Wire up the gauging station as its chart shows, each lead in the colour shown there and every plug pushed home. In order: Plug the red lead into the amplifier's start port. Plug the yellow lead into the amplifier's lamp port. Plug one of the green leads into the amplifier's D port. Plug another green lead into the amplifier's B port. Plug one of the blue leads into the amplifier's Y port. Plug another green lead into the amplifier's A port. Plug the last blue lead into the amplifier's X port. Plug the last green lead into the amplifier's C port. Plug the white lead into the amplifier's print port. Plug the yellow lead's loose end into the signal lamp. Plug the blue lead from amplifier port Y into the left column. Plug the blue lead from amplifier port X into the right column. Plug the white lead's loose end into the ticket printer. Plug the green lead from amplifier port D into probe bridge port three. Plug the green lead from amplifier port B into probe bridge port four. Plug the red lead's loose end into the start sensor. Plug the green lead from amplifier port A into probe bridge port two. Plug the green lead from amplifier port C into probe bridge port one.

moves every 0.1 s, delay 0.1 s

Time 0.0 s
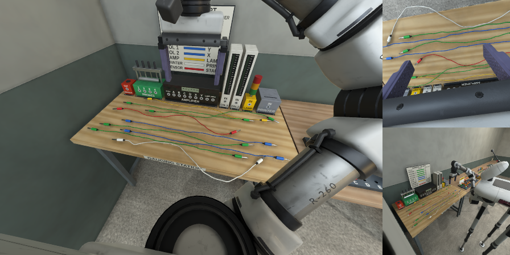C547 R500539323500600499401500516110e565524279 E509547

hold
R500498500
R500492500e500492500
R500484500e500484500
R500477500e500478500
R500473500e498476500
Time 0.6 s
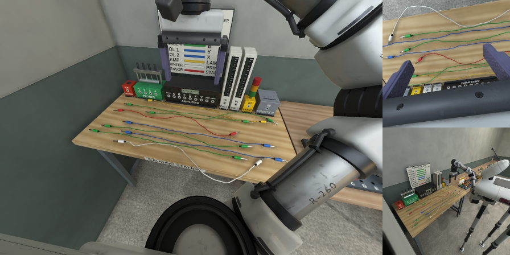C547 R501538324500600499401500516110e565524279 E509547

R500476500e499477500
R500478500e500479500
R500480500e500480500
R500481500e500481500
R500482500e500481500
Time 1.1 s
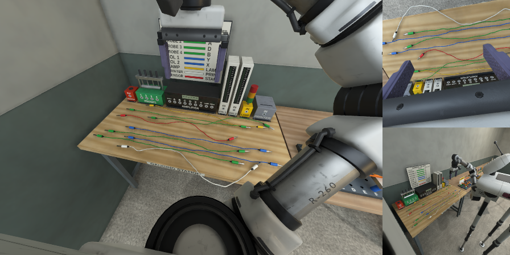C547 R500537323500600499401500516110e565524279 E509547

R500481500e500481500
R500481500e500481500
R500485500e502482500
R500493500e503488500
hold
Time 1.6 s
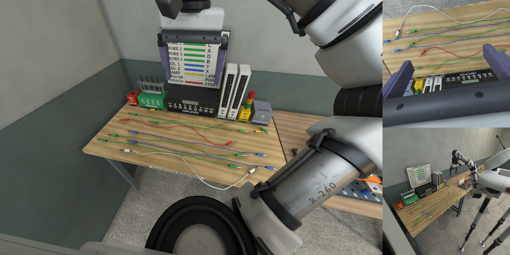C547 R500539323500600499401500516110e566525280 E509547

hold
hold
hold
hold
B501503499
B504509498
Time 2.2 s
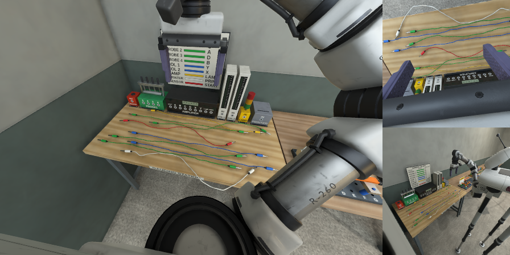C547 R500539323500600499401500516110e565525280 E509547

B508516496
B512523495
B516529493
B518534492
B520537491
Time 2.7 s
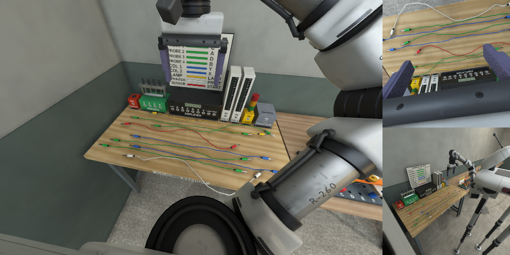C547 R500539323500600499401500516110e567525279 E509547

B520539491
B521540490
B521540490
B520538491
B518534492
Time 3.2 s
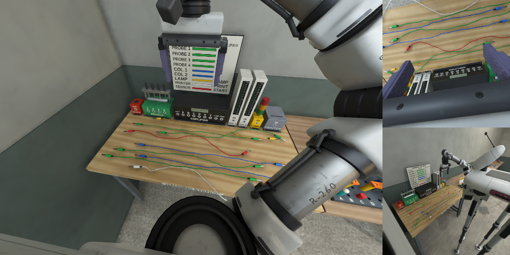C547 R501539323500600499401500516110e566525279 E509547

B515529493
B512524494
B509518496
B506511498
hold
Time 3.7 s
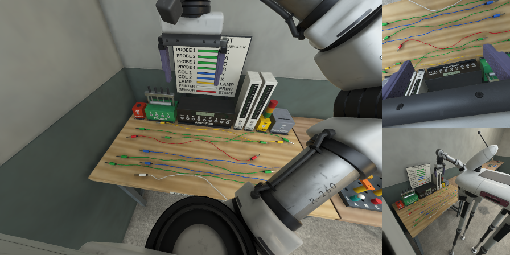C547 R501539323500600499401500516110e566525279 E509547

hold
hold
hold
hold
E497500
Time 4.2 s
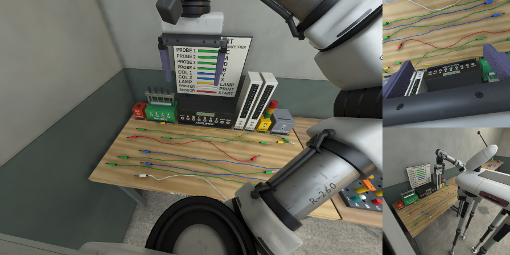C547 R501539323500600499401500516110e566525279 E509547

E484498
E468496
E463495
E472497
hold
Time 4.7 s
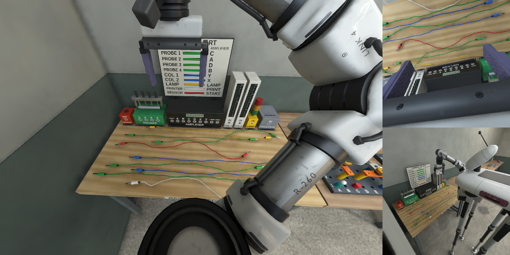C546 R489540323500600499400500504110e559525287 E502546

hold
hold
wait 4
R499501499500501501500
R496502498499502503500
R493504497497503505500
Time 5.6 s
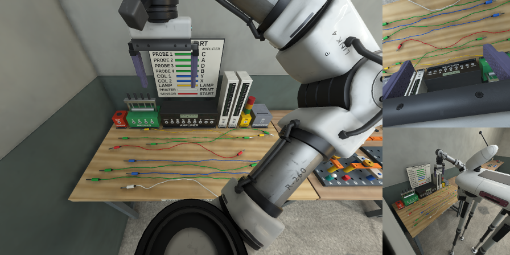C546 R486540322499600499400499502110e557525289 E500546

R489505496495505507500
R485506494494507510500
R482506491492509513500e507508499
R479506489489511515500e509509498
R476503487487513516500
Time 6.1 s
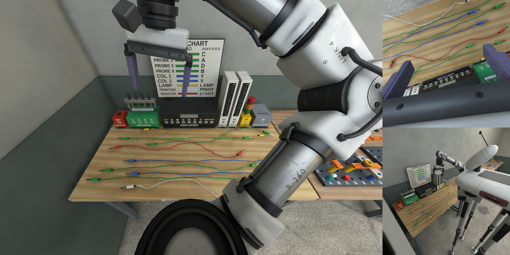C546 R478543319481598489403483515110e560529289 E500546

R474500486484515517500
R472496484480517519500
R471490484476519520500
R471483484471521520500
R472476486466523520500
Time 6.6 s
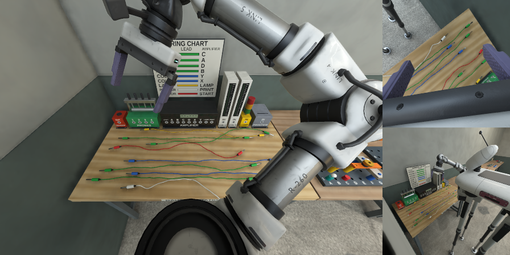C546 R465541312449581472419466548110e565536289 E500546

R475469490461523520500
R479462496456523520500
R485457504450522519500
R492454513445521518500
R499454523441519518500
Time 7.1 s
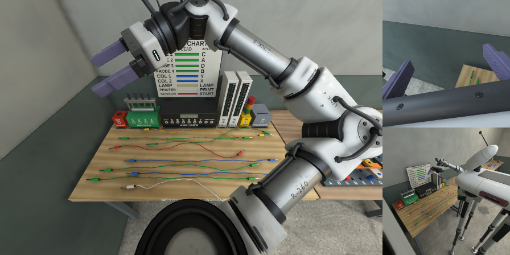C546 R453524308413528460458499591110e572547287 E500546

R507458534437516518500
R515465544433512518500
R522476553429509518500
R527490559427506519500
R530507562427503520500
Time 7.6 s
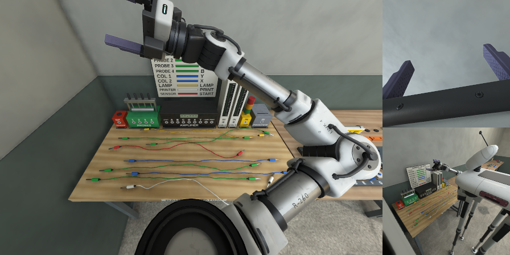C546 R458504328407465493466581547110e579562283 E500546

R530524561426501521500
R528541557425499522500
R525557548426497522500e505533489
R520571536427496523500e505533487
R515580523428497522500
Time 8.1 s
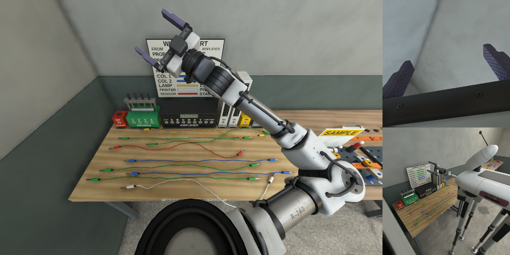C546 R474524360424466555435536433110e583583276 E500546

R511585510431499519500
R511585500436502514500e502521486
R517585496443507508500e501517487
R529582499451513500500e504504485
R544577502459518493500e506491483
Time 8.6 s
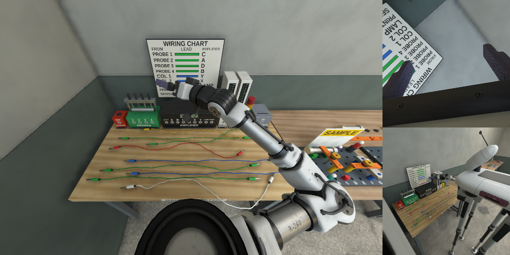C546 R480564363429515568437443447110e584593270 E500546

R558569502465522487500e507484483
R569562499469524485500e505481484
R573554494472524484500e506480483
R573545488475524485500e504480485
R571537482478524486500e503481485
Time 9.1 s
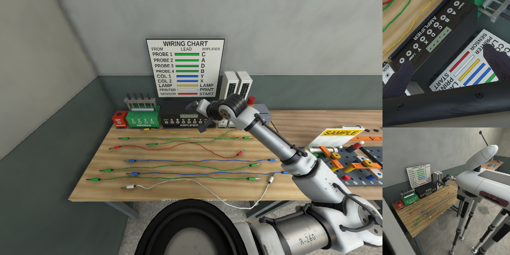C546 R515602361468573560418446522110e588585258 E500546

R567530478480523486500e503483486
R561524475482522487500e502485488
R555517474484520488500e502485488
R549512475486518490500e501486490
R541508476488516491500e501488491
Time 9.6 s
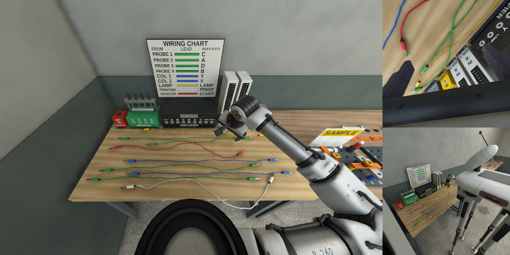C546 R547616348506593536428479567110e589578250 E500546

R534505478490513492500e500491494
R527503481492511493500e500492495
R520502486494508495500e500493496
R514502490496506496500e500498498
R508500494e500500498
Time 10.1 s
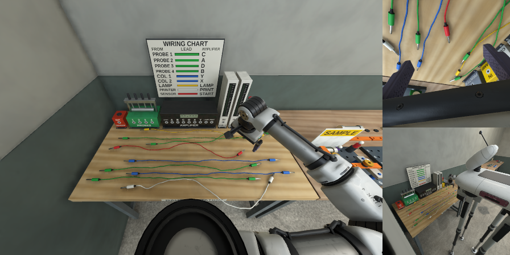C546 R561618339522596519442497581110e589575248 E500546

R503500498499501499500e500500500
Re500499501
hold
hold
R500513505501500499460
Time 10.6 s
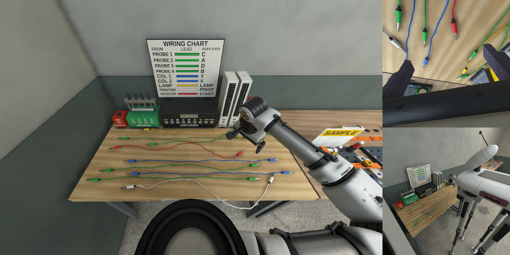C546 R563619337525595516444500583110e589575247 E500546

R500528511502500498460
R499541516503500497460
R499546517503500496500e499518512
R499543514503500495460
R500536510503500496460
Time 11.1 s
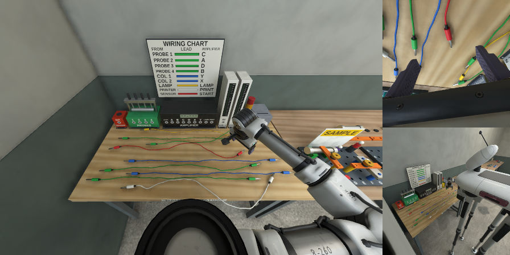C546 R563637344530593520445500583074e589583253 E500546

R499529506503500497460
R500522503502500498471
R500512501
hold
hold
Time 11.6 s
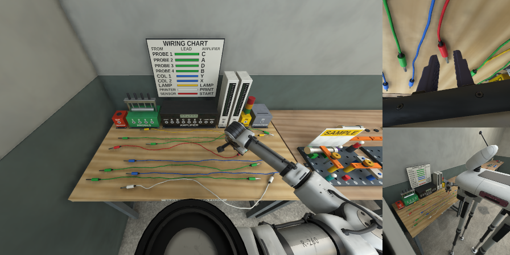C546 R563648346534591523445500583024e588589254 E500546

hold
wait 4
R508506502e500499499
R515513504e500502497
R516517504e500506495
R511518503500499500500e499509497
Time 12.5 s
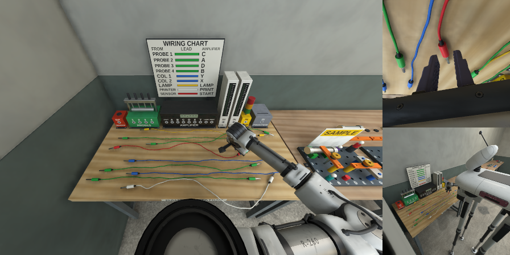C546 R567652347534591523445500583024e588590253 E500546

R506517502e499508499
R503514501e499506500
R502511501
R501508500
R501507500
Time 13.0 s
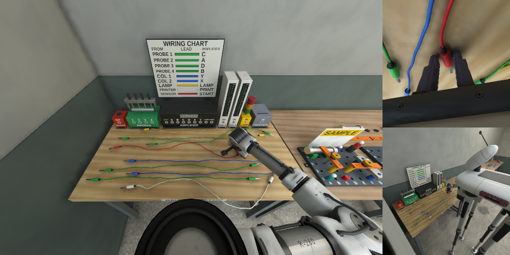C546 R570659348534591523444500583024e588593253 E500546

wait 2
R499507500
R498506499
R497507498
R496507498
hold
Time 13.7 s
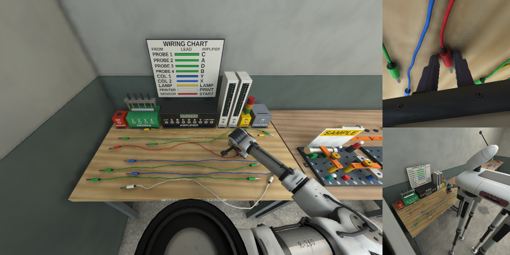C546 R570659348534591524444499583024e588593253 E500546

hold
R496505497
R496502497
hold
R497502498
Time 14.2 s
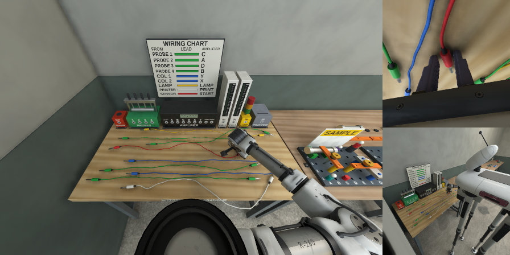C546 R569658348535591524444499583024e587593252 E500546

hold
hold
R497502499499500501476
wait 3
R498502499
hold
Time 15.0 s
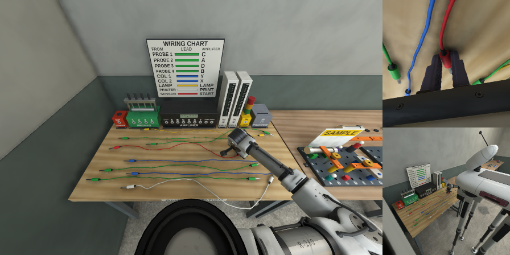C546 R569659348534591524444499583014e587594252 E500546

hold
hold
R499486499
R497469499499499501500e503483499
R493455499500495500500e503475499
R486450499500492500500e503471499
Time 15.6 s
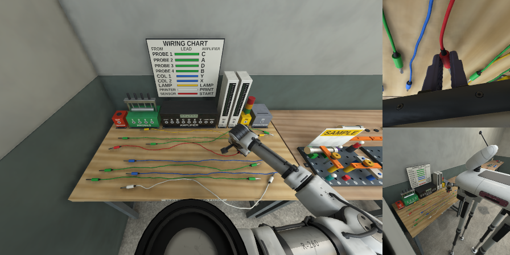C546 R567647347533591524441499581013e588587252 E500546

R479449500500490500500
R471453501500488500500
R463459501500488500500
R457465501500488500500e497479518
R452473501500488500500
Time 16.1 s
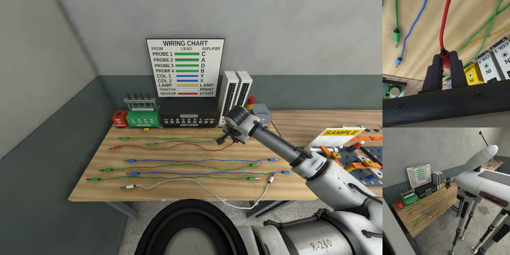C546 R553625347528591530428499569013e589577255 E500546

R449480502500489500500
R446487503500489500500e492492535
R445492503500488500500e489490537
R444497504500488500500e486492540
R443501505500488501500e483499543
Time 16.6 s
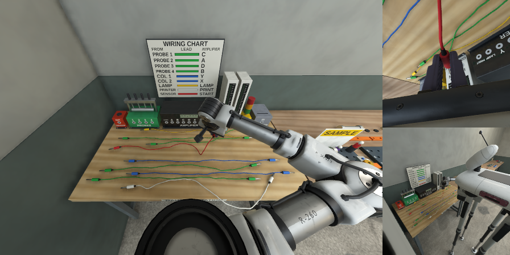C546 R522616349520591536413500550013e583569275 E500546

R444504506500488501500e479499544
R444508506500488500500e476501545
R445511508500488500500e472503545
R445513510500488501500e471504542
R447517511500488501500e469506539
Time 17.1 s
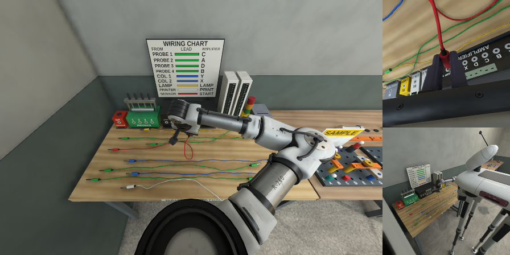C546 R495620353513591539405500532013e573570295 E500546

R448518512501488501500e469509536
R449521514500488501500e467512534
R451524517500489500500e465513532
R455526521500489500500e467514527
R460527524501489501500e470515522
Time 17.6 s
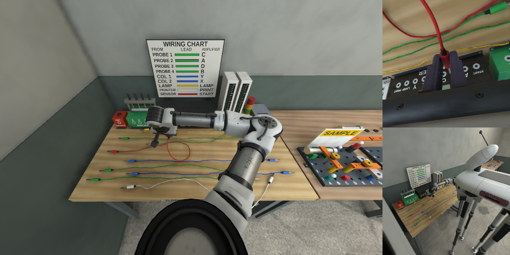C546 R468632360504591541401500511013e555575315 E500546

R469526526501491501500
R479524526500494501500
R489520523
R495514518
R499507510
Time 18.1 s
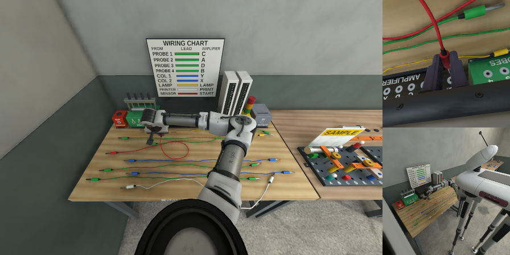C546 R455644373499591541400499500013e543582323 E500546

R500502504
hold
hold
hold
hold
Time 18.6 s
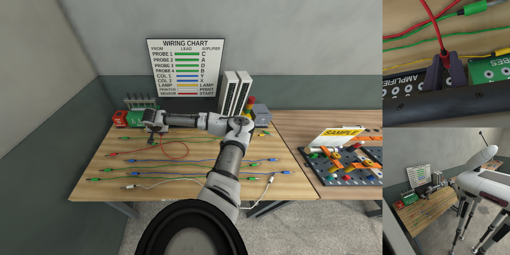C546 R455645375498591541400498500013e542583323 E500546

hold
hold
hold
hold
hold
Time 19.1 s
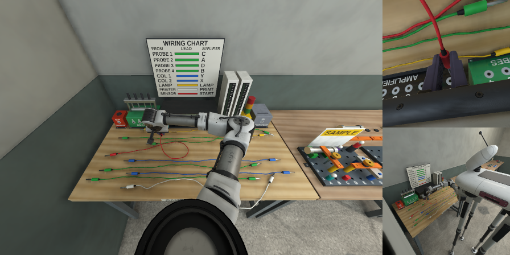C546 R455645375498591541400498500013e542583323 E500546

R501504508
R502507517e496500502
R503509520
R502507519
R501505516500500499500
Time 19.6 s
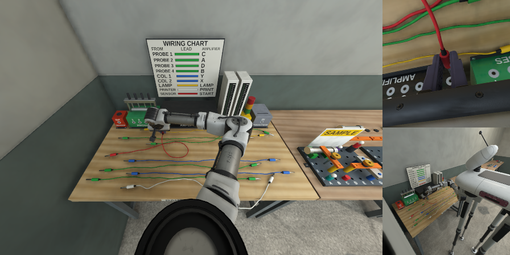C546 R456648382499591541400499500013e540585324 E500546

R500502513
R500501507
hold
hold
R502501505
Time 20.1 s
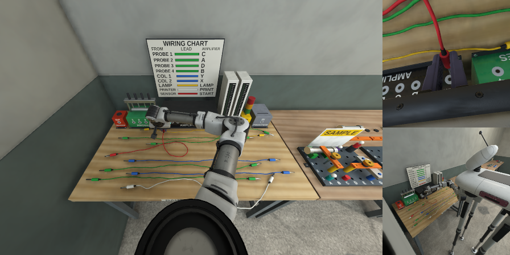C546 R456649386499591541400499500013e539585325 E500546

R504501510
R505501512500500501500
R504501512
R502501512e496499502
R501500511e494498503
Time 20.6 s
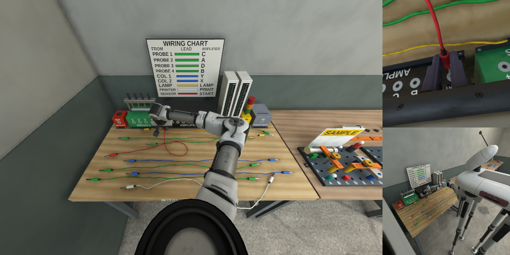C546 R458650391499592540400499500013e538586325 E500546

R501500512e496499502
R501500516e496500502
R500500521e494499503
R500501526
R501501531
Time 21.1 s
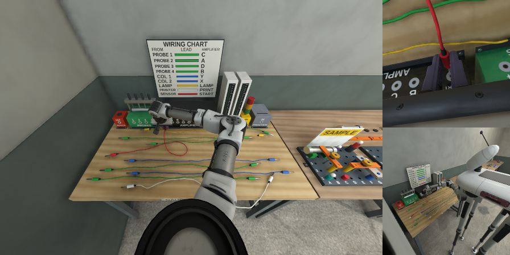C546 R458650393500593536400499500013e536585327 E500546

R500504503500500500500e500500500 B500500500
R500505503501500500500
hold
hold
hold
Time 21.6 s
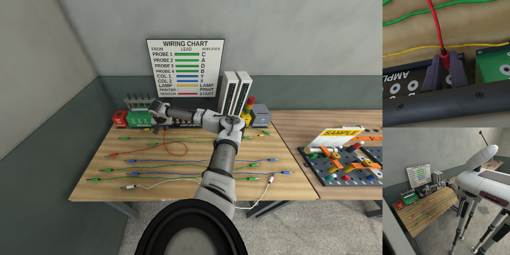C546 R458651392500594534400500500013e536585327 E500546

R500499503
R501499501
hold
R501499500
hold
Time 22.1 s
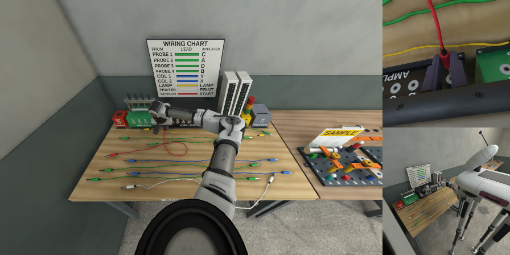C546 R458651392500594535400499500013e536585326 E500546

hold
hold
R498498492502500500500
R496496485504500500500
R495494484505500500500
R495494487504500500500
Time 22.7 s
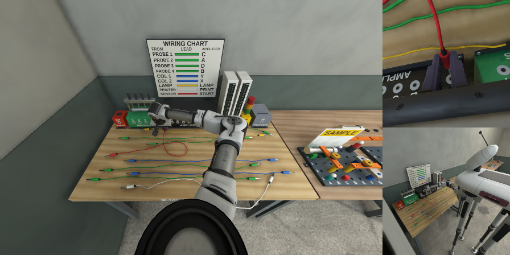C546 R457650388500593538400500501013e538585326 E500546

R497496492
R499499497
hold
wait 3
R499500500
hold
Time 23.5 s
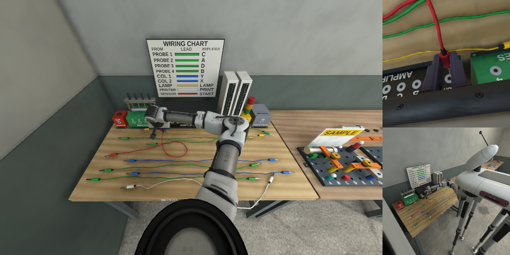C546 R456648385500591541400500501013e539585325 E500546

hold
hold
R502501505501500501500
R505502510
R505502512e500499500
R504501512e499496501
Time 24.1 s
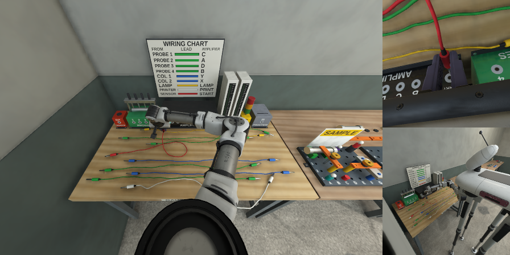C546 R457649387499591542400499501013e539585325 E500546

R502500511
R501500510
R500499510
R500500509
R499500511
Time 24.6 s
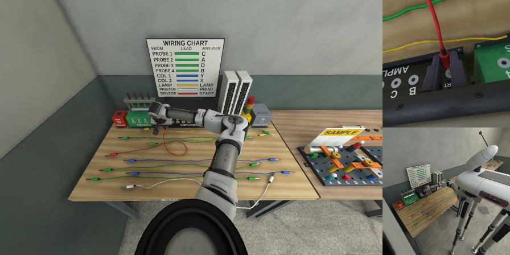C546 R458648393499591542400499501013e538584326 E500546

R499500512
R499500513
R499501513
R499502515
R499503516
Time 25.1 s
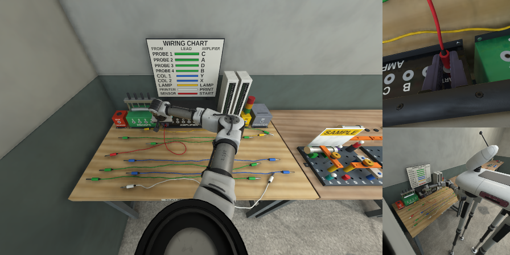C546 R458648398499591541400499501013e535585327 E500546

R499503513
R499504514
hold
R499504513
R499503509e500498500
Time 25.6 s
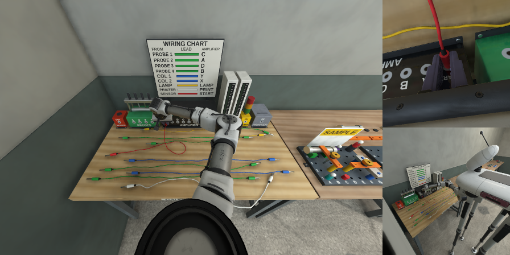C546 R458648400500592540400500501013e533585328 E500546

R499502506
R499502505502499501500
hold
hold
R499501503501500501511
R500500501
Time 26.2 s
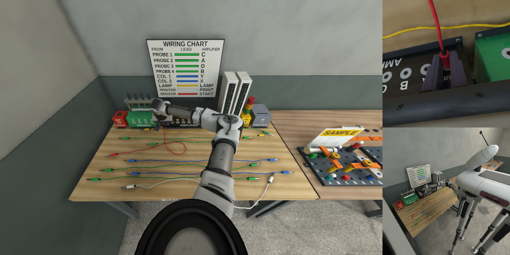C546 R458649400500591541400499501013e534585328 E500546

R500500501500500500500
hold
hold
hold
hold
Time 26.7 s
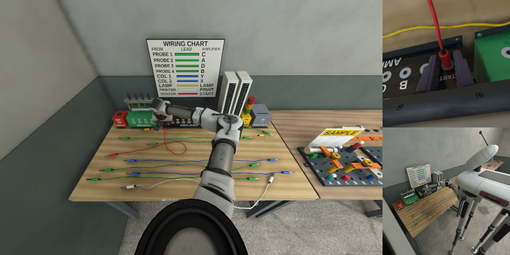C546 R458649400499591541400499501024e534585327 E500546

hold
R499493497500496499500
R497487494500491498500
R496485493500486497500
R495487494499484496500
R493489495499483496500e501488500
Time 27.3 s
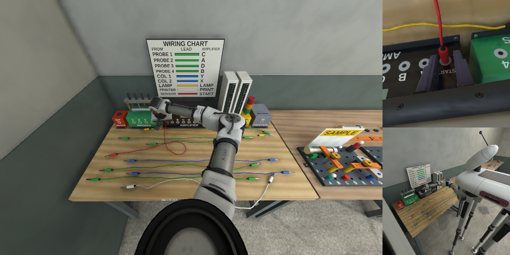C546 R457644397496591540401502486024e536582327 E500546

R491490495500482496500
R491490495501482495500
R490491495501482495500
R488493496500482496500
R487494496500483496500
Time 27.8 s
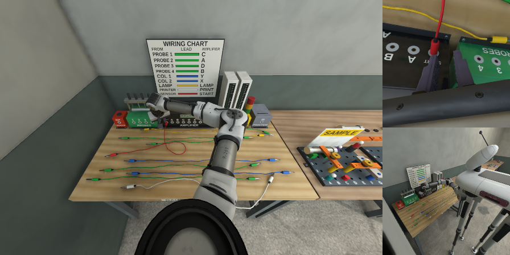C546 R452639395491592539412511455024e535578327 E500546

R487495496501483496500
R487496496502482496500e495494502
R487497496502482496500e495494502
R486498496502482496500e495497502
R485500496503483497500e495499502
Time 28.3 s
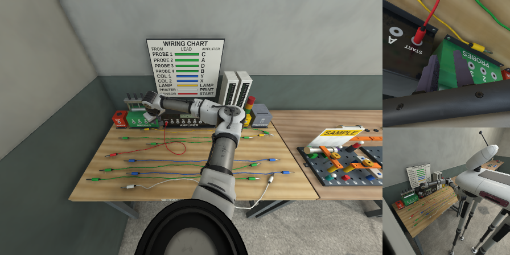C546 R446637393486592538429518431024e533575328 E500546

R486501497503483497500e495500502
R486501497503482497500e495501502
R486501497503482497500e494499502
R487504497503483497500
R487504498503483497500
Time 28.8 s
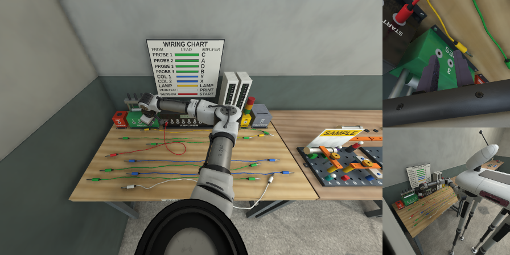C546 R438636391479591537457526414024e530575329 E500546

R487505498504482498500
R488507497504482498500
R490508498504483498500
R490509499503484499500e498504501
R493512499502488499500
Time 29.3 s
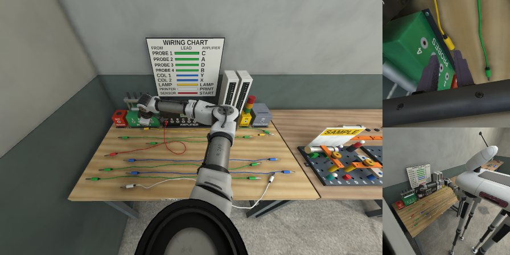C546 R431639390471589535490534406024e529577330 E500546

R495512499502493500500
R497509499501497500500
hold
hold
hold
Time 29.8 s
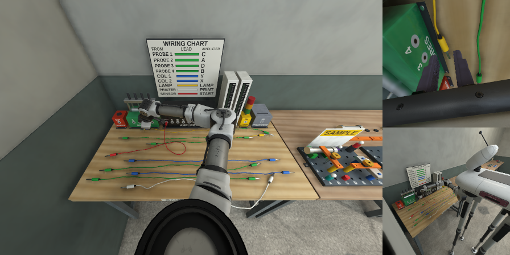C546 R429644390468588534499536407024e528580330 E500546

R495504505
R490509510500501500500
R489513510500502500500
R492513508
R495512505500501500500
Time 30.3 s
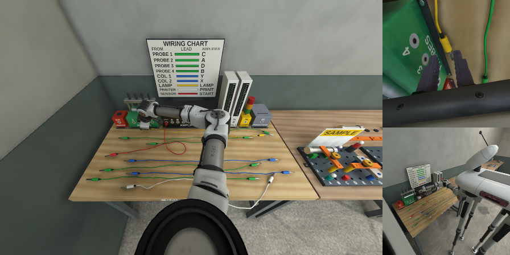C546 R425649393469588535498536407024e523583331 E500546

R498512505
R499511504
R500510504
R500508503
R500507503e497500501
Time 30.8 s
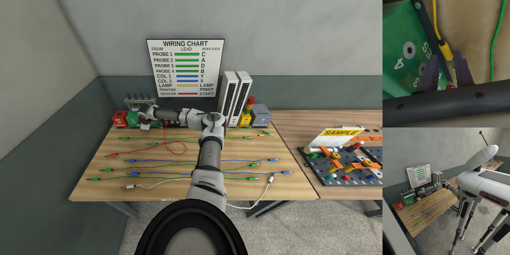C546 R424654396469589535497536407024e520587332 E500546

R500506503
R500505502
R500503496498500501500
R500501491496500501500
R501500489494500502500
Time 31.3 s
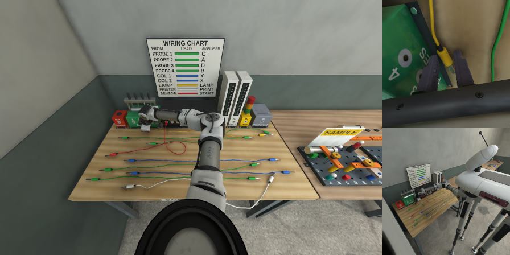C546 R425656395468589533497534406024e520587332 E500546

R500501488493499502500
R500503488491499502500
R500503488490499503500
R500504488489499503500
R500506487487499503500
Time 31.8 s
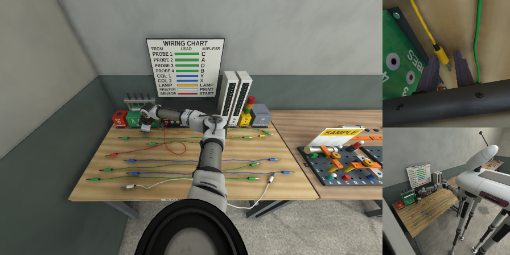C546 R425655390464591521497521402024e522589331 E500546

R499508488487500503500
R499509489487500503500e497509499
R498511491490500503500
R498513494493500502500
hold
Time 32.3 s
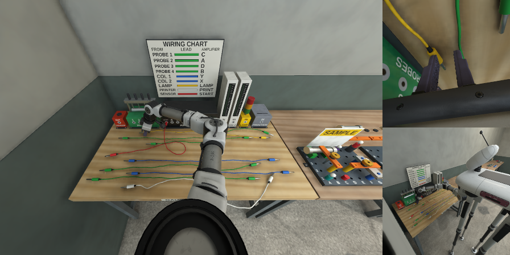C546 R425655386458591505496503400024e523593331 E500546

hold
R497514498497499499500
hold
hold
hold
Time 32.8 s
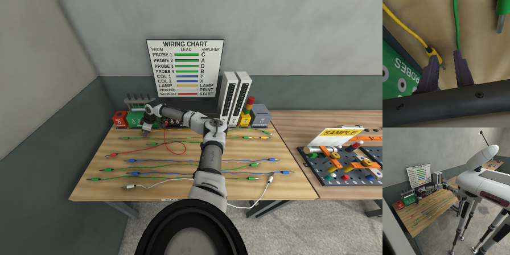C546 R425655386458591504496502400024e522593331 E500546

hold
hold
hold
R499505496
R501495496
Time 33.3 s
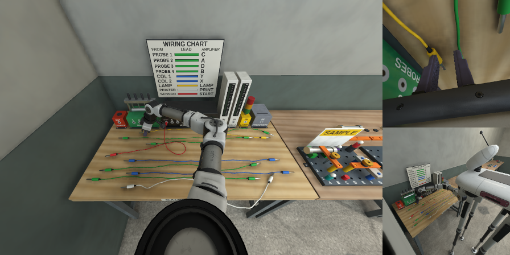C546 R425655385458591503496502400024e523593331 E500546

R504486497
R508479496
R510481495e512487498
R510488496e509490499
R506494498
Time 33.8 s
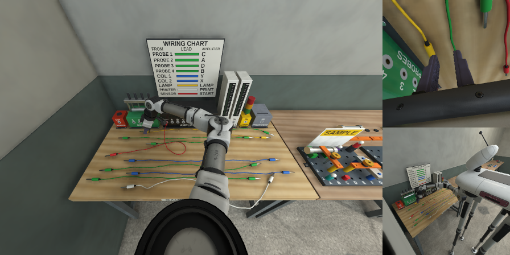C546 R429647383458591502497500400024e526589330 E500546

hold
R500500500
hold
R500501501500501500500
R498503504502504500500
R495505509505507499500
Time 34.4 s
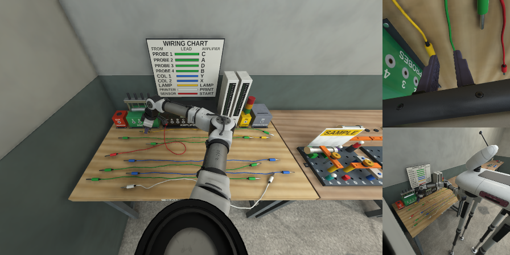C546 R430647383458591502495500400024e528588329 E500546

R493509512508511499500
R492511513509513499500
R493513511508511499500
R495513509506508499500
R497514507503505499500e493501502
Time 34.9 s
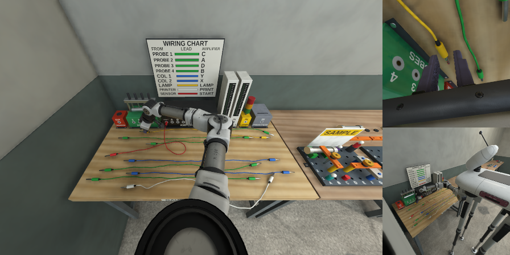C546 R426652388462590522477514404024e525588330 E500546

R498513506501502500500
R499512504
R500510502
R500505501
R500503501
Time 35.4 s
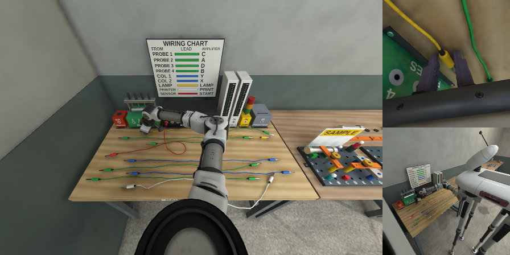C546 R425658391463590524474515405024e523590331 E500546

hold
hold
R500503501500500500476
hold
hold
hold
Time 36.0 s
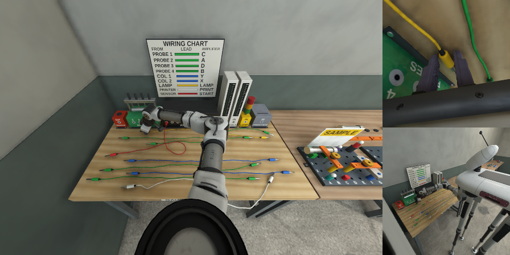C546 R425658391463590524474515404014e523590331 E500546

hold
hold
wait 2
R501487501500501500500
R503471500500502500500e504483501
R507455498499507500500e509473500
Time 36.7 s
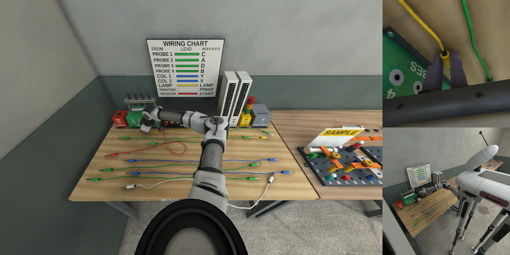C546 R426656391463590524474515405013e524589330 E500546

R511449496499512500500e512470498
R518450494498515500500
R525453492498517501500e521468492
R532460489498517501500
R539464487498517501500
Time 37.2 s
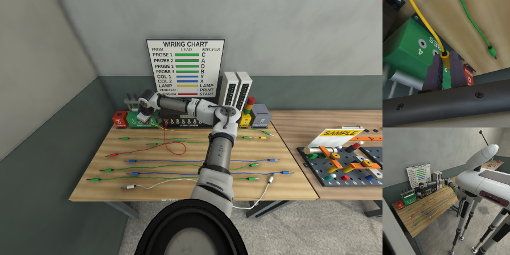C546 R435629388469590530451512414013e535571327 E500546

R545472486498517501500
R549481485498517501500e537483477
R551488486498517501500e538486474
R553495486498517501500e537491472
R554501486498517501500e537498470
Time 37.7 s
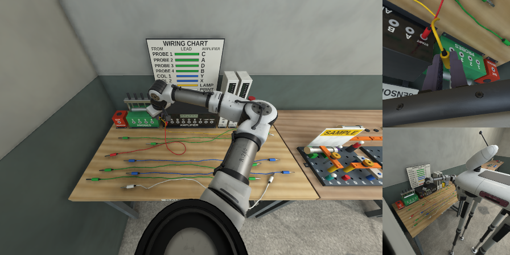C546 R460617380477591536426508433013e555564314 E500546

R554505487499517501500e536501468
R553509489499517501500e531502469
R553513490499517502500e530505467
R552517492499517502500e527507468
R552520494499517502500e524509469
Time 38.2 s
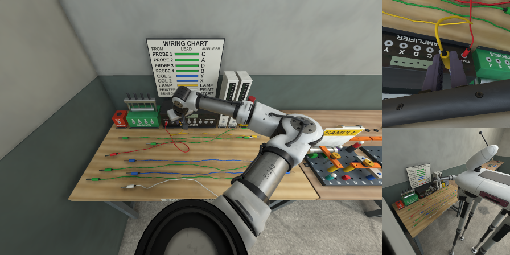C546 R486621374486591540410505456013e569565300 E500546

R551524497499517501500e520511472
R548527501499517502500e516514476
R545530507499517502500e511516483
R540532513500516502500e506517491
R531531517500513501500
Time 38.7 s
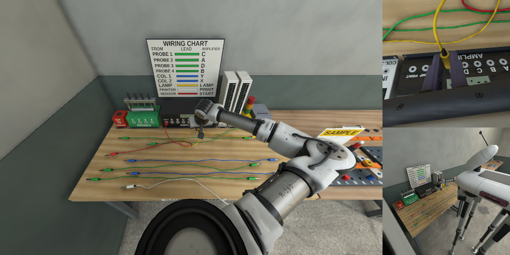C546 R514636374496591541401500490013e579573285 E500546

R521526520500508501500
R511521520500504500500
R505515517
R500507510
R500502503
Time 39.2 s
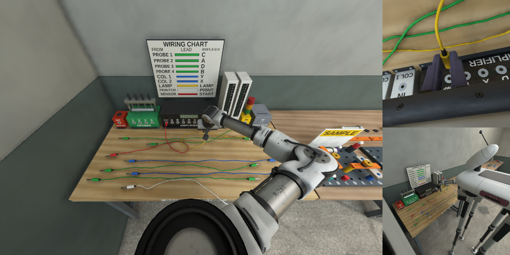C546 R522648383499591541400499500013e577581289 E500546

hold
hold
R503500505
R505501509501500500500
R506501511
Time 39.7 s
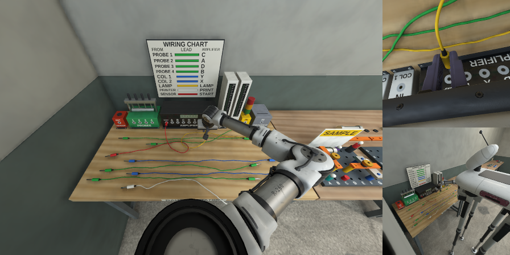C546 R523648385500591541400499500013e577581289 E500546

R505501511
R503500511
R501500511e496497507
R500500510
R500499510
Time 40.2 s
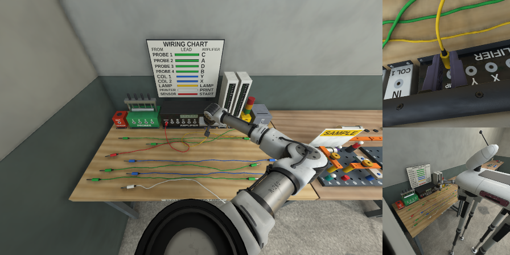C546 R525648390499591542400499500013e576581292 E500546

R500499511
R500500512
R500500513
R500500515501500500500
R500501516
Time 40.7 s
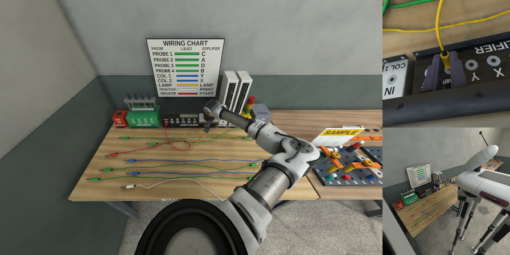C546 R525648396499591541400499500013e572581297 E500546

R500502517
R500503513
R500503514
hold
hold
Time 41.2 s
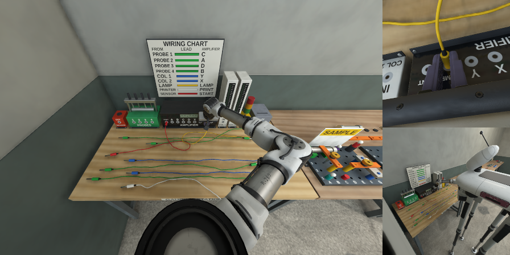C546 R525648399500592539400499501012e571582300 E500546

R501502509
R500501504e503499496
R500500504e503498496
R500500504
hold
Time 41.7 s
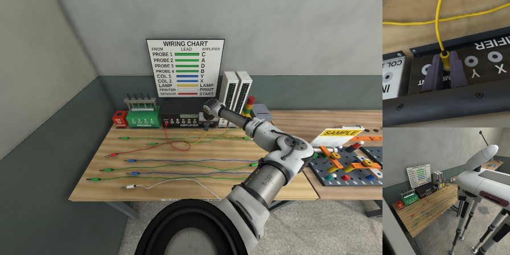C546 R525648398500591541400499501012e571581298 E500546

hold
R500500502501500500512
R500500500
hold
hold
hold
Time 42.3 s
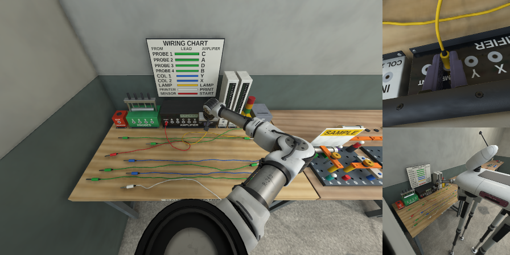C546 R525648398500591541400499501024e572581298 E500546

hold
R500500500
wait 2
R502486492
R506472483499501500500
R514465478499507501500e513478480
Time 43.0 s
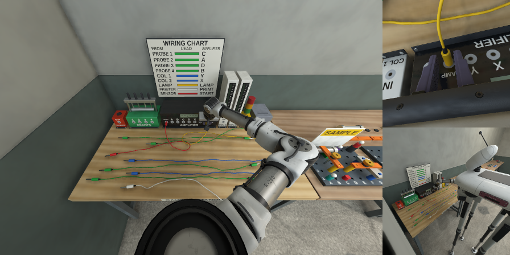C546 R525644396500591542400499501024e573580296 E500546

R521467479500513502500e513478478
R527473482500517502500
R530477486500518503500
R533483488500519503500
R536485490500520502500e508490482
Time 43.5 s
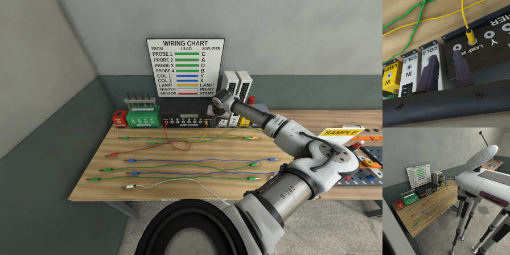C546 R538628386507591541404495527024e579571285 E500546

R538489492501520502500e506491485
R538490493501519502500e506494485
R539493494501519502500e505497487
R539495495501520502500e504497489
R540498497501520502500e503499492
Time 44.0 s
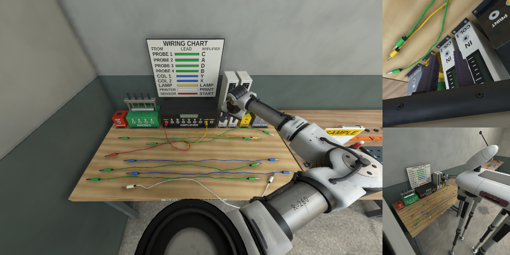C546 R561623382518591537422490562024e583567276 E500546

R540499498501519502500e502500495
R540501498502519501500e502501495
R540502498502519501500e502503495
R539504499502519501500e501505499
R539505501502520501500e500505501
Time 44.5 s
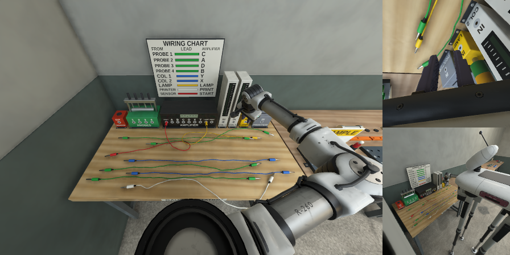C546 R582624381527591531449486585024e584569274 E500546

R538507502502520501500e499505504
R538508502502519501500e498505507
R537510502502519501500e497506510
R537512503502519501500e496508512
R535514505503519500500e495509515
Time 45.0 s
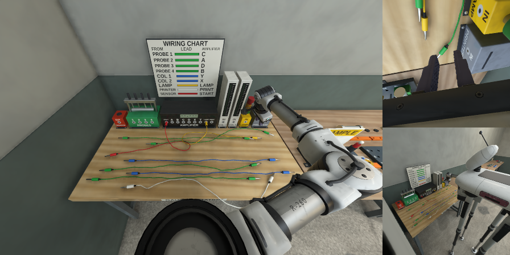C546 R600628381534591524480482596024e583571276 E500546

R533517507503519500500e493510518
R530522509502514500500
R526525511501507500500
R517524511
R509520509500500499500
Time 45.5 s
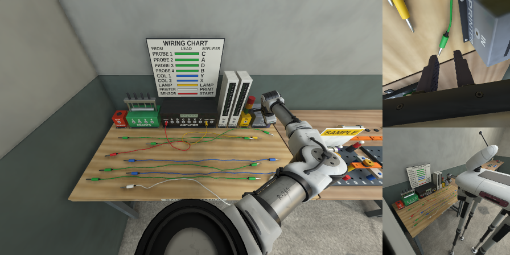C546 R617640386539591517504480598024e578579287 E500546

R503512506500500499500
hold
hold
hold
hold
R508508499500500500509
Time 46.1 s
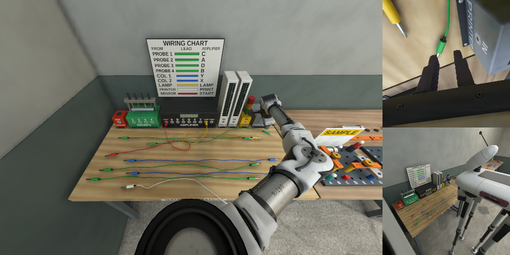C546 R618643388539590517504480598024e577581289 E500546

R516516498
R515522499
R509522500
R505520501e496508504
R503516502
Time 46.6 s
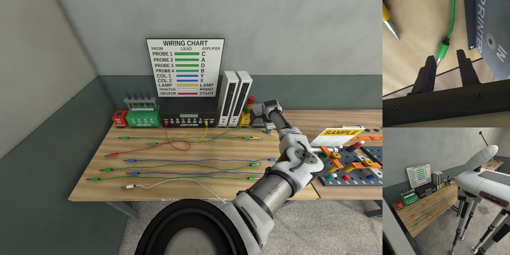C546 R624654387539590517504480598033e576587291 E500546

R501512503
R500510502
R500505500
R500502500
hold
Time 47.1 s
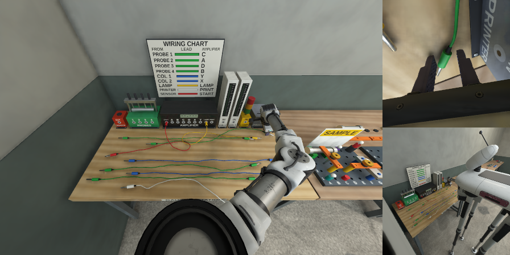C546 R624658388540590517504480598033e574589293 E500546

hold
R500502500500500500467
hold
hold
hold
hold
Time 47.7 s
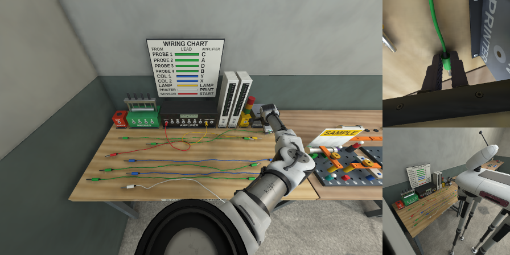C546 R624658388540590517504480598013e574589293 E500546

hold
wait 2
R499485499
R497468499500499500500
R492453498500494500500e511475487
R485450496499488500500e513469482
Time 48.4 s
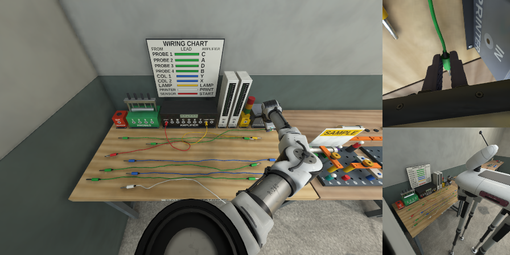C546 R622645388539590519500479598013e577582290 E500546

R477451494498484500500
R470453493497483500500
R462462491497482500500
R456467490498482500500e508479479
R451474489498482499500e506481481
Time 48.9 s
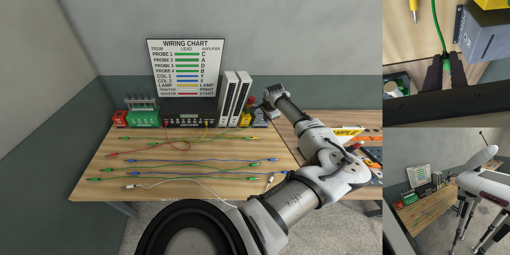C546 R605623384533590527470483594013e582570277 E500546

R448480489497482499500e504486485
R446487489497482500500e503490488
R445492489498482500500e502491491
R444496489498482499500e502496492
R443499490498482499500e500496498
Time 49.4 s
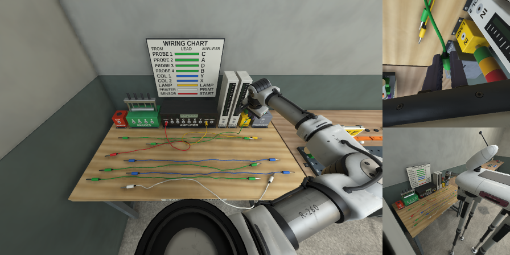C546 R577616378525591533441488579013e584564271 E500546

R443503491498482499500e499498502
R443506491498482499500e498500506
R443508492498482499500e497500509
R443510493499482499500e496502512
R444513494499482498500e495504515
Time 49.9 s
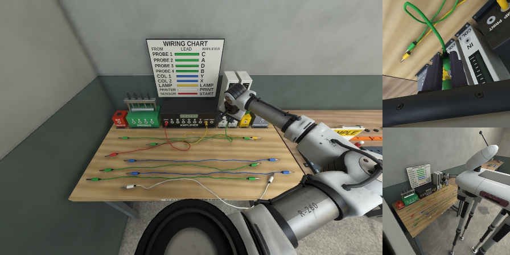C546 R546619374516591537418492556013e583564274 E500546

R445515495499482498500e493504519
R446516497499482498500e491506523
R446518498499482499500e489509526
R446521500499482499500e486509529
R448523504499482498500e484510531
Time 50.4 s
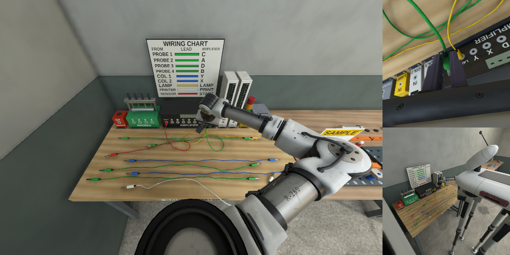C546 R520628372508592539404495529013e579566283 E500546

R450526508500483498500e481513533
R454528512500483498500e480515532
R465528516500487499500e479515529
R475526520500493500500
R486520520500497500500
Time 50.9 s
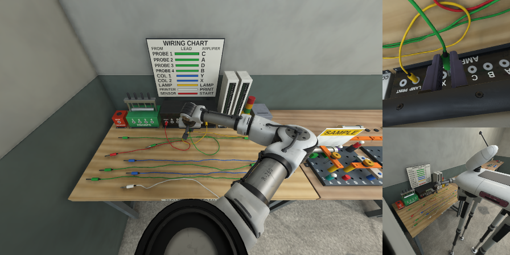C546 R497641379500592540400499502013e569572300 E500546

R493514517
R498507510
hold
hold
hold
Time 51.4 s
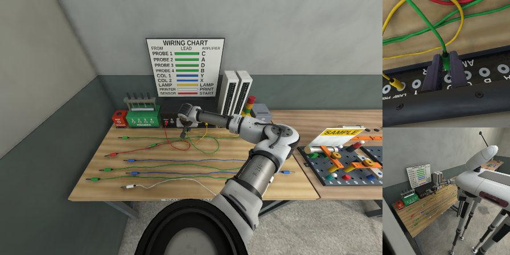C546 R494646384499592540400499500013e565577306 E500546

hold
hold
hold
R500500498496500500500
R499501495492500500500
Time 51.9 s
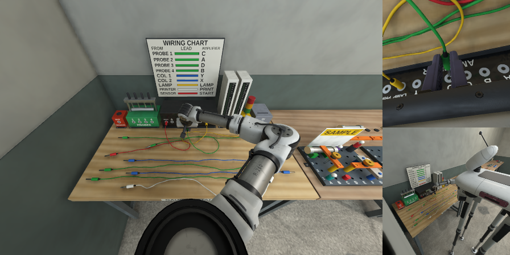C546 R494646384499592539400499500013e565577306 E500546

R499501495490500500500
R500500496491500500500
R500500498494500500500
hold
R500500500
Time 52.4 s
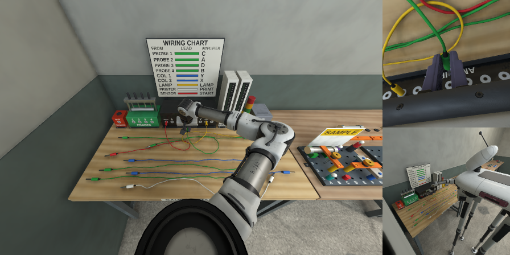C546 R493647382499597526400499500013e562577309 E500546

hold
R501500501
R503500505
R506501510e499498503
R506501512
R505501511500501499500
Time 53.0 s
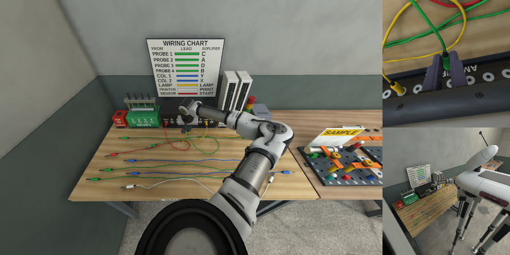C546 R496648386499597526400499500013e561577309 E500546

R502501510
R500500510
R500500510
R500500508
R500500508
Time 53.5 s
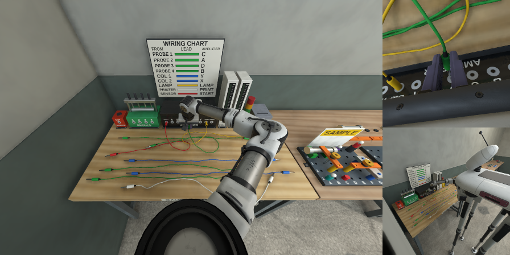C546 R496648390500597524400500501013e559578312 E500546

hold
hold
R500500501
R499500494
R497500488e508497493
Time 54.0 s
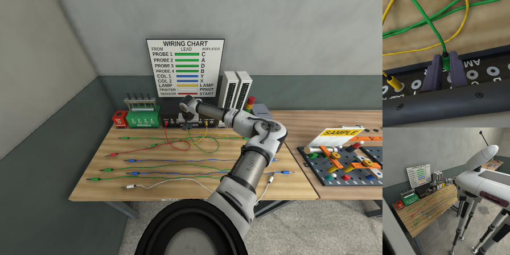C546 R496648389500597525400500501013e559578311 E500546

R496498484e505495495
R495498486e503496497
R495500488e502499498
hold
R499499497
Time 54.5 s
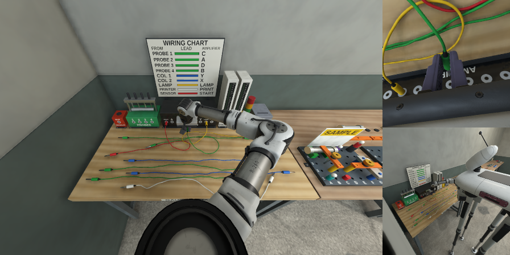C546 R494647382500597526400500501013e562576309 E500546

hold
hold
R503500506
R505500511500499501500
R505501513
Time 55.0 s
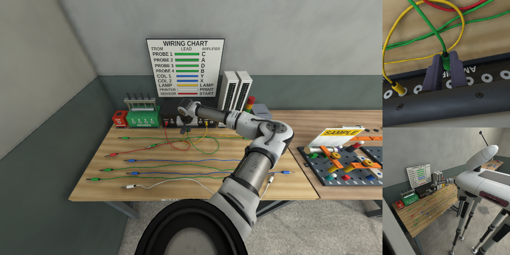C546 R495647384499597526400499501013e562577309 E500546

R504501512
R502500511
R501499510
R500500509
R500500508
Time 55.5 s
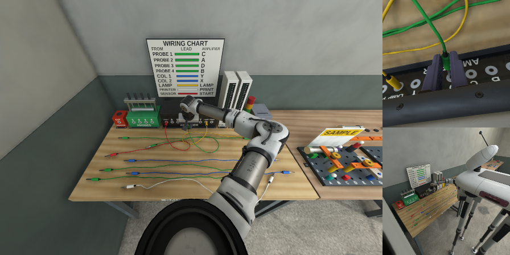C546 R496647389499597525400499500013e560578311 E500546

R500500508
hold
R500501508
hold
R500501507
R500501502e502497498
R499501495e506497495
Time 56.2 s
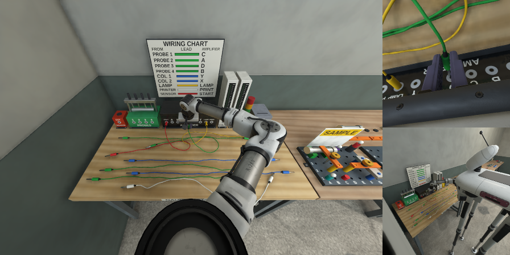C546 R496647390499597524400499501013e559577312 E500546

R497501489
R496501485
R495500486
R495500488
R497500493
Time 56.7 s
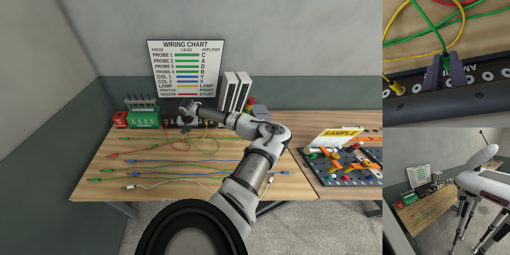C546 R494648384499597526400499500013e562578309 E500546

hold
hold
hold
R503502505
R506503509
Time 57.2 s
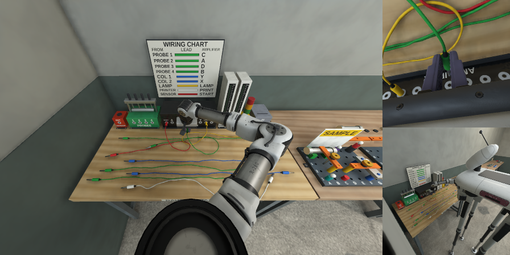C546 R494648383499597526400499500013e562578309 E500546

R506504511e498500503
R505503511e497499503
R503501511e496501504
R501500511e496500506
R500500510
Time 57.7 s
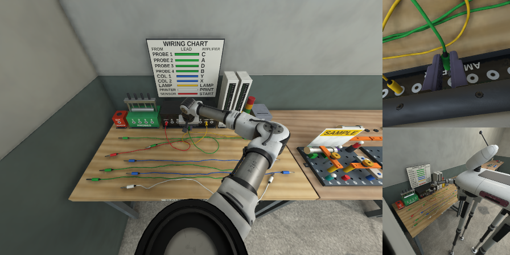C546 R496649389499597526400499500013e560578311 E500546

R500500508
R500500508
hold
hold
R500500501
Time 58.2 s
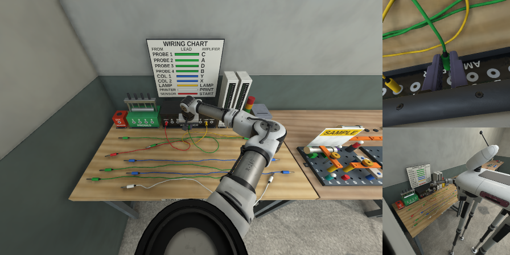C546 R496649390499597524400499501013e559578312 E500546

R499500494
R497499488
R496497484
R495496486
R495497489
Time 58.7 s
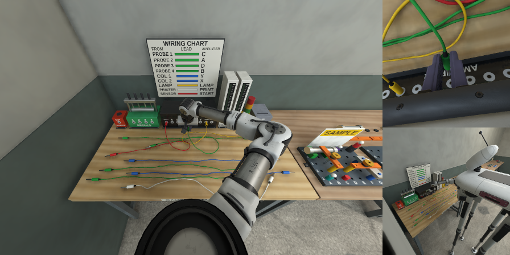C546 R494648384499596526400499500013e562577309 E500546

R497498493
hold
hold
hold
R503501506e499497503
R506502511
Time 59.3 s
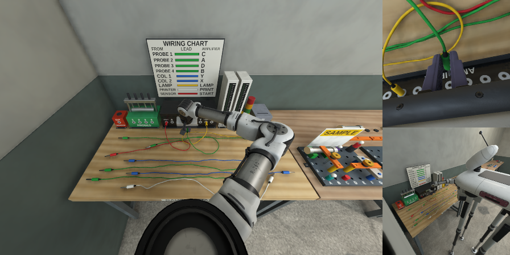C546 R494647382499597526400499500013e562577309 E500546

R506502512
R505502511500501500500
R502500511
R501500511
R500500510
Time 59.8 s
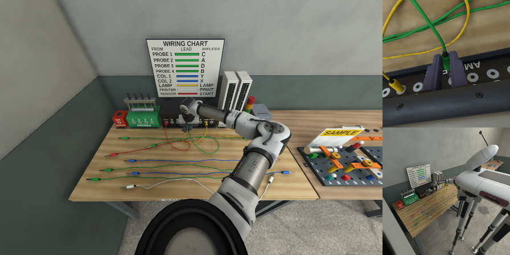C546 R496648388499597526400499501013e560578310 E500546

R500500508
R500500508
R500500508
hold
hold
R500501500505498500500
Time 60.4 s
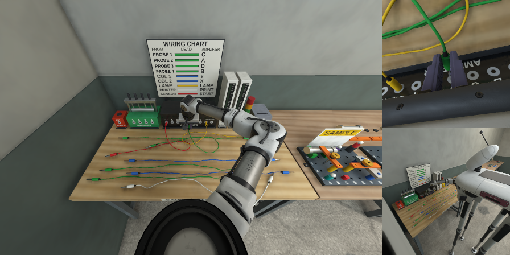C546 R496648390500597523400499502013e559578312 E500546

R499501493507496500500
R498501489508495501500e514498487
R498500488507495501500
R499500493505496500500
hold
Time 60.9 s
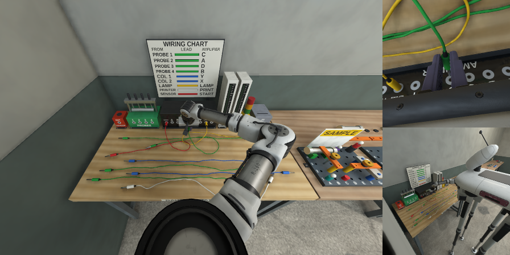C546 R495649386497594534400499494013e564578306 E500546

R500500500500500500500
hold
R501499500
R501498504
R502497508
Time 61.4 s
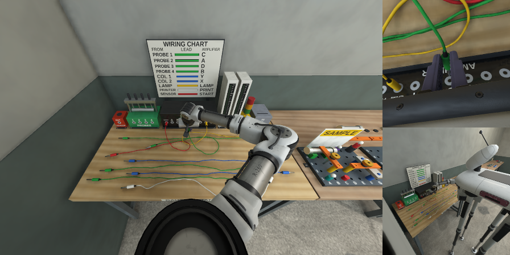C546 R495649386497594535400499494013e564578306 E500546

R501498510
R501499510
R500500509
R500500507
R500500504
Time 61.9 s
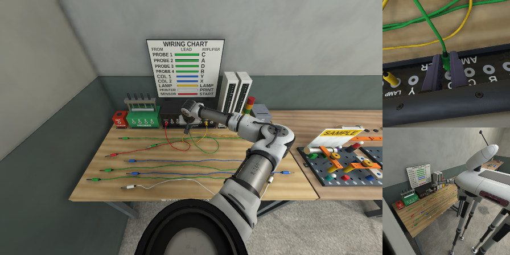C546 R496648390497594535400499494013e563579308 E500546

hold
hold
R500500505
R500500511
R500500513
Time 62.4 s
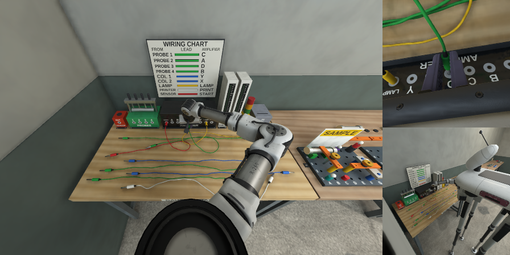C546 R496648392497594535400499494013e561579310 E500546

R500500514e494498506
R500501514
R500501514
R500501512
R500501511
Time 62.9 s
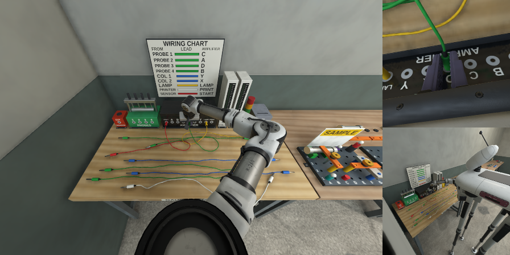C546 R496648397497594533400499494013e558579313 E500546

hold
hold
R500500507
R500499504
R500499503
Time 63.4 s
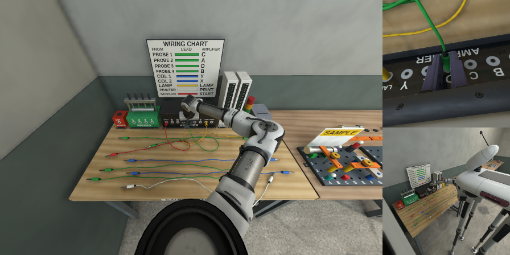C546 R496648397497594533400499494013e559579312 E500546

hold
hold
R500499502501500500511
R500499500500500500500
hold
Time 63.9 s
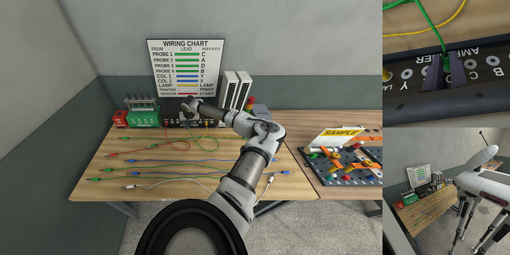C546 R496648397497594533400499494013e559579312 E500546

R500500500500500500500
hold
R500500500
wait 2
R503486494500502500500
R507474489500506500500e508482492
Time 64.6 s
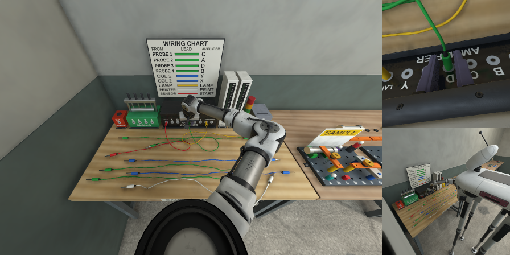C546 R496647397497594533400499494024e559579312 E500546

R513471487501512500500
R518477488501516500500
R521481490501519500500
R524484490500519500500
R526486490500519500500e508487490
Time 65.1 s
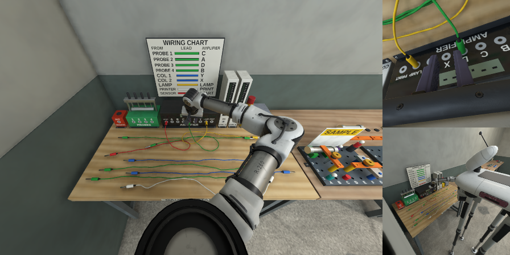C546 R505633390506594534402498521024e565569305 E500546

R527489491501519499500
R528492492501520499500
R529494492500520500500
R530494493500519500500e507493490
R530495493501519499500e506491490
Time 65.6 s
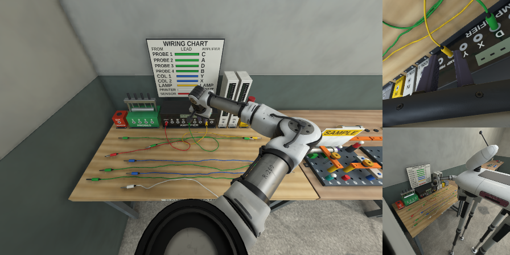C546 R520629386518594530416498554024e569565299 E500546

R530497493501519499500
R530499493500519499500
R530499493500519499500
R530500493500519499500
R530501494501519499500e504498494
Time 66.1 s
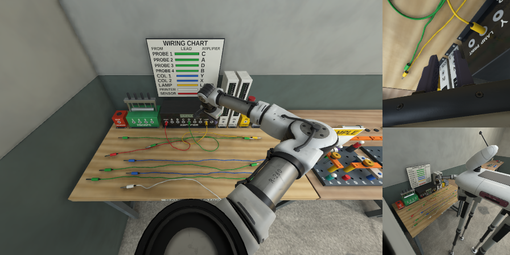C546 R534627382528593524437499577024e572564296 E500546

R530502494501520499500e504498494
R530502494500520500500e504499494
R530504494500519500500e503501496
R529505495500519499500
R529505495500519499500
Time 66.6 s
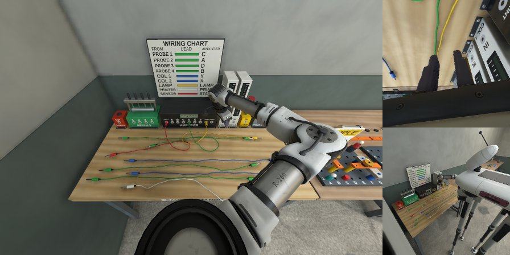C546 R552629379535593512472499596024e574564293 E500546

R529506495500519499500
R529507494500519499500
R528508495500519499500e500504501
R527509495500519499500e499504503
R526511495500519499500e499505503
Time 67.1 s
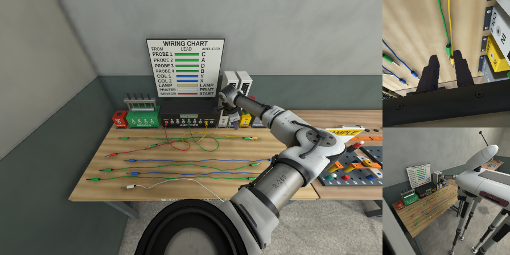C546 R567633376538592498507499600024e574567292 E500546

R526512496500519499500
R525515496500517499500
R522517496500514499500
R516519498500509499500
R510518499
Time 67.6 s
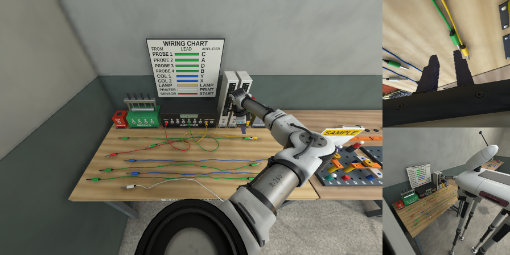C546 R579640373537592486535499594024e574572293 E500546

R504512500
hold
R500500500
hold
hold
hold
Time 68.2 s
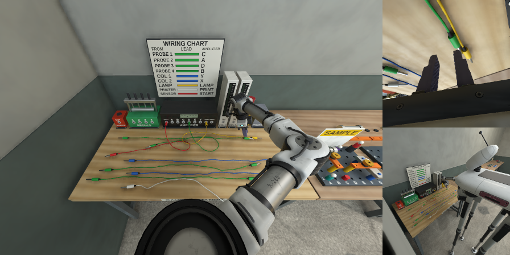C546 R582645373537592485538499592024e574575294 E500546

R504503502502496499495
R508507503505491498500
R510511502507488498500
R510513502508486498500e512500479
R508513502508487498500
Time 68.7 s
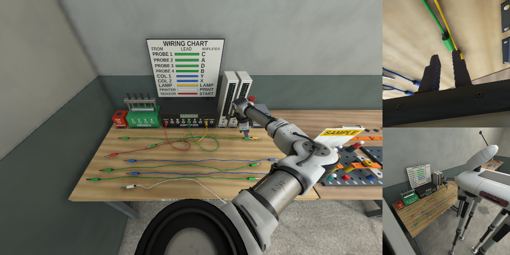C546 R586649374541591500523490597019e578575287 E500546

R505512501507490499500
R502512501504494500500
R502512502
R501512502
R500511501
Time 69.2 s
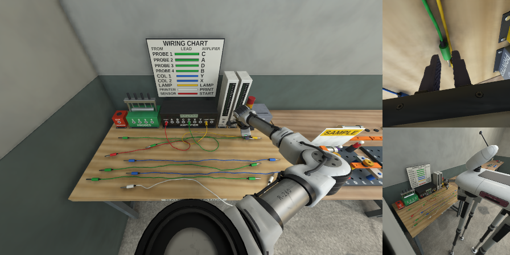C546 R587655375542590510513483598019e580578283 E500546

R500508501
R500506501
R500504501
hold
hold
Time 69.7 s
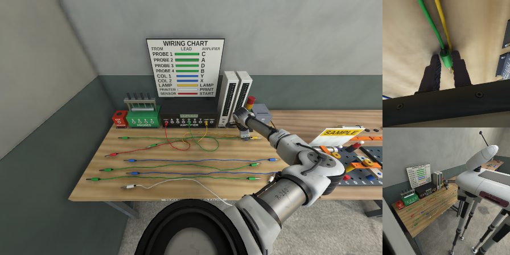C546 R587658375542590510513483598019e580580284 E500546

hold
R500502501500499500481
hold
hold
hold
hold
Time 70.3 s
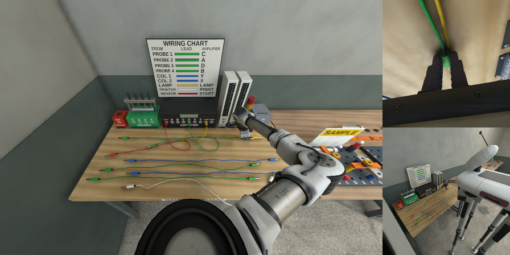C546 R587658376542590510512483598013e580580284 E500546

hold
hold
hold
R499487499e501491499
R497471499500498500500e502482496
R493456499499493500500e503473492
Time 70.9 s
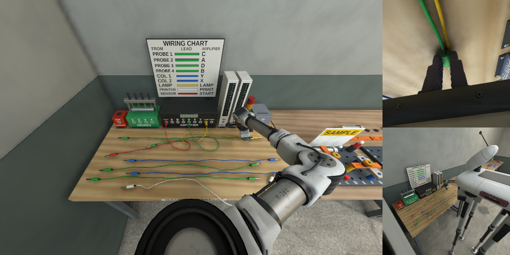C546 R587654375542590511512483598013e580577283 E500546

R489452498498487500500e504471487
R483452498498484500500e503471487
R477457497498482500500e502475488
R470461496498481500500e501478489
R464466494498482500500e500480491
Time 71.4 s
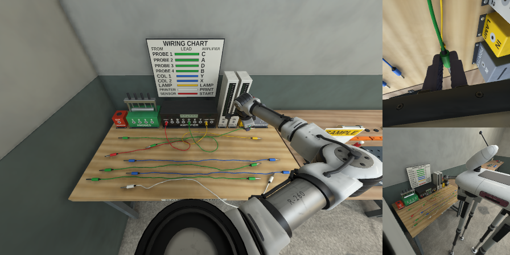C546 R578630374538590519485486598013e582563277 E500546

R459473494498482500500e498483496
R455479494498481499500e497486499
R453485494498481499500e497489501
R452490494499482499500e496492504
R450495495499482500500e495495508
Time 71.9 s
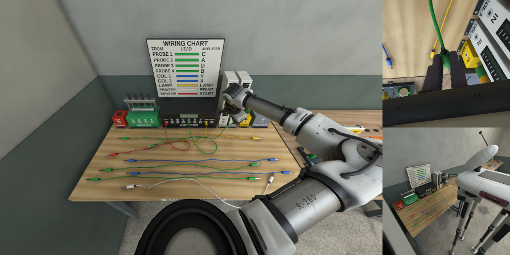C546 R555618371532590529453489587013e580556276 E500546

R449499496498481500500e494497512
R449501496498481499500e493499515
R449505496498482499500e492501518
R450508497499482499500e490502520
R450510499499482499500e489502522
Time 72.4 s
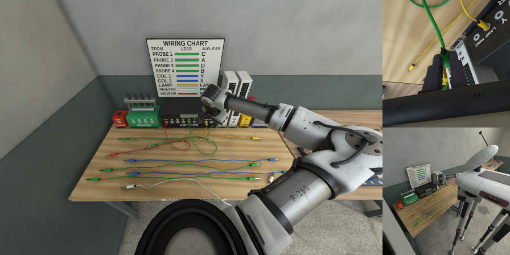C546 R530618369523591535428492569013e577555282 E500546

R450513500499481499500e487506525
R450515501499481499500e486507526
R452517502499481499500e484509527
R452519504499482499500e483512528
R453521506500482499500e480514529
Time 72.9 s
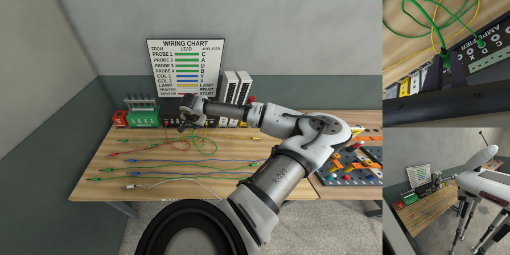C546 R504625369513591539409495541013e570558296 E500546

R455524509500481498500e479514528
R459526514500481498500e476515528
R463527517500483499500e477517525
R471526520500487499500e480517521
R480524521500492499500e481517518
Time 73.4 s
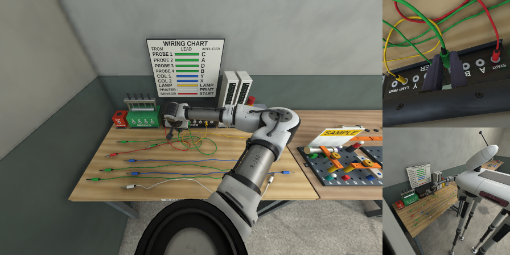C546 R481638375502591541400498508013e558565311 E500546

R489519520500496500500e487514512
R495515516e492510507
R498507510
hold
hold
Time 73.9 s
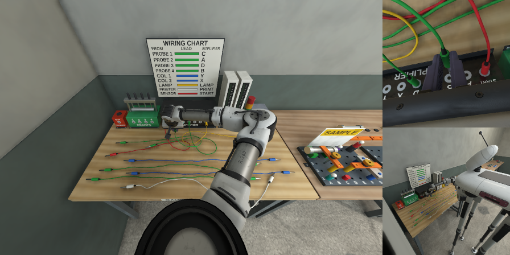C546 R475647384499591541400499500013e552571317 E500546

hold
hold
hold
hold
hold
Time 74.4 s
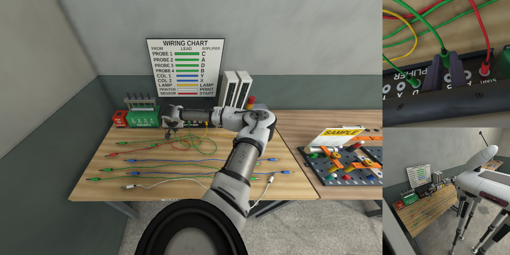C546 R475647385499591541400499500013e552571317 E500546

R503501504
R506502509
R506502511
R505501511
R502500511
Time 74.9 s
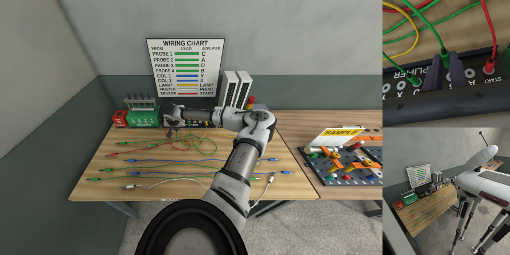C546 R477647388499591541400499500013e552572317 E500546

R501500511
R500500510
R500500509
R500500511
R500500513e494499504
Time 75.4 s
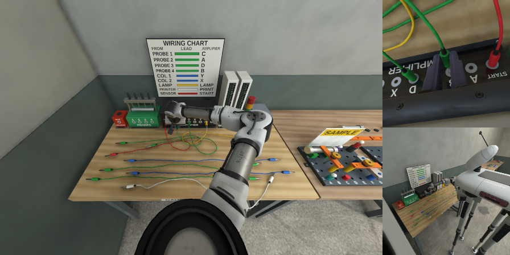C546 R477648393499591541400499500013e550573318 E500546

R500500514e494499504
R501500515e494501504
R501502516e492502505
R501503516
R501503515
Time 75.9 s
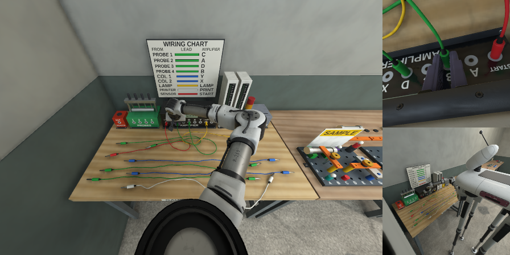C546 R477648399499592540400499500013e547574321 E500546

R501504516
hold
R501503515
R501502510
R501501504
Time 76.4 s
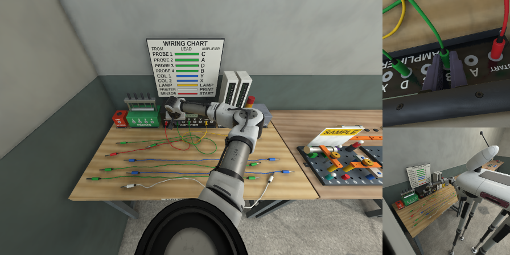C546 R477647400500593538400499501012e546574322 E500546

R501500503
hold
hold
R501500502501500500512
R501500500500500500500
hold
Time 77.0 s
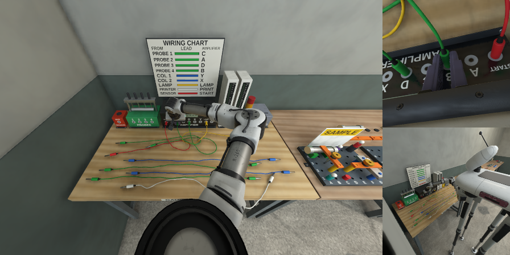C546 R477647399499592540400499500012e547574321 E500546

hold
hold
hold
hold
hold
R498487493500498500500
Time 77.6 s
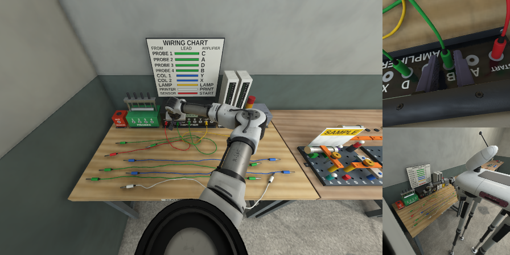C546 R477647399499592540400499500024e547574320 E500546

R495474485500495500500e509483493
R491471480500489500500e510482492
R487476478500484500500e511486491
R484481476500482500500e509489492
R482484475500481500500e506491494
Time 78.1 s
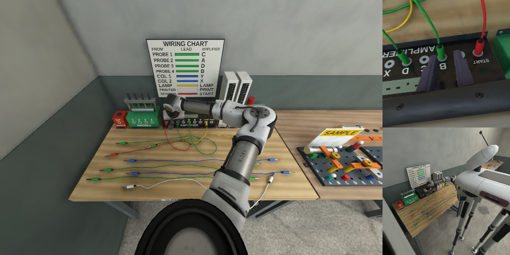C546 R473636390492591540402499482024e552567316 E500546

R480486474500481500500e505494495
R479489473500481500500e504496496
R477492473500481500500e502498498
R477494473500481500500e500500500
R476496472499481500500e499500501
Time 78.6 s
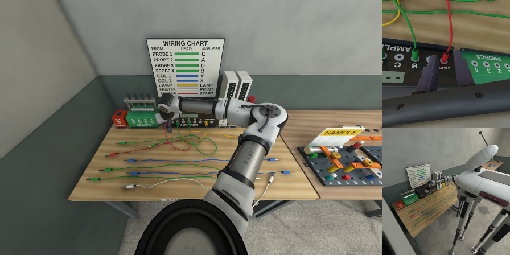C546 R462630376479591535414500449024e554564315 E500546

R476498473499481500500e498501502
R476500473500482500500e497503503
R476501473500482501500e495504504
R476502473500481501500
R476503473500481500500
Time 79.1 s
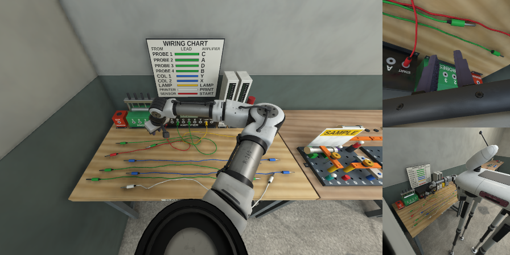C546 R450629363469591527433499426024e553565316 E500546

R476505473500481500500
R476506474500481500500
R476508474500481500500e487505509
R476509475500482500500
R477512475499482500500
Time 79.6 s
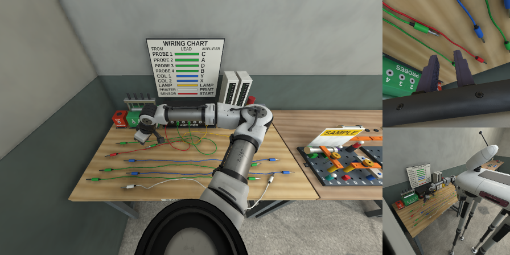C546 R437632349461591515463500407024e547569320 E500546

R479514476499482500500
R481516479500483500500
R483517482500486501500
R488519487500492501500e489511506
R493518493e492508504
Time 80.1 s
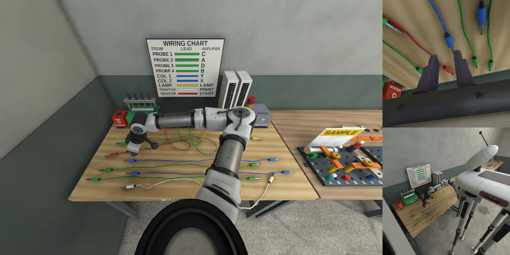C546 R425641336458591502495500400024e539577325 E500546

R497511497e496504502
R499504499
hold
hold
R493509502500498499500
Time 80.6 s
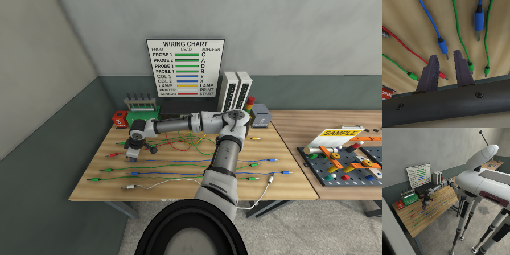C546 R424645335458591502496500400024e538578326 E500546

R487518505500497499500
R487523505500497500500
R491521504500498500500
R495518502500499500500
R496515501e494505502
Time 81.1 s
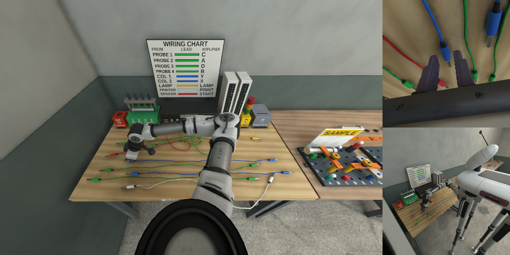C546 R419655337459591500500500400024e531585328 E500546

R498512501
R500509500
R500505500
hold
hold
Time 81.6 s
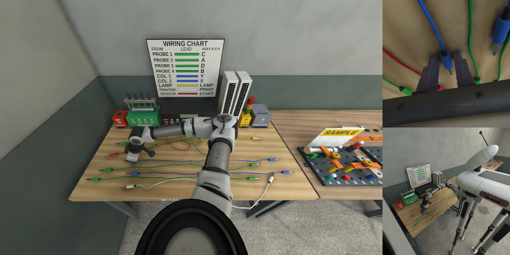C546 R418658337458591500500500400024e530585329 E500546

R500503500500500500476
hold
hold
hold
hold
hold
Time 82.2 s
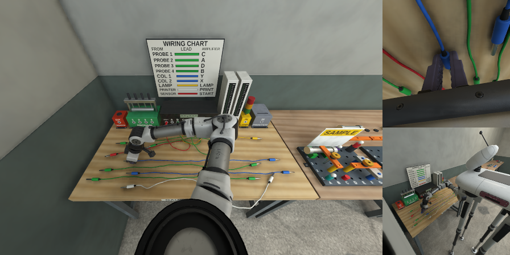C546 R418658337458591500500500400013e531585329 E500546

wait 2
R501488502500501499500
R502472502500503499500
R505457501500507500500e508475498
R509451502500513500500e511470496
R516451504500517500500e517469492
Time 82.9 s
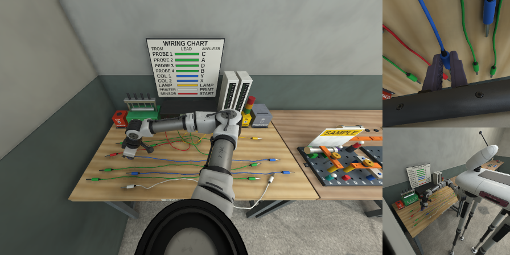C546 R420645337459591503492500400013e532580328 E500546

R521454506500518500500e520471489
R529460507500518500500e526474484
R535463509500519500500e531473480
R541472510500519500500e532480477
R544478512500519500500e535485474
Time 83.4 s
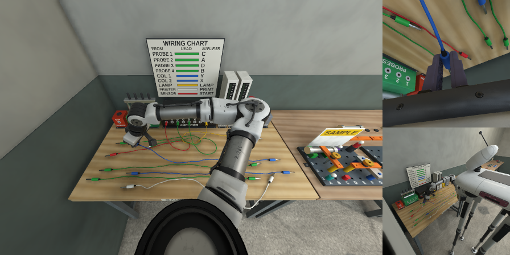C546 R437621342463591518456500410013e548562318 E500546

R547486514500518500500e534490472
R549492514500518500500e534494470
R550498515500519500500e532496469
R550503516500519500500e528498470
R550507517500519500500e525501471
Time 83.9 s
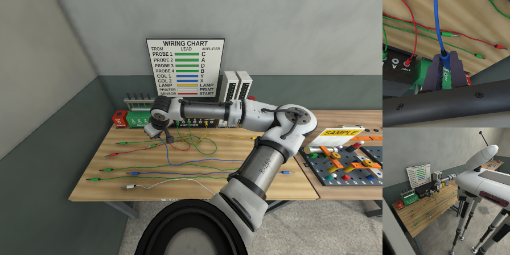C546 R463618349470591529428499430013e566559302 E500546

R549510518500519499500e522503474
R547513519500518499500e518503477
R546516520500518500500e515504479
R545518521500519500500e513506482
R544520522500519500500e509508487
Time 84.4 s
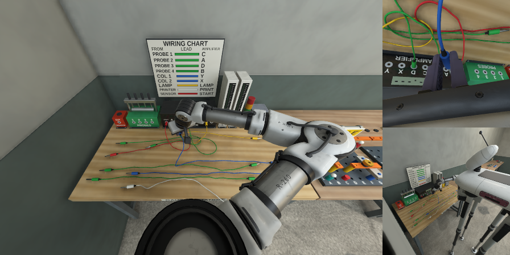C546 R488625359482591537409499459013e575562290 E500546

R541523524500519500500
R538525526501519500500
R535526529501519499500
R531527530500518499500
R523526529500513500500e494512512
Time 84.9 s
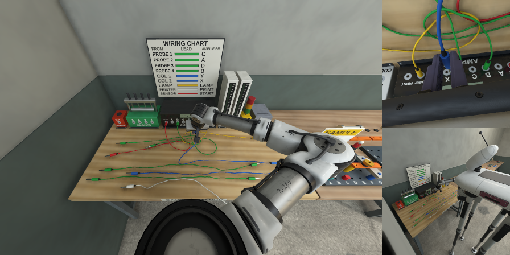C546 R508638374496591541400499492013e577569290 E500546

R515523527500509500500
R509517523
R503513517
R501507510
R500502503501500500500
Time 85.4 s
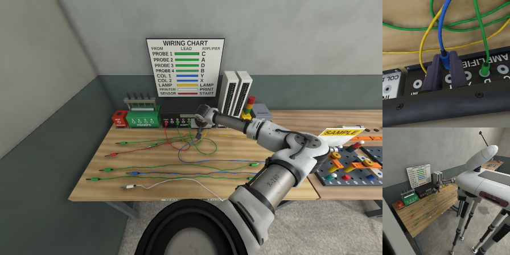C546 R513647384499591541400499500013e573574295 E500546

R500500500
hold
hold
hold
hold
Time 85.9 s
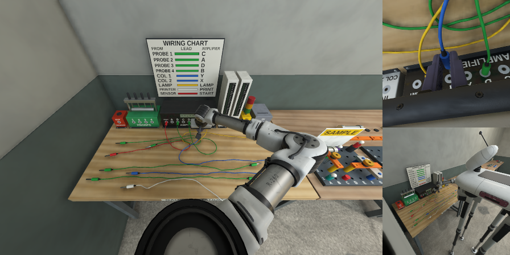C546 R513647384499591542400499500013e574574295 E500546

hold
R502501505
R504502509
R505502511
R505502511
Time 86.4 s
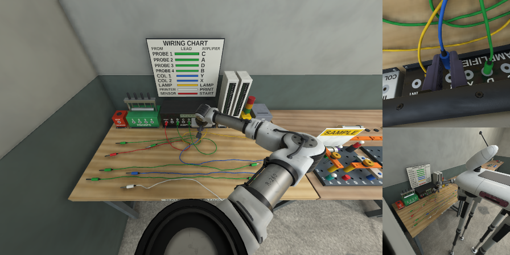C546 R514648387499591541400499500013e573575296 E500546

R503501511
R501500511
R500500510e496498508
R500500509
R499500510
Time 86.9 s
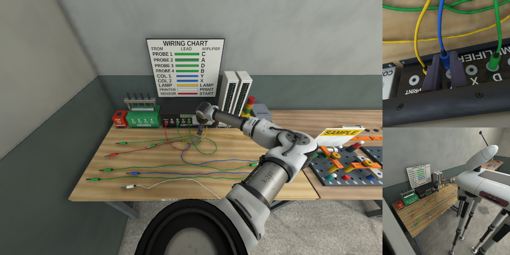C546 R515649392500591541400499500013e571576298 E500546

R499500511
R499500511
R499500512
R499501512
R499501513
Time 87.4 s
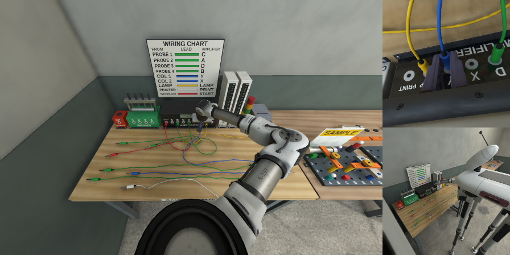C546 R515649398500591541400499501013e569577302 E500546

R500503513
R500504514
R500504516
R500505517
R500505518
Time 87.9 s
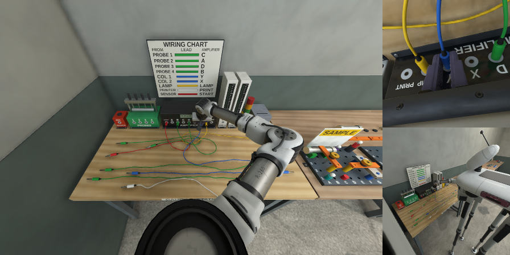C546 R515649400500592539400499500013e567579305 E500546

R500504516e496500505
R500504502500500500500
hold
hold
hold
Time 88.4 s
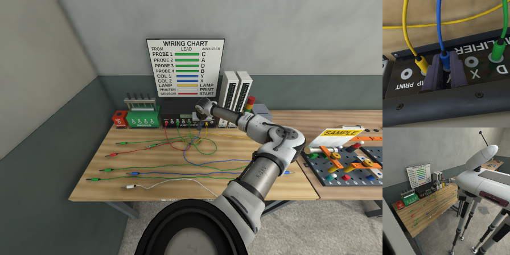C546 R515649399500592539400500501013e567577304 E500546

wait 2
R500503502
R500502501
hold
R500502500499500500511
hold
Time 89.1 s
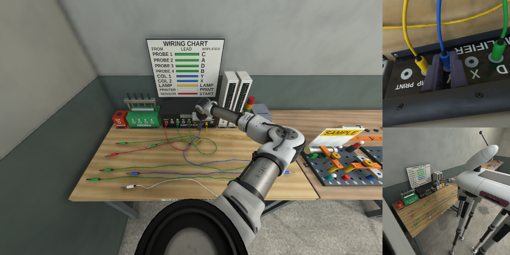C546 R515649399500592539400500501013e567577304 E500546

R500502500500500500500
hold
hold
hold
hold
hold
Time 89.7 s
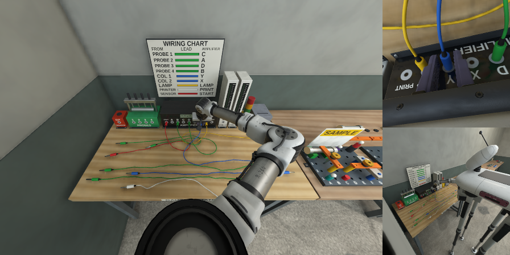C546 R515649399500592539400500501024e567577304 E500546

R500500499
hold
hold
R503487493500501500500
R505474485500504500500
R511468478500510500500
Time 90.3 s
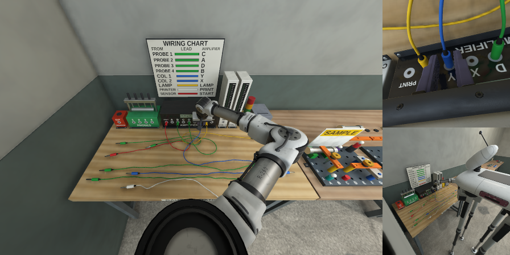C546 R516645396500592539400500502024e568576302 E500546

R516471474500515500500
R521475471500518500500e513480479
R524480470500519500500e514482476
R527484469500519500500e514484474
R529489468500519500500e514487472
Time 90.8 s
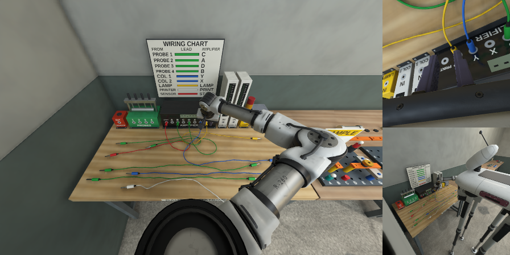C546 R527631380512592537406499534024e576565289 E500546

R530491468500519500500
R530494468500519499500
R531496468500519499500
R531499468500518500500e510494471
R532501468500518500500e509494470
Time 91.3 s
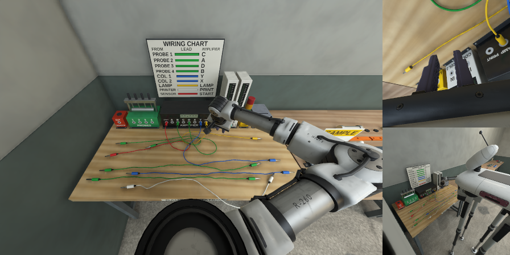C546 R542628365524592532421499562024e582562276 E500546

R532503468500519500500e508496471
R532504468500519500500e506498473
R531506469500519499500e506499473
R531509469500519499500e505501474
R531511470500518500500e505503473
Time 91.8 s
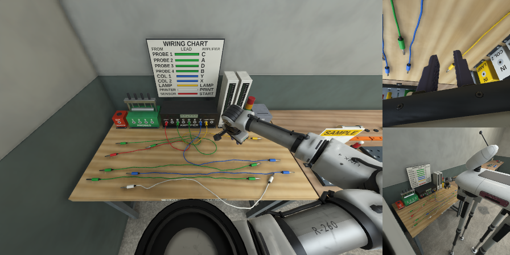C546 R558630347533592522447499585024e586560261 E500546

R531513470500518500500e504503474
R530516472500518499500
R526519475500516499500
R521521480500513500500
R514521486499507500500
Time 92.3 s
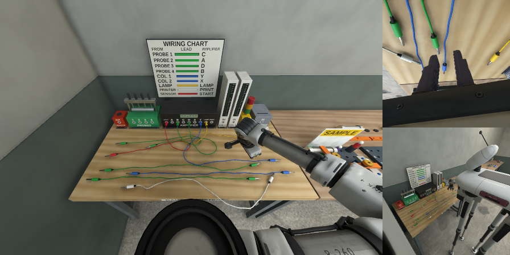C546 R575640332539592510478499598024e588564246 E500546

R508518493
R503511497500500500500
hold
hold
hold
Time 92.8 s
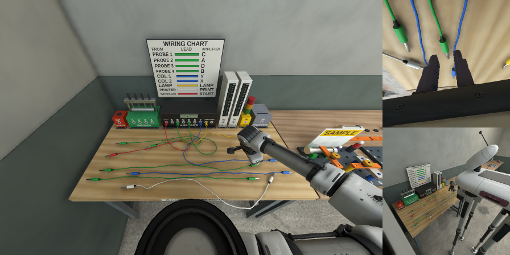C546 R577645330539592509480499598024e589567245 E500546

hold
R507507500500501500496
R514514500e500504500
R514517500500502500500
R509516499
R504515499
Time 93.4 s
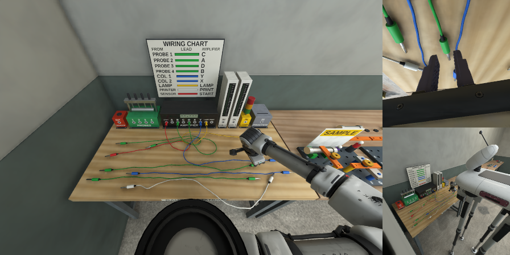C546 R581651330539592508482500598020e589570244 E500546

R502514500
R501513500
R500511500
R500509500
R500507500
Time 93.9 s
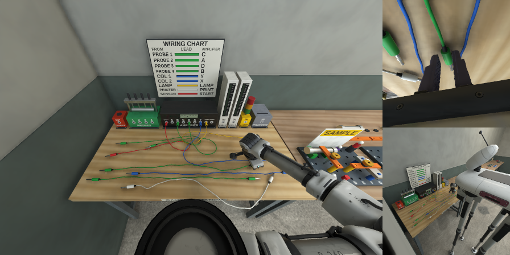C546 R582658329539592508482500598020e589574245 E500546

R500505500
hold
R500502500500500500500
hold
R500502500500500500480
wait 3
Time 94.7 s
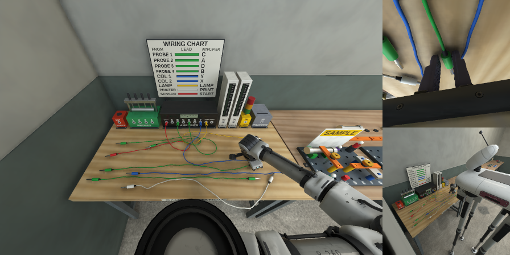C546 R582659330540591508482499598020e589575245 E500546

hold
hold
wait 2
R499487501e499490501
R497471501500499500500e499479496
R492456502500495500500e498472493
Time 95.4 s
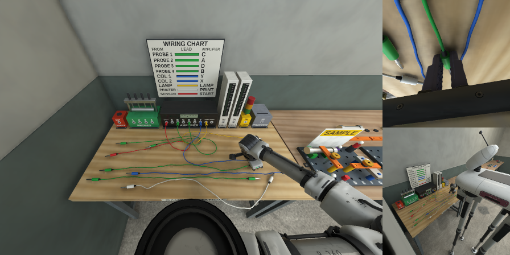C546 R582657329540591508482499598013e589573245 E500546

R487450503500490500500e496470493
R479450505500487500500e495471495
R472454507499485500500e495474499
R465460509499484500500e495478506
R458467511500484500500e496482511
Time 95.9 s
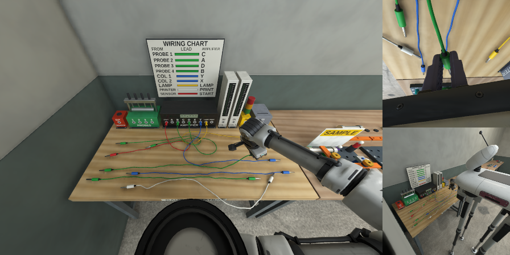C546 R571630332537591516461499592013e586556243 E500546

R453474513500485500500e496486520
R450481514500485500500e496489526
R448487515500485500500e496493531
R447492515500485500500e494495536
R447497516500485501500e492497539
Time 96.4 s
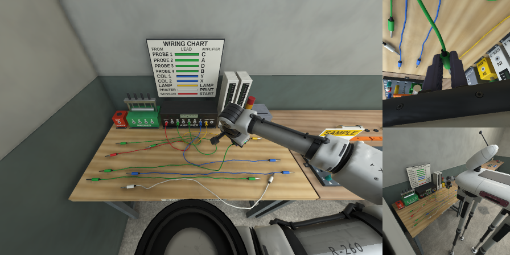C546 R548619339532591526439499579013e585551254 E500546

R447500517500484501500e489499542
R447503517500484500500e488501544
R447506518500485500500e485503546
R447510519500485501500e482506546
R448512519500484501500e479508545
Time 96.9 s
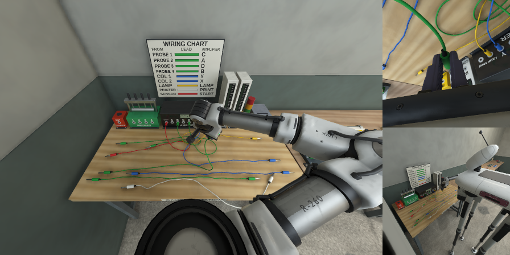C546 R520619348524591533419500559013e579551277 E500546

R450513520500484500500e477509544
R451515521500485500500e476510542
R451518522500485501500e474513540
R452519523501484501500e472515537
R454521525501484500500e473516534
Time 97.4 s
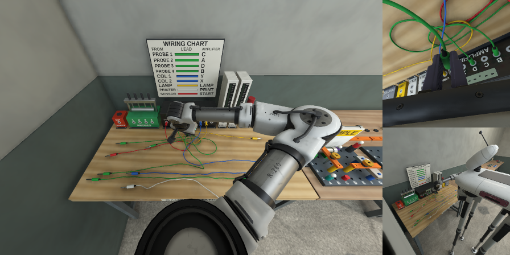C546 R493627359513592538406500534013e566556300 E500546

R457523527500485500500e473517531
R461525529500485500500
R465526531501485501500
R473525530501489501500
R482522528500494500500
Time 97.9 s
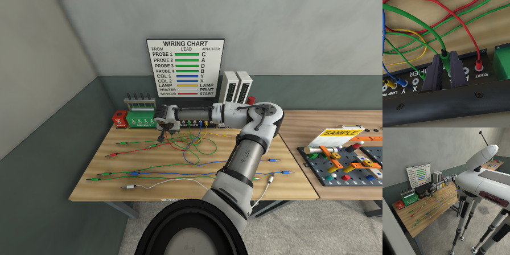C546 R469641375501591541400499504013e549568319 E500546

R490518524500497500500e486510510
R496513518
R500507510
R500502504
hold
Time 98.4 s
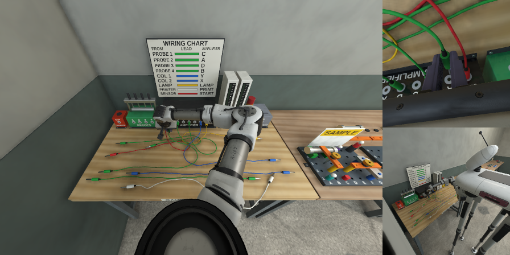C546 R465648385499591541400499500013e544572322 E500546

hold
hold
hold
hold
hold
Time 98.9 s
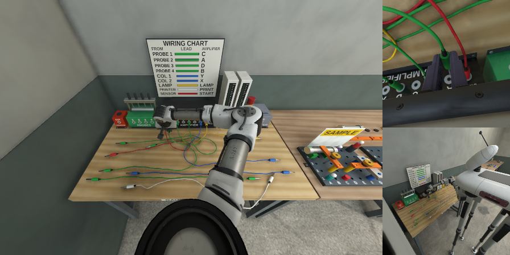C546 R465648385499591541400499500013e544572322 E500546

R504500506
R506501511
R506501514500501501500
R503500514
R502500513
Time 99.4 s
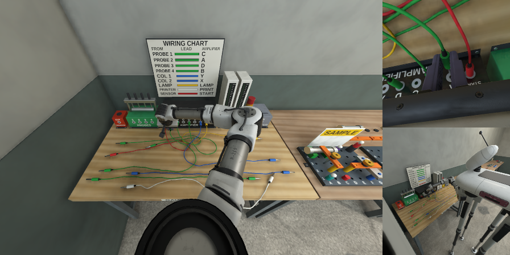C546 R467648389499591541400498501013e544573322 E500546

R500500512
R500500512
R500500512e494497503
R500500512e494497503
R500500512
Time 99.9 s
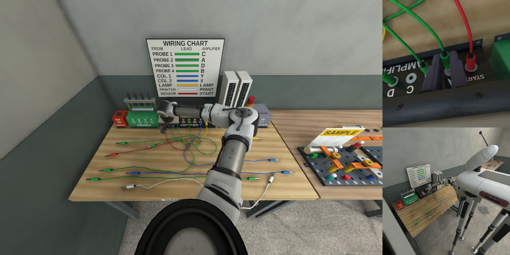C546 R467648396499591541400498501013e541573324 E500546

R501501513
R501502515501500500500
R500503515
R500504516
R500504519
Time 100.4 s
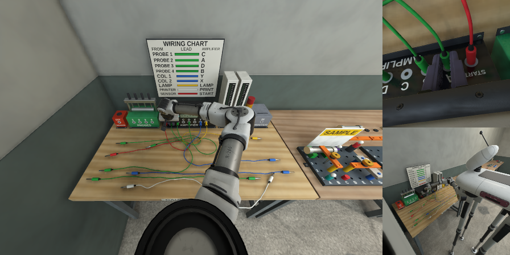C546 R467648400499592540400499501013e540574326 E500546

R500505520
hold
R500503502500500500500
hold
hold
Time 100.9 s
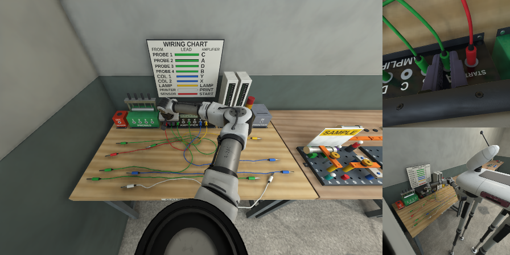C546 R468648399500593538400500501013e540574325 E500546

hold
hold
R500503502
hold
R500502500
hold
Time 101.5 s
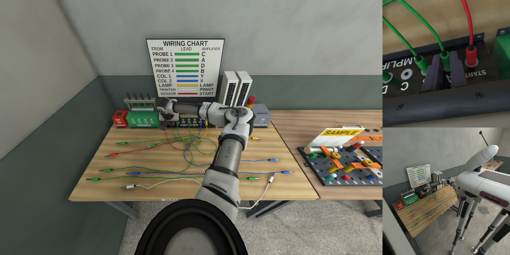C546 R468648399500592538400499501013e540575325 E500546

R500501499500500500511
hold
hold
hold
hold
hold
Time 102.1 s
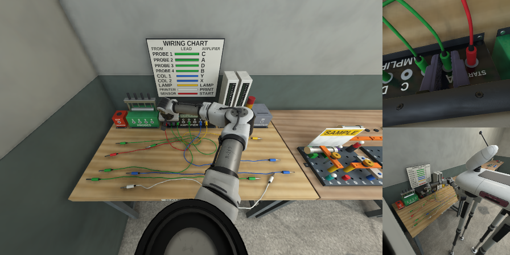C546 R468649399500592539400499501024e540575325 E500546

hold
hold
R499487493500498500500e503489498
R497474484500495500500
R495470477500489500500
R492474474500484500500
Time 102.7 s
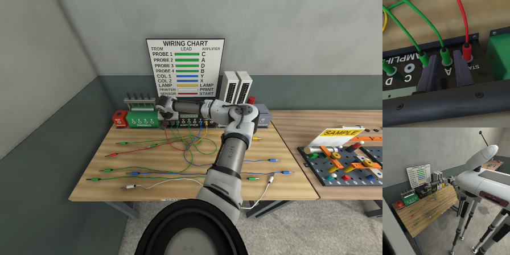C546 R467642394498592539400499496024e542571324 E500546

R490478472500481500500e515486489
R488482470500481500500e513488490
R487485468500481500500e513491490
R486489466500481500500e512494491
R486491466500481500500e511496492
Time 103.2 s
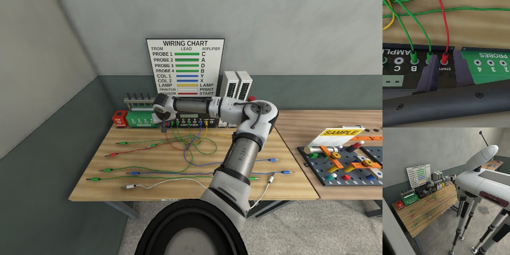C546 R460631376483592536409500459024e550564317 E500546

R486493466500481500500e509497493
R485495465500481501500e507498494
R485497465499481501500
R485499465499481500500
R484501464500481500500
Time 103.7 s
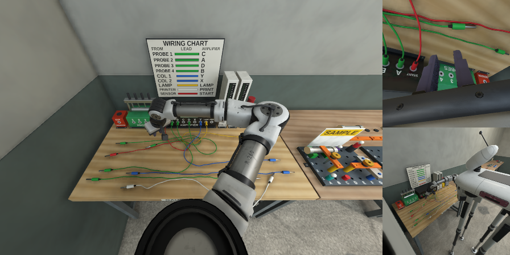C546 R452628358472592528429499430024e554563314 E500546

R484502464500481500500e501503500
R485503465500481501500e500503500
R485505465500481501500e500505501
R485507465500481500500e496507504
R484508465499481500500e494507506
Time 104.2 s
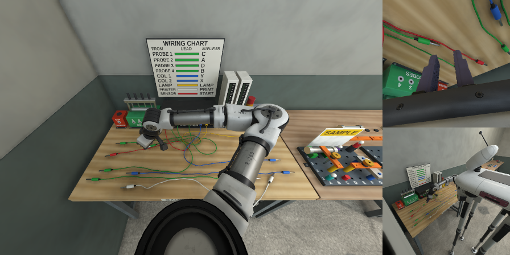C546 R444630341463591519454500411024e554565314 E500546

R485510466499481500500e492508507
R486512467500481501500e493509506
R486515468500481501500
R487517471500483500500
R489519476500487500500
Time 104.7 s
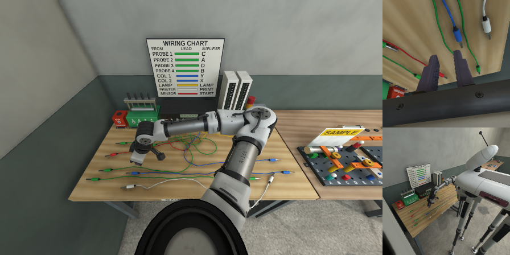C546 R436636323459591505487500401024e551569318 E500546

R493520483500492500500
R496519491
R498511496
R500504499
hold
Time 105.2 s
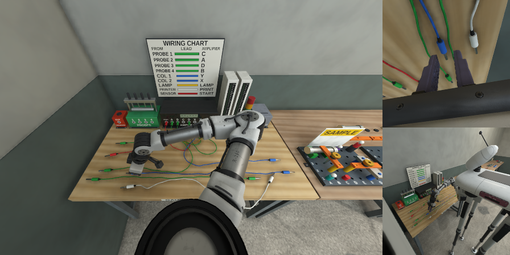C546 R433644316459591501497500400024e547576321 E500546

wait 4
R500500501
hold
hold
hold
R494504503496499500495
R488509506492499500500
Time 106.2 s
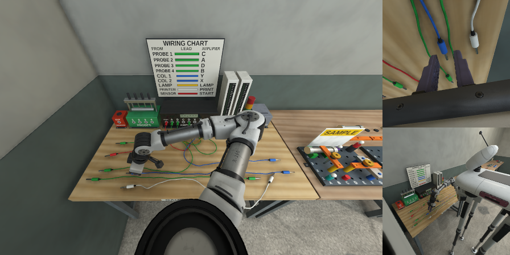C546 R433645317459591500497499400024e546576321 E500546

R487512507491499501500
R490513506492499501500e490510505
R494512504493499500500e492508504
R496512502495499500500
R498512500
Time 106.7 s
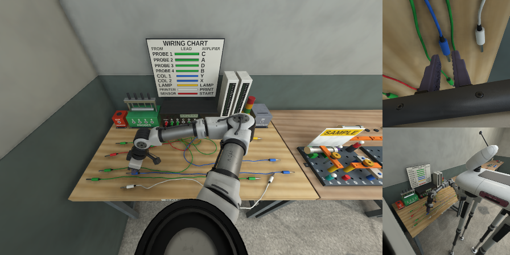C546 R428650320458590487499486401019e542581324 E500546

R499511499
R500510499500500500500
R500509499
R500508499
R500506499
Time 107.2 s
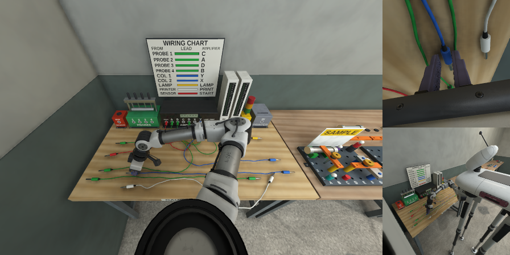C546 R428656320458590485500483401019e541586324 E500546

R500503499
hold
hold
R500502499499500500481
hold
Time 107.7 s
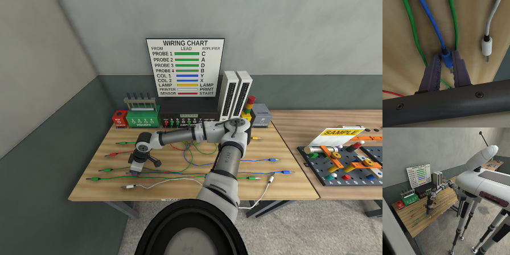C546 R428657320458589485500484401019e541586324 E500546

hold
R500502499
hold
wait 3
R500487499500501499500
R501471500500503499500e502482500
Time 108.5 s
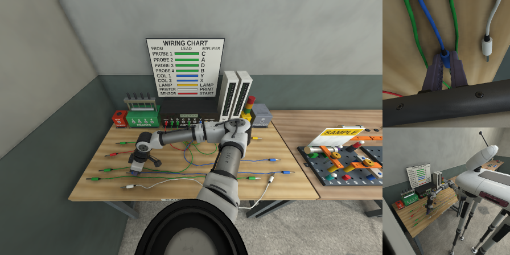C546 R428657320458589485500483401013e541586324 E500546

R504458503501508500500e508472497
R508453504502513500500
R513453507502516500500
R516455509501518500500
R522459512501519500500e521472482
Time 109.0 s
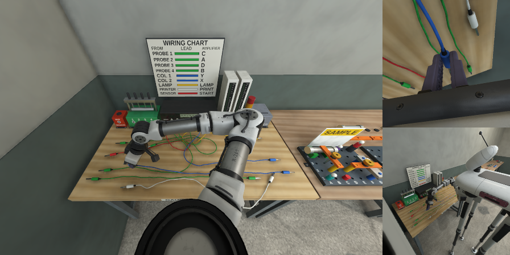C546 R431636321457590495482486403013e546573321 E500546

R527464515502518499500e526470478
R532471518502518499500
R537478521501519499500
R540485523501519499500
R542492525502518499500e526492470
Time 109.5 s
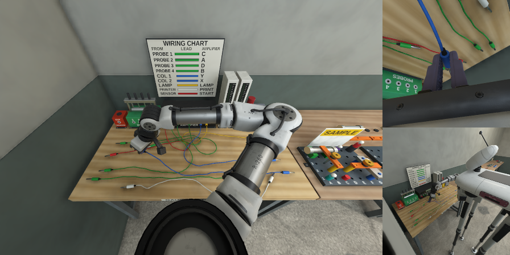C546 R449618331459590513447488416013e563560305 E500546

R542499526502518499500e523493471
R541504527502518499500e520494473
R541508528501519498500
R540511528501519498500
R538515528501519498500
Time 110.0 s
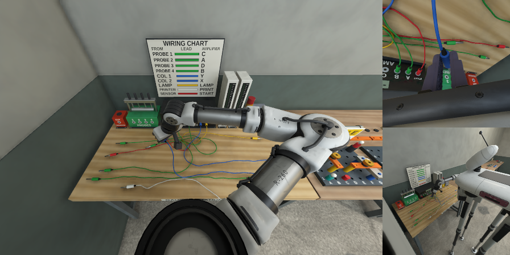C546 R469618344467591527424491436013e572558294 E500546

R537517529502518498500e508502489
R535519530502518498500e504502494
R534521530501519498500e502505499
R531523530501519498500e498508505
R529524532501518498500e497509508
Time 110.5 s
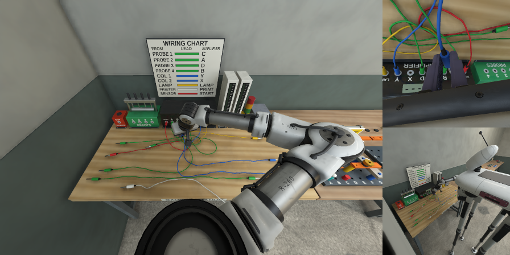C546 R488628359481591537406495465013e575561289 E500546

R526525533501518498500e495511512
R522526533500518498500e491512517
R516525531500514498500
R511522528500510499500
R506517524
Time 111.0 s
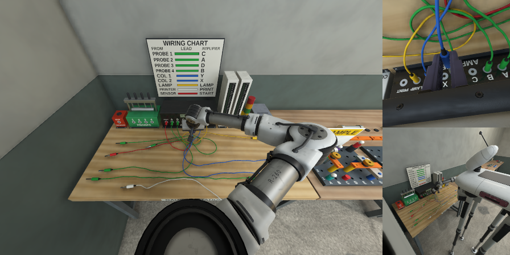C546 R501641376497591541400498496013e572566296 E500546

R503513518
R501507510
hold
hold
hold
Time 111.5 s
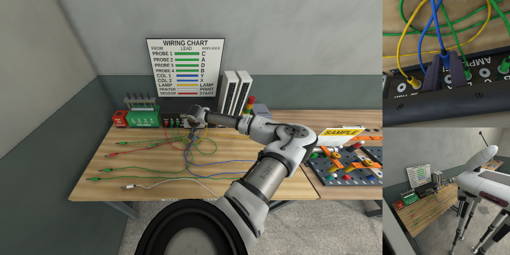C546 R503647384499591541400498500013e569571301 E500546

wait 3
R499500499
hold
hold
R500500500
R501500501
R503500505
R505500509501501499500
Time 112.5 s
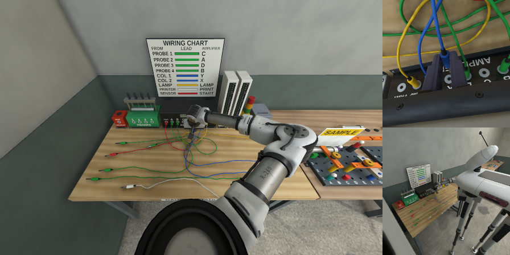C546 R503647384499591541400498500013e569571301 E500546

R505501511e497499504
R504501511e497499504
R503500512e497501504
R502500511e496500504
R501499510
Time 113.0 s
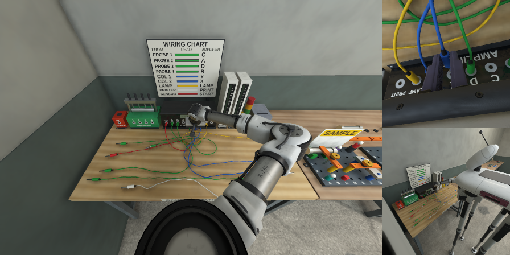C546 R506648390500591542400499501013e567572303 E500546

R500499510
R499499511
R500500512501500500500
R500500511
R500500512
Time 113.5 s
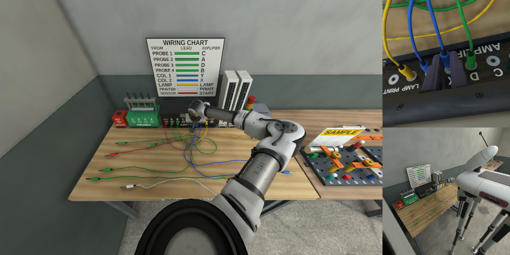C546 R506647395500591542400499501013e565572305 E500546

R500500513
R500501514
R500502514
R501503515
R501503517e494501506
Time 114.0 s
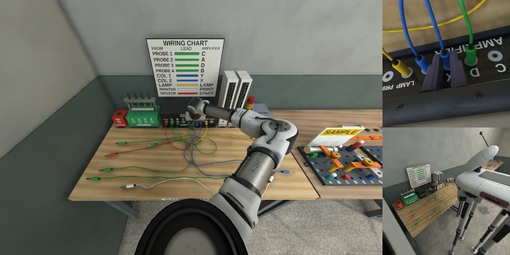C546 R506647400500592540400499501013e563574309 E500546

R501504518
hold
R500503502500500500500
hold
hold
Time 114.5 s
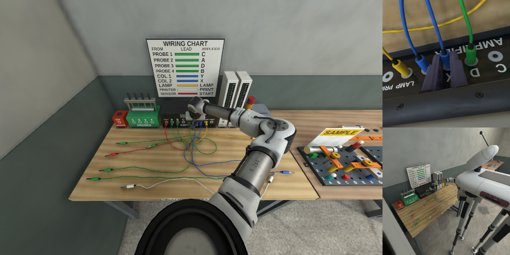C546 R506648399500593538400500501013e562573308 E500546

hold
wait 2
R500502502
R500502501
R500501500
R500501499
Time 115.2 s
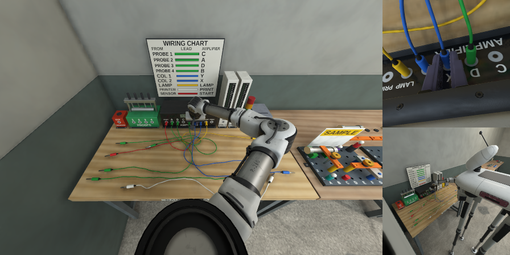C546 R506648399500592538400499501013e562574308 E500546

hold
R500501499500500500511
hold
hold
hold
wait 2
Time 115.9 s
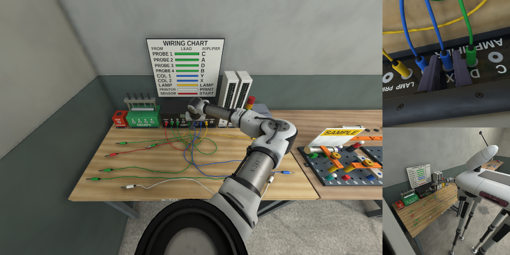C546 R506648398500592538400499501024e563574308 E500546

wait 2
R502487493500501500500
R505474485500503500500e509482489
R510469478500509500500e511475485
R515473473500515500500
R518478470500518500500
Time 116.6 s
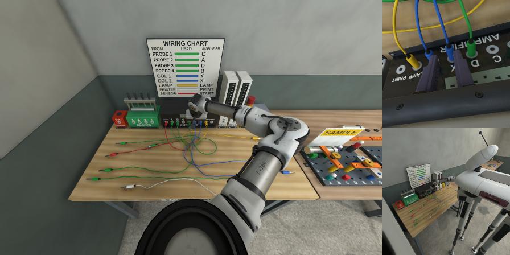C546 R508640393502592538400499507024e566567304 E500546

R520482469500518500500
R522485468500519500500e513482477
R523488468500519500500
R524491468500518500500
R525493467500518500500
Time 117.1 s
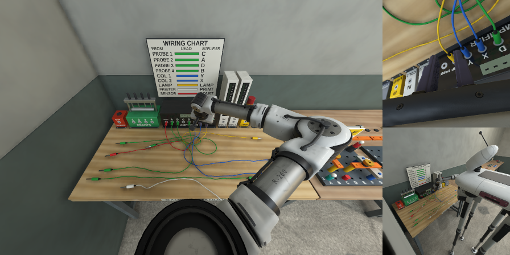C546 R519630376515592536408499540024e573558292 E500546

R526495467500519500500e511489475
R526497467500519500500e510490475
R526499467500518499500e509491475
R526500467500518499500e509493474
R526501467500518500500e508495474
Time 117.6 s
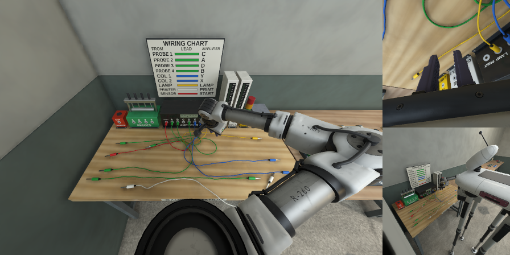C546 R533628357527592529429499571024e580553275 E500546

R526502468500518500500e508496473
R527503467499519500500e507497474
R527505467499519500500e506498474
R526506468500518499500e506498473
R526507468500518499500e505500473
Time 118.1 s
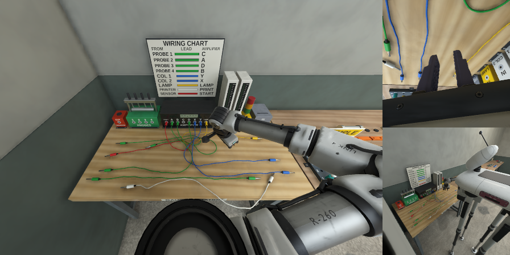C546 R548629339535592518457499590024e584551260 E500546

R526509468500519500500e505501472
R525511468500519500500
R525513469500518499500
R524515471500517499500
R521517474500515500500
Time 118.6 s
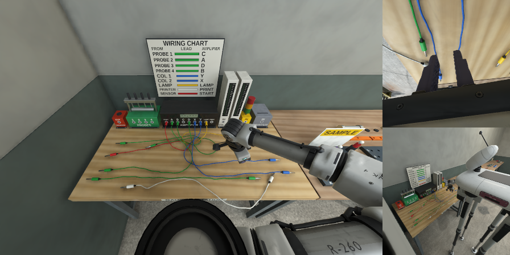C546 R561635322540592505490499599024e586554246 E500546

R518519478499512500500e502506485
R513519485
R508517492
R503511497
hold
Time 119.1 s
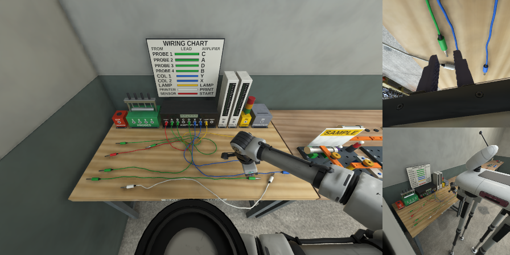C546 R568644314540592499504500600024e587557241 E500546

hold
hold
R506509498
R511518497501500500500
R511522497
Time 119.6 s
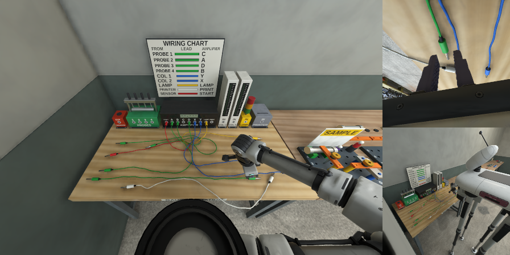C546 R571649313540592499503499600024e587560240 E500546

R508521498e501510501
R505518498
R502515499
R501512500
R500509500
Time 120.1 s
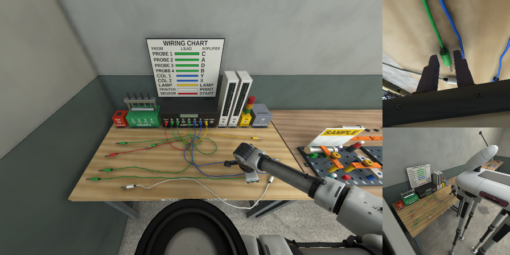C546 R573657312540592500503499600024e588565240 E500546

hold
R500502500
hold
hold
R500502500500500500476
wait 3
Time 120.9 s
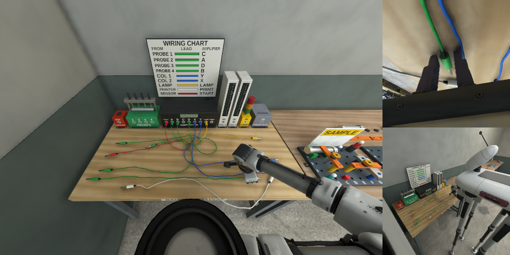C546 R573658312541591499503499600016e588565241 E500546

hold
hold
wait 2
R499487501
R498470502500498500500e497479492
R495456503500492500500e493468490
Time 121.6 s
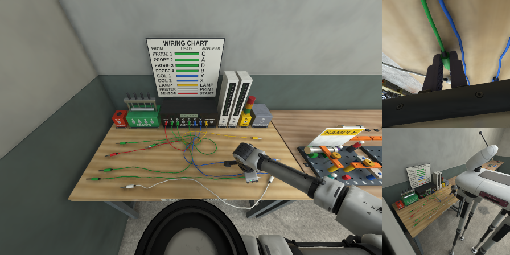C546 R573654312540591500503499600012e588564240 E500546

R490450505500487500500e491464487
R483450509500483500500e493478487
R478453512500481500500e496492491
R472459516500481500500
R466465519500481500500
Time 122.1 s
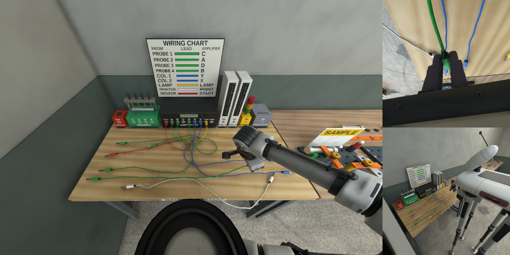C546 R563627318539591513472498596013e584551234 E500546

R459473522500481500500e503506526
R456480524500481500500e504512535
R454488527500481500500e501505543
R453494528500481500500e496498547
R452500528500481500500e493499549
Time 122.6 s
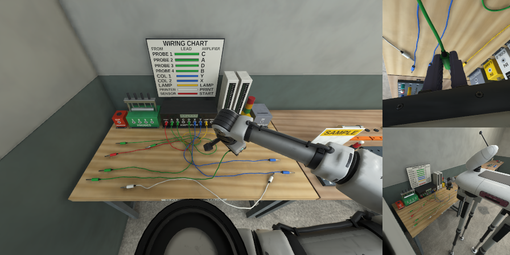C546 R539617331532591525441499580013e585552254 E500546

R453504529500481500500e491502549
R454508530500481500500e489504549
R455511530500481501500e487507547
R456513531500481501500e486510545
R457516531500481500500e485512543
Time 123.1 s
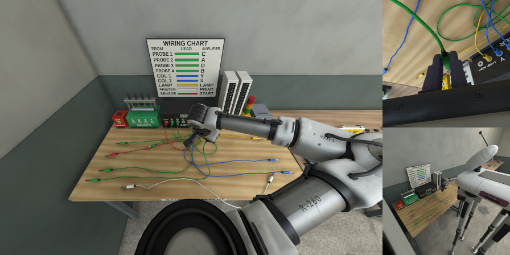C546 R515622347522591534417499555013e578554280 E500546

R459518531501481500500e482513540
R461520532501481500500e481515537
R463522534500481500500e482517534
R465524535500481501500e481518531
R468526536500481501500
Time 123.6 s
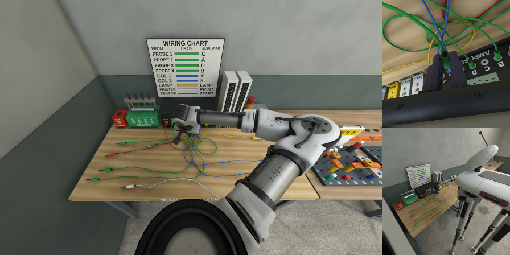C546 R494633365509591540403499523013e568562300 E500546

R473526536501482500500
R480525534501486500500
R486523531500491500500e487516516
R493518525500495500500e489511512
R498513519e492507508
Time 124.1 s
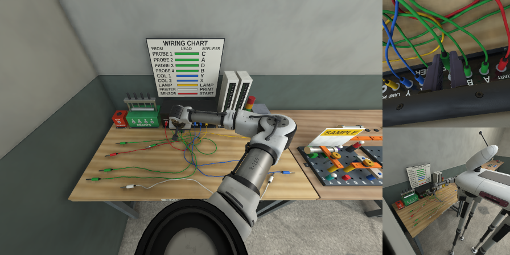C546 R485645380500591541400500501013e561570310 E500546

R500507511
hold
hold
hold
hold
R503501504500500501500
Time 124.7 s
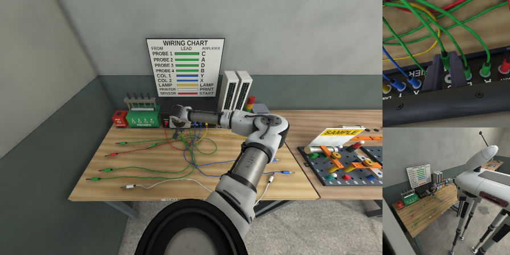C546 R484647384500591541400499500012e558572312 E500546

R505502509
R505503511
R504502511
R503501510
R501500510
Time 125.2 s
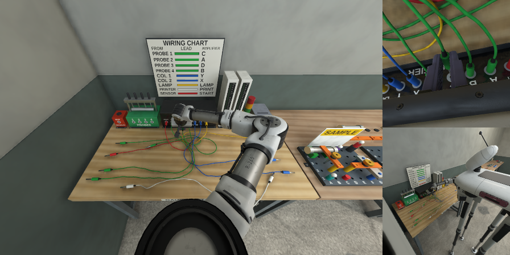C546 R486648388499591541400499500012e558574312 E500546

R500500510
R500500510
R500500510
R500500511
R500500512e495498504
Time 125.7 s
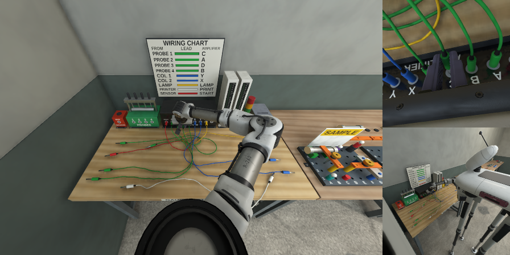C546 R487648394499591541400499500013e556575314 E500546

R500500513
R500500514
R500502516
R500503516
R501504516
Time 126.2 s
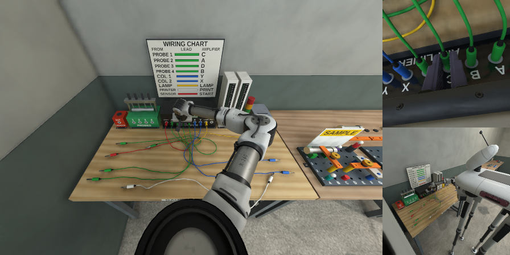C546 R487649399499592540400499501013e553576317 E500546

R501504518
R501505519
hold
R501504518
R501502511
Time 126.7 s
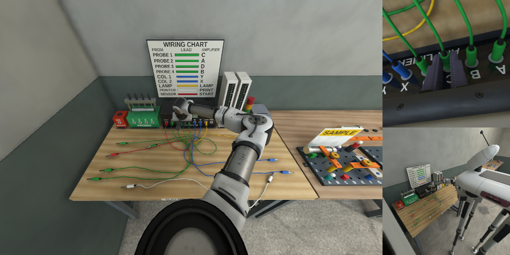C546 R486649400499593538400499501013e552577319 E500546

R501501504
R500500503e505497496
R500500503
hold
hold
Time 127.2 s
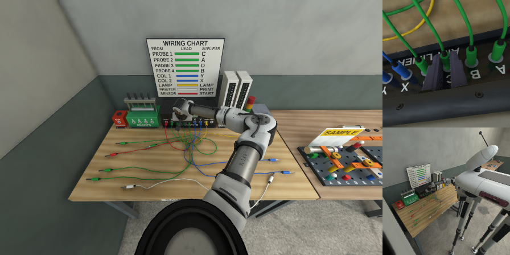C546 R487648399499591540400499501012e553575316 E500546

R500500502501500500512
R500500500500500501500
hold
hold
hold
hold
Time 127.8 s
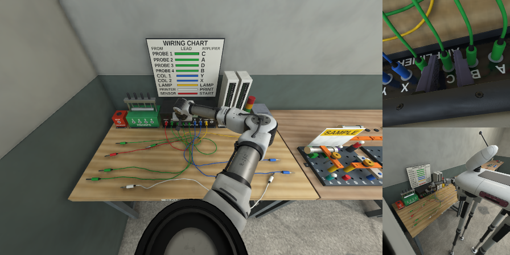C546 R487648399498592540400498501024e554575316 E500546

hold
R499488492500499500500
R496475484500497500500
R493470477500491500500e512481489
R489474472500485499500e513480487
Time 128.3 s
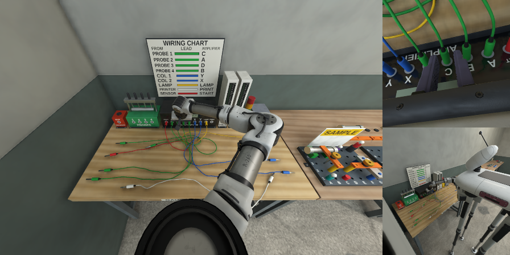C546 R485642394497591540400498497024e556573314 E500546

R486479470500482499500
R484483468500481500500
R483485467500481501500
R483488467500482500500e509493490
R482491467500482500500e508493491
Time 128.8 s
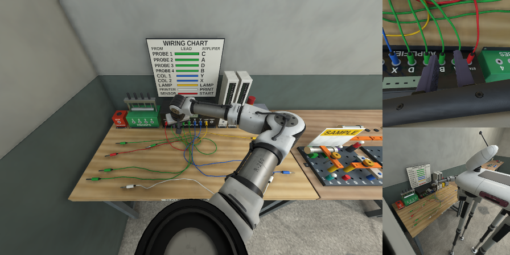C546 R476631376483591538408499462024e563565307 E500546

R481493466500481500500e506497493
R481494465499481500500e504499495
R480496465499481500500e504499496
R480497465500482500500e503500497
R480498466500482500500e501500499
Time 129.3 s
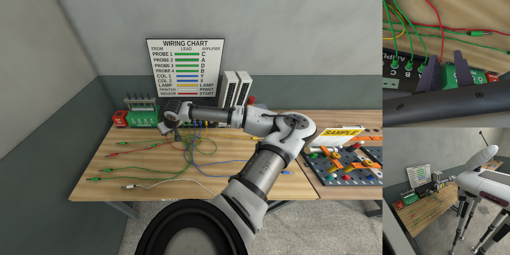C546 R466628357471591530426499433024e565564304 E500546

R480500465500481500500
R480501465500481500500
R480502465500482500500
R480502466499482500500e496504506
R480503466499481500500e495502507
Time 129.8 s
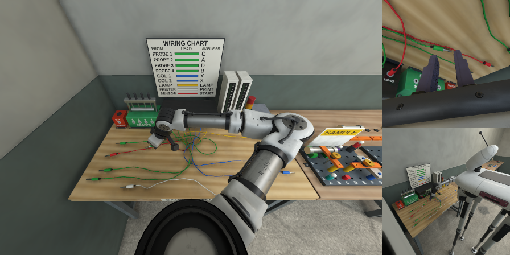C546 R455628339463591519453499412024e564566305 E500546

R480505466500481500500e492503509
R480506465500482500500e490506511
R480507466500482500500e487506513
R481508466500481500500e487506513
R481510466500481500500e486506514
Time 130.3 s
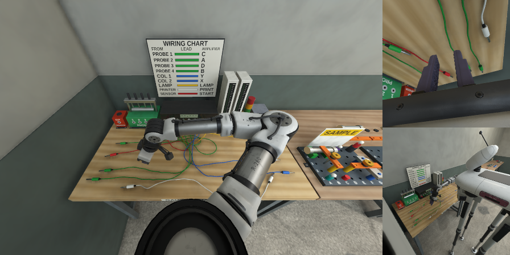C546 R444631320459591506486500401024e558568311 E500546

R481512467500482500500
R481514469500482500500
R483516472499485500500
R486518476499489500500
R491519483500494500500
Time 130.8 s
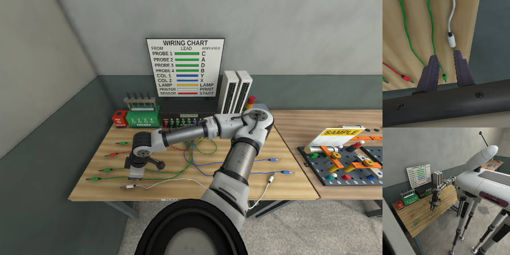C546 R435639305459591493515500401024e548573320 E500546

R494518490
R497511496
Re498499501
hold
hold
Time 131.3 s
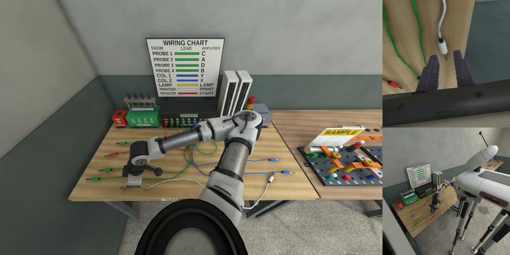C546 R433644302459591493516500401024e545576322 E500546

R493509501
R487518502500501500500
R486522502
R490521501500502500500
R494518501
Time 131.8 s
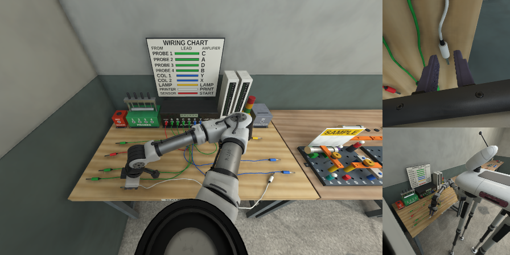C546 R428652303459591493515500401024e539582325 E500546

R497515500
R499512500
R499509500
hold
R500502500
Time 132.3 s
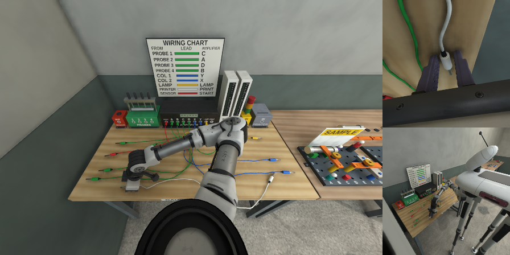C546 R427657303459591494514500401024e538586325 E500546

hold
hold
R500502500500500500476
hold
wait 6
R500487501e501487501
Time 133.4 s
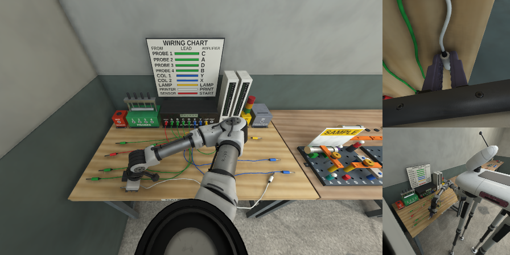C546 R427657303459591493514499401013e538586325 E500546

R502470502500502500500
R507456504500507500500
R512450506500512500500
R519450510500516500500e524469485
R525453514500518500500e530469479
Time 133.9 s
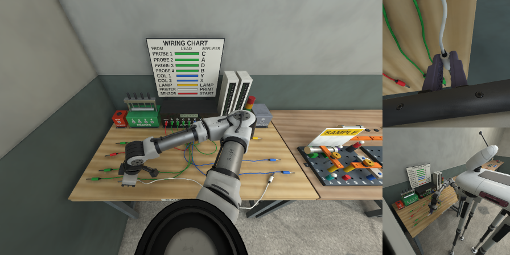C546 R430641304458591498505500400013e543576323 E500546

R532460518500519500500e537477473
R538466521499519500500e541482466
R542474524499519500500e543487461
R545481526500519500500e541492457
R547487527500520500500e537497456
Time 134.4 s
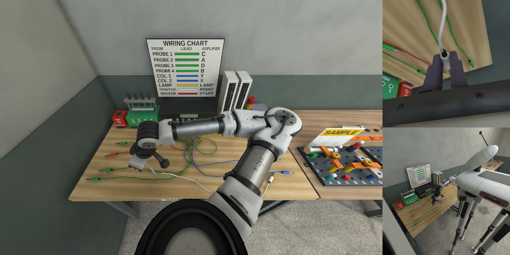C546 R448621314460591511471499404013e562564307 E500546

R548492528500520500500e533500456
R548497529500519500500e529502457
R548501530500519500500e523503460
R548505531500519499500e519504465
R547507531500519499500e514503470
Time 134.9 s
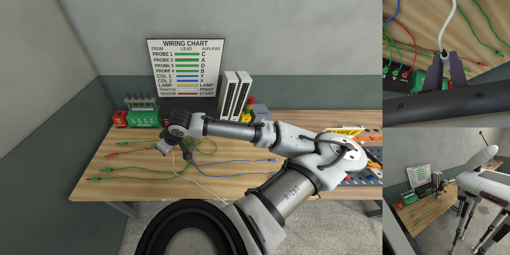C546 R474617329465591524439498421013e579565284 E500546

R546509531500519500500e511504474
R546511531501519500500e508505478
R545514532501519499500e506507485
R544516532500519499500e504507490
R543518533500519500500e502506494
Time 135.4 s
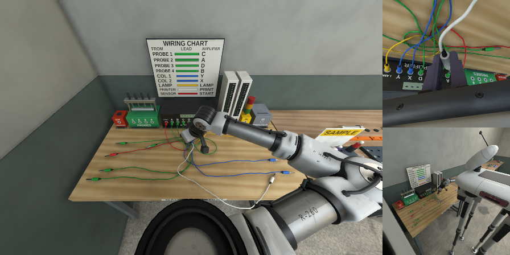C546 R501624348478591535414499449013e585569270 E500546

R541519534500520500500
R539521535500520500500
R537523536501519500500
R534525537501519499500
R529525537500518499500e493512521
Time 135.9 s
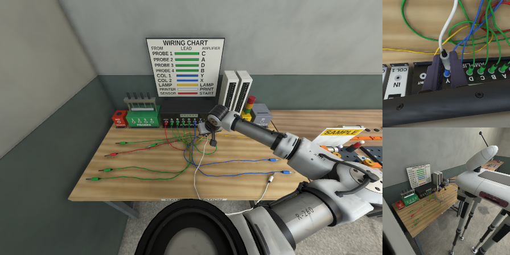C546 R523635366491591541401498483013e584575273 E500546

R522524535500513500500e493511521
R515522531501508500500e492510520
R508518525
R503513519
R500506511500500500500
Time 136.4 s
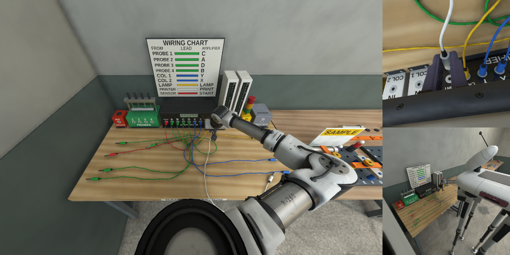C546 R532646381499591542400499500013e581579281 E500546

R499502504
hold
hold
R502500505
R504500510
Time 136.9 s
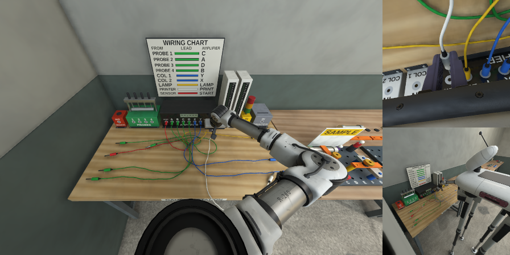C546 R532647385499591542400499500013e580580284 E500546

R505500512
R504500511
R502500510
R501500510
R500500510
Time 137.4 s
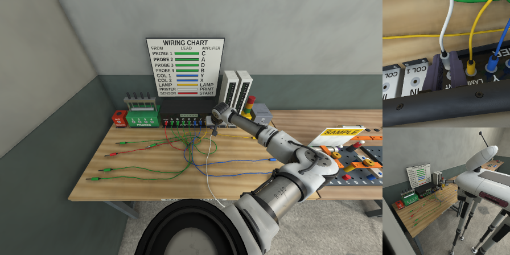C546 R534647390499591542400499500013e578581287 E500546

R499500510
R499500511
R500500513e494498510
R500500514
R500500515
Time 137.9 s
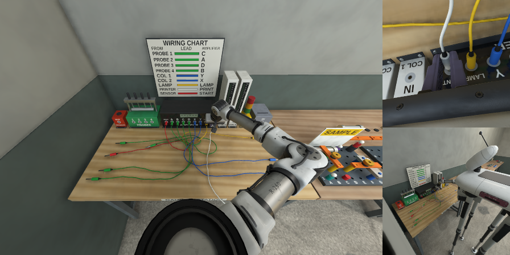C546 R534648396499591541400499500013e576582291 E500546

R499501517
R499503517
R499503514
R500503516
hold
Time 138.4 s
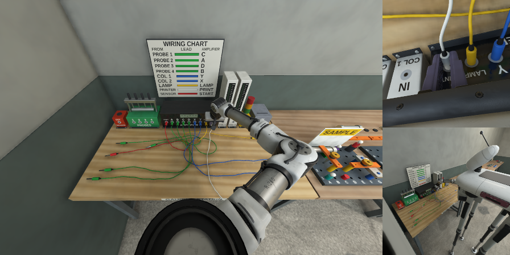C546 R534648400499592538400499501013e573583297 E500546

R500503515
R500502509
R500500504
R500500503
hold
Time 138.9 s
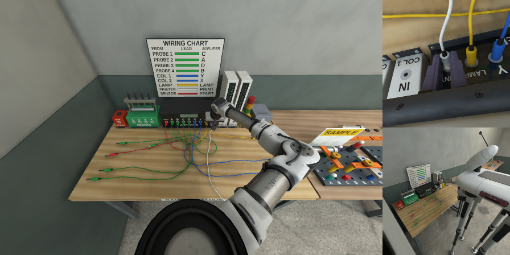C546 R534648398499592540400499501013e574583294 E500546

R499500504
hold
R499500504502500500511
R499500502501500500500
R500499501500499500500
R500500500
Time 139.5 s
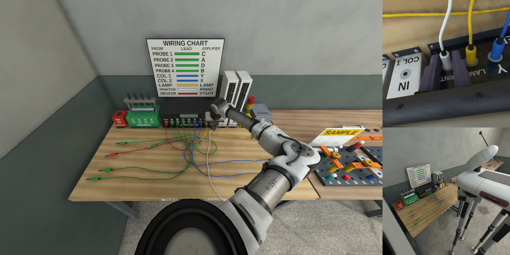C546 R534648399499592540400499500024e574583294 E500546

hold
hold
hold
hold
hold
R505486493e505490493
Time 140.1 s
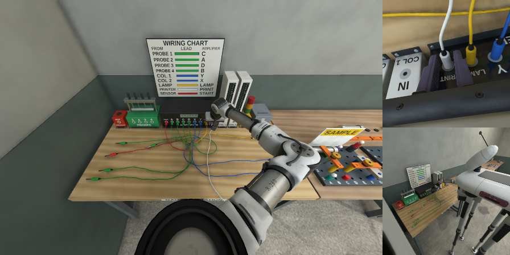C546 R534648399499591540400499500024e574583294 E500546

R511474487500501500500e510481487
R521470485500505500500
R526477486500510500500
R527485489500515500500
R523491492500518500500
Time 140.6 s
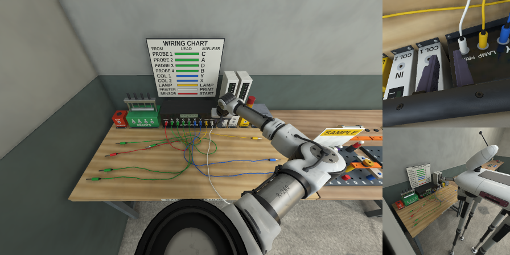C546 R545636392504591540401499513024e579575286 E500546

R522494494500519500500e502490495
R521496494500519500500
R522497494500520500500
R522497494500520500500
R522497494500519500500
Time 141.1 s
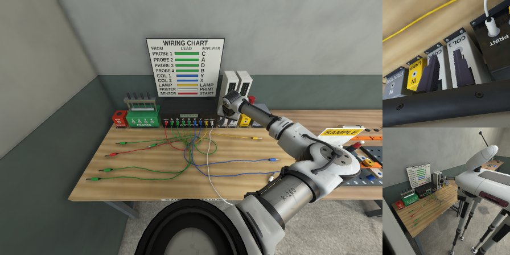C546 R555634389516591537410498544024e580572284 E500546

R522498494500519499500
R522500495500519499500e499494501
R521501495500519500500
R522501494500519500500
R521502494500519500500
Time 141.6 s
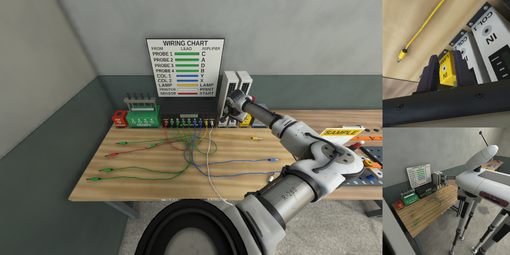C546 R568633385529591528434498575024e580571284 E500546

R521502495500520500500
R521503495500519500500
R521503495500519500500e497498506
R521504495500519500500
R521504495500519499500
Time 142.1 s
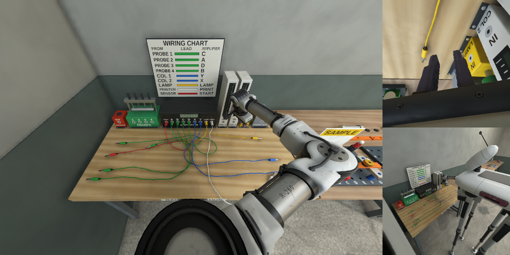C546 R578635383536592517461498592024e579571285 E500546

R521506495499519499500
R520507495500519500500
R519508495500519500500
R518509495500518500500e496504507
R516510496500516500500
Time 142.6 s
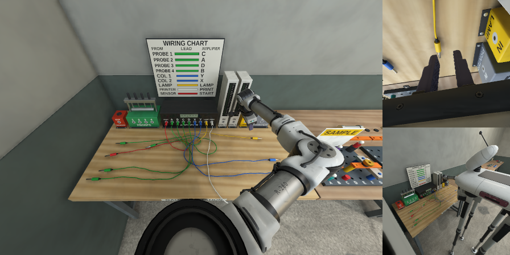C546 R590639380540592501499499600024e577574290 E500546

R514513498500511499500
R510515499500505499500
R506510499500502500500
R502504499
hold
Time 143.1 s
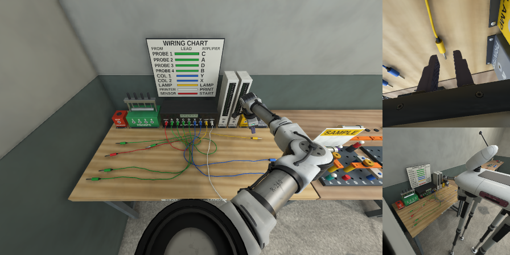C546 R594644379540592497510499599024e576577291 E500546

hold
R506509497500499500500
R512517493500498500500
R513522492
R509522494500499500500e502507496
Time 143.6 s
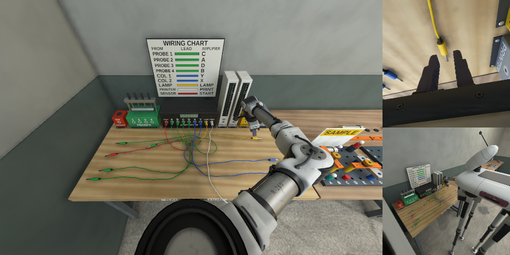C546 R598649377540592497508499600024e577579290 E500546

R505519497e501507498
R503515498e500506500
R501513499e500508499
R501508500e499504501
hold
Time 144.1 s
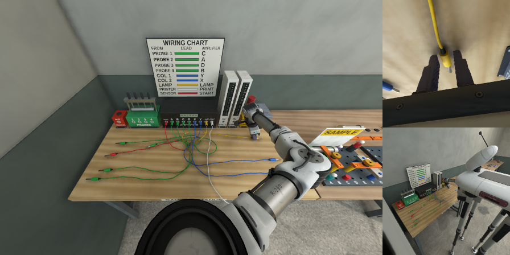C546 R600658375540592497508500600024e577584289 E500546

hold
R500502500
hold
R500502500500500500477
hold
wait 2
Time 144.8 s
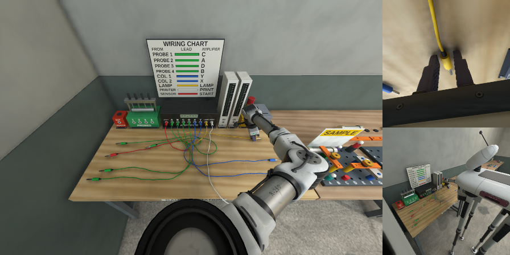C546 R600659375540591498508499600016e577585289 E500546

hold
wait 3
R500495500500495500500
R500489501500490500500
R500485501500485500500
R498487500500483500500
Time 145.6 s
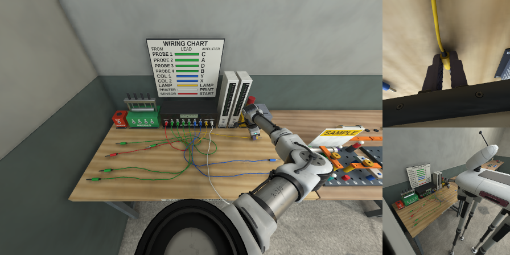C546 R600656375540591501498499600013e579582285 E500546

R498489500500482500500
R498489500500482500500e508489486
R498489500500481500500
R498489499500481500500
R497489500500482500500
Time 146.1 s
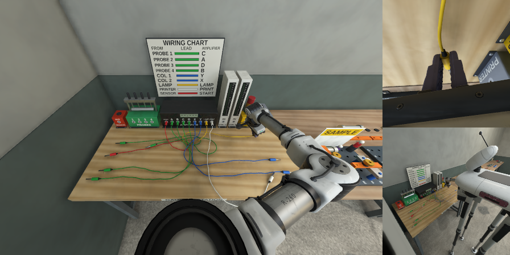C546 R599649376538591515465499594013e583577277 E500546

R497490499500482500500
R496491499500482500500
R496491498500482500500e505493484
R495490498500482500500e504491487
R494491498500481501500
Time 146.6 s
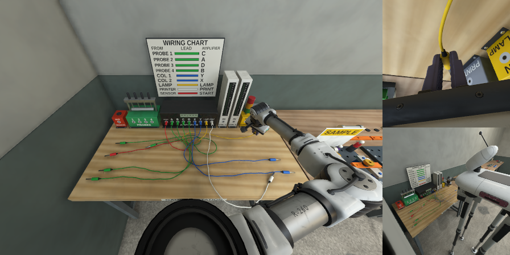C546 R597644375531591527436499577013e586575269 E500546

R492493499500481501500
R491495501500482500500
R490499503500482500500
R491503506500482500500
R494505508500482500500e500505500
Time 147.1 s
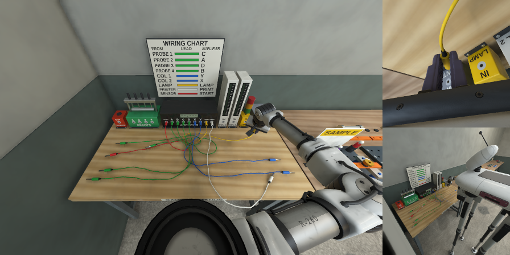C546 R592641375520591536414499550013e587576265 E500546

R495506509500482500500e500506503
R496507509500481500500e500507504
R496507509500481500500
R497507508500482500500
R497506509500483500500
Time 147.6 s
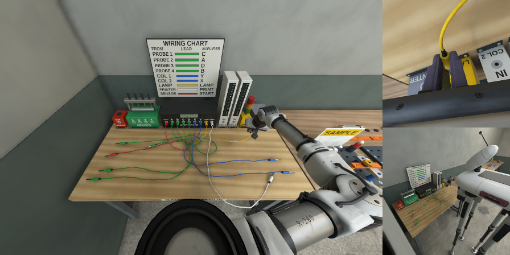C546 R590644380508591541402499522013e587579266 E500546

R498507510500486500500
R499507510500490500500
R499505506
hold
hold
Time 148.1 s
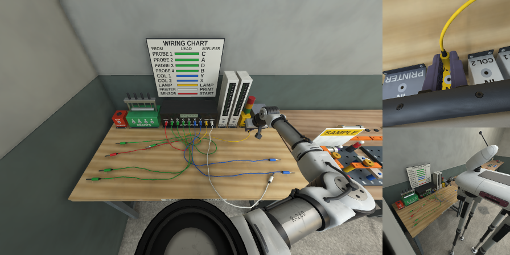C546 R589648384500591542400499500013e585584270 E500546

hold
R501500500
R502500503
R505501507
R506501510
R505502511
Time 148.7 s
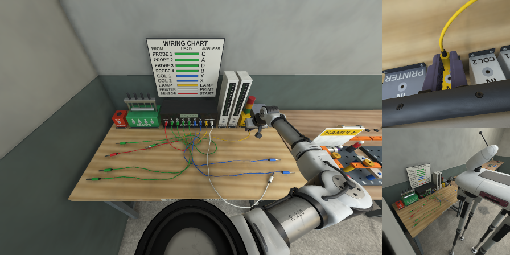C546 R591648386500591542400499501013e584584273 E500546

R504501511
R502500511500500499500
R501500511e496496511
R501500510
R500499510
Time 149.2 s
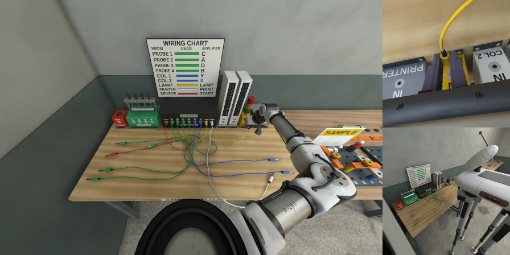C546 R592647392500591541400500500013e582583279 E500546

R500499512
R500500514
R500500515
R501501515
R501503516
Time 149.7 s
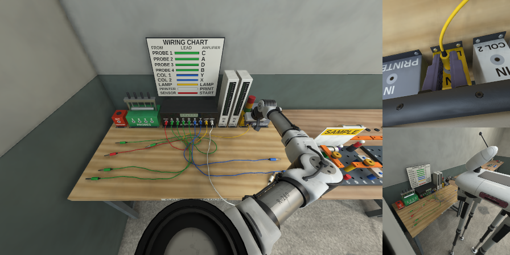C546 R592647398500591541400500500013e579584286 E500546

R501503515
R501504516
R501504517
hold
R501504513
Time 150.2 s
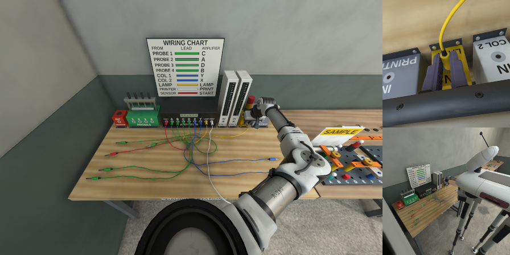C546 R592647400499593538400499500013e578584290 E500546

R501502507
R501501505
R501501505e501500497
Re499499500
hold
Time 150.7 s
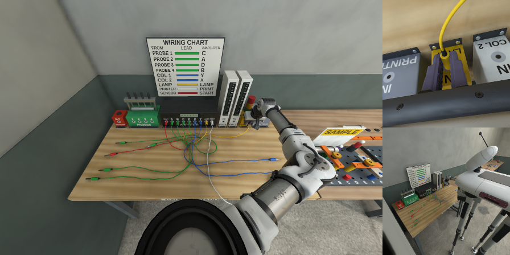C546 R592649399500592540400500500013e578585287 E500546

hold
R501501503501500500511
R501500501500500500500
hold
R501500500500500499500
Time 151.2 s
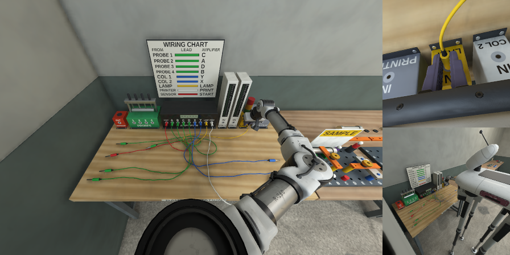C546 R592649398500592539400500500013e578586286 E500546

hold
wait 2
R500500500
hold
hold
R500490494500503500500
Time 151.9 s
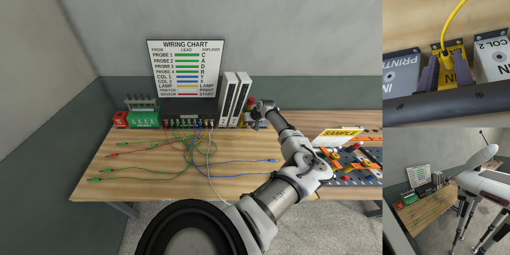C546 R592649398500592539400500500024e578586286 E500546

R501481487500507500500
R503478483500512500500
R504483482500516500500
R505486481501518500500e509484481
R505488479501518500500e508484480
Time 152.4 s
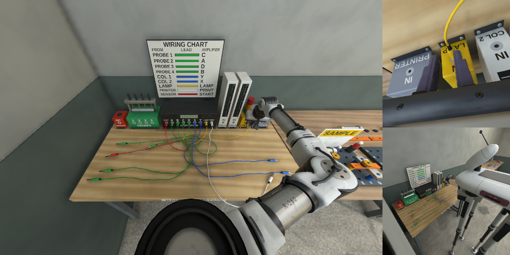C546 R593640390509592539403500523024e583579277 E500546

R505489477500518500500e506484482
R505492477500518501500e506487483
R506494477500518501500
R506494476500518500500
R506498475500519500500
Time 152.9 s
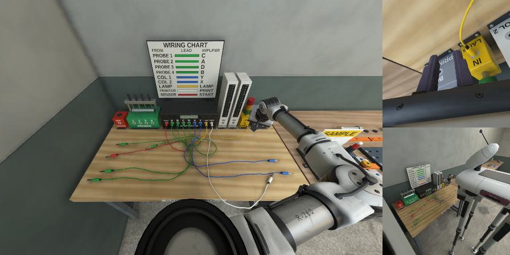C546 R596637378521592534415499553024e586573268 E500546

R506497476500519500500e503491485
R507498476500518500500e502490487
R507499475500518500500
R506500475500518500500
R506501475500518500500
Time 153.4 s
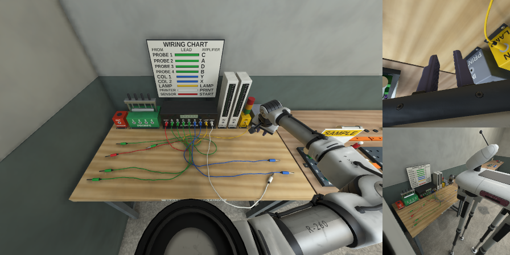C546 R599635366530592527436499577024e587569261 E500546

R506502475500518500500
R506503475500518500500e501496491
R506504475500518500500e500494493
R505506475500518500500
R506507476499519499500
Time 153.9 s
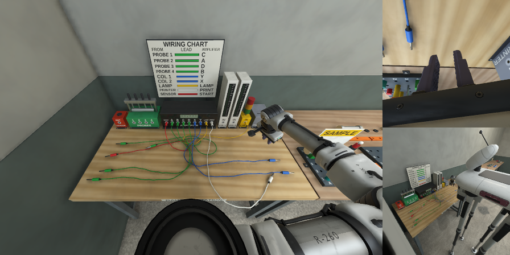C546 R602636352537591515465499594024e588566255 E500546

R505508477499518500500
R505510479500517500500
R505512481500515500500
R503515485500510500500
R502516490e501504496
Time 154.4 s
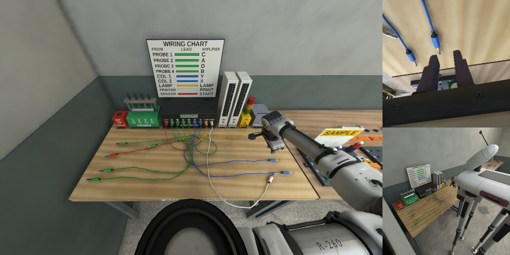C546 R605642340540592503495499600024e589569251 E500546

R501510495500501500500
R501503498
hold
R500500500
R501501500
R506509498500501500500
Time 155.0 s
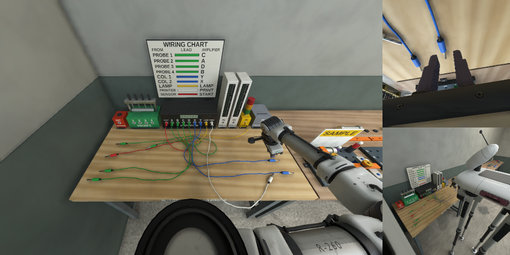C546 R605646339540592502496499600024e589570250 E500546

R511517496500503500500
R511522495500503500500
R509522497
R505519498500501500500
R503515499
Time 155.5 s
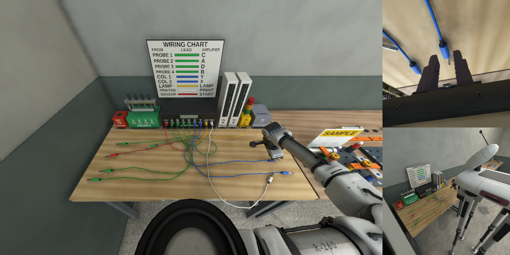C546 R610655337540592501500499600024e589577250 E500546

R502511499e500504502
R500509500e500501502
R500505500
R500502500
hold
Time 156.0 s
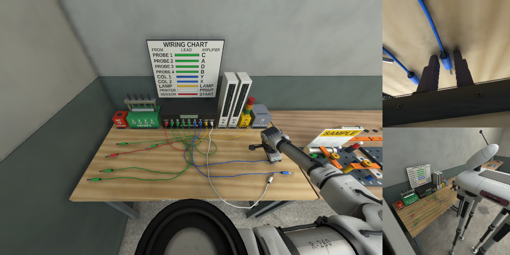C546 R610660337541591501500499600024e589578251 E500546

hold
R500502500500500500476
hold
hold
hold
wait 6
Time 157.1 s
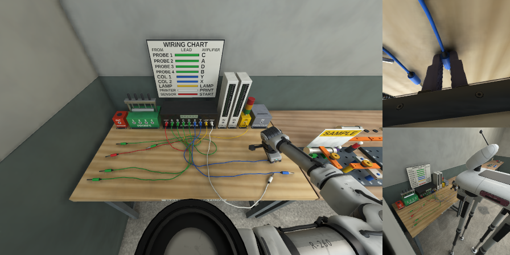C546 R610660337541591501500499600013e589578250 E500546

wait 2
R497487501500497500500
R494474503500494500500
R489468505500489500500
R484471507500484500500e499480494
R480476510500481500500
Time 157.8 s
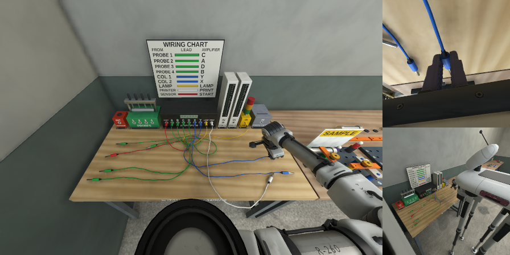C546 R607649339540591506488499599013e589574248 E500546

R476479512500481500500
R474483513500481500500
R472486514499481500500
R471489514499481500500e499492504
R471492515500481501500e499493505
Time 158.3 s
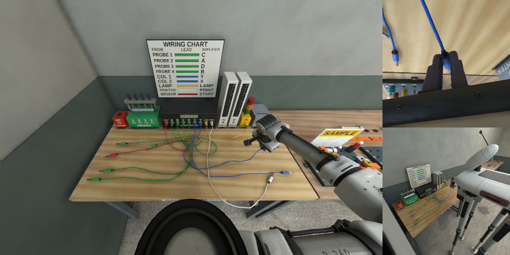C546 R593639345536591519454500589013e588567247 E500546

R471494516500481501500e499496507
R470495517500481500500e499498509
R470497518500481500500e499500511
R471499518500482500500e500502510
R471501519500481501500e499502513
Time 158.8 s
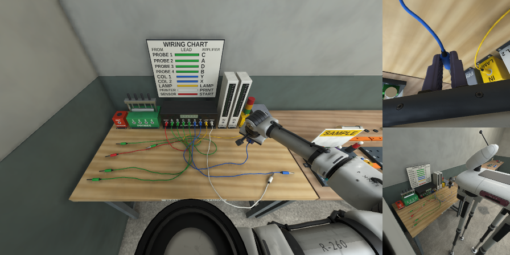C546 R578637354527591530427500568013e588565251 E500546

R471503520501481501500
R473504520501481500500
R473505521500481500500
R475507522500481500500
R477509523500481500500
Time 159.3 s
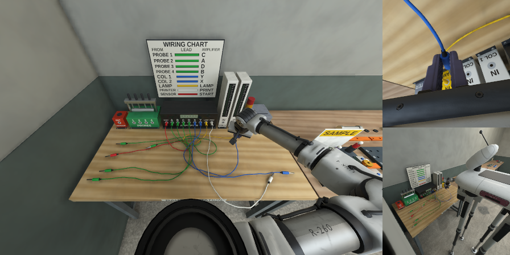C546 R562639366514591539406499535013e587568261 E500546

R479511524500481500500e496508521
R481512525500482500500e495508522
R485513525500484500500e495512521
R488514524500486500500e494513521
R493513521501491500500e494512519
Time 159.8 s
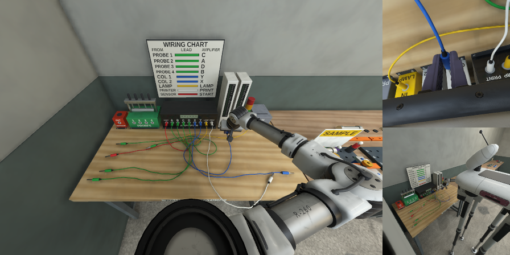C546 R553645378502591541400499507013e585573270 E500546

R496512517501496500500e496510516
R499506510
R500503503
hold
hold
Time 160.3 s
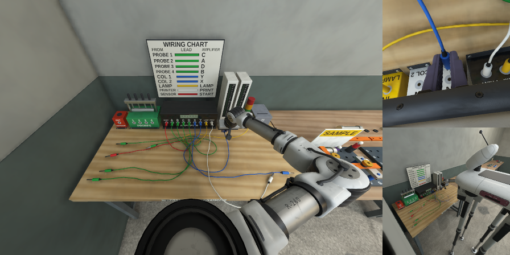C546 R552649384500591542400499500013e583577277 E500546

R503500504499500500500
R505501509
R505501511
R504501511
R503500511
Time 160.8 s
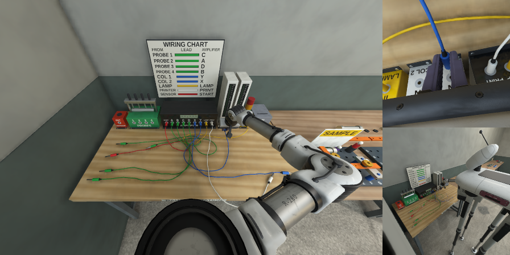C546 R554649388500591541400499501013e582578279 E500546

R501500510
R500499509
R500499509
R500500511
R500500513e495499512
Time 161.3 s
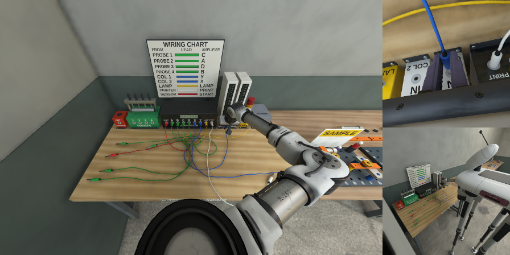C546 R554649394500591541400500500013e580579284 E500546

R500500514
R500500515
R500501516
R500503517
R500503514
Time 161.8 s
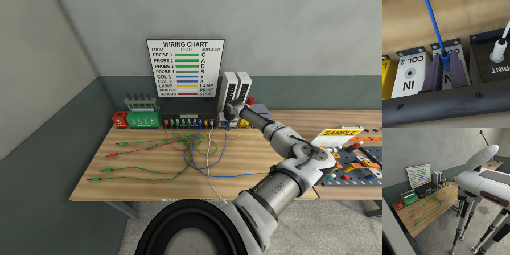C546 R554649399500592540400499500013e577579290 E500546

R501503516
hold
R501503514
R500502509
R500500504
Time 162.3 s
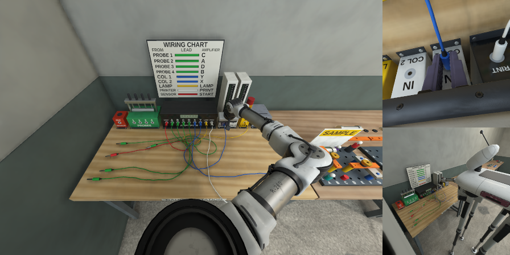C546 R554649399500592539400499501013e577579291 E500546

R500500503
hold
hold
R500500502501500500511
R500500501500500500500
hold
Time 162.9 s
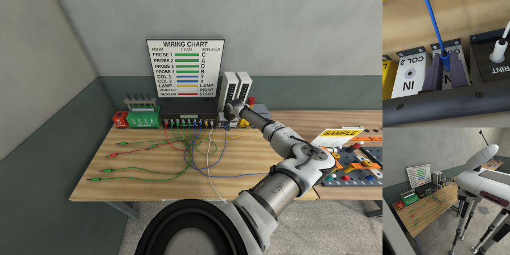C546 R554649399500592539400500501013e577579289 E500546

R500500500500500500500
hold
hold
hold
hold
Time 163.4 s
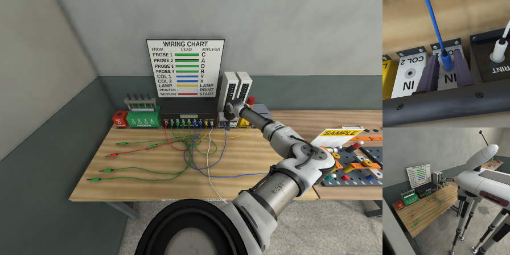C546 R554649399500592539400500501024e577579289 E500546

R502488493500502500500
R505475485500504500500e507479487
R510469479500510500500
R513473476500515500500
R516478474500518500500
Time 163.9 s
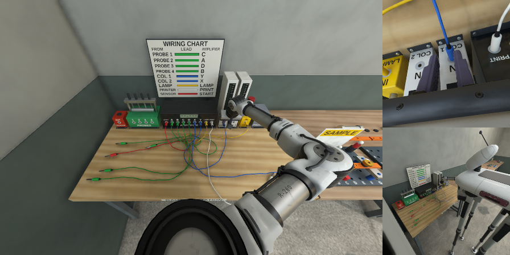C546 R557639392504592539401500511024e581570282 E500546

R519482473500519500500
R521485471500519500500e507482477
R522488470500519500500
R523491470500519500500
R524493471500518500500
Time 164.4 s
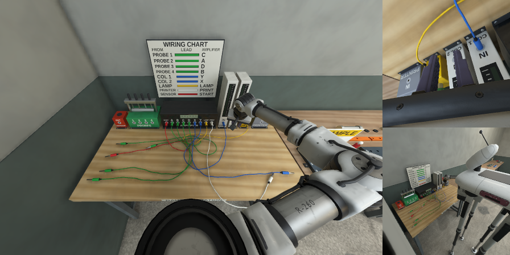C546 R567631377517592536410499544024e584563269 E500546

R525494471500518500500e504490477
R525496470500519500500e503489478
R525498470500519500500
R525499470499518500500
R525501470499518500500
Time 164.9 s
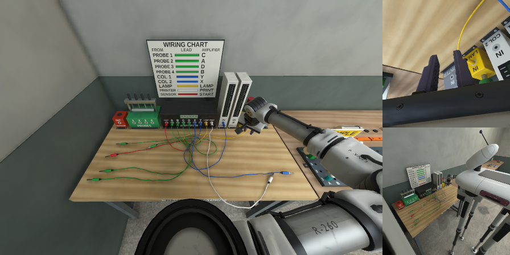C546 R579629362527592529428499570024e586559259 E500546

R525502470500519499500e501494480
R525503470500519499500e500493481
R525503471500519500500
R525505471500519500500
R525507471500518500500
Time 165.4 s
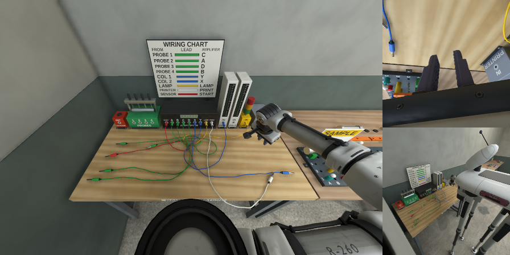C546 R592629346535592518456499590024e587557248 E500546

R525509471500518499500
R525510471500519499500e500501487
R524512472500519500500e500501489
R523514473500518500500
R520518476499515500500
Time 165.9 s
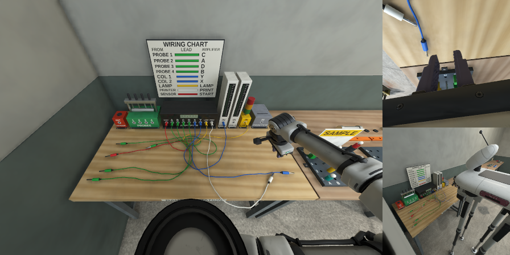C546 R607635329540592504493499600024e587559239 E500546

R518519480499512499500
R512520487500507500500
R507518492
R503511496
hold
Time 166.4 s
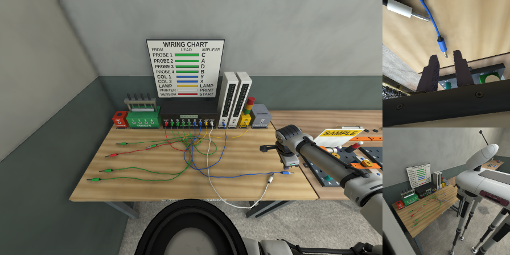C546 R613645321540592497508500600024e588565236 E500546

hold
hold
R507509498500500499500e500500501
R514518496e501507500
R514522496e502513500
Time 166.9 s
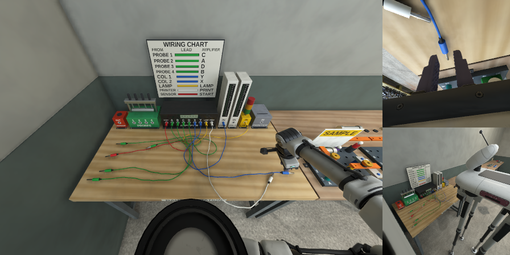C546 R616648320541591497507500600024e588565236 E500546

R509521497500499500500e502514499
R505519498e501511500
R503516499e500507500
R502512500
R501508500
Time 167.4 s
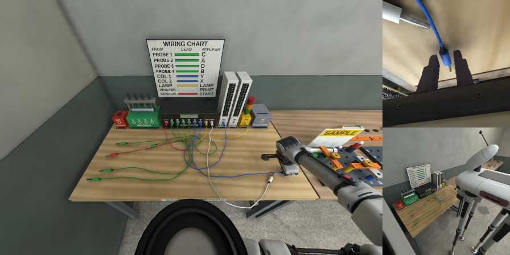C546 R619657319541591498507500600024e588570236 E500546

R500505500
hold
hold
R500501500500500500476
hold
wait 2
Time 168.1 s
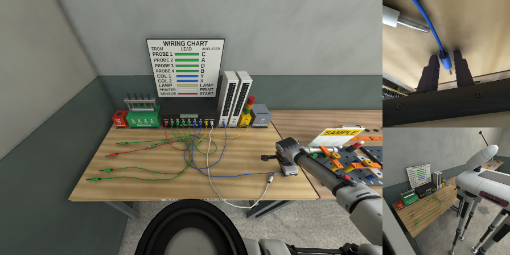C546 R620658319541591498507499600014e589571237 E500546

hold
hold
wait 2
R498487501500498500500
R495473503500495500500
R492467507500490500500
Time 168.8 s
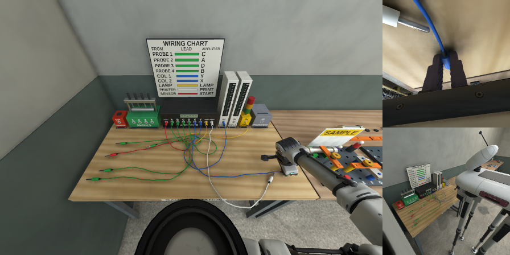C546 R619655320541591499504499600013e588568235 E500546

R488470510500485500500e497481495
R484475514500482500500e497482497
R481478517500481500500e497485500
R479482519499482500500e498489502
R478484521500482500500e499493503
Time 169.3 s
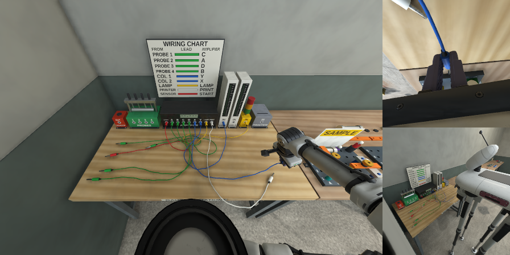C546 R612642326540591510479499598012e587561234 E500546

R477488521500482500500e499494505
R476490522500482501500e499494508
R475493524500482500500
R475495524500481500500
R476497524500481500500
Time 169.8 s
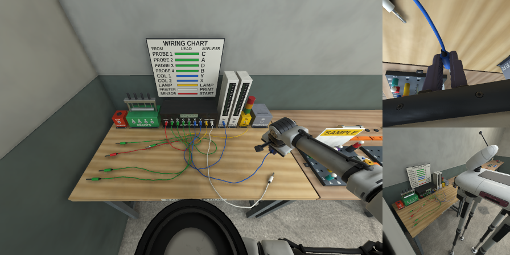C546 R599635339535591523445500583012e587557239 E500546

R476498525500482501500
R477500525500482500500
R477501526500482500500e501503517
R478503526500482500500e500502519
R478505526501482500500
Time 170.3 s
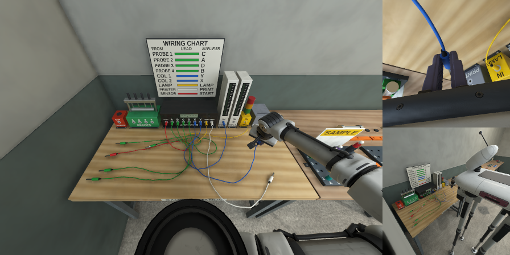C546 R587634351526591532422500563013e587559245 E500546

R479506526501482500500
R480507527500481500500
R482508528500481500500
R483510528500482500500
R485512527500482500500e498512522
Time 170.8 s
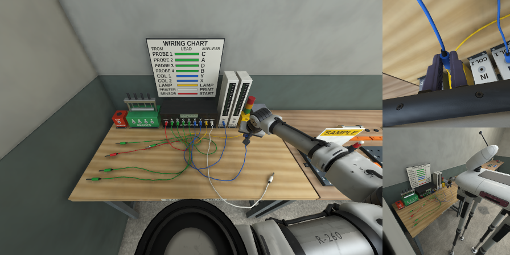C546 R576638365513591540405500533013e587565256 E500546

R486513527500482500500e497513523
R490514527500484500500e496515524
R492514526500487500500e496516521
R495513522500493500500e495512520
R498511517501497500500e496509515
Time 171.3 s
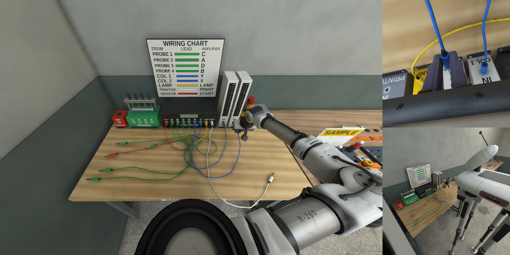C546 R570646381500591542400500502013e585574270 E500546

R499507510
hold
hold
R501499499
hold
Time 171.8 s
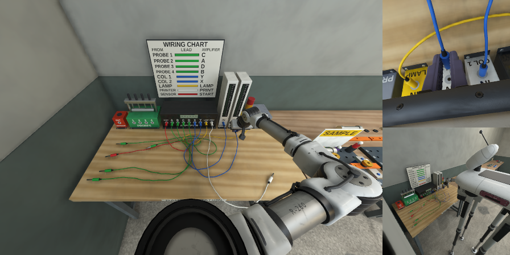C546 R570649384500591542400500500013e585576272 E500546

hold
hold
hold
R501499500
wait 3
R502501505
R504502510
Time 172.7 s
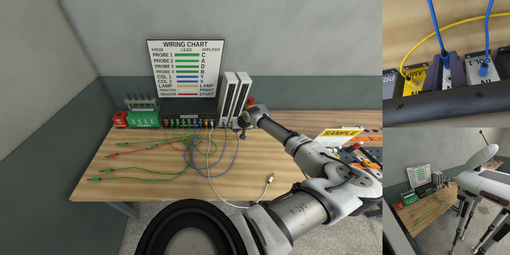C546 R570649384500591542400500501013e585576272 E500546

R504502512
R503501511499500501500
R502501510
R501500510500500500500
R500500510
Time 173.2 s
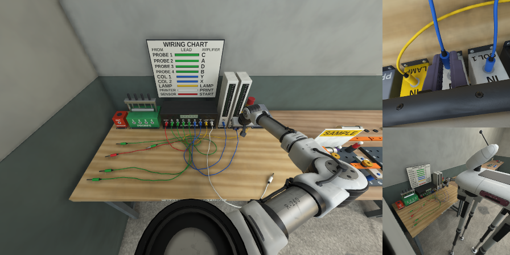C546 R572649390499591542400499501013e583578277 E500546

R500500510
R500501511
R500501513
R500500514e494498512
R500501515
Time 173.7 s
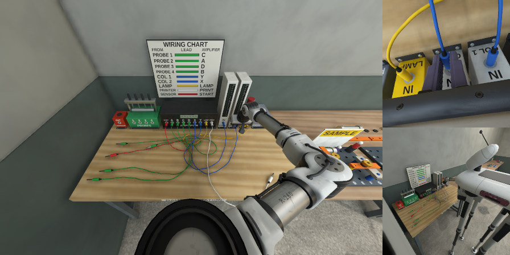C546 R572649396499591542400499500013e580579284 E500546

R500502517
R500504517
R500504515
R501504516
R501504516
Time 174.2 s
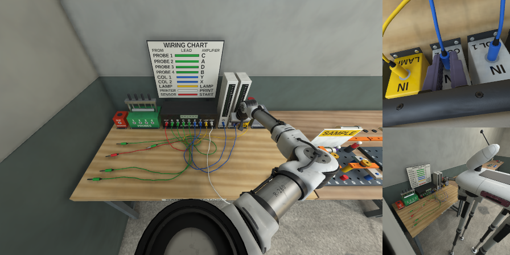C546 R572650400499592539400499501013e578580289 E500546

R501504515
R501503510
R501501505
R500501504
hold
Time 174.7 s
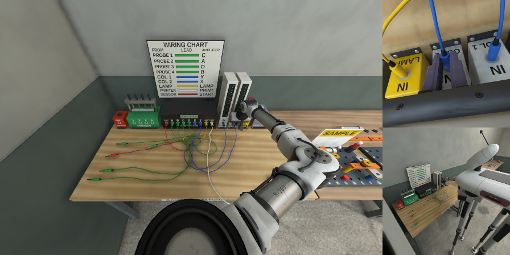C546 R572650399499592539400499501013e579580287 E500546

hold
R500501503501500500511
R500500501500500500500
hold
R500501500500500500500
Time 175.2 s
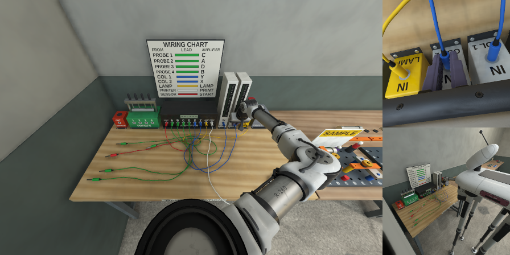C546 R572649399500592539400499501013e579579287 E500546

hold
R499500500
hold
hold
hold
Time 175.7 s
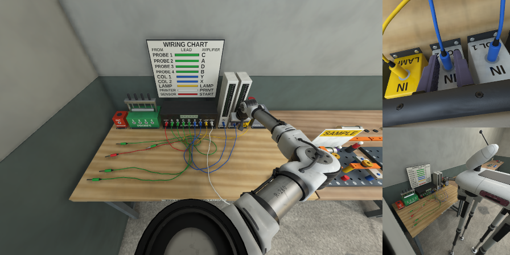C546 R572650399500592539400499500024e579579287 E500546

Re500507500
Re501520496
Re500532495
R500501500e497541496
R501498501e494538498
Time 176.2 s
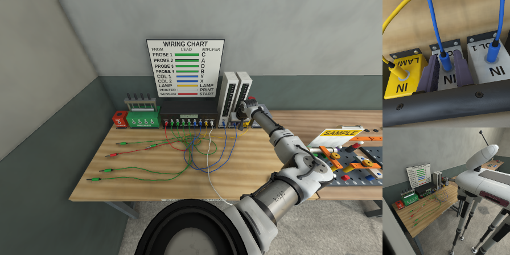C546 R571649399499592539400499500024e578591285 E500546

Re491538500
Re489536501
Re487535502
R500500501e484534504
Re482532505
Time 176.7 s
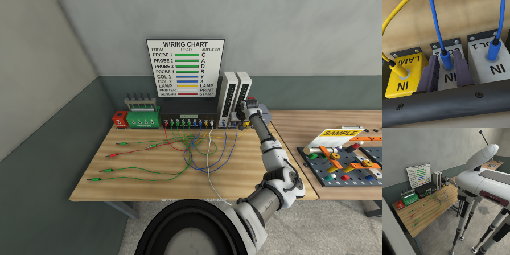C546 R571649399499592539400499500024e574607286 E500546

Re480530506
R501493495500501500500e486522502
R501480488500502500500
R504469477501505500500
R506465465501509500500
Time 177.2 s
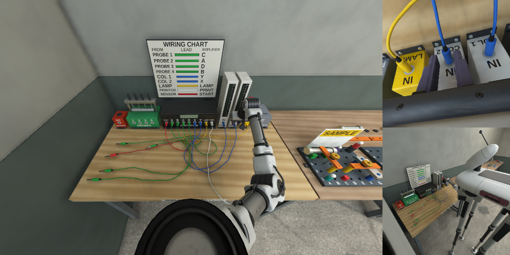C546 R572642394500592540400499504024e568619285 E500546

R508470456500512500500
R510476451500513500500e511507468
R511482448500514500500e510509465
R512487445499514500500
R512492445499513500500
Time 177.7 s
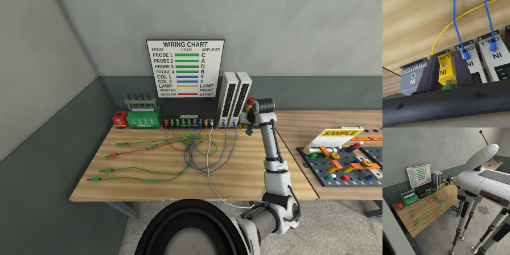C546 R577630368510591539404499527024e573624268 E500546

R513496445500513500500
R513500444500514501500e496517462
R513503443499514501500e494517461
R514506444499513500500e490519462
R514510445499513500500e485521462
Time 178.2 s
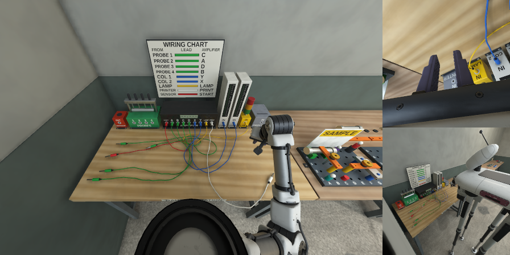C546 R584629341519591536412499548024e571632252 E500546

R513513446499513500500e481522463
R512517447500514500500e477523463
R511521452500512500500e474522465
R510523460499510500500e473520471
R507523472499506501500e472520483
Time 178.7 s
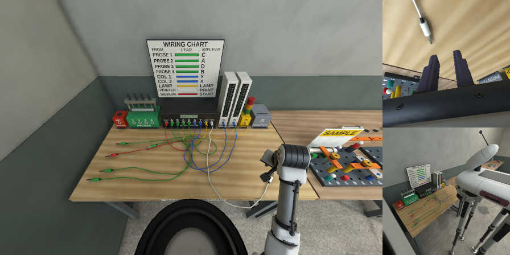C546 R591638312528591531427499568024e556646230 E500546

R504522484499503501500e472521496
R501517492e478516503
R500508497
hold
hold
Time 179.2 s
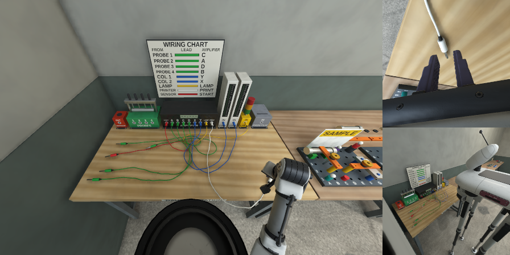C546 R592645307528591530428499570024e548653229 E500546

R506510503
R511520505500499499500
R510524504
R507522503
R504519502500499500500
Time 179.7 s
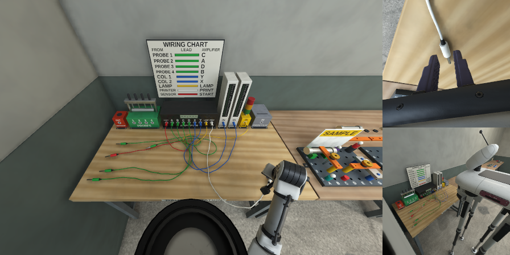C546 R595653309528591530428500569024e544655229 E500546

R503515501
R501512501
R500509500
R500505500
hold
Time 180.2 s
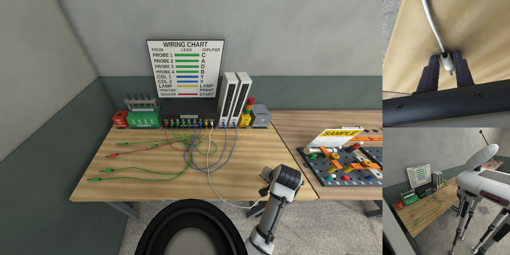C546 R596660309528591530427500569024e539658230 E500546

R501502500500500500500
hold
R500502500500500500476
hold
hold
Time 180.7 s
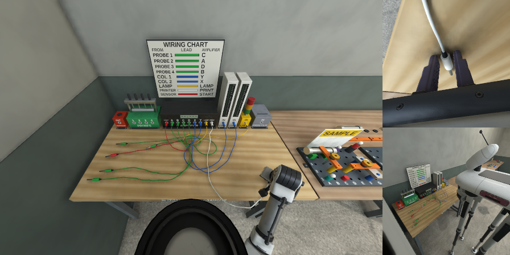C546 R596660309528591531427499569024e539658230 E500546

hold
hold
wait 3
R502487502499499500500e518491498
R503471506498497499500e534481499
R506460517498492498500e547470504
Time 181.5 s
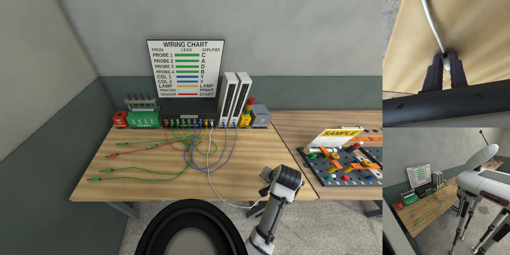C546 R597658309528591530427500568012e541657229 E500546

R508459528498487496500e557457503
R511465539497485495500e560447504
R514474546497485495500e549451515
R515483550498485496500e533463527
R515490552499485495500e523472532
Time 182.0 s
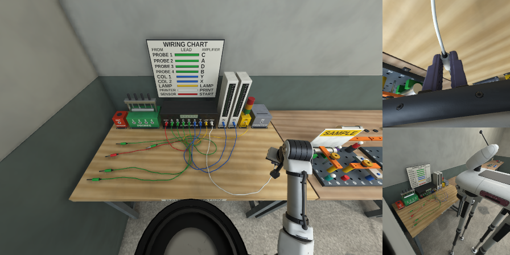C546 R602638328527591531413509549013e572631236 E500546

R516497553499485494500e517477533
R516503554499485494500e513479534
R515508554499485495500
R514511553499485494500e502489537
R514515551500485494500
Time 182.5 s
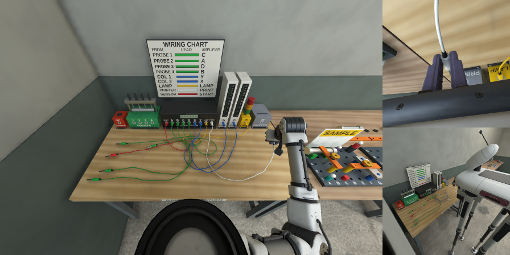C546 R611638356526590536404519523013e578620255 E500546

R513518549500485494500
R511519543500487495500
R508519536501490496500
R507517527501494497500
R505514519
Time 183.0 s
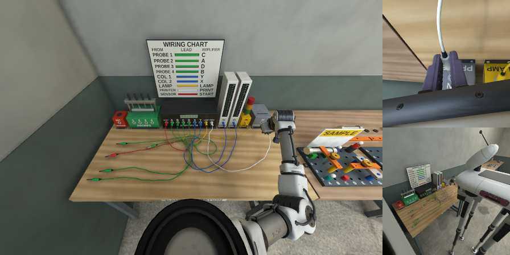C546 R616647379525587542404527501013e576616271 E500546

R503509510
hold
hold
hold
hold
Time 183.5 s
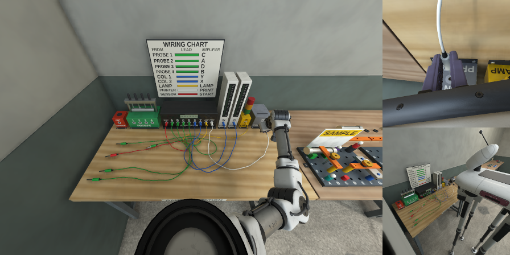C546 R617650383525587542404528501013e576616273 E500546

hold
R500501500
hold
R500501500
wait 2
R502500505
R504500510
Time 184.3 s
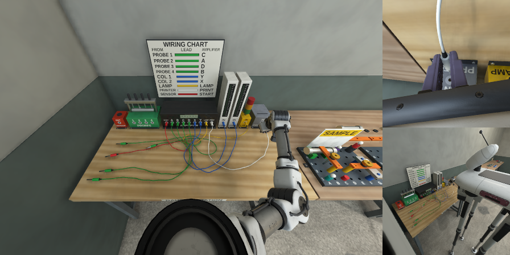C546 R618650384525587542404527501013e575615274 E500546

R504500513
R504499512500500500500
R503499511
R501499509
R500500509
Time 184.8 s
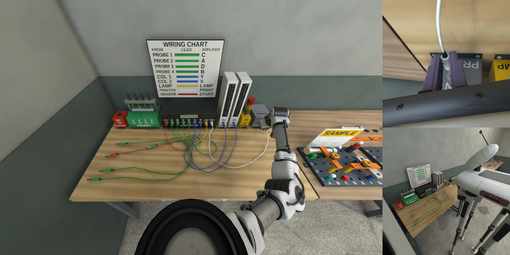C546 R619650390525587542404527500013e574612281 E500546

R500500508
R500500505
hold
hold
hold
R500500505
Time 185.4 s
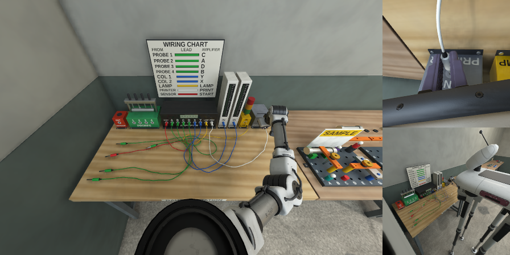C546 R619650392525587542404527500012e573611283 E500546

R500500509
R499500511
R499500512
R500501514e496491512
R500502516
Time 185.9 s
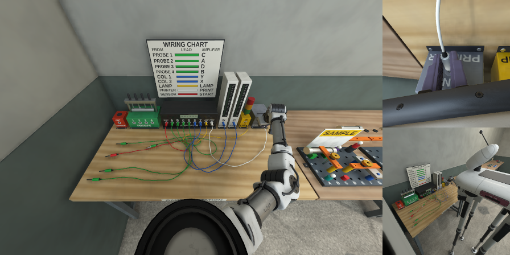C546 R619650395525588541404527500013e572609287 E500546

R500503516
R500504515
R501504516
R501505517
hold
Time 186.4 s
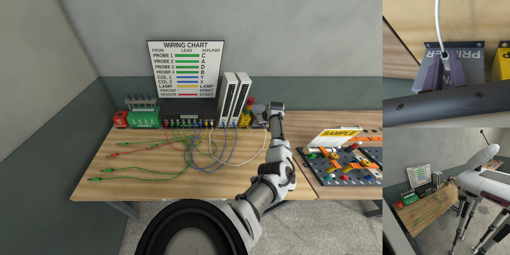C546 R620650399524589539403526500013e571605294 E500546

R501504515
R500503509
R500501503
R500501502
hold
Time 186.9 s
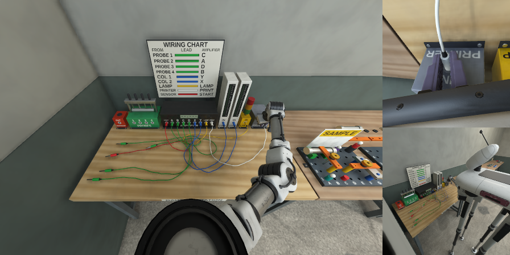C546 R619650397525588540404527501013e571607290 E500546

hold
R499501502500500500512
R500500501
R500500500
R500501500500500500500
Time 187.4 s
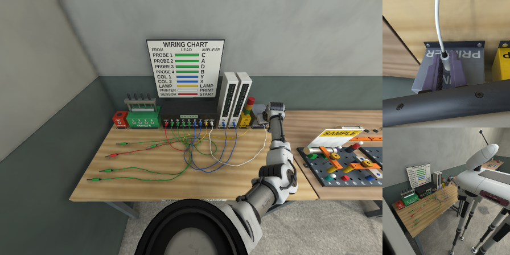C546 R619650397525588540404527501012e571607290 E500546

hold
R500500500
hold
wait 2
R493489493
R484478485500499500500
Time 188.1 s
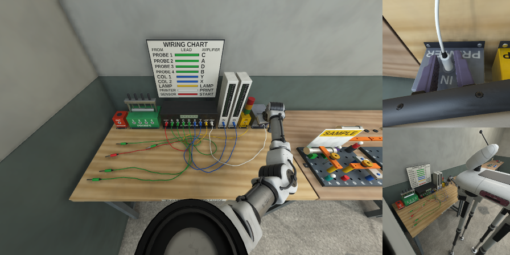C546 R619650397525588540404527501025e572607289 E500546

R472473480500494501500e513506473
R461475480500489502500e511508473
R454479481499485502500e508508476
R450482483499482503500e505508481
R448486485499481504500e502509485
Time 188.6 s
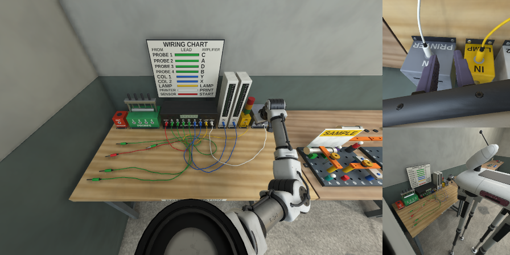C546 R603638389518588544404526487025e576610277 E500546

R447489486499481504500e501508489
R446491487499481503500
R445492488499481503500
R445494489498481503500
R445495489498481503500e498503501
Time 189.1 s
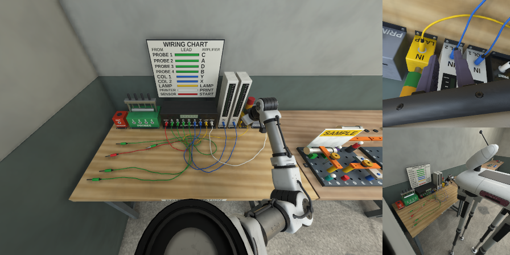C546 R575632382498589545413521456025e577615272 E500546

R444496490498481503500
R445497490498481503500
R444499490498481503500
R445499490498481502500
R445499491497482502500e494500514
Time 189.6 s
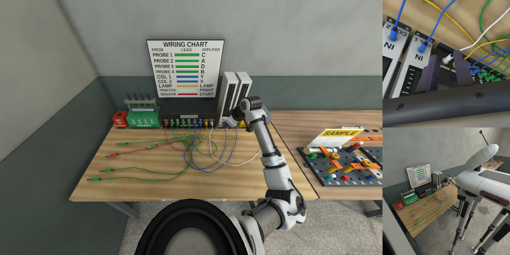C546 R546630376480590539432516428025e574618274 E500546

R446500491497482502500e494498516
R446501492497481502500e492499518
R446502492497481502500e489500520
R446503492498482501500e487500522
R446504492498482501500e486500523
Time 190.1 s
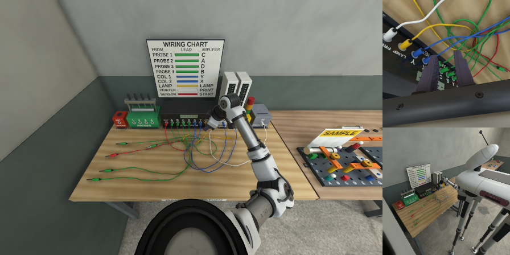C546 R514630371465591524463510408025e569618286 E500546

R446504492497482501500e484499525
R447505492497482501500e482498526
R447506492497482501500e480497527
R447507493497482501500
R447508494498481501500
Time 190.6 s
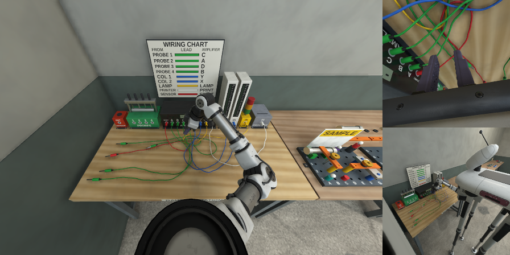C546 R485632367459591506495505400025e558616300 E500546

R447510493498481500500
R449512493497482500500
R451513494497484500500e470496525
R457514495499489500500e474498519
R466515496500495500500e479502512
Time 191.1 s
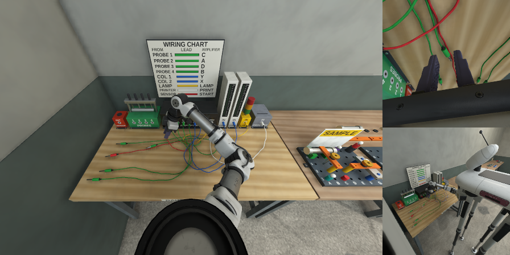C546 R458639364460591488527500404025e543615314 E500546

R477516498500498500500
R486516499
R493511499
hold
hold
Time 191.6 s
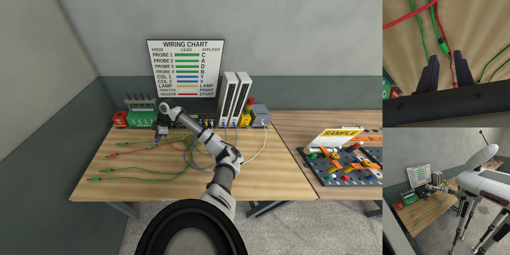C546 R449646363460591487530499405025e539618315 E500546

hold
hold
hold
R500499501
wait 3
R494504500497498499494
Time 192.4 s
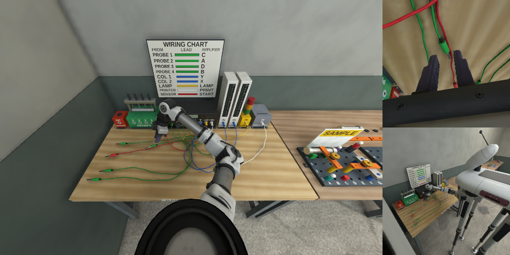C546 R449645363460591487530500405025e538618315 E500546

R488509500494496498500
R486512501492495497500
R488513501492495497500
R491513501494496498500
R495513500496497498500
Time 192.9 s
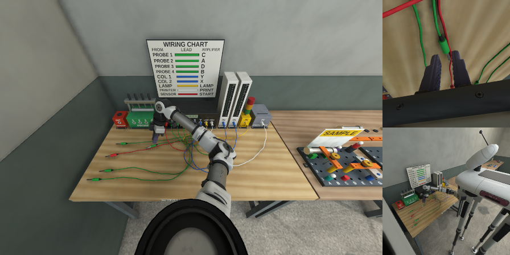C546 R444650364465590475536489408019e531616320 E500546

R498512499
R499512499
R500510499
R501509499
R501508499500500500500
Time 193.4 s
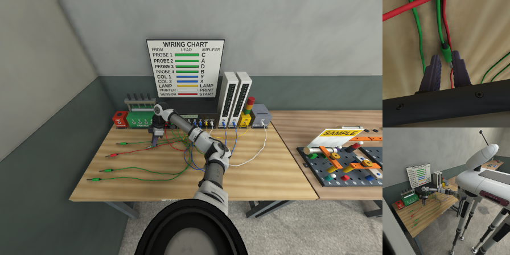C546 R442656363467590471539485409019e527618320 E500546

R501507499
R500504499
hold
hold
R500501500499500500481
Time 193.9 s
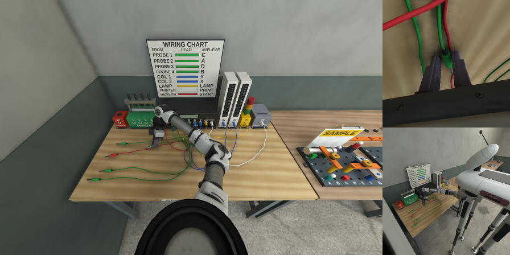C546 R442659363467590471539485409019e528619319 E500546

hold
hold
hold
hold
hold
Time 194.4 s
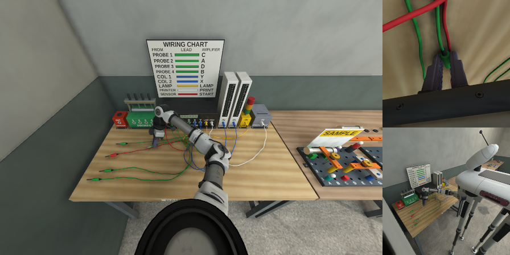C546 R442659363467589470539484409013e527619319 E500546

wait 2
R499493500501504500500e505496500
R498485500501510500500
R497482501501515501500
R496485502501517501500
R495487502501519500500
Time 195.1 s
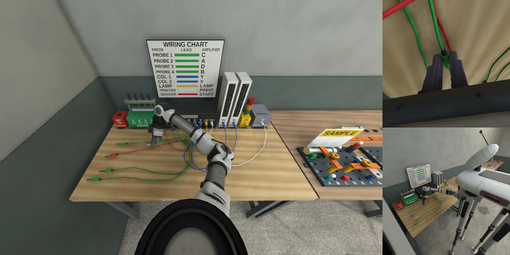C546 R442653363462590477524486404013e530619319 E500546

R494488502501519500500
R494489502502519500500
R493489503502519500500e505500498
R492490503501519500500e503499499
R491490504501519500500
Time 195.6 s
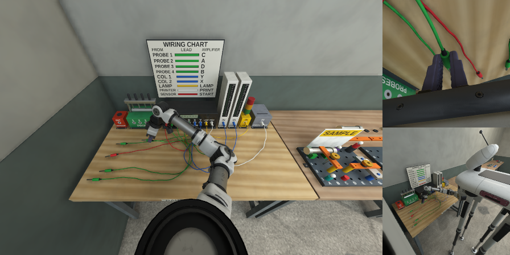C546 R438647365457590495485488402013e533620317 E500546

R490491504502519500500
R490492504502519500500
R490494504501519500500
R489495505501519500500
R489495506502519499500
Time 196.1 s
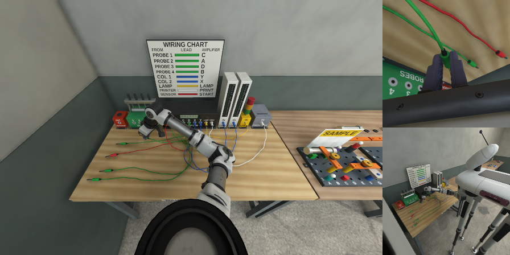C546 R433643367458590511455490411013e531620317 E500546

R489496506502520499500e490495507
R490497507501520499500
R489499507501519499500
R490500508501519499500
R490501508501519499500
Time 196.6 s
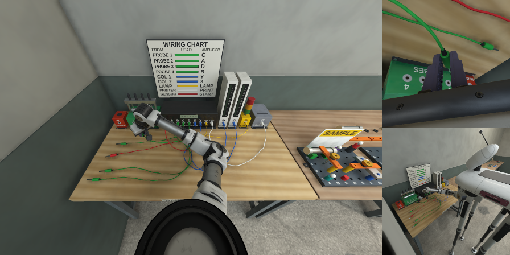C546 R427642371468591527424493435013e524619321 E500546

R491502509501519499500
R492503510501519499500
R494504510501519498500e482495507
R494505510501520498500e482495506
R495505511501520499500e481496505
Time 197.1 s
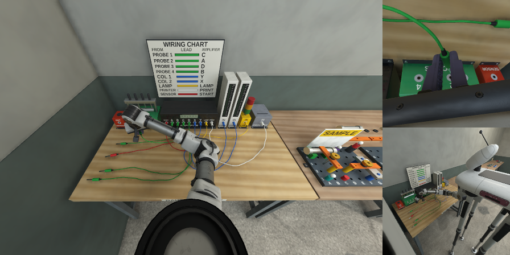C546 R423643375481591537408496462013e516618324 E500546

R496505511501519499500
R498506511501518498500
R498507511500517498500
R499508512500513499500
R499508512500509500500
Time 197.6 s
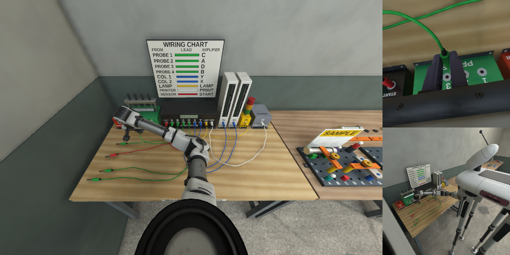C546 R422647382498591541400499496013e504616326 E500546

R500505508
hold
hold
R500500499
hold
hold
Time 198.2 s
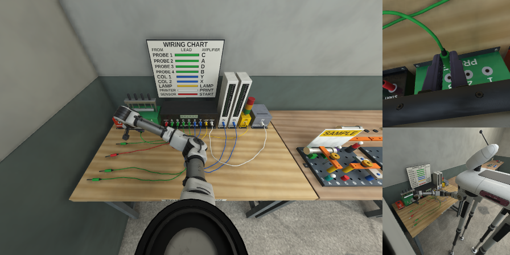C546 R421649384499591541400499500013e503617326 E500546

hold
R502501505
R505502509500501499500
R506502512
R504502511
R502501511
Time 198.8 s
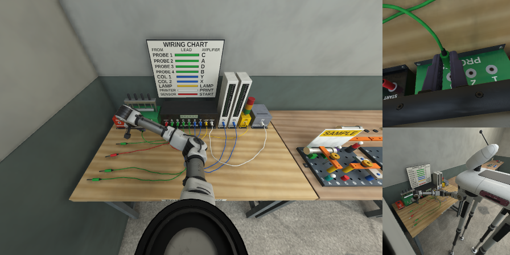C546 R423649387500591541400500501013e503616326 E500546

R501501511
R500500510
R500500509e499494503
R500500512
R500500513
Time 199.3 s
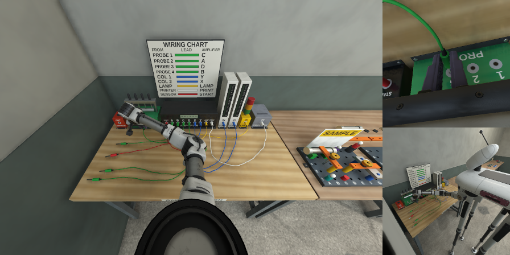C546 R424650393500591541400500501013e502614327 E500546

R500500514
R500501515
R500502516
R500503516
R500504515
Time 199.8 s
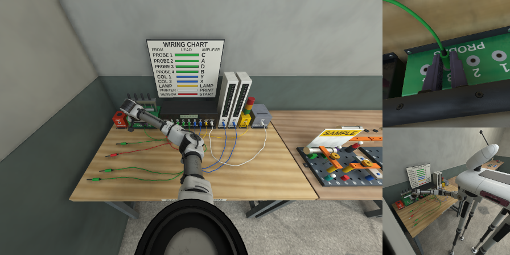C546 R424650399501592540400500501013e498611329 E500546

R500504516
hold
R500504515
R500503509
R501502504
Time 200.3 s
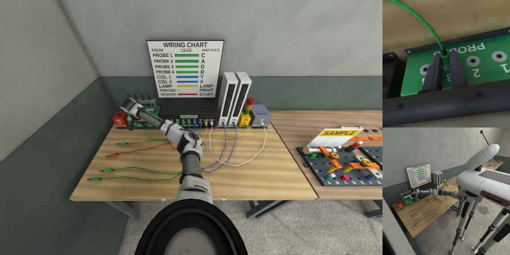C546 R423650400501593538400501500013e498611330 E500546

R501501503504500501500
hold
hold
R500501502501500500511
R500500501500500500500
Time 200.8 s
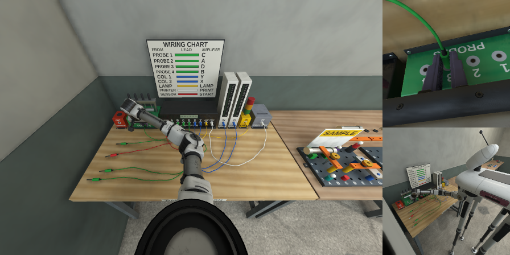C546 R424650399500592539400500500013e499612328 E500546

hold
R500501500
hold
hold
hold
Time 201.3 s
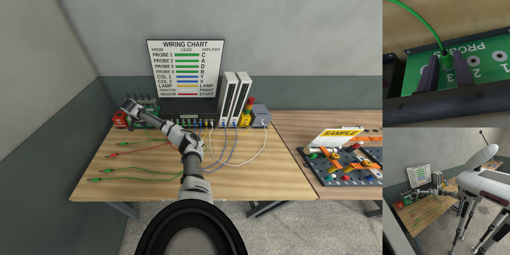C546 R424650399500592539400500500024e499612328 E500546

hold
hold
R499492496500496500500
R497485491500492500500e507493503
R496483490500487500500
R496486490500483500500
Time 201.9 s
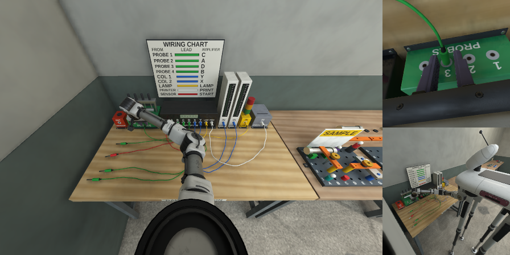C546 R423646396497592540400500492024e501611329 E500546

R494489489500482500500
R493490489500482500500
R492491488500481500500
R492492487500481500500
R492494487500482500500
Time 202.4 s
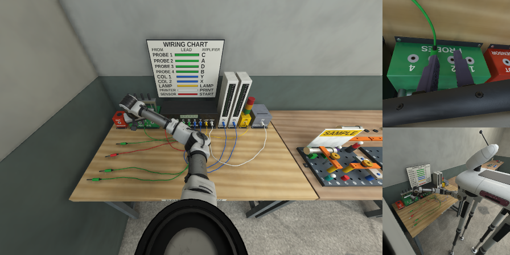C546 R419639389482592536410500456024e507610328 E500546

R491495487500482500500e506496501
R490496486500481500500
R490497486500481500500
R490499486499482500500
R490499486499482500500
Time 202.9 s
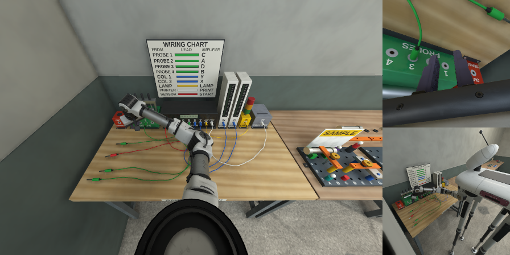C546 R414637382471592528430500429024e509609328 E500546

R490500486500482501500
R490501486500482501500
R490502486500481500500
R490502486500481500500
R490503486500482500500
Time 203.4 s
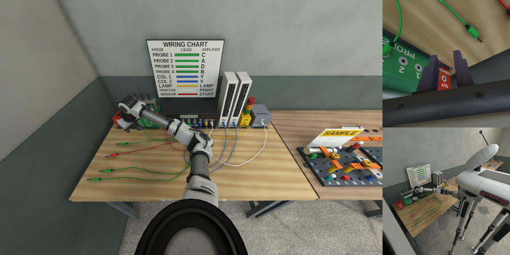C546 R408638375463591517458500409024e509610328 E500546

R490504486500482500500e498498501
R491506487500482500500
R492507488500482500500
R492509488499482500500
R492510489499483500500
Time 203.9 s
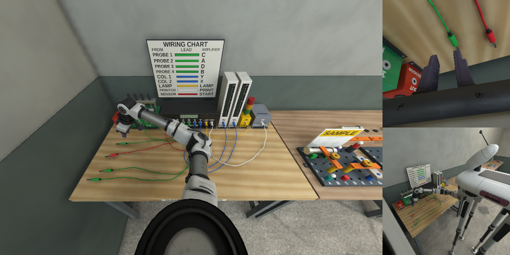C546 R404641368459591506487500401024e507610328 E500546

R494512492500488500500
R496513494500493500500
R498509497
hold
hold
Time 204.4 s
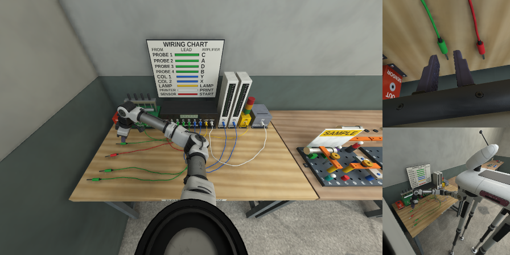C546 R401646365459591499502499400024e505613328 E500546

hold
R494508502500498501500
R488517504500497501500
R487522504500497500500
R491521503500497500500
R495518501e496504498
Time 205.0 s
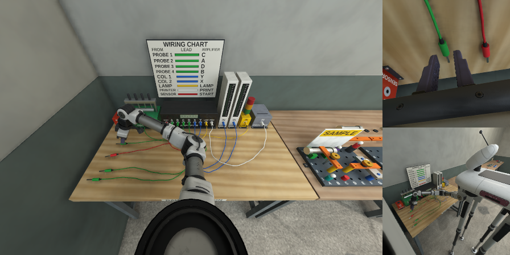C546 R397653367459591497506500400024e500615327 E500546

R497515501
R499512501
R499509500
R500505500
hold
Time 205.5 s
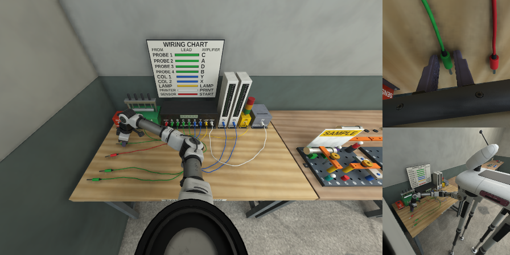C546 R396659367458591496507500400024e500617326 E500546

hold
R500501500500500500476
hold
hold
hold
hold
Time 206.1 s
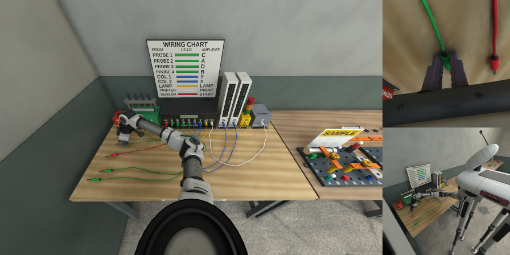C546 R396659367458591497507500400013e500617326 E500546

hold
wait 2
R502492500500504500500
R503483501500509500500
R506479502500514500500
R507481501500517500500
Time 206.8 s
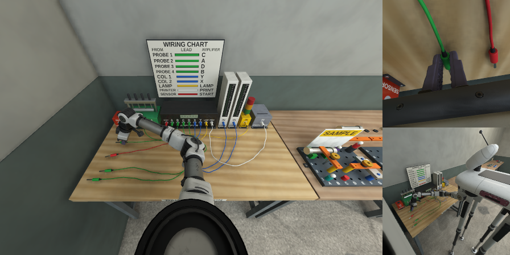C546 R397654367458591501496499400013e502616326 E500546

R509484501500519500500e512497501
R511487501500519500500
R513488502500519500500
R514489502500519500500
R515490502500518500500
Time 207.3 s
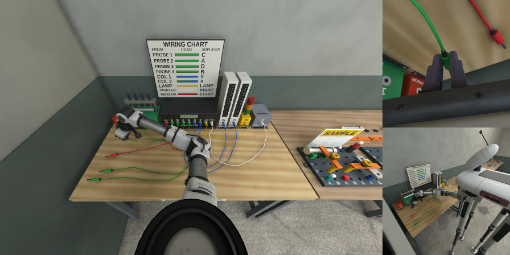C546 R404646368461591516462499408013e508616326 E500546

R516492502500518500500
R517493503499519500500
R517494504499519500500e509500499
R518495504500519500500
R519496504500519499500
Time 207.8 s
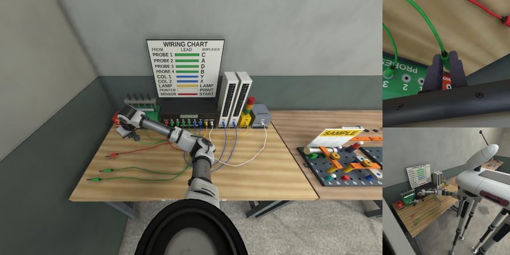C546 R413643370468591527432499426013e513617325 E500546

R518498505500519499500
R518499506500519500500
R518500506500519500500
R518501507500519500500
R517503509500519500500e503500499
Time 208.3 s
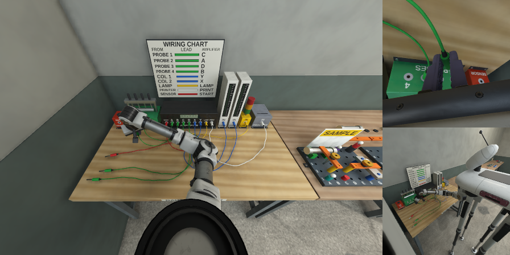C546 R421642372479591536413499451013e514618324 E500546

R516504510500519500500
R515505511500518500500
R513507511500518499500
R511508512500518499500
R508508513500517500500
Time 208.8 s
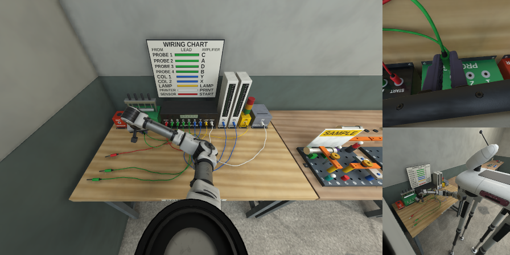C546 R429645378493591540401499483013e514620323 E500546

R506509514501513500500
R504509514501508500500
R502506509
hold
hold
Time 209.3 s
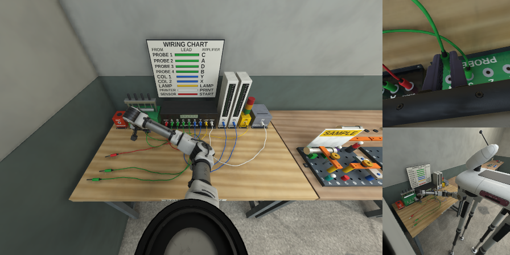C546 R432649384499591541400499500013e511621323 E500546

hold
hold
R501501505
R503502510499500500500
R504502512
R504502511
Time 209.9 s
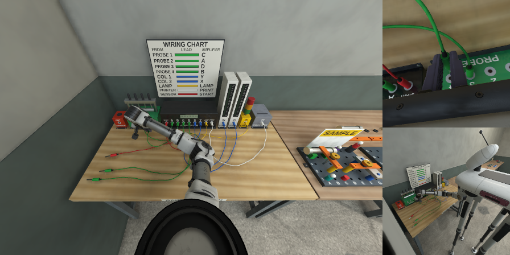C546 R433650386499591541400499500013e511620323 E500546

R503501511e501494503
R501500511
R500500510
R500500509
R500500512
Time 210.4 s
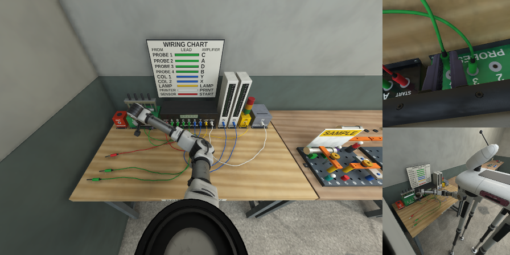C546 R434650392500591540400499500013e511618325 E500546

R499500513
R499500514
R499500515
R499502517
R499503517
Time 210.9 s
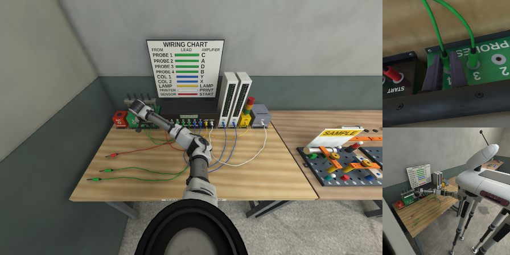C546 R434650398500592539400500500013e508616326 E500546

R499504515
R499504516
hold
R499504515
R499503509
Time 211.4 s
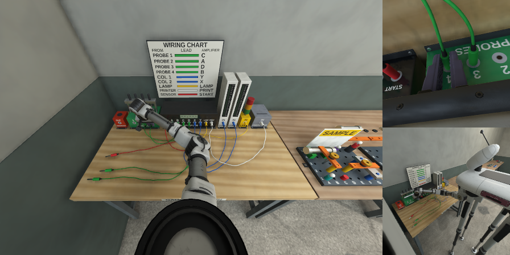C546 R434650399501593538400501500013e506615328 E500546

R499502504
R499501503
hold
hold
R499501502501500500511
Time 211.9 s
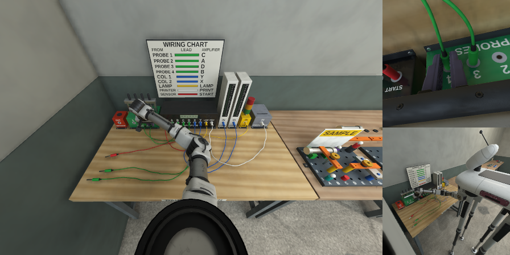C546 R434650398500592539400500500013e507616326 E500546

R499501501500500500500
hold
hold
R499501500
hold
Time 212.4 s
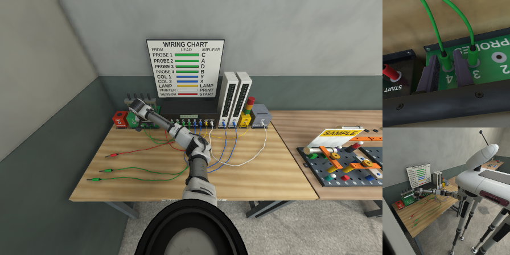C546 R434650398500592539400500500024e507615326 E500546

hold
hold
R498489494500497500500e505494502
R496479488500492500500
R494477485500487500500
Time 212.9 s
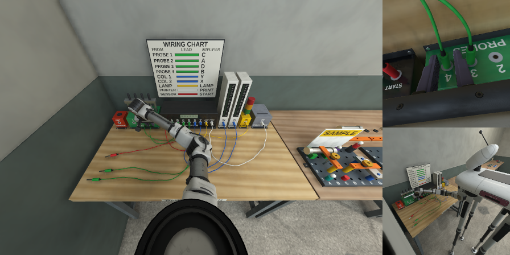C546 R433646396497592539400499495024e509614327 E500546

R492483484499483500500
R489487483500481500500
R488488483500480500500
R487490482500480500500
R486491482500480501500e506497500
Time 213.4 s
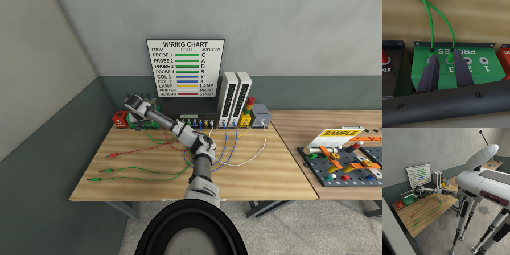C546 R427638387484592536408500461024e512613327 E500546

R485493481500480501500
R485494481500481500500
R485496480500481500500
R485497480500480500500
R485498481500480500500
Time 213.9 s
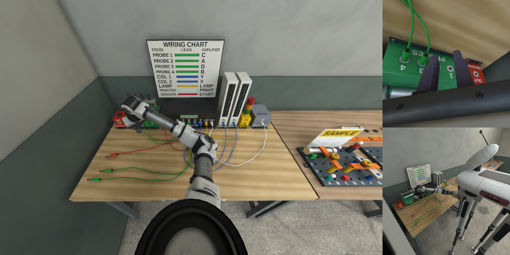C546 R419635376472592529428499431024e514613326 E500546

R485499481500481500500
R484500480499481501500
R484500480499480501500e498498501
R484501480500480500500
R485501480500480500500
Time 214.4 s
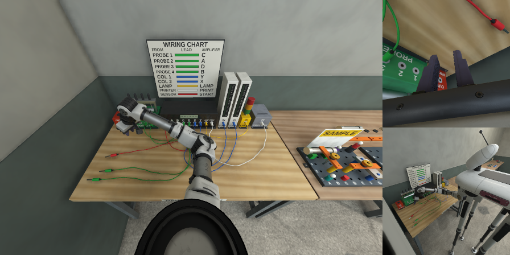C546 R410635366463591517457499410024e512613327 E500546

R485503480500481500500
R485503481500481501500
R485505481500480501500
R485505482500480500500
R485507482500481500500
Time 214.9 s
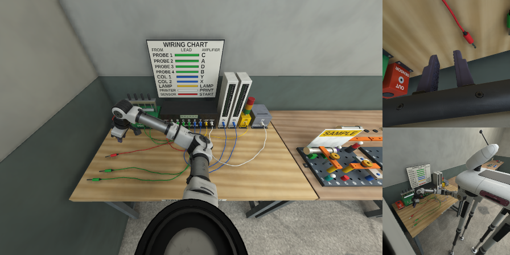C546 R402637356459591503492499400024e508613327 E500546

R486508482500481500500
R487510483500481501500
R488512485500483501500e491501501
R491515488500489500500
R493516491500495500500
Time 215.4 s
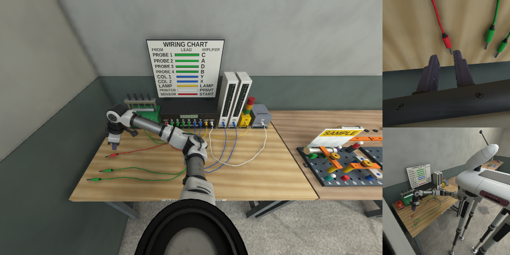C546 R396642348459591491521500402024e503614327 E500546

R496511496
R499504499
hold
hold
R494509500500499499500
R488518501500497499500
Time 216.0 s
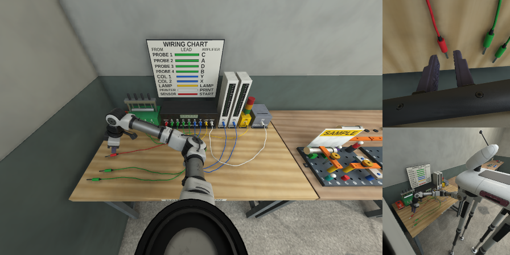C546 R395645346459591490523500403024e501616326 E500546

R487523500
R491522501500498500500
R495519500
R498515501
R499512500
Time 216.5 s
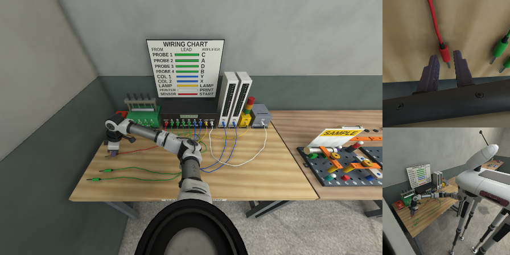C546 R390656347460591488527499404024e497619325 E500546

R499509500
R500505500
hold
hold
R500502500500500500476
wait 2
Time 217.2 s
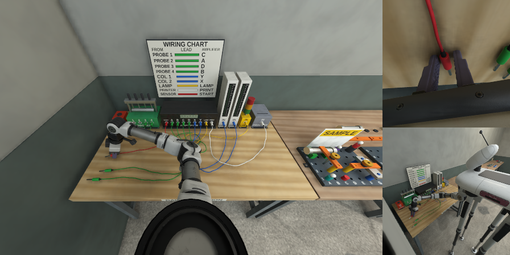C546 R389659347460591488527500404024e497620324 E500546

hold
hold
hold
hold
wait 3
R499493501499504499500e500493503
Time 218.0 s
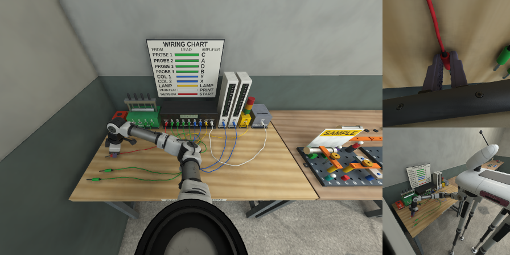C546 R389659347460591488527500404013e497621324 E500546

R498485502498508499500
R498481504498513500500
R498484505498516500500
R497486507498518500500
R496486507497518500500
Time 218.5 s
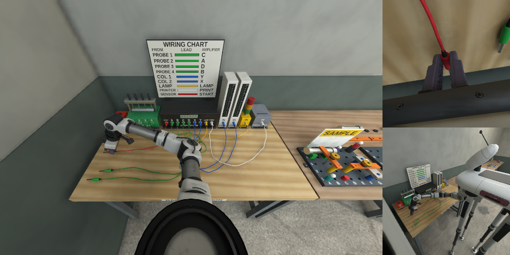C546 R388652349459591495503496400013e497618325 E500546

R495487508497518500500
R495488509497518500500
R495489510498518500500
R495491511498518501500e495494503
R494492512498518501500
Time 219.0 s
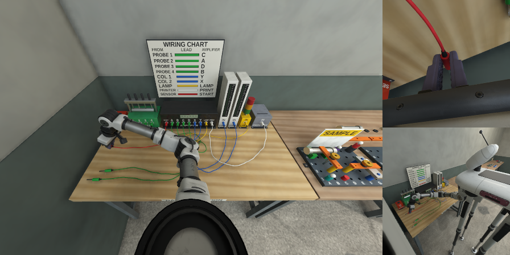C546 R386645354458591504470490405013e494615326 E500546

R494493512497518501500
R493494513498519501500
R494495514498519501500
R494496514498518502500
R494498514498518502500
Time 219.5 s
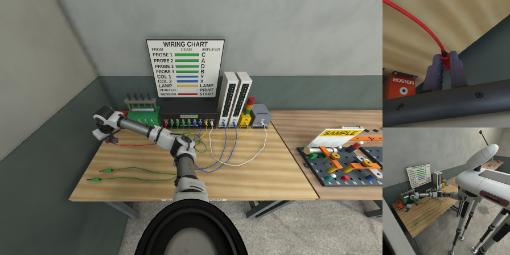C546 R383642361459590514441485421013e489614327 E500546

R494499514498518502500
R494500514499518502500e492496500
R495500515499518502500
R495501514499518502500
R496502514498518502500
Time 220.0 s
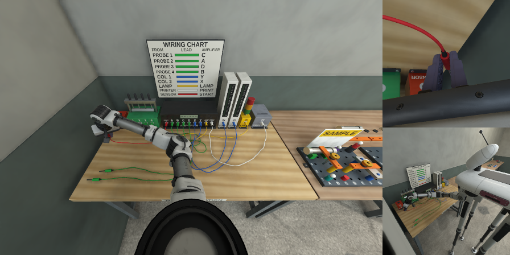C546 R380643369463590524419481445013e484613326 E500546

R496503514499518503500
R496503514499518503500
R496504514499518502500
R496505513500518502500
R497506513500518503500e491498499
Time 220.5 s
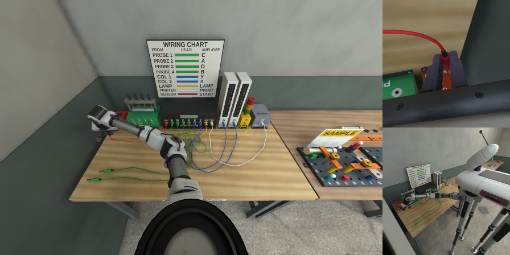C546 R378644375468589532407476472013e480613325 E500546

R498506513500518503500
R498506513500517503500
R498507513500512502500
R498508513500507501500
R499505508
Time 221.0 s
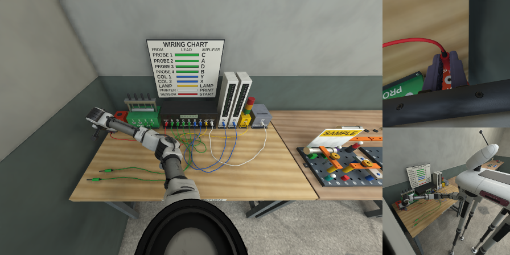C546 R377648383474588540404472499013e474612324 E500546

hold
hold
R502501505
R503502510
R504502512
R503501512
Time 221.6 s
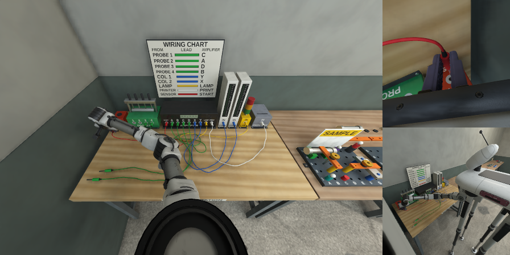C546 R378650386475588540404472500013e473612324 E500546

R502500511
R501500510
R500500510
R500500510
R499500510
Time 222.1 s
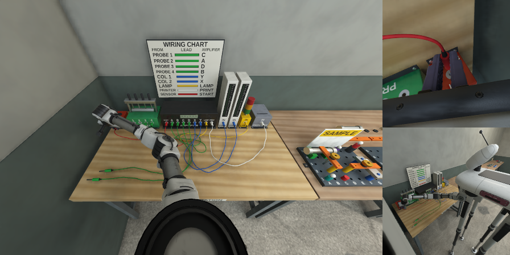C546 R378650392475588540404472500013e471610324 E500546

R499500510501500500500
R499500510
R499500512
R499500512
R499501514
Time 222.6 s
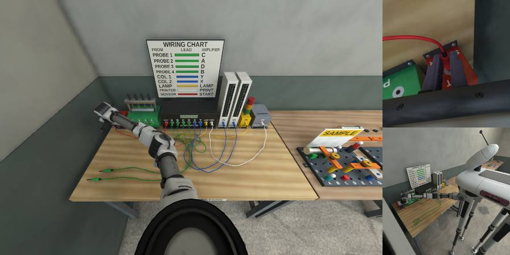C546 R378650397475588541404473501013e469608324 E500546

R499502514
R499503514
R498503516
R498504517
hold
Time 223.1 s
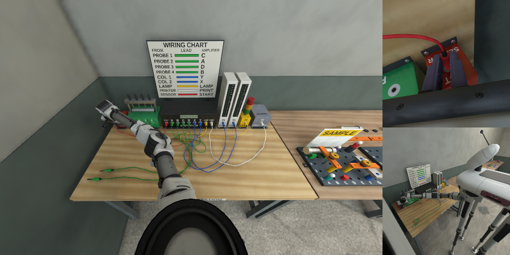C546 R378650400476589538404474501013e465605325 E500546

R498504516
R498502510
R499501504
R499500503e506502503
hold
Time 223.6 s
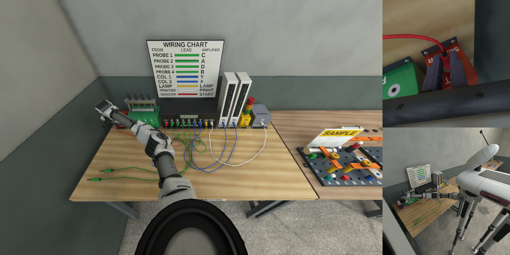C546 R378650398475588540404473501013e467606324 E500546

hold
hold
R500500502501500500511
R500500501500500500500
hold
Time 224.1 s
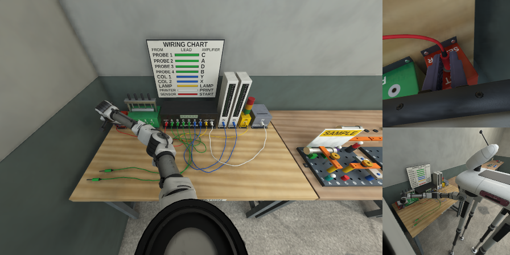C546 R378650399475588540404473501021e467605324 E500546

R500500500
hold
R500500500
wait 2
R504488491500497499500
R507478481500494499500
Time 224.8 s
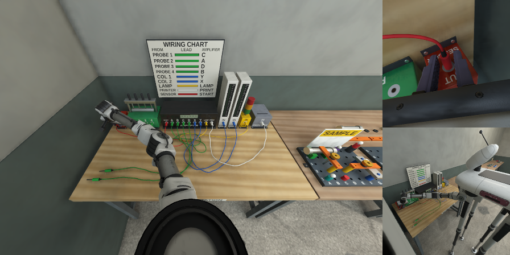C546 R379650398475588540404473500024e469606325 E500546

R508475476500488498500
R508479475500483497500
R508483474500481496500
R508485473500481497500e521501505
R508487471501480497500
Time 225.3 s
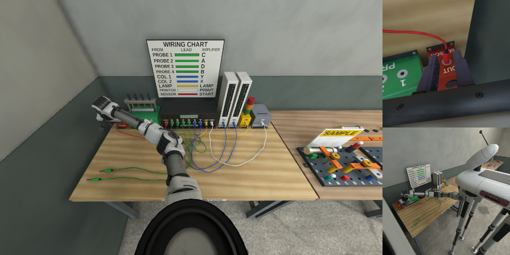C546 R382639387470589534405477478024e478608327 E500546

R508489470501480497500
R507491469501480497500
R508493468501480497500
R508494468501481497500
R508496468502481497500e514502501
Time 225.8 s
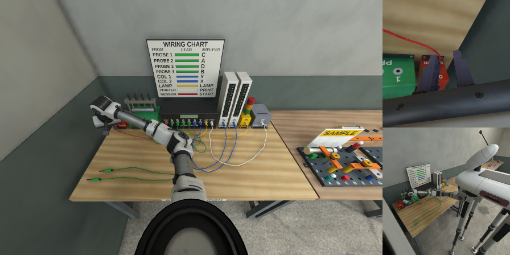C546 R386632369463590524420483442024e489610328 E500546

R508498468502480497500e514503500
R508499468502480497500e514504499
R507501467502481498500e512505499
R508502467502481498500
R508503467502481498500
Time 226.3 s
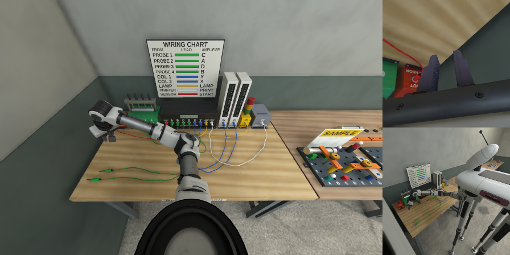C546 R390631352460591514445489417024e497613328 E500546

R508504468503480499500
R508506468503480499500
R508508468502481499500
R507510468502481499500e510505497
R507512470503481499500e511507496
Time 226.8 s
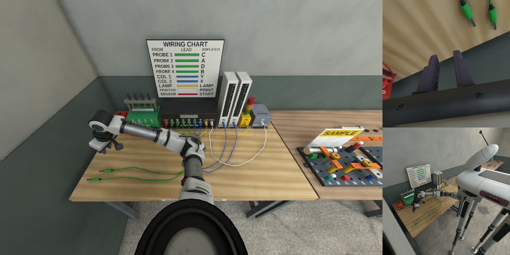C546 R394634336459591506474494404024e501616326 E500546

R507515473503482500500e510509495
R506518477502485500500
R504519483501491500500
R503519490
R502512495500499500500
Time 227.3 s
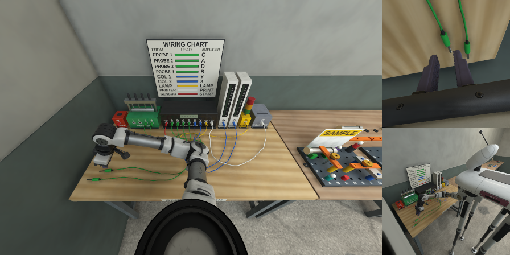C546 R397642323458591498502499400024e506621323 E500546

hold
hold
hold
R493510502500498499500
R487519504500495499500
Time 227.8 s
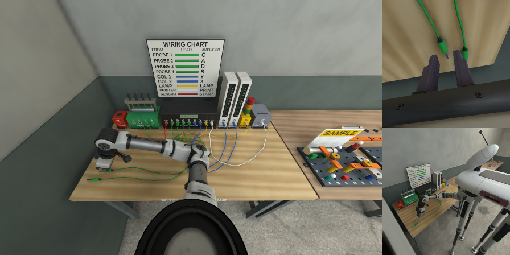C546 R397645322458591498503499400024e507623322 E500546

R487523504500495500500
R491521503500496500500
R494519501
R496516501
R498512501
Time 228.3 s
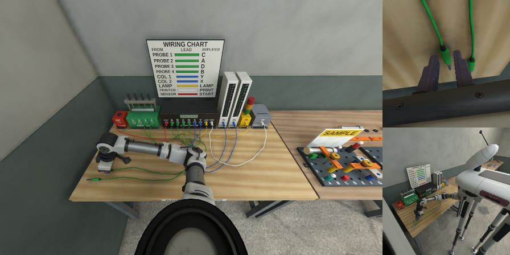C546 R392657323460591495510499401024e503626321 E500546

R500509500
R500505500
hold
R500503500
hold
R500503500500500500476
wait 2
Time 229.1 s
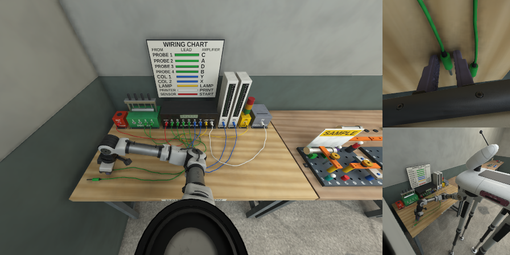C546 R392659323459591495510499400023e503628320 E500546

hold
hold
hold
R501491502500503499500
R501479504500506499500e499489507
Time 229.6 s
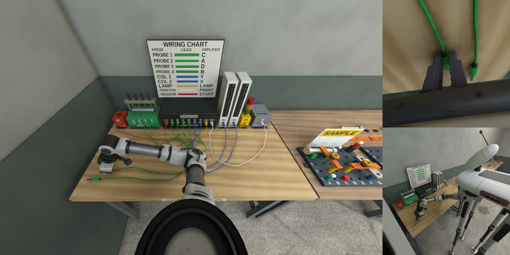C546 R392658324459591496508499400013e503628320 E500546

R502474508500512500500e499488507
R504476511500516500500e500491505
R506480514500518500500e501494504
R506482517500518500500
R507485519500518500500
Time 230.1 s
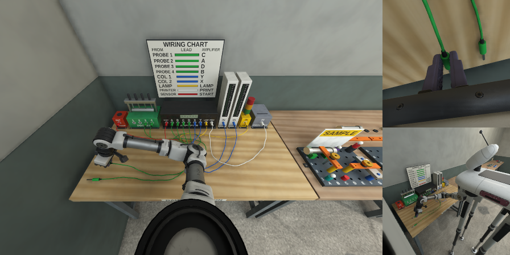C546 R394646330460591507481499402013e503623323 E500546

R508487521500518500500
R508490522500518500500
R508491523501519500500
R508493522501519500500
R509495523500518500500
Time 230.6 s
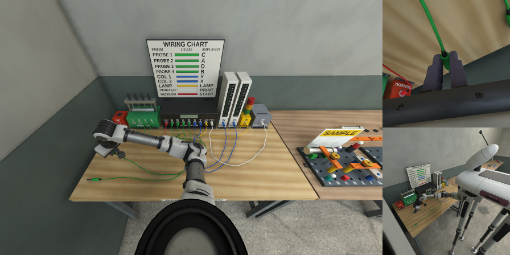C546 R399641341465591520449499414013e503621324 E500546

R509496524500518500500e500494503
R509498525500518500500
R509499525501518500500
R508500524500518500500
R508501524500519500500
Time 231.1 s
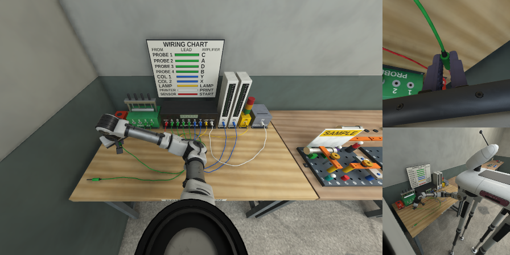C546 R404640354473591530423499436013e502620324 E500546

R508502524501519500500
R508503523501518499500
R507504523500518500500
R507505524500518500500e494495502
R507507524500518500500
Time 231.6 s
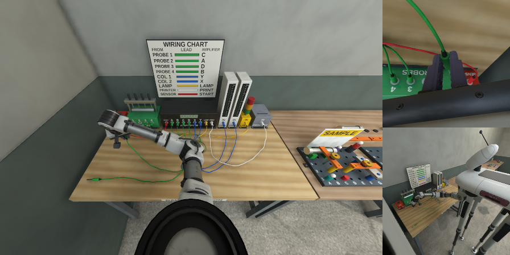C546 R407642366484592537407499462013e500619325 E500546

R506507523501518500500
R505508522501518500500
R504509521500517500500
R503510520500515500500
R503510519501509500500
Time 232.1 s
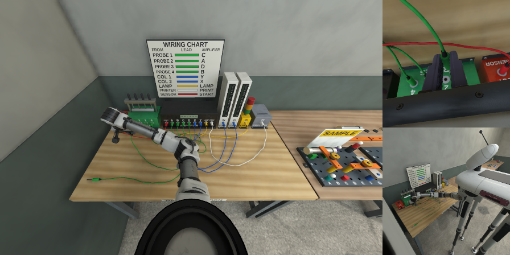C546 R411647379499592540400500496013e493618325 E500546

R501510517501504500500
R501506510
hold
R500500500500500500500
R500500500
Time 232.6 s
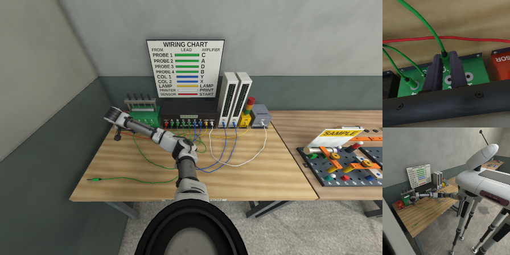C546 R411650384500591541400500500013e492618325 E500546

R500500501
R502500505
R505501509
R506501511499500501500e504496503
R505501511
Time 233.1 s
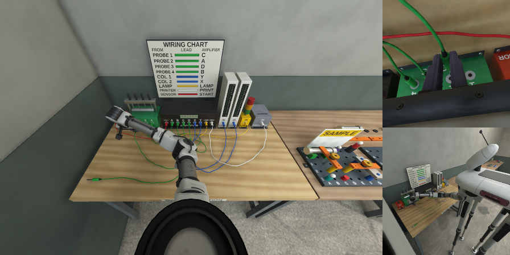C546 R412650386500591540400500500013e492617325 E500546

R503500511
R501500510
R500500510
R499500510
R500500511
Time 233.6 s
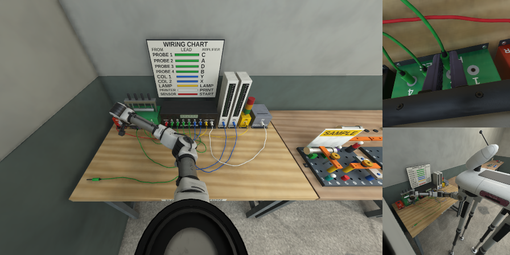C546 R413650392499592540400499500013e492615327 E500546

R500500512
R500500514
R500500515
R500502516
R500503516
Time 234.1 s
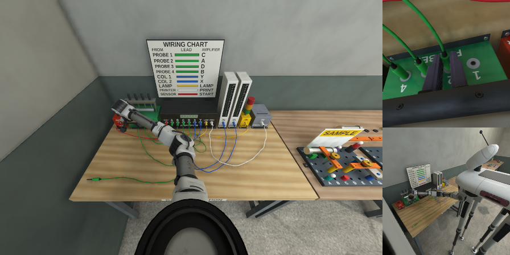C546 R413650399500592539400499500013e489612328 E500546

R500504514
R500504515
R500504515
R500504514
R500503509
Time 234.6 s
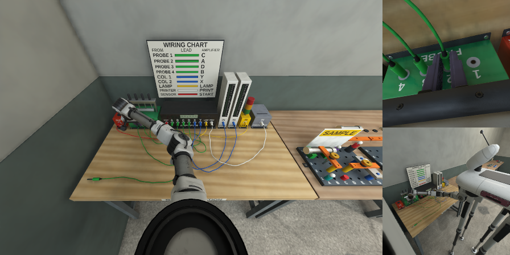C546 R413650399500593537400500500013e487611329 E500546

R500501504
R500501503
hold
hold
R500501502501500500511
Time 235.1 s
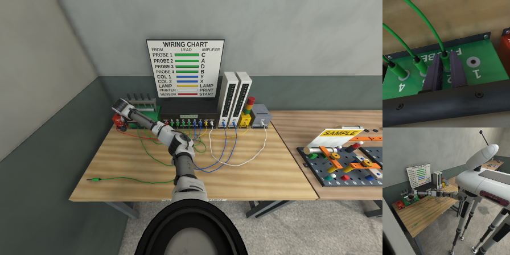C546 R413650398500592539400499500013e488612328 E500546

R500500501500500500500
R500500500499500500500
Re501497501
hold
hold
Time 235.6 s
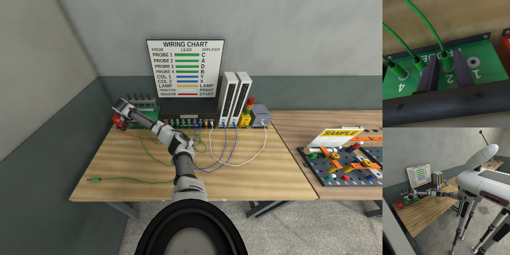C546 R413650398500593538400500500024e488611328 E500546

hold
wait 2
R499486492500498500500
R498473483500495500500
R496469477501489500500
R494474473500483500500
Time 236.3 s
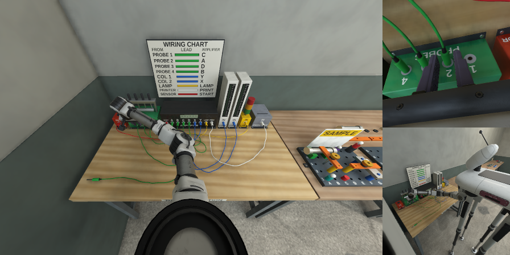C546 R413644395498592538400499497024e490610328 E500546

R492479470500481500500e514498502
R491482468500480500500
R491485466500480500500
R490488464500481500500
R489491463500481500500
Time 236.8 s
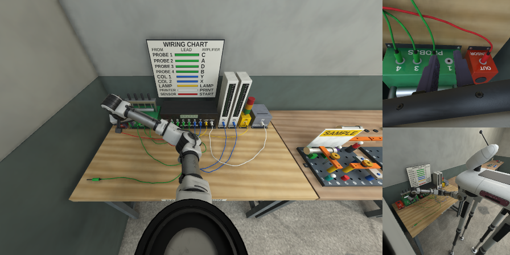C546 R408632377484592536408499460024e498611328 E500546

R489493463499480500500e506502499
R489494463499480500500
R489496463500481500500
R488499462500481500500
R488500462500480501500
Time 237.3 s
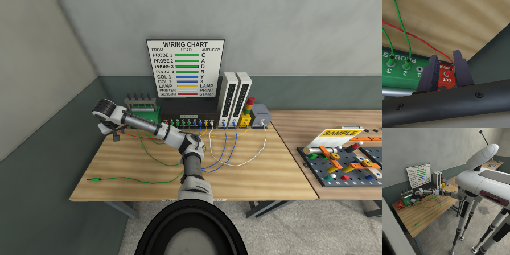C546 R402629357472592528428499431024e499614327 E500546

R488502462499480501500e501505498
R489503462499480500500
R489505462500480500500
R489506462500481500500
R489508463500481501500
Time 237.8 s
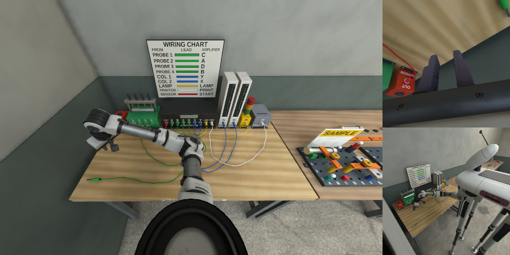C546 R396630338464592517455499411024e499616326 E500546

R489510463500480501500
R489513464500480500500e496506497
R490515465499481500500e495506497
R491517469499483500500
R492520473500486500500
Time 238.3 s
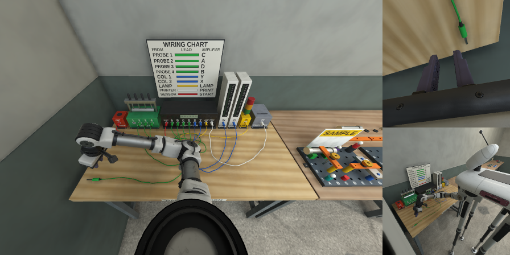C546 R390637317459591502492498400024e496621324 E500546

R494521482500492500500
R497519489500497500500
R499512496
hold
hold
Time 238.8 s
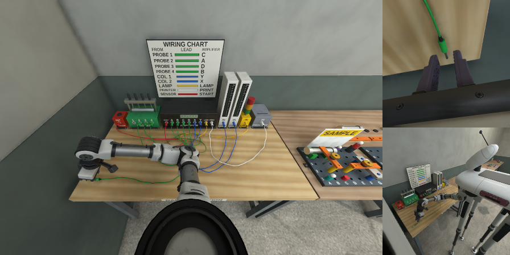C546 R388645310459591498503499400024e495625321 E500546

hold
R494509502
R487518503500500501500
R487522503
R491522503
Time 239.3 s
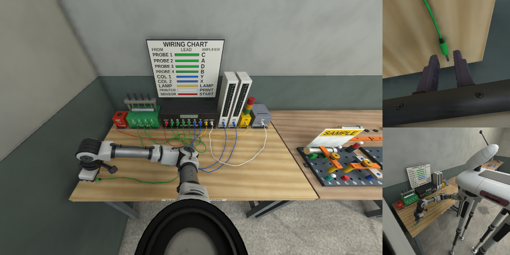C546 R385649311458591498503499400024e494626321 E500546

R494519501
R496515500e500503498
R498512500
R500509501
R500505500
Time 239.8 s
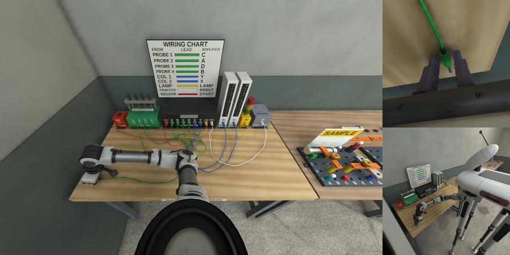C546 R382659311458591498503499400024e494630318 E500546

R500502500
hold
hold
R500502500500500500476
hold
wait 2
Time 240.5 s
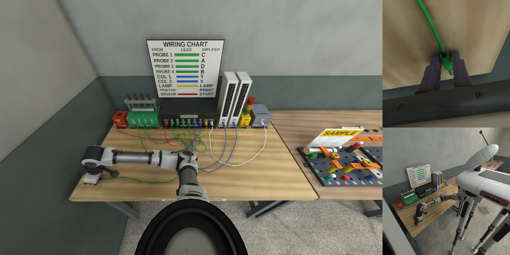C546 R382659312458591498503499400013e494630318 E500546

hold
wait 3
R501487503500503499500
R502474506500506499500
R503468510500511500500
R504471515500516500500
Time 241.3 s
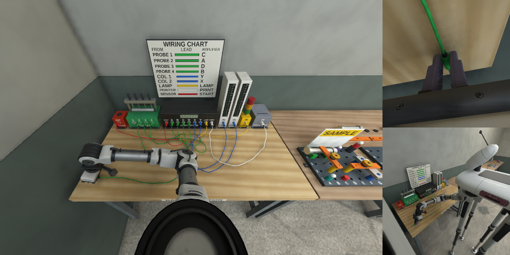C546 R383652313458591501497499400013e493627320 E500546

R506475520500519500500
R507479523500520500500e501490506
R508483526500520500500e502491505
R509486528500519500500e502493504
R509489530500519500500e502494504
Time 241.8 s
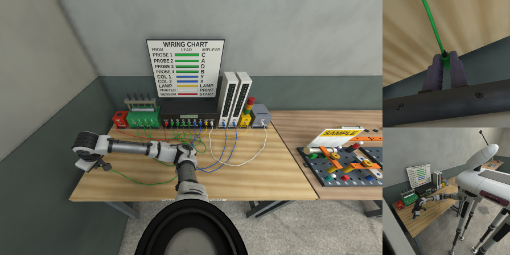C546 R386641325461591514462499407013e492623323 E500546

R510492530500519500500e501495503
R510494531500519500500e501495503
R510496531500519500500
R509498532501519500500
R509499532501519500500
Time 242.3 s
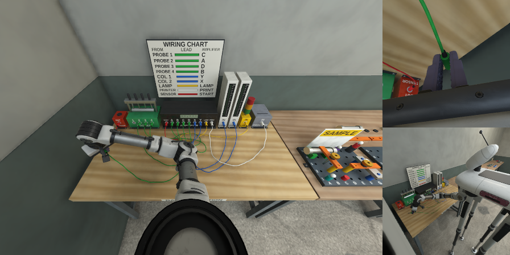C546 R392637341468591526433498426013e493620324 E500546

R508501531500520500500
R508503531500520500500
R508505531501519500500e497495502
R508506531501519500500
R508507530500519500500
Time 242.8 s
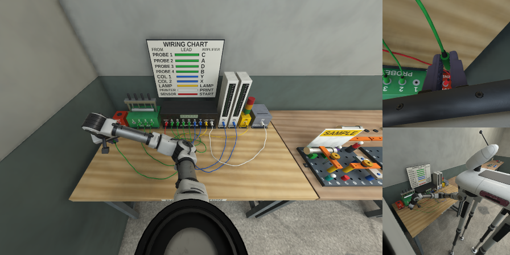C546 R396639358480591536411499455013e491618325 E500546

R507508530500519500500
R506510530500519500500
R505511529501519500500
R505512527501517500500
R504512525501514500500
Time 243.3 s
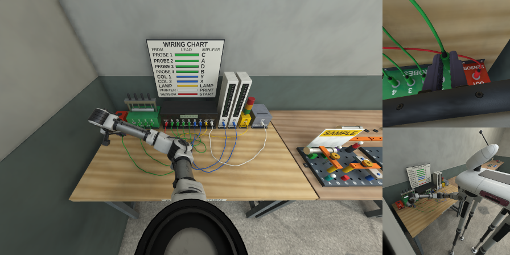C546 R400643373493591540401499485013e486617325 E500546

R502512523500509500500e493494501
R501511519500504500500
R501507511
hold
R500500500
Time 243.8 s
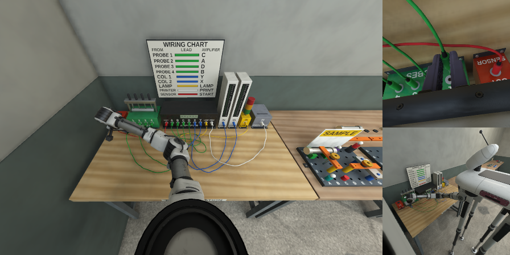C546 R401650383499591541400499500013e483616325 E500546

hold
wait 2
R502500505500501500500
R504501510
R505501512
R504501511501500500500
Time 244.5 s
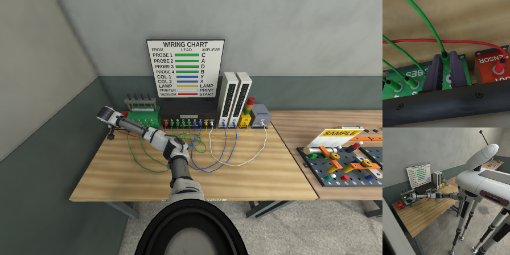C546 R402650386499591541400499500013e483615325 E500546

R503500511
R501500511
R500500510
R500500509
R500500511
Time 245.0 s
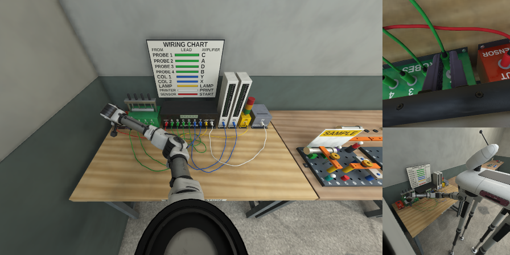C546 R403650392500591542400499501013e482613326 E500546

R500500513
R500500513
R500500514
R500501516
R500503516
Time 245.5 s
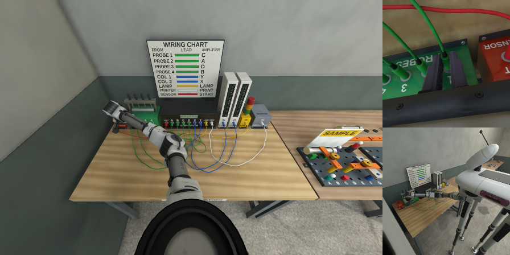C546 R403650398500591541400499501013e480611326 E500546

R500503513
R500504515
hold
R500503514
R500502508
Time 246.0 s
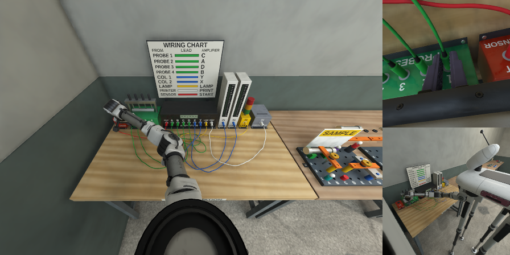C546 R403650399500592539400500501013e477610327 E500546

R500501503e507501502
R500501502e506500502
Re502501501
R500500503
hold
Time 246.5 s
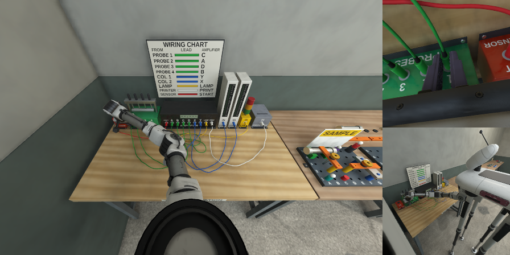C546 R403650398500591541400499501013e479610327 E500546

R500500503501500500511
R500500502
R500500500500501500500
hold
hold
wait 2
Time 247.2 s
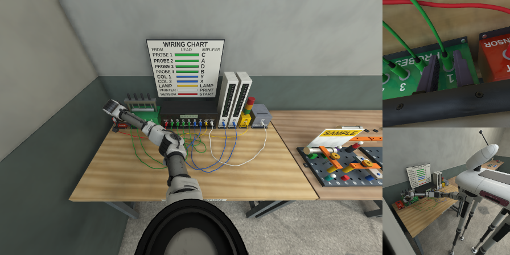C546 R403650398500591541400500501024e479610327 E500546

hold
R500500500
R500498499
R501487492
R503474484
R506466473
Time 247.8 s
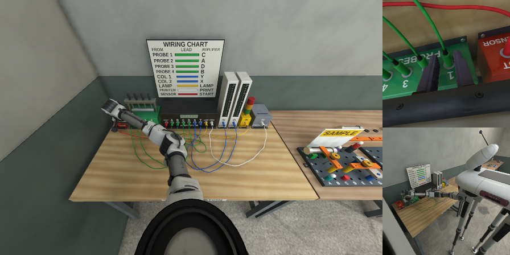C546 R404644395500591541400499501024e481609327 E500546

R510464465
R512467459e519502502
R514470456499499500500e519500503
R515473454e521493505
R515476454e523481509
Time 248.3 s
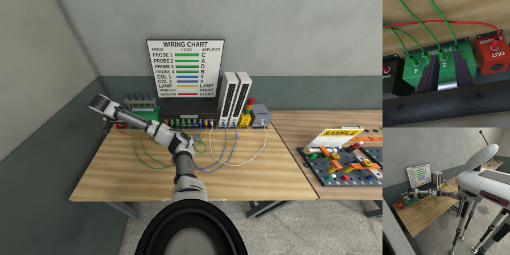C546 R410627373499591541400499500024e491609329 E500546

R514480459e522477509
R512484465e518476508
R508488472e514475507
R506491479e509479505
R503495489e505487503
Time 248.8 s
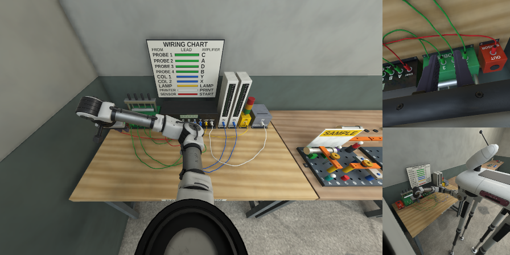C546 R415619356499591541400499500024e500597333 E500546

R501498496e501496501
R500500500
hold
hold
hold
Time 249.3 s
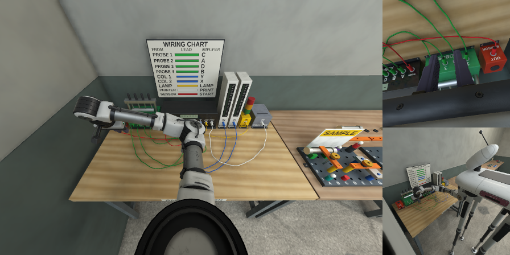C546 R415618355499592540400499500024e500596333 E500546

hold
hold
hold
hold
hold
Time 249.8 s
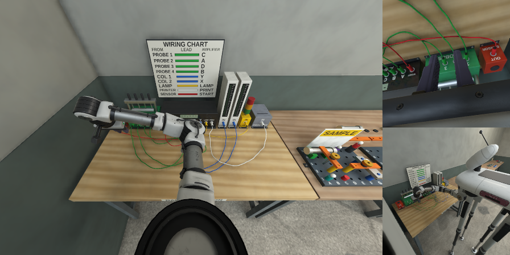C546 R415618355499592540400499500024e500596333 E500546

done
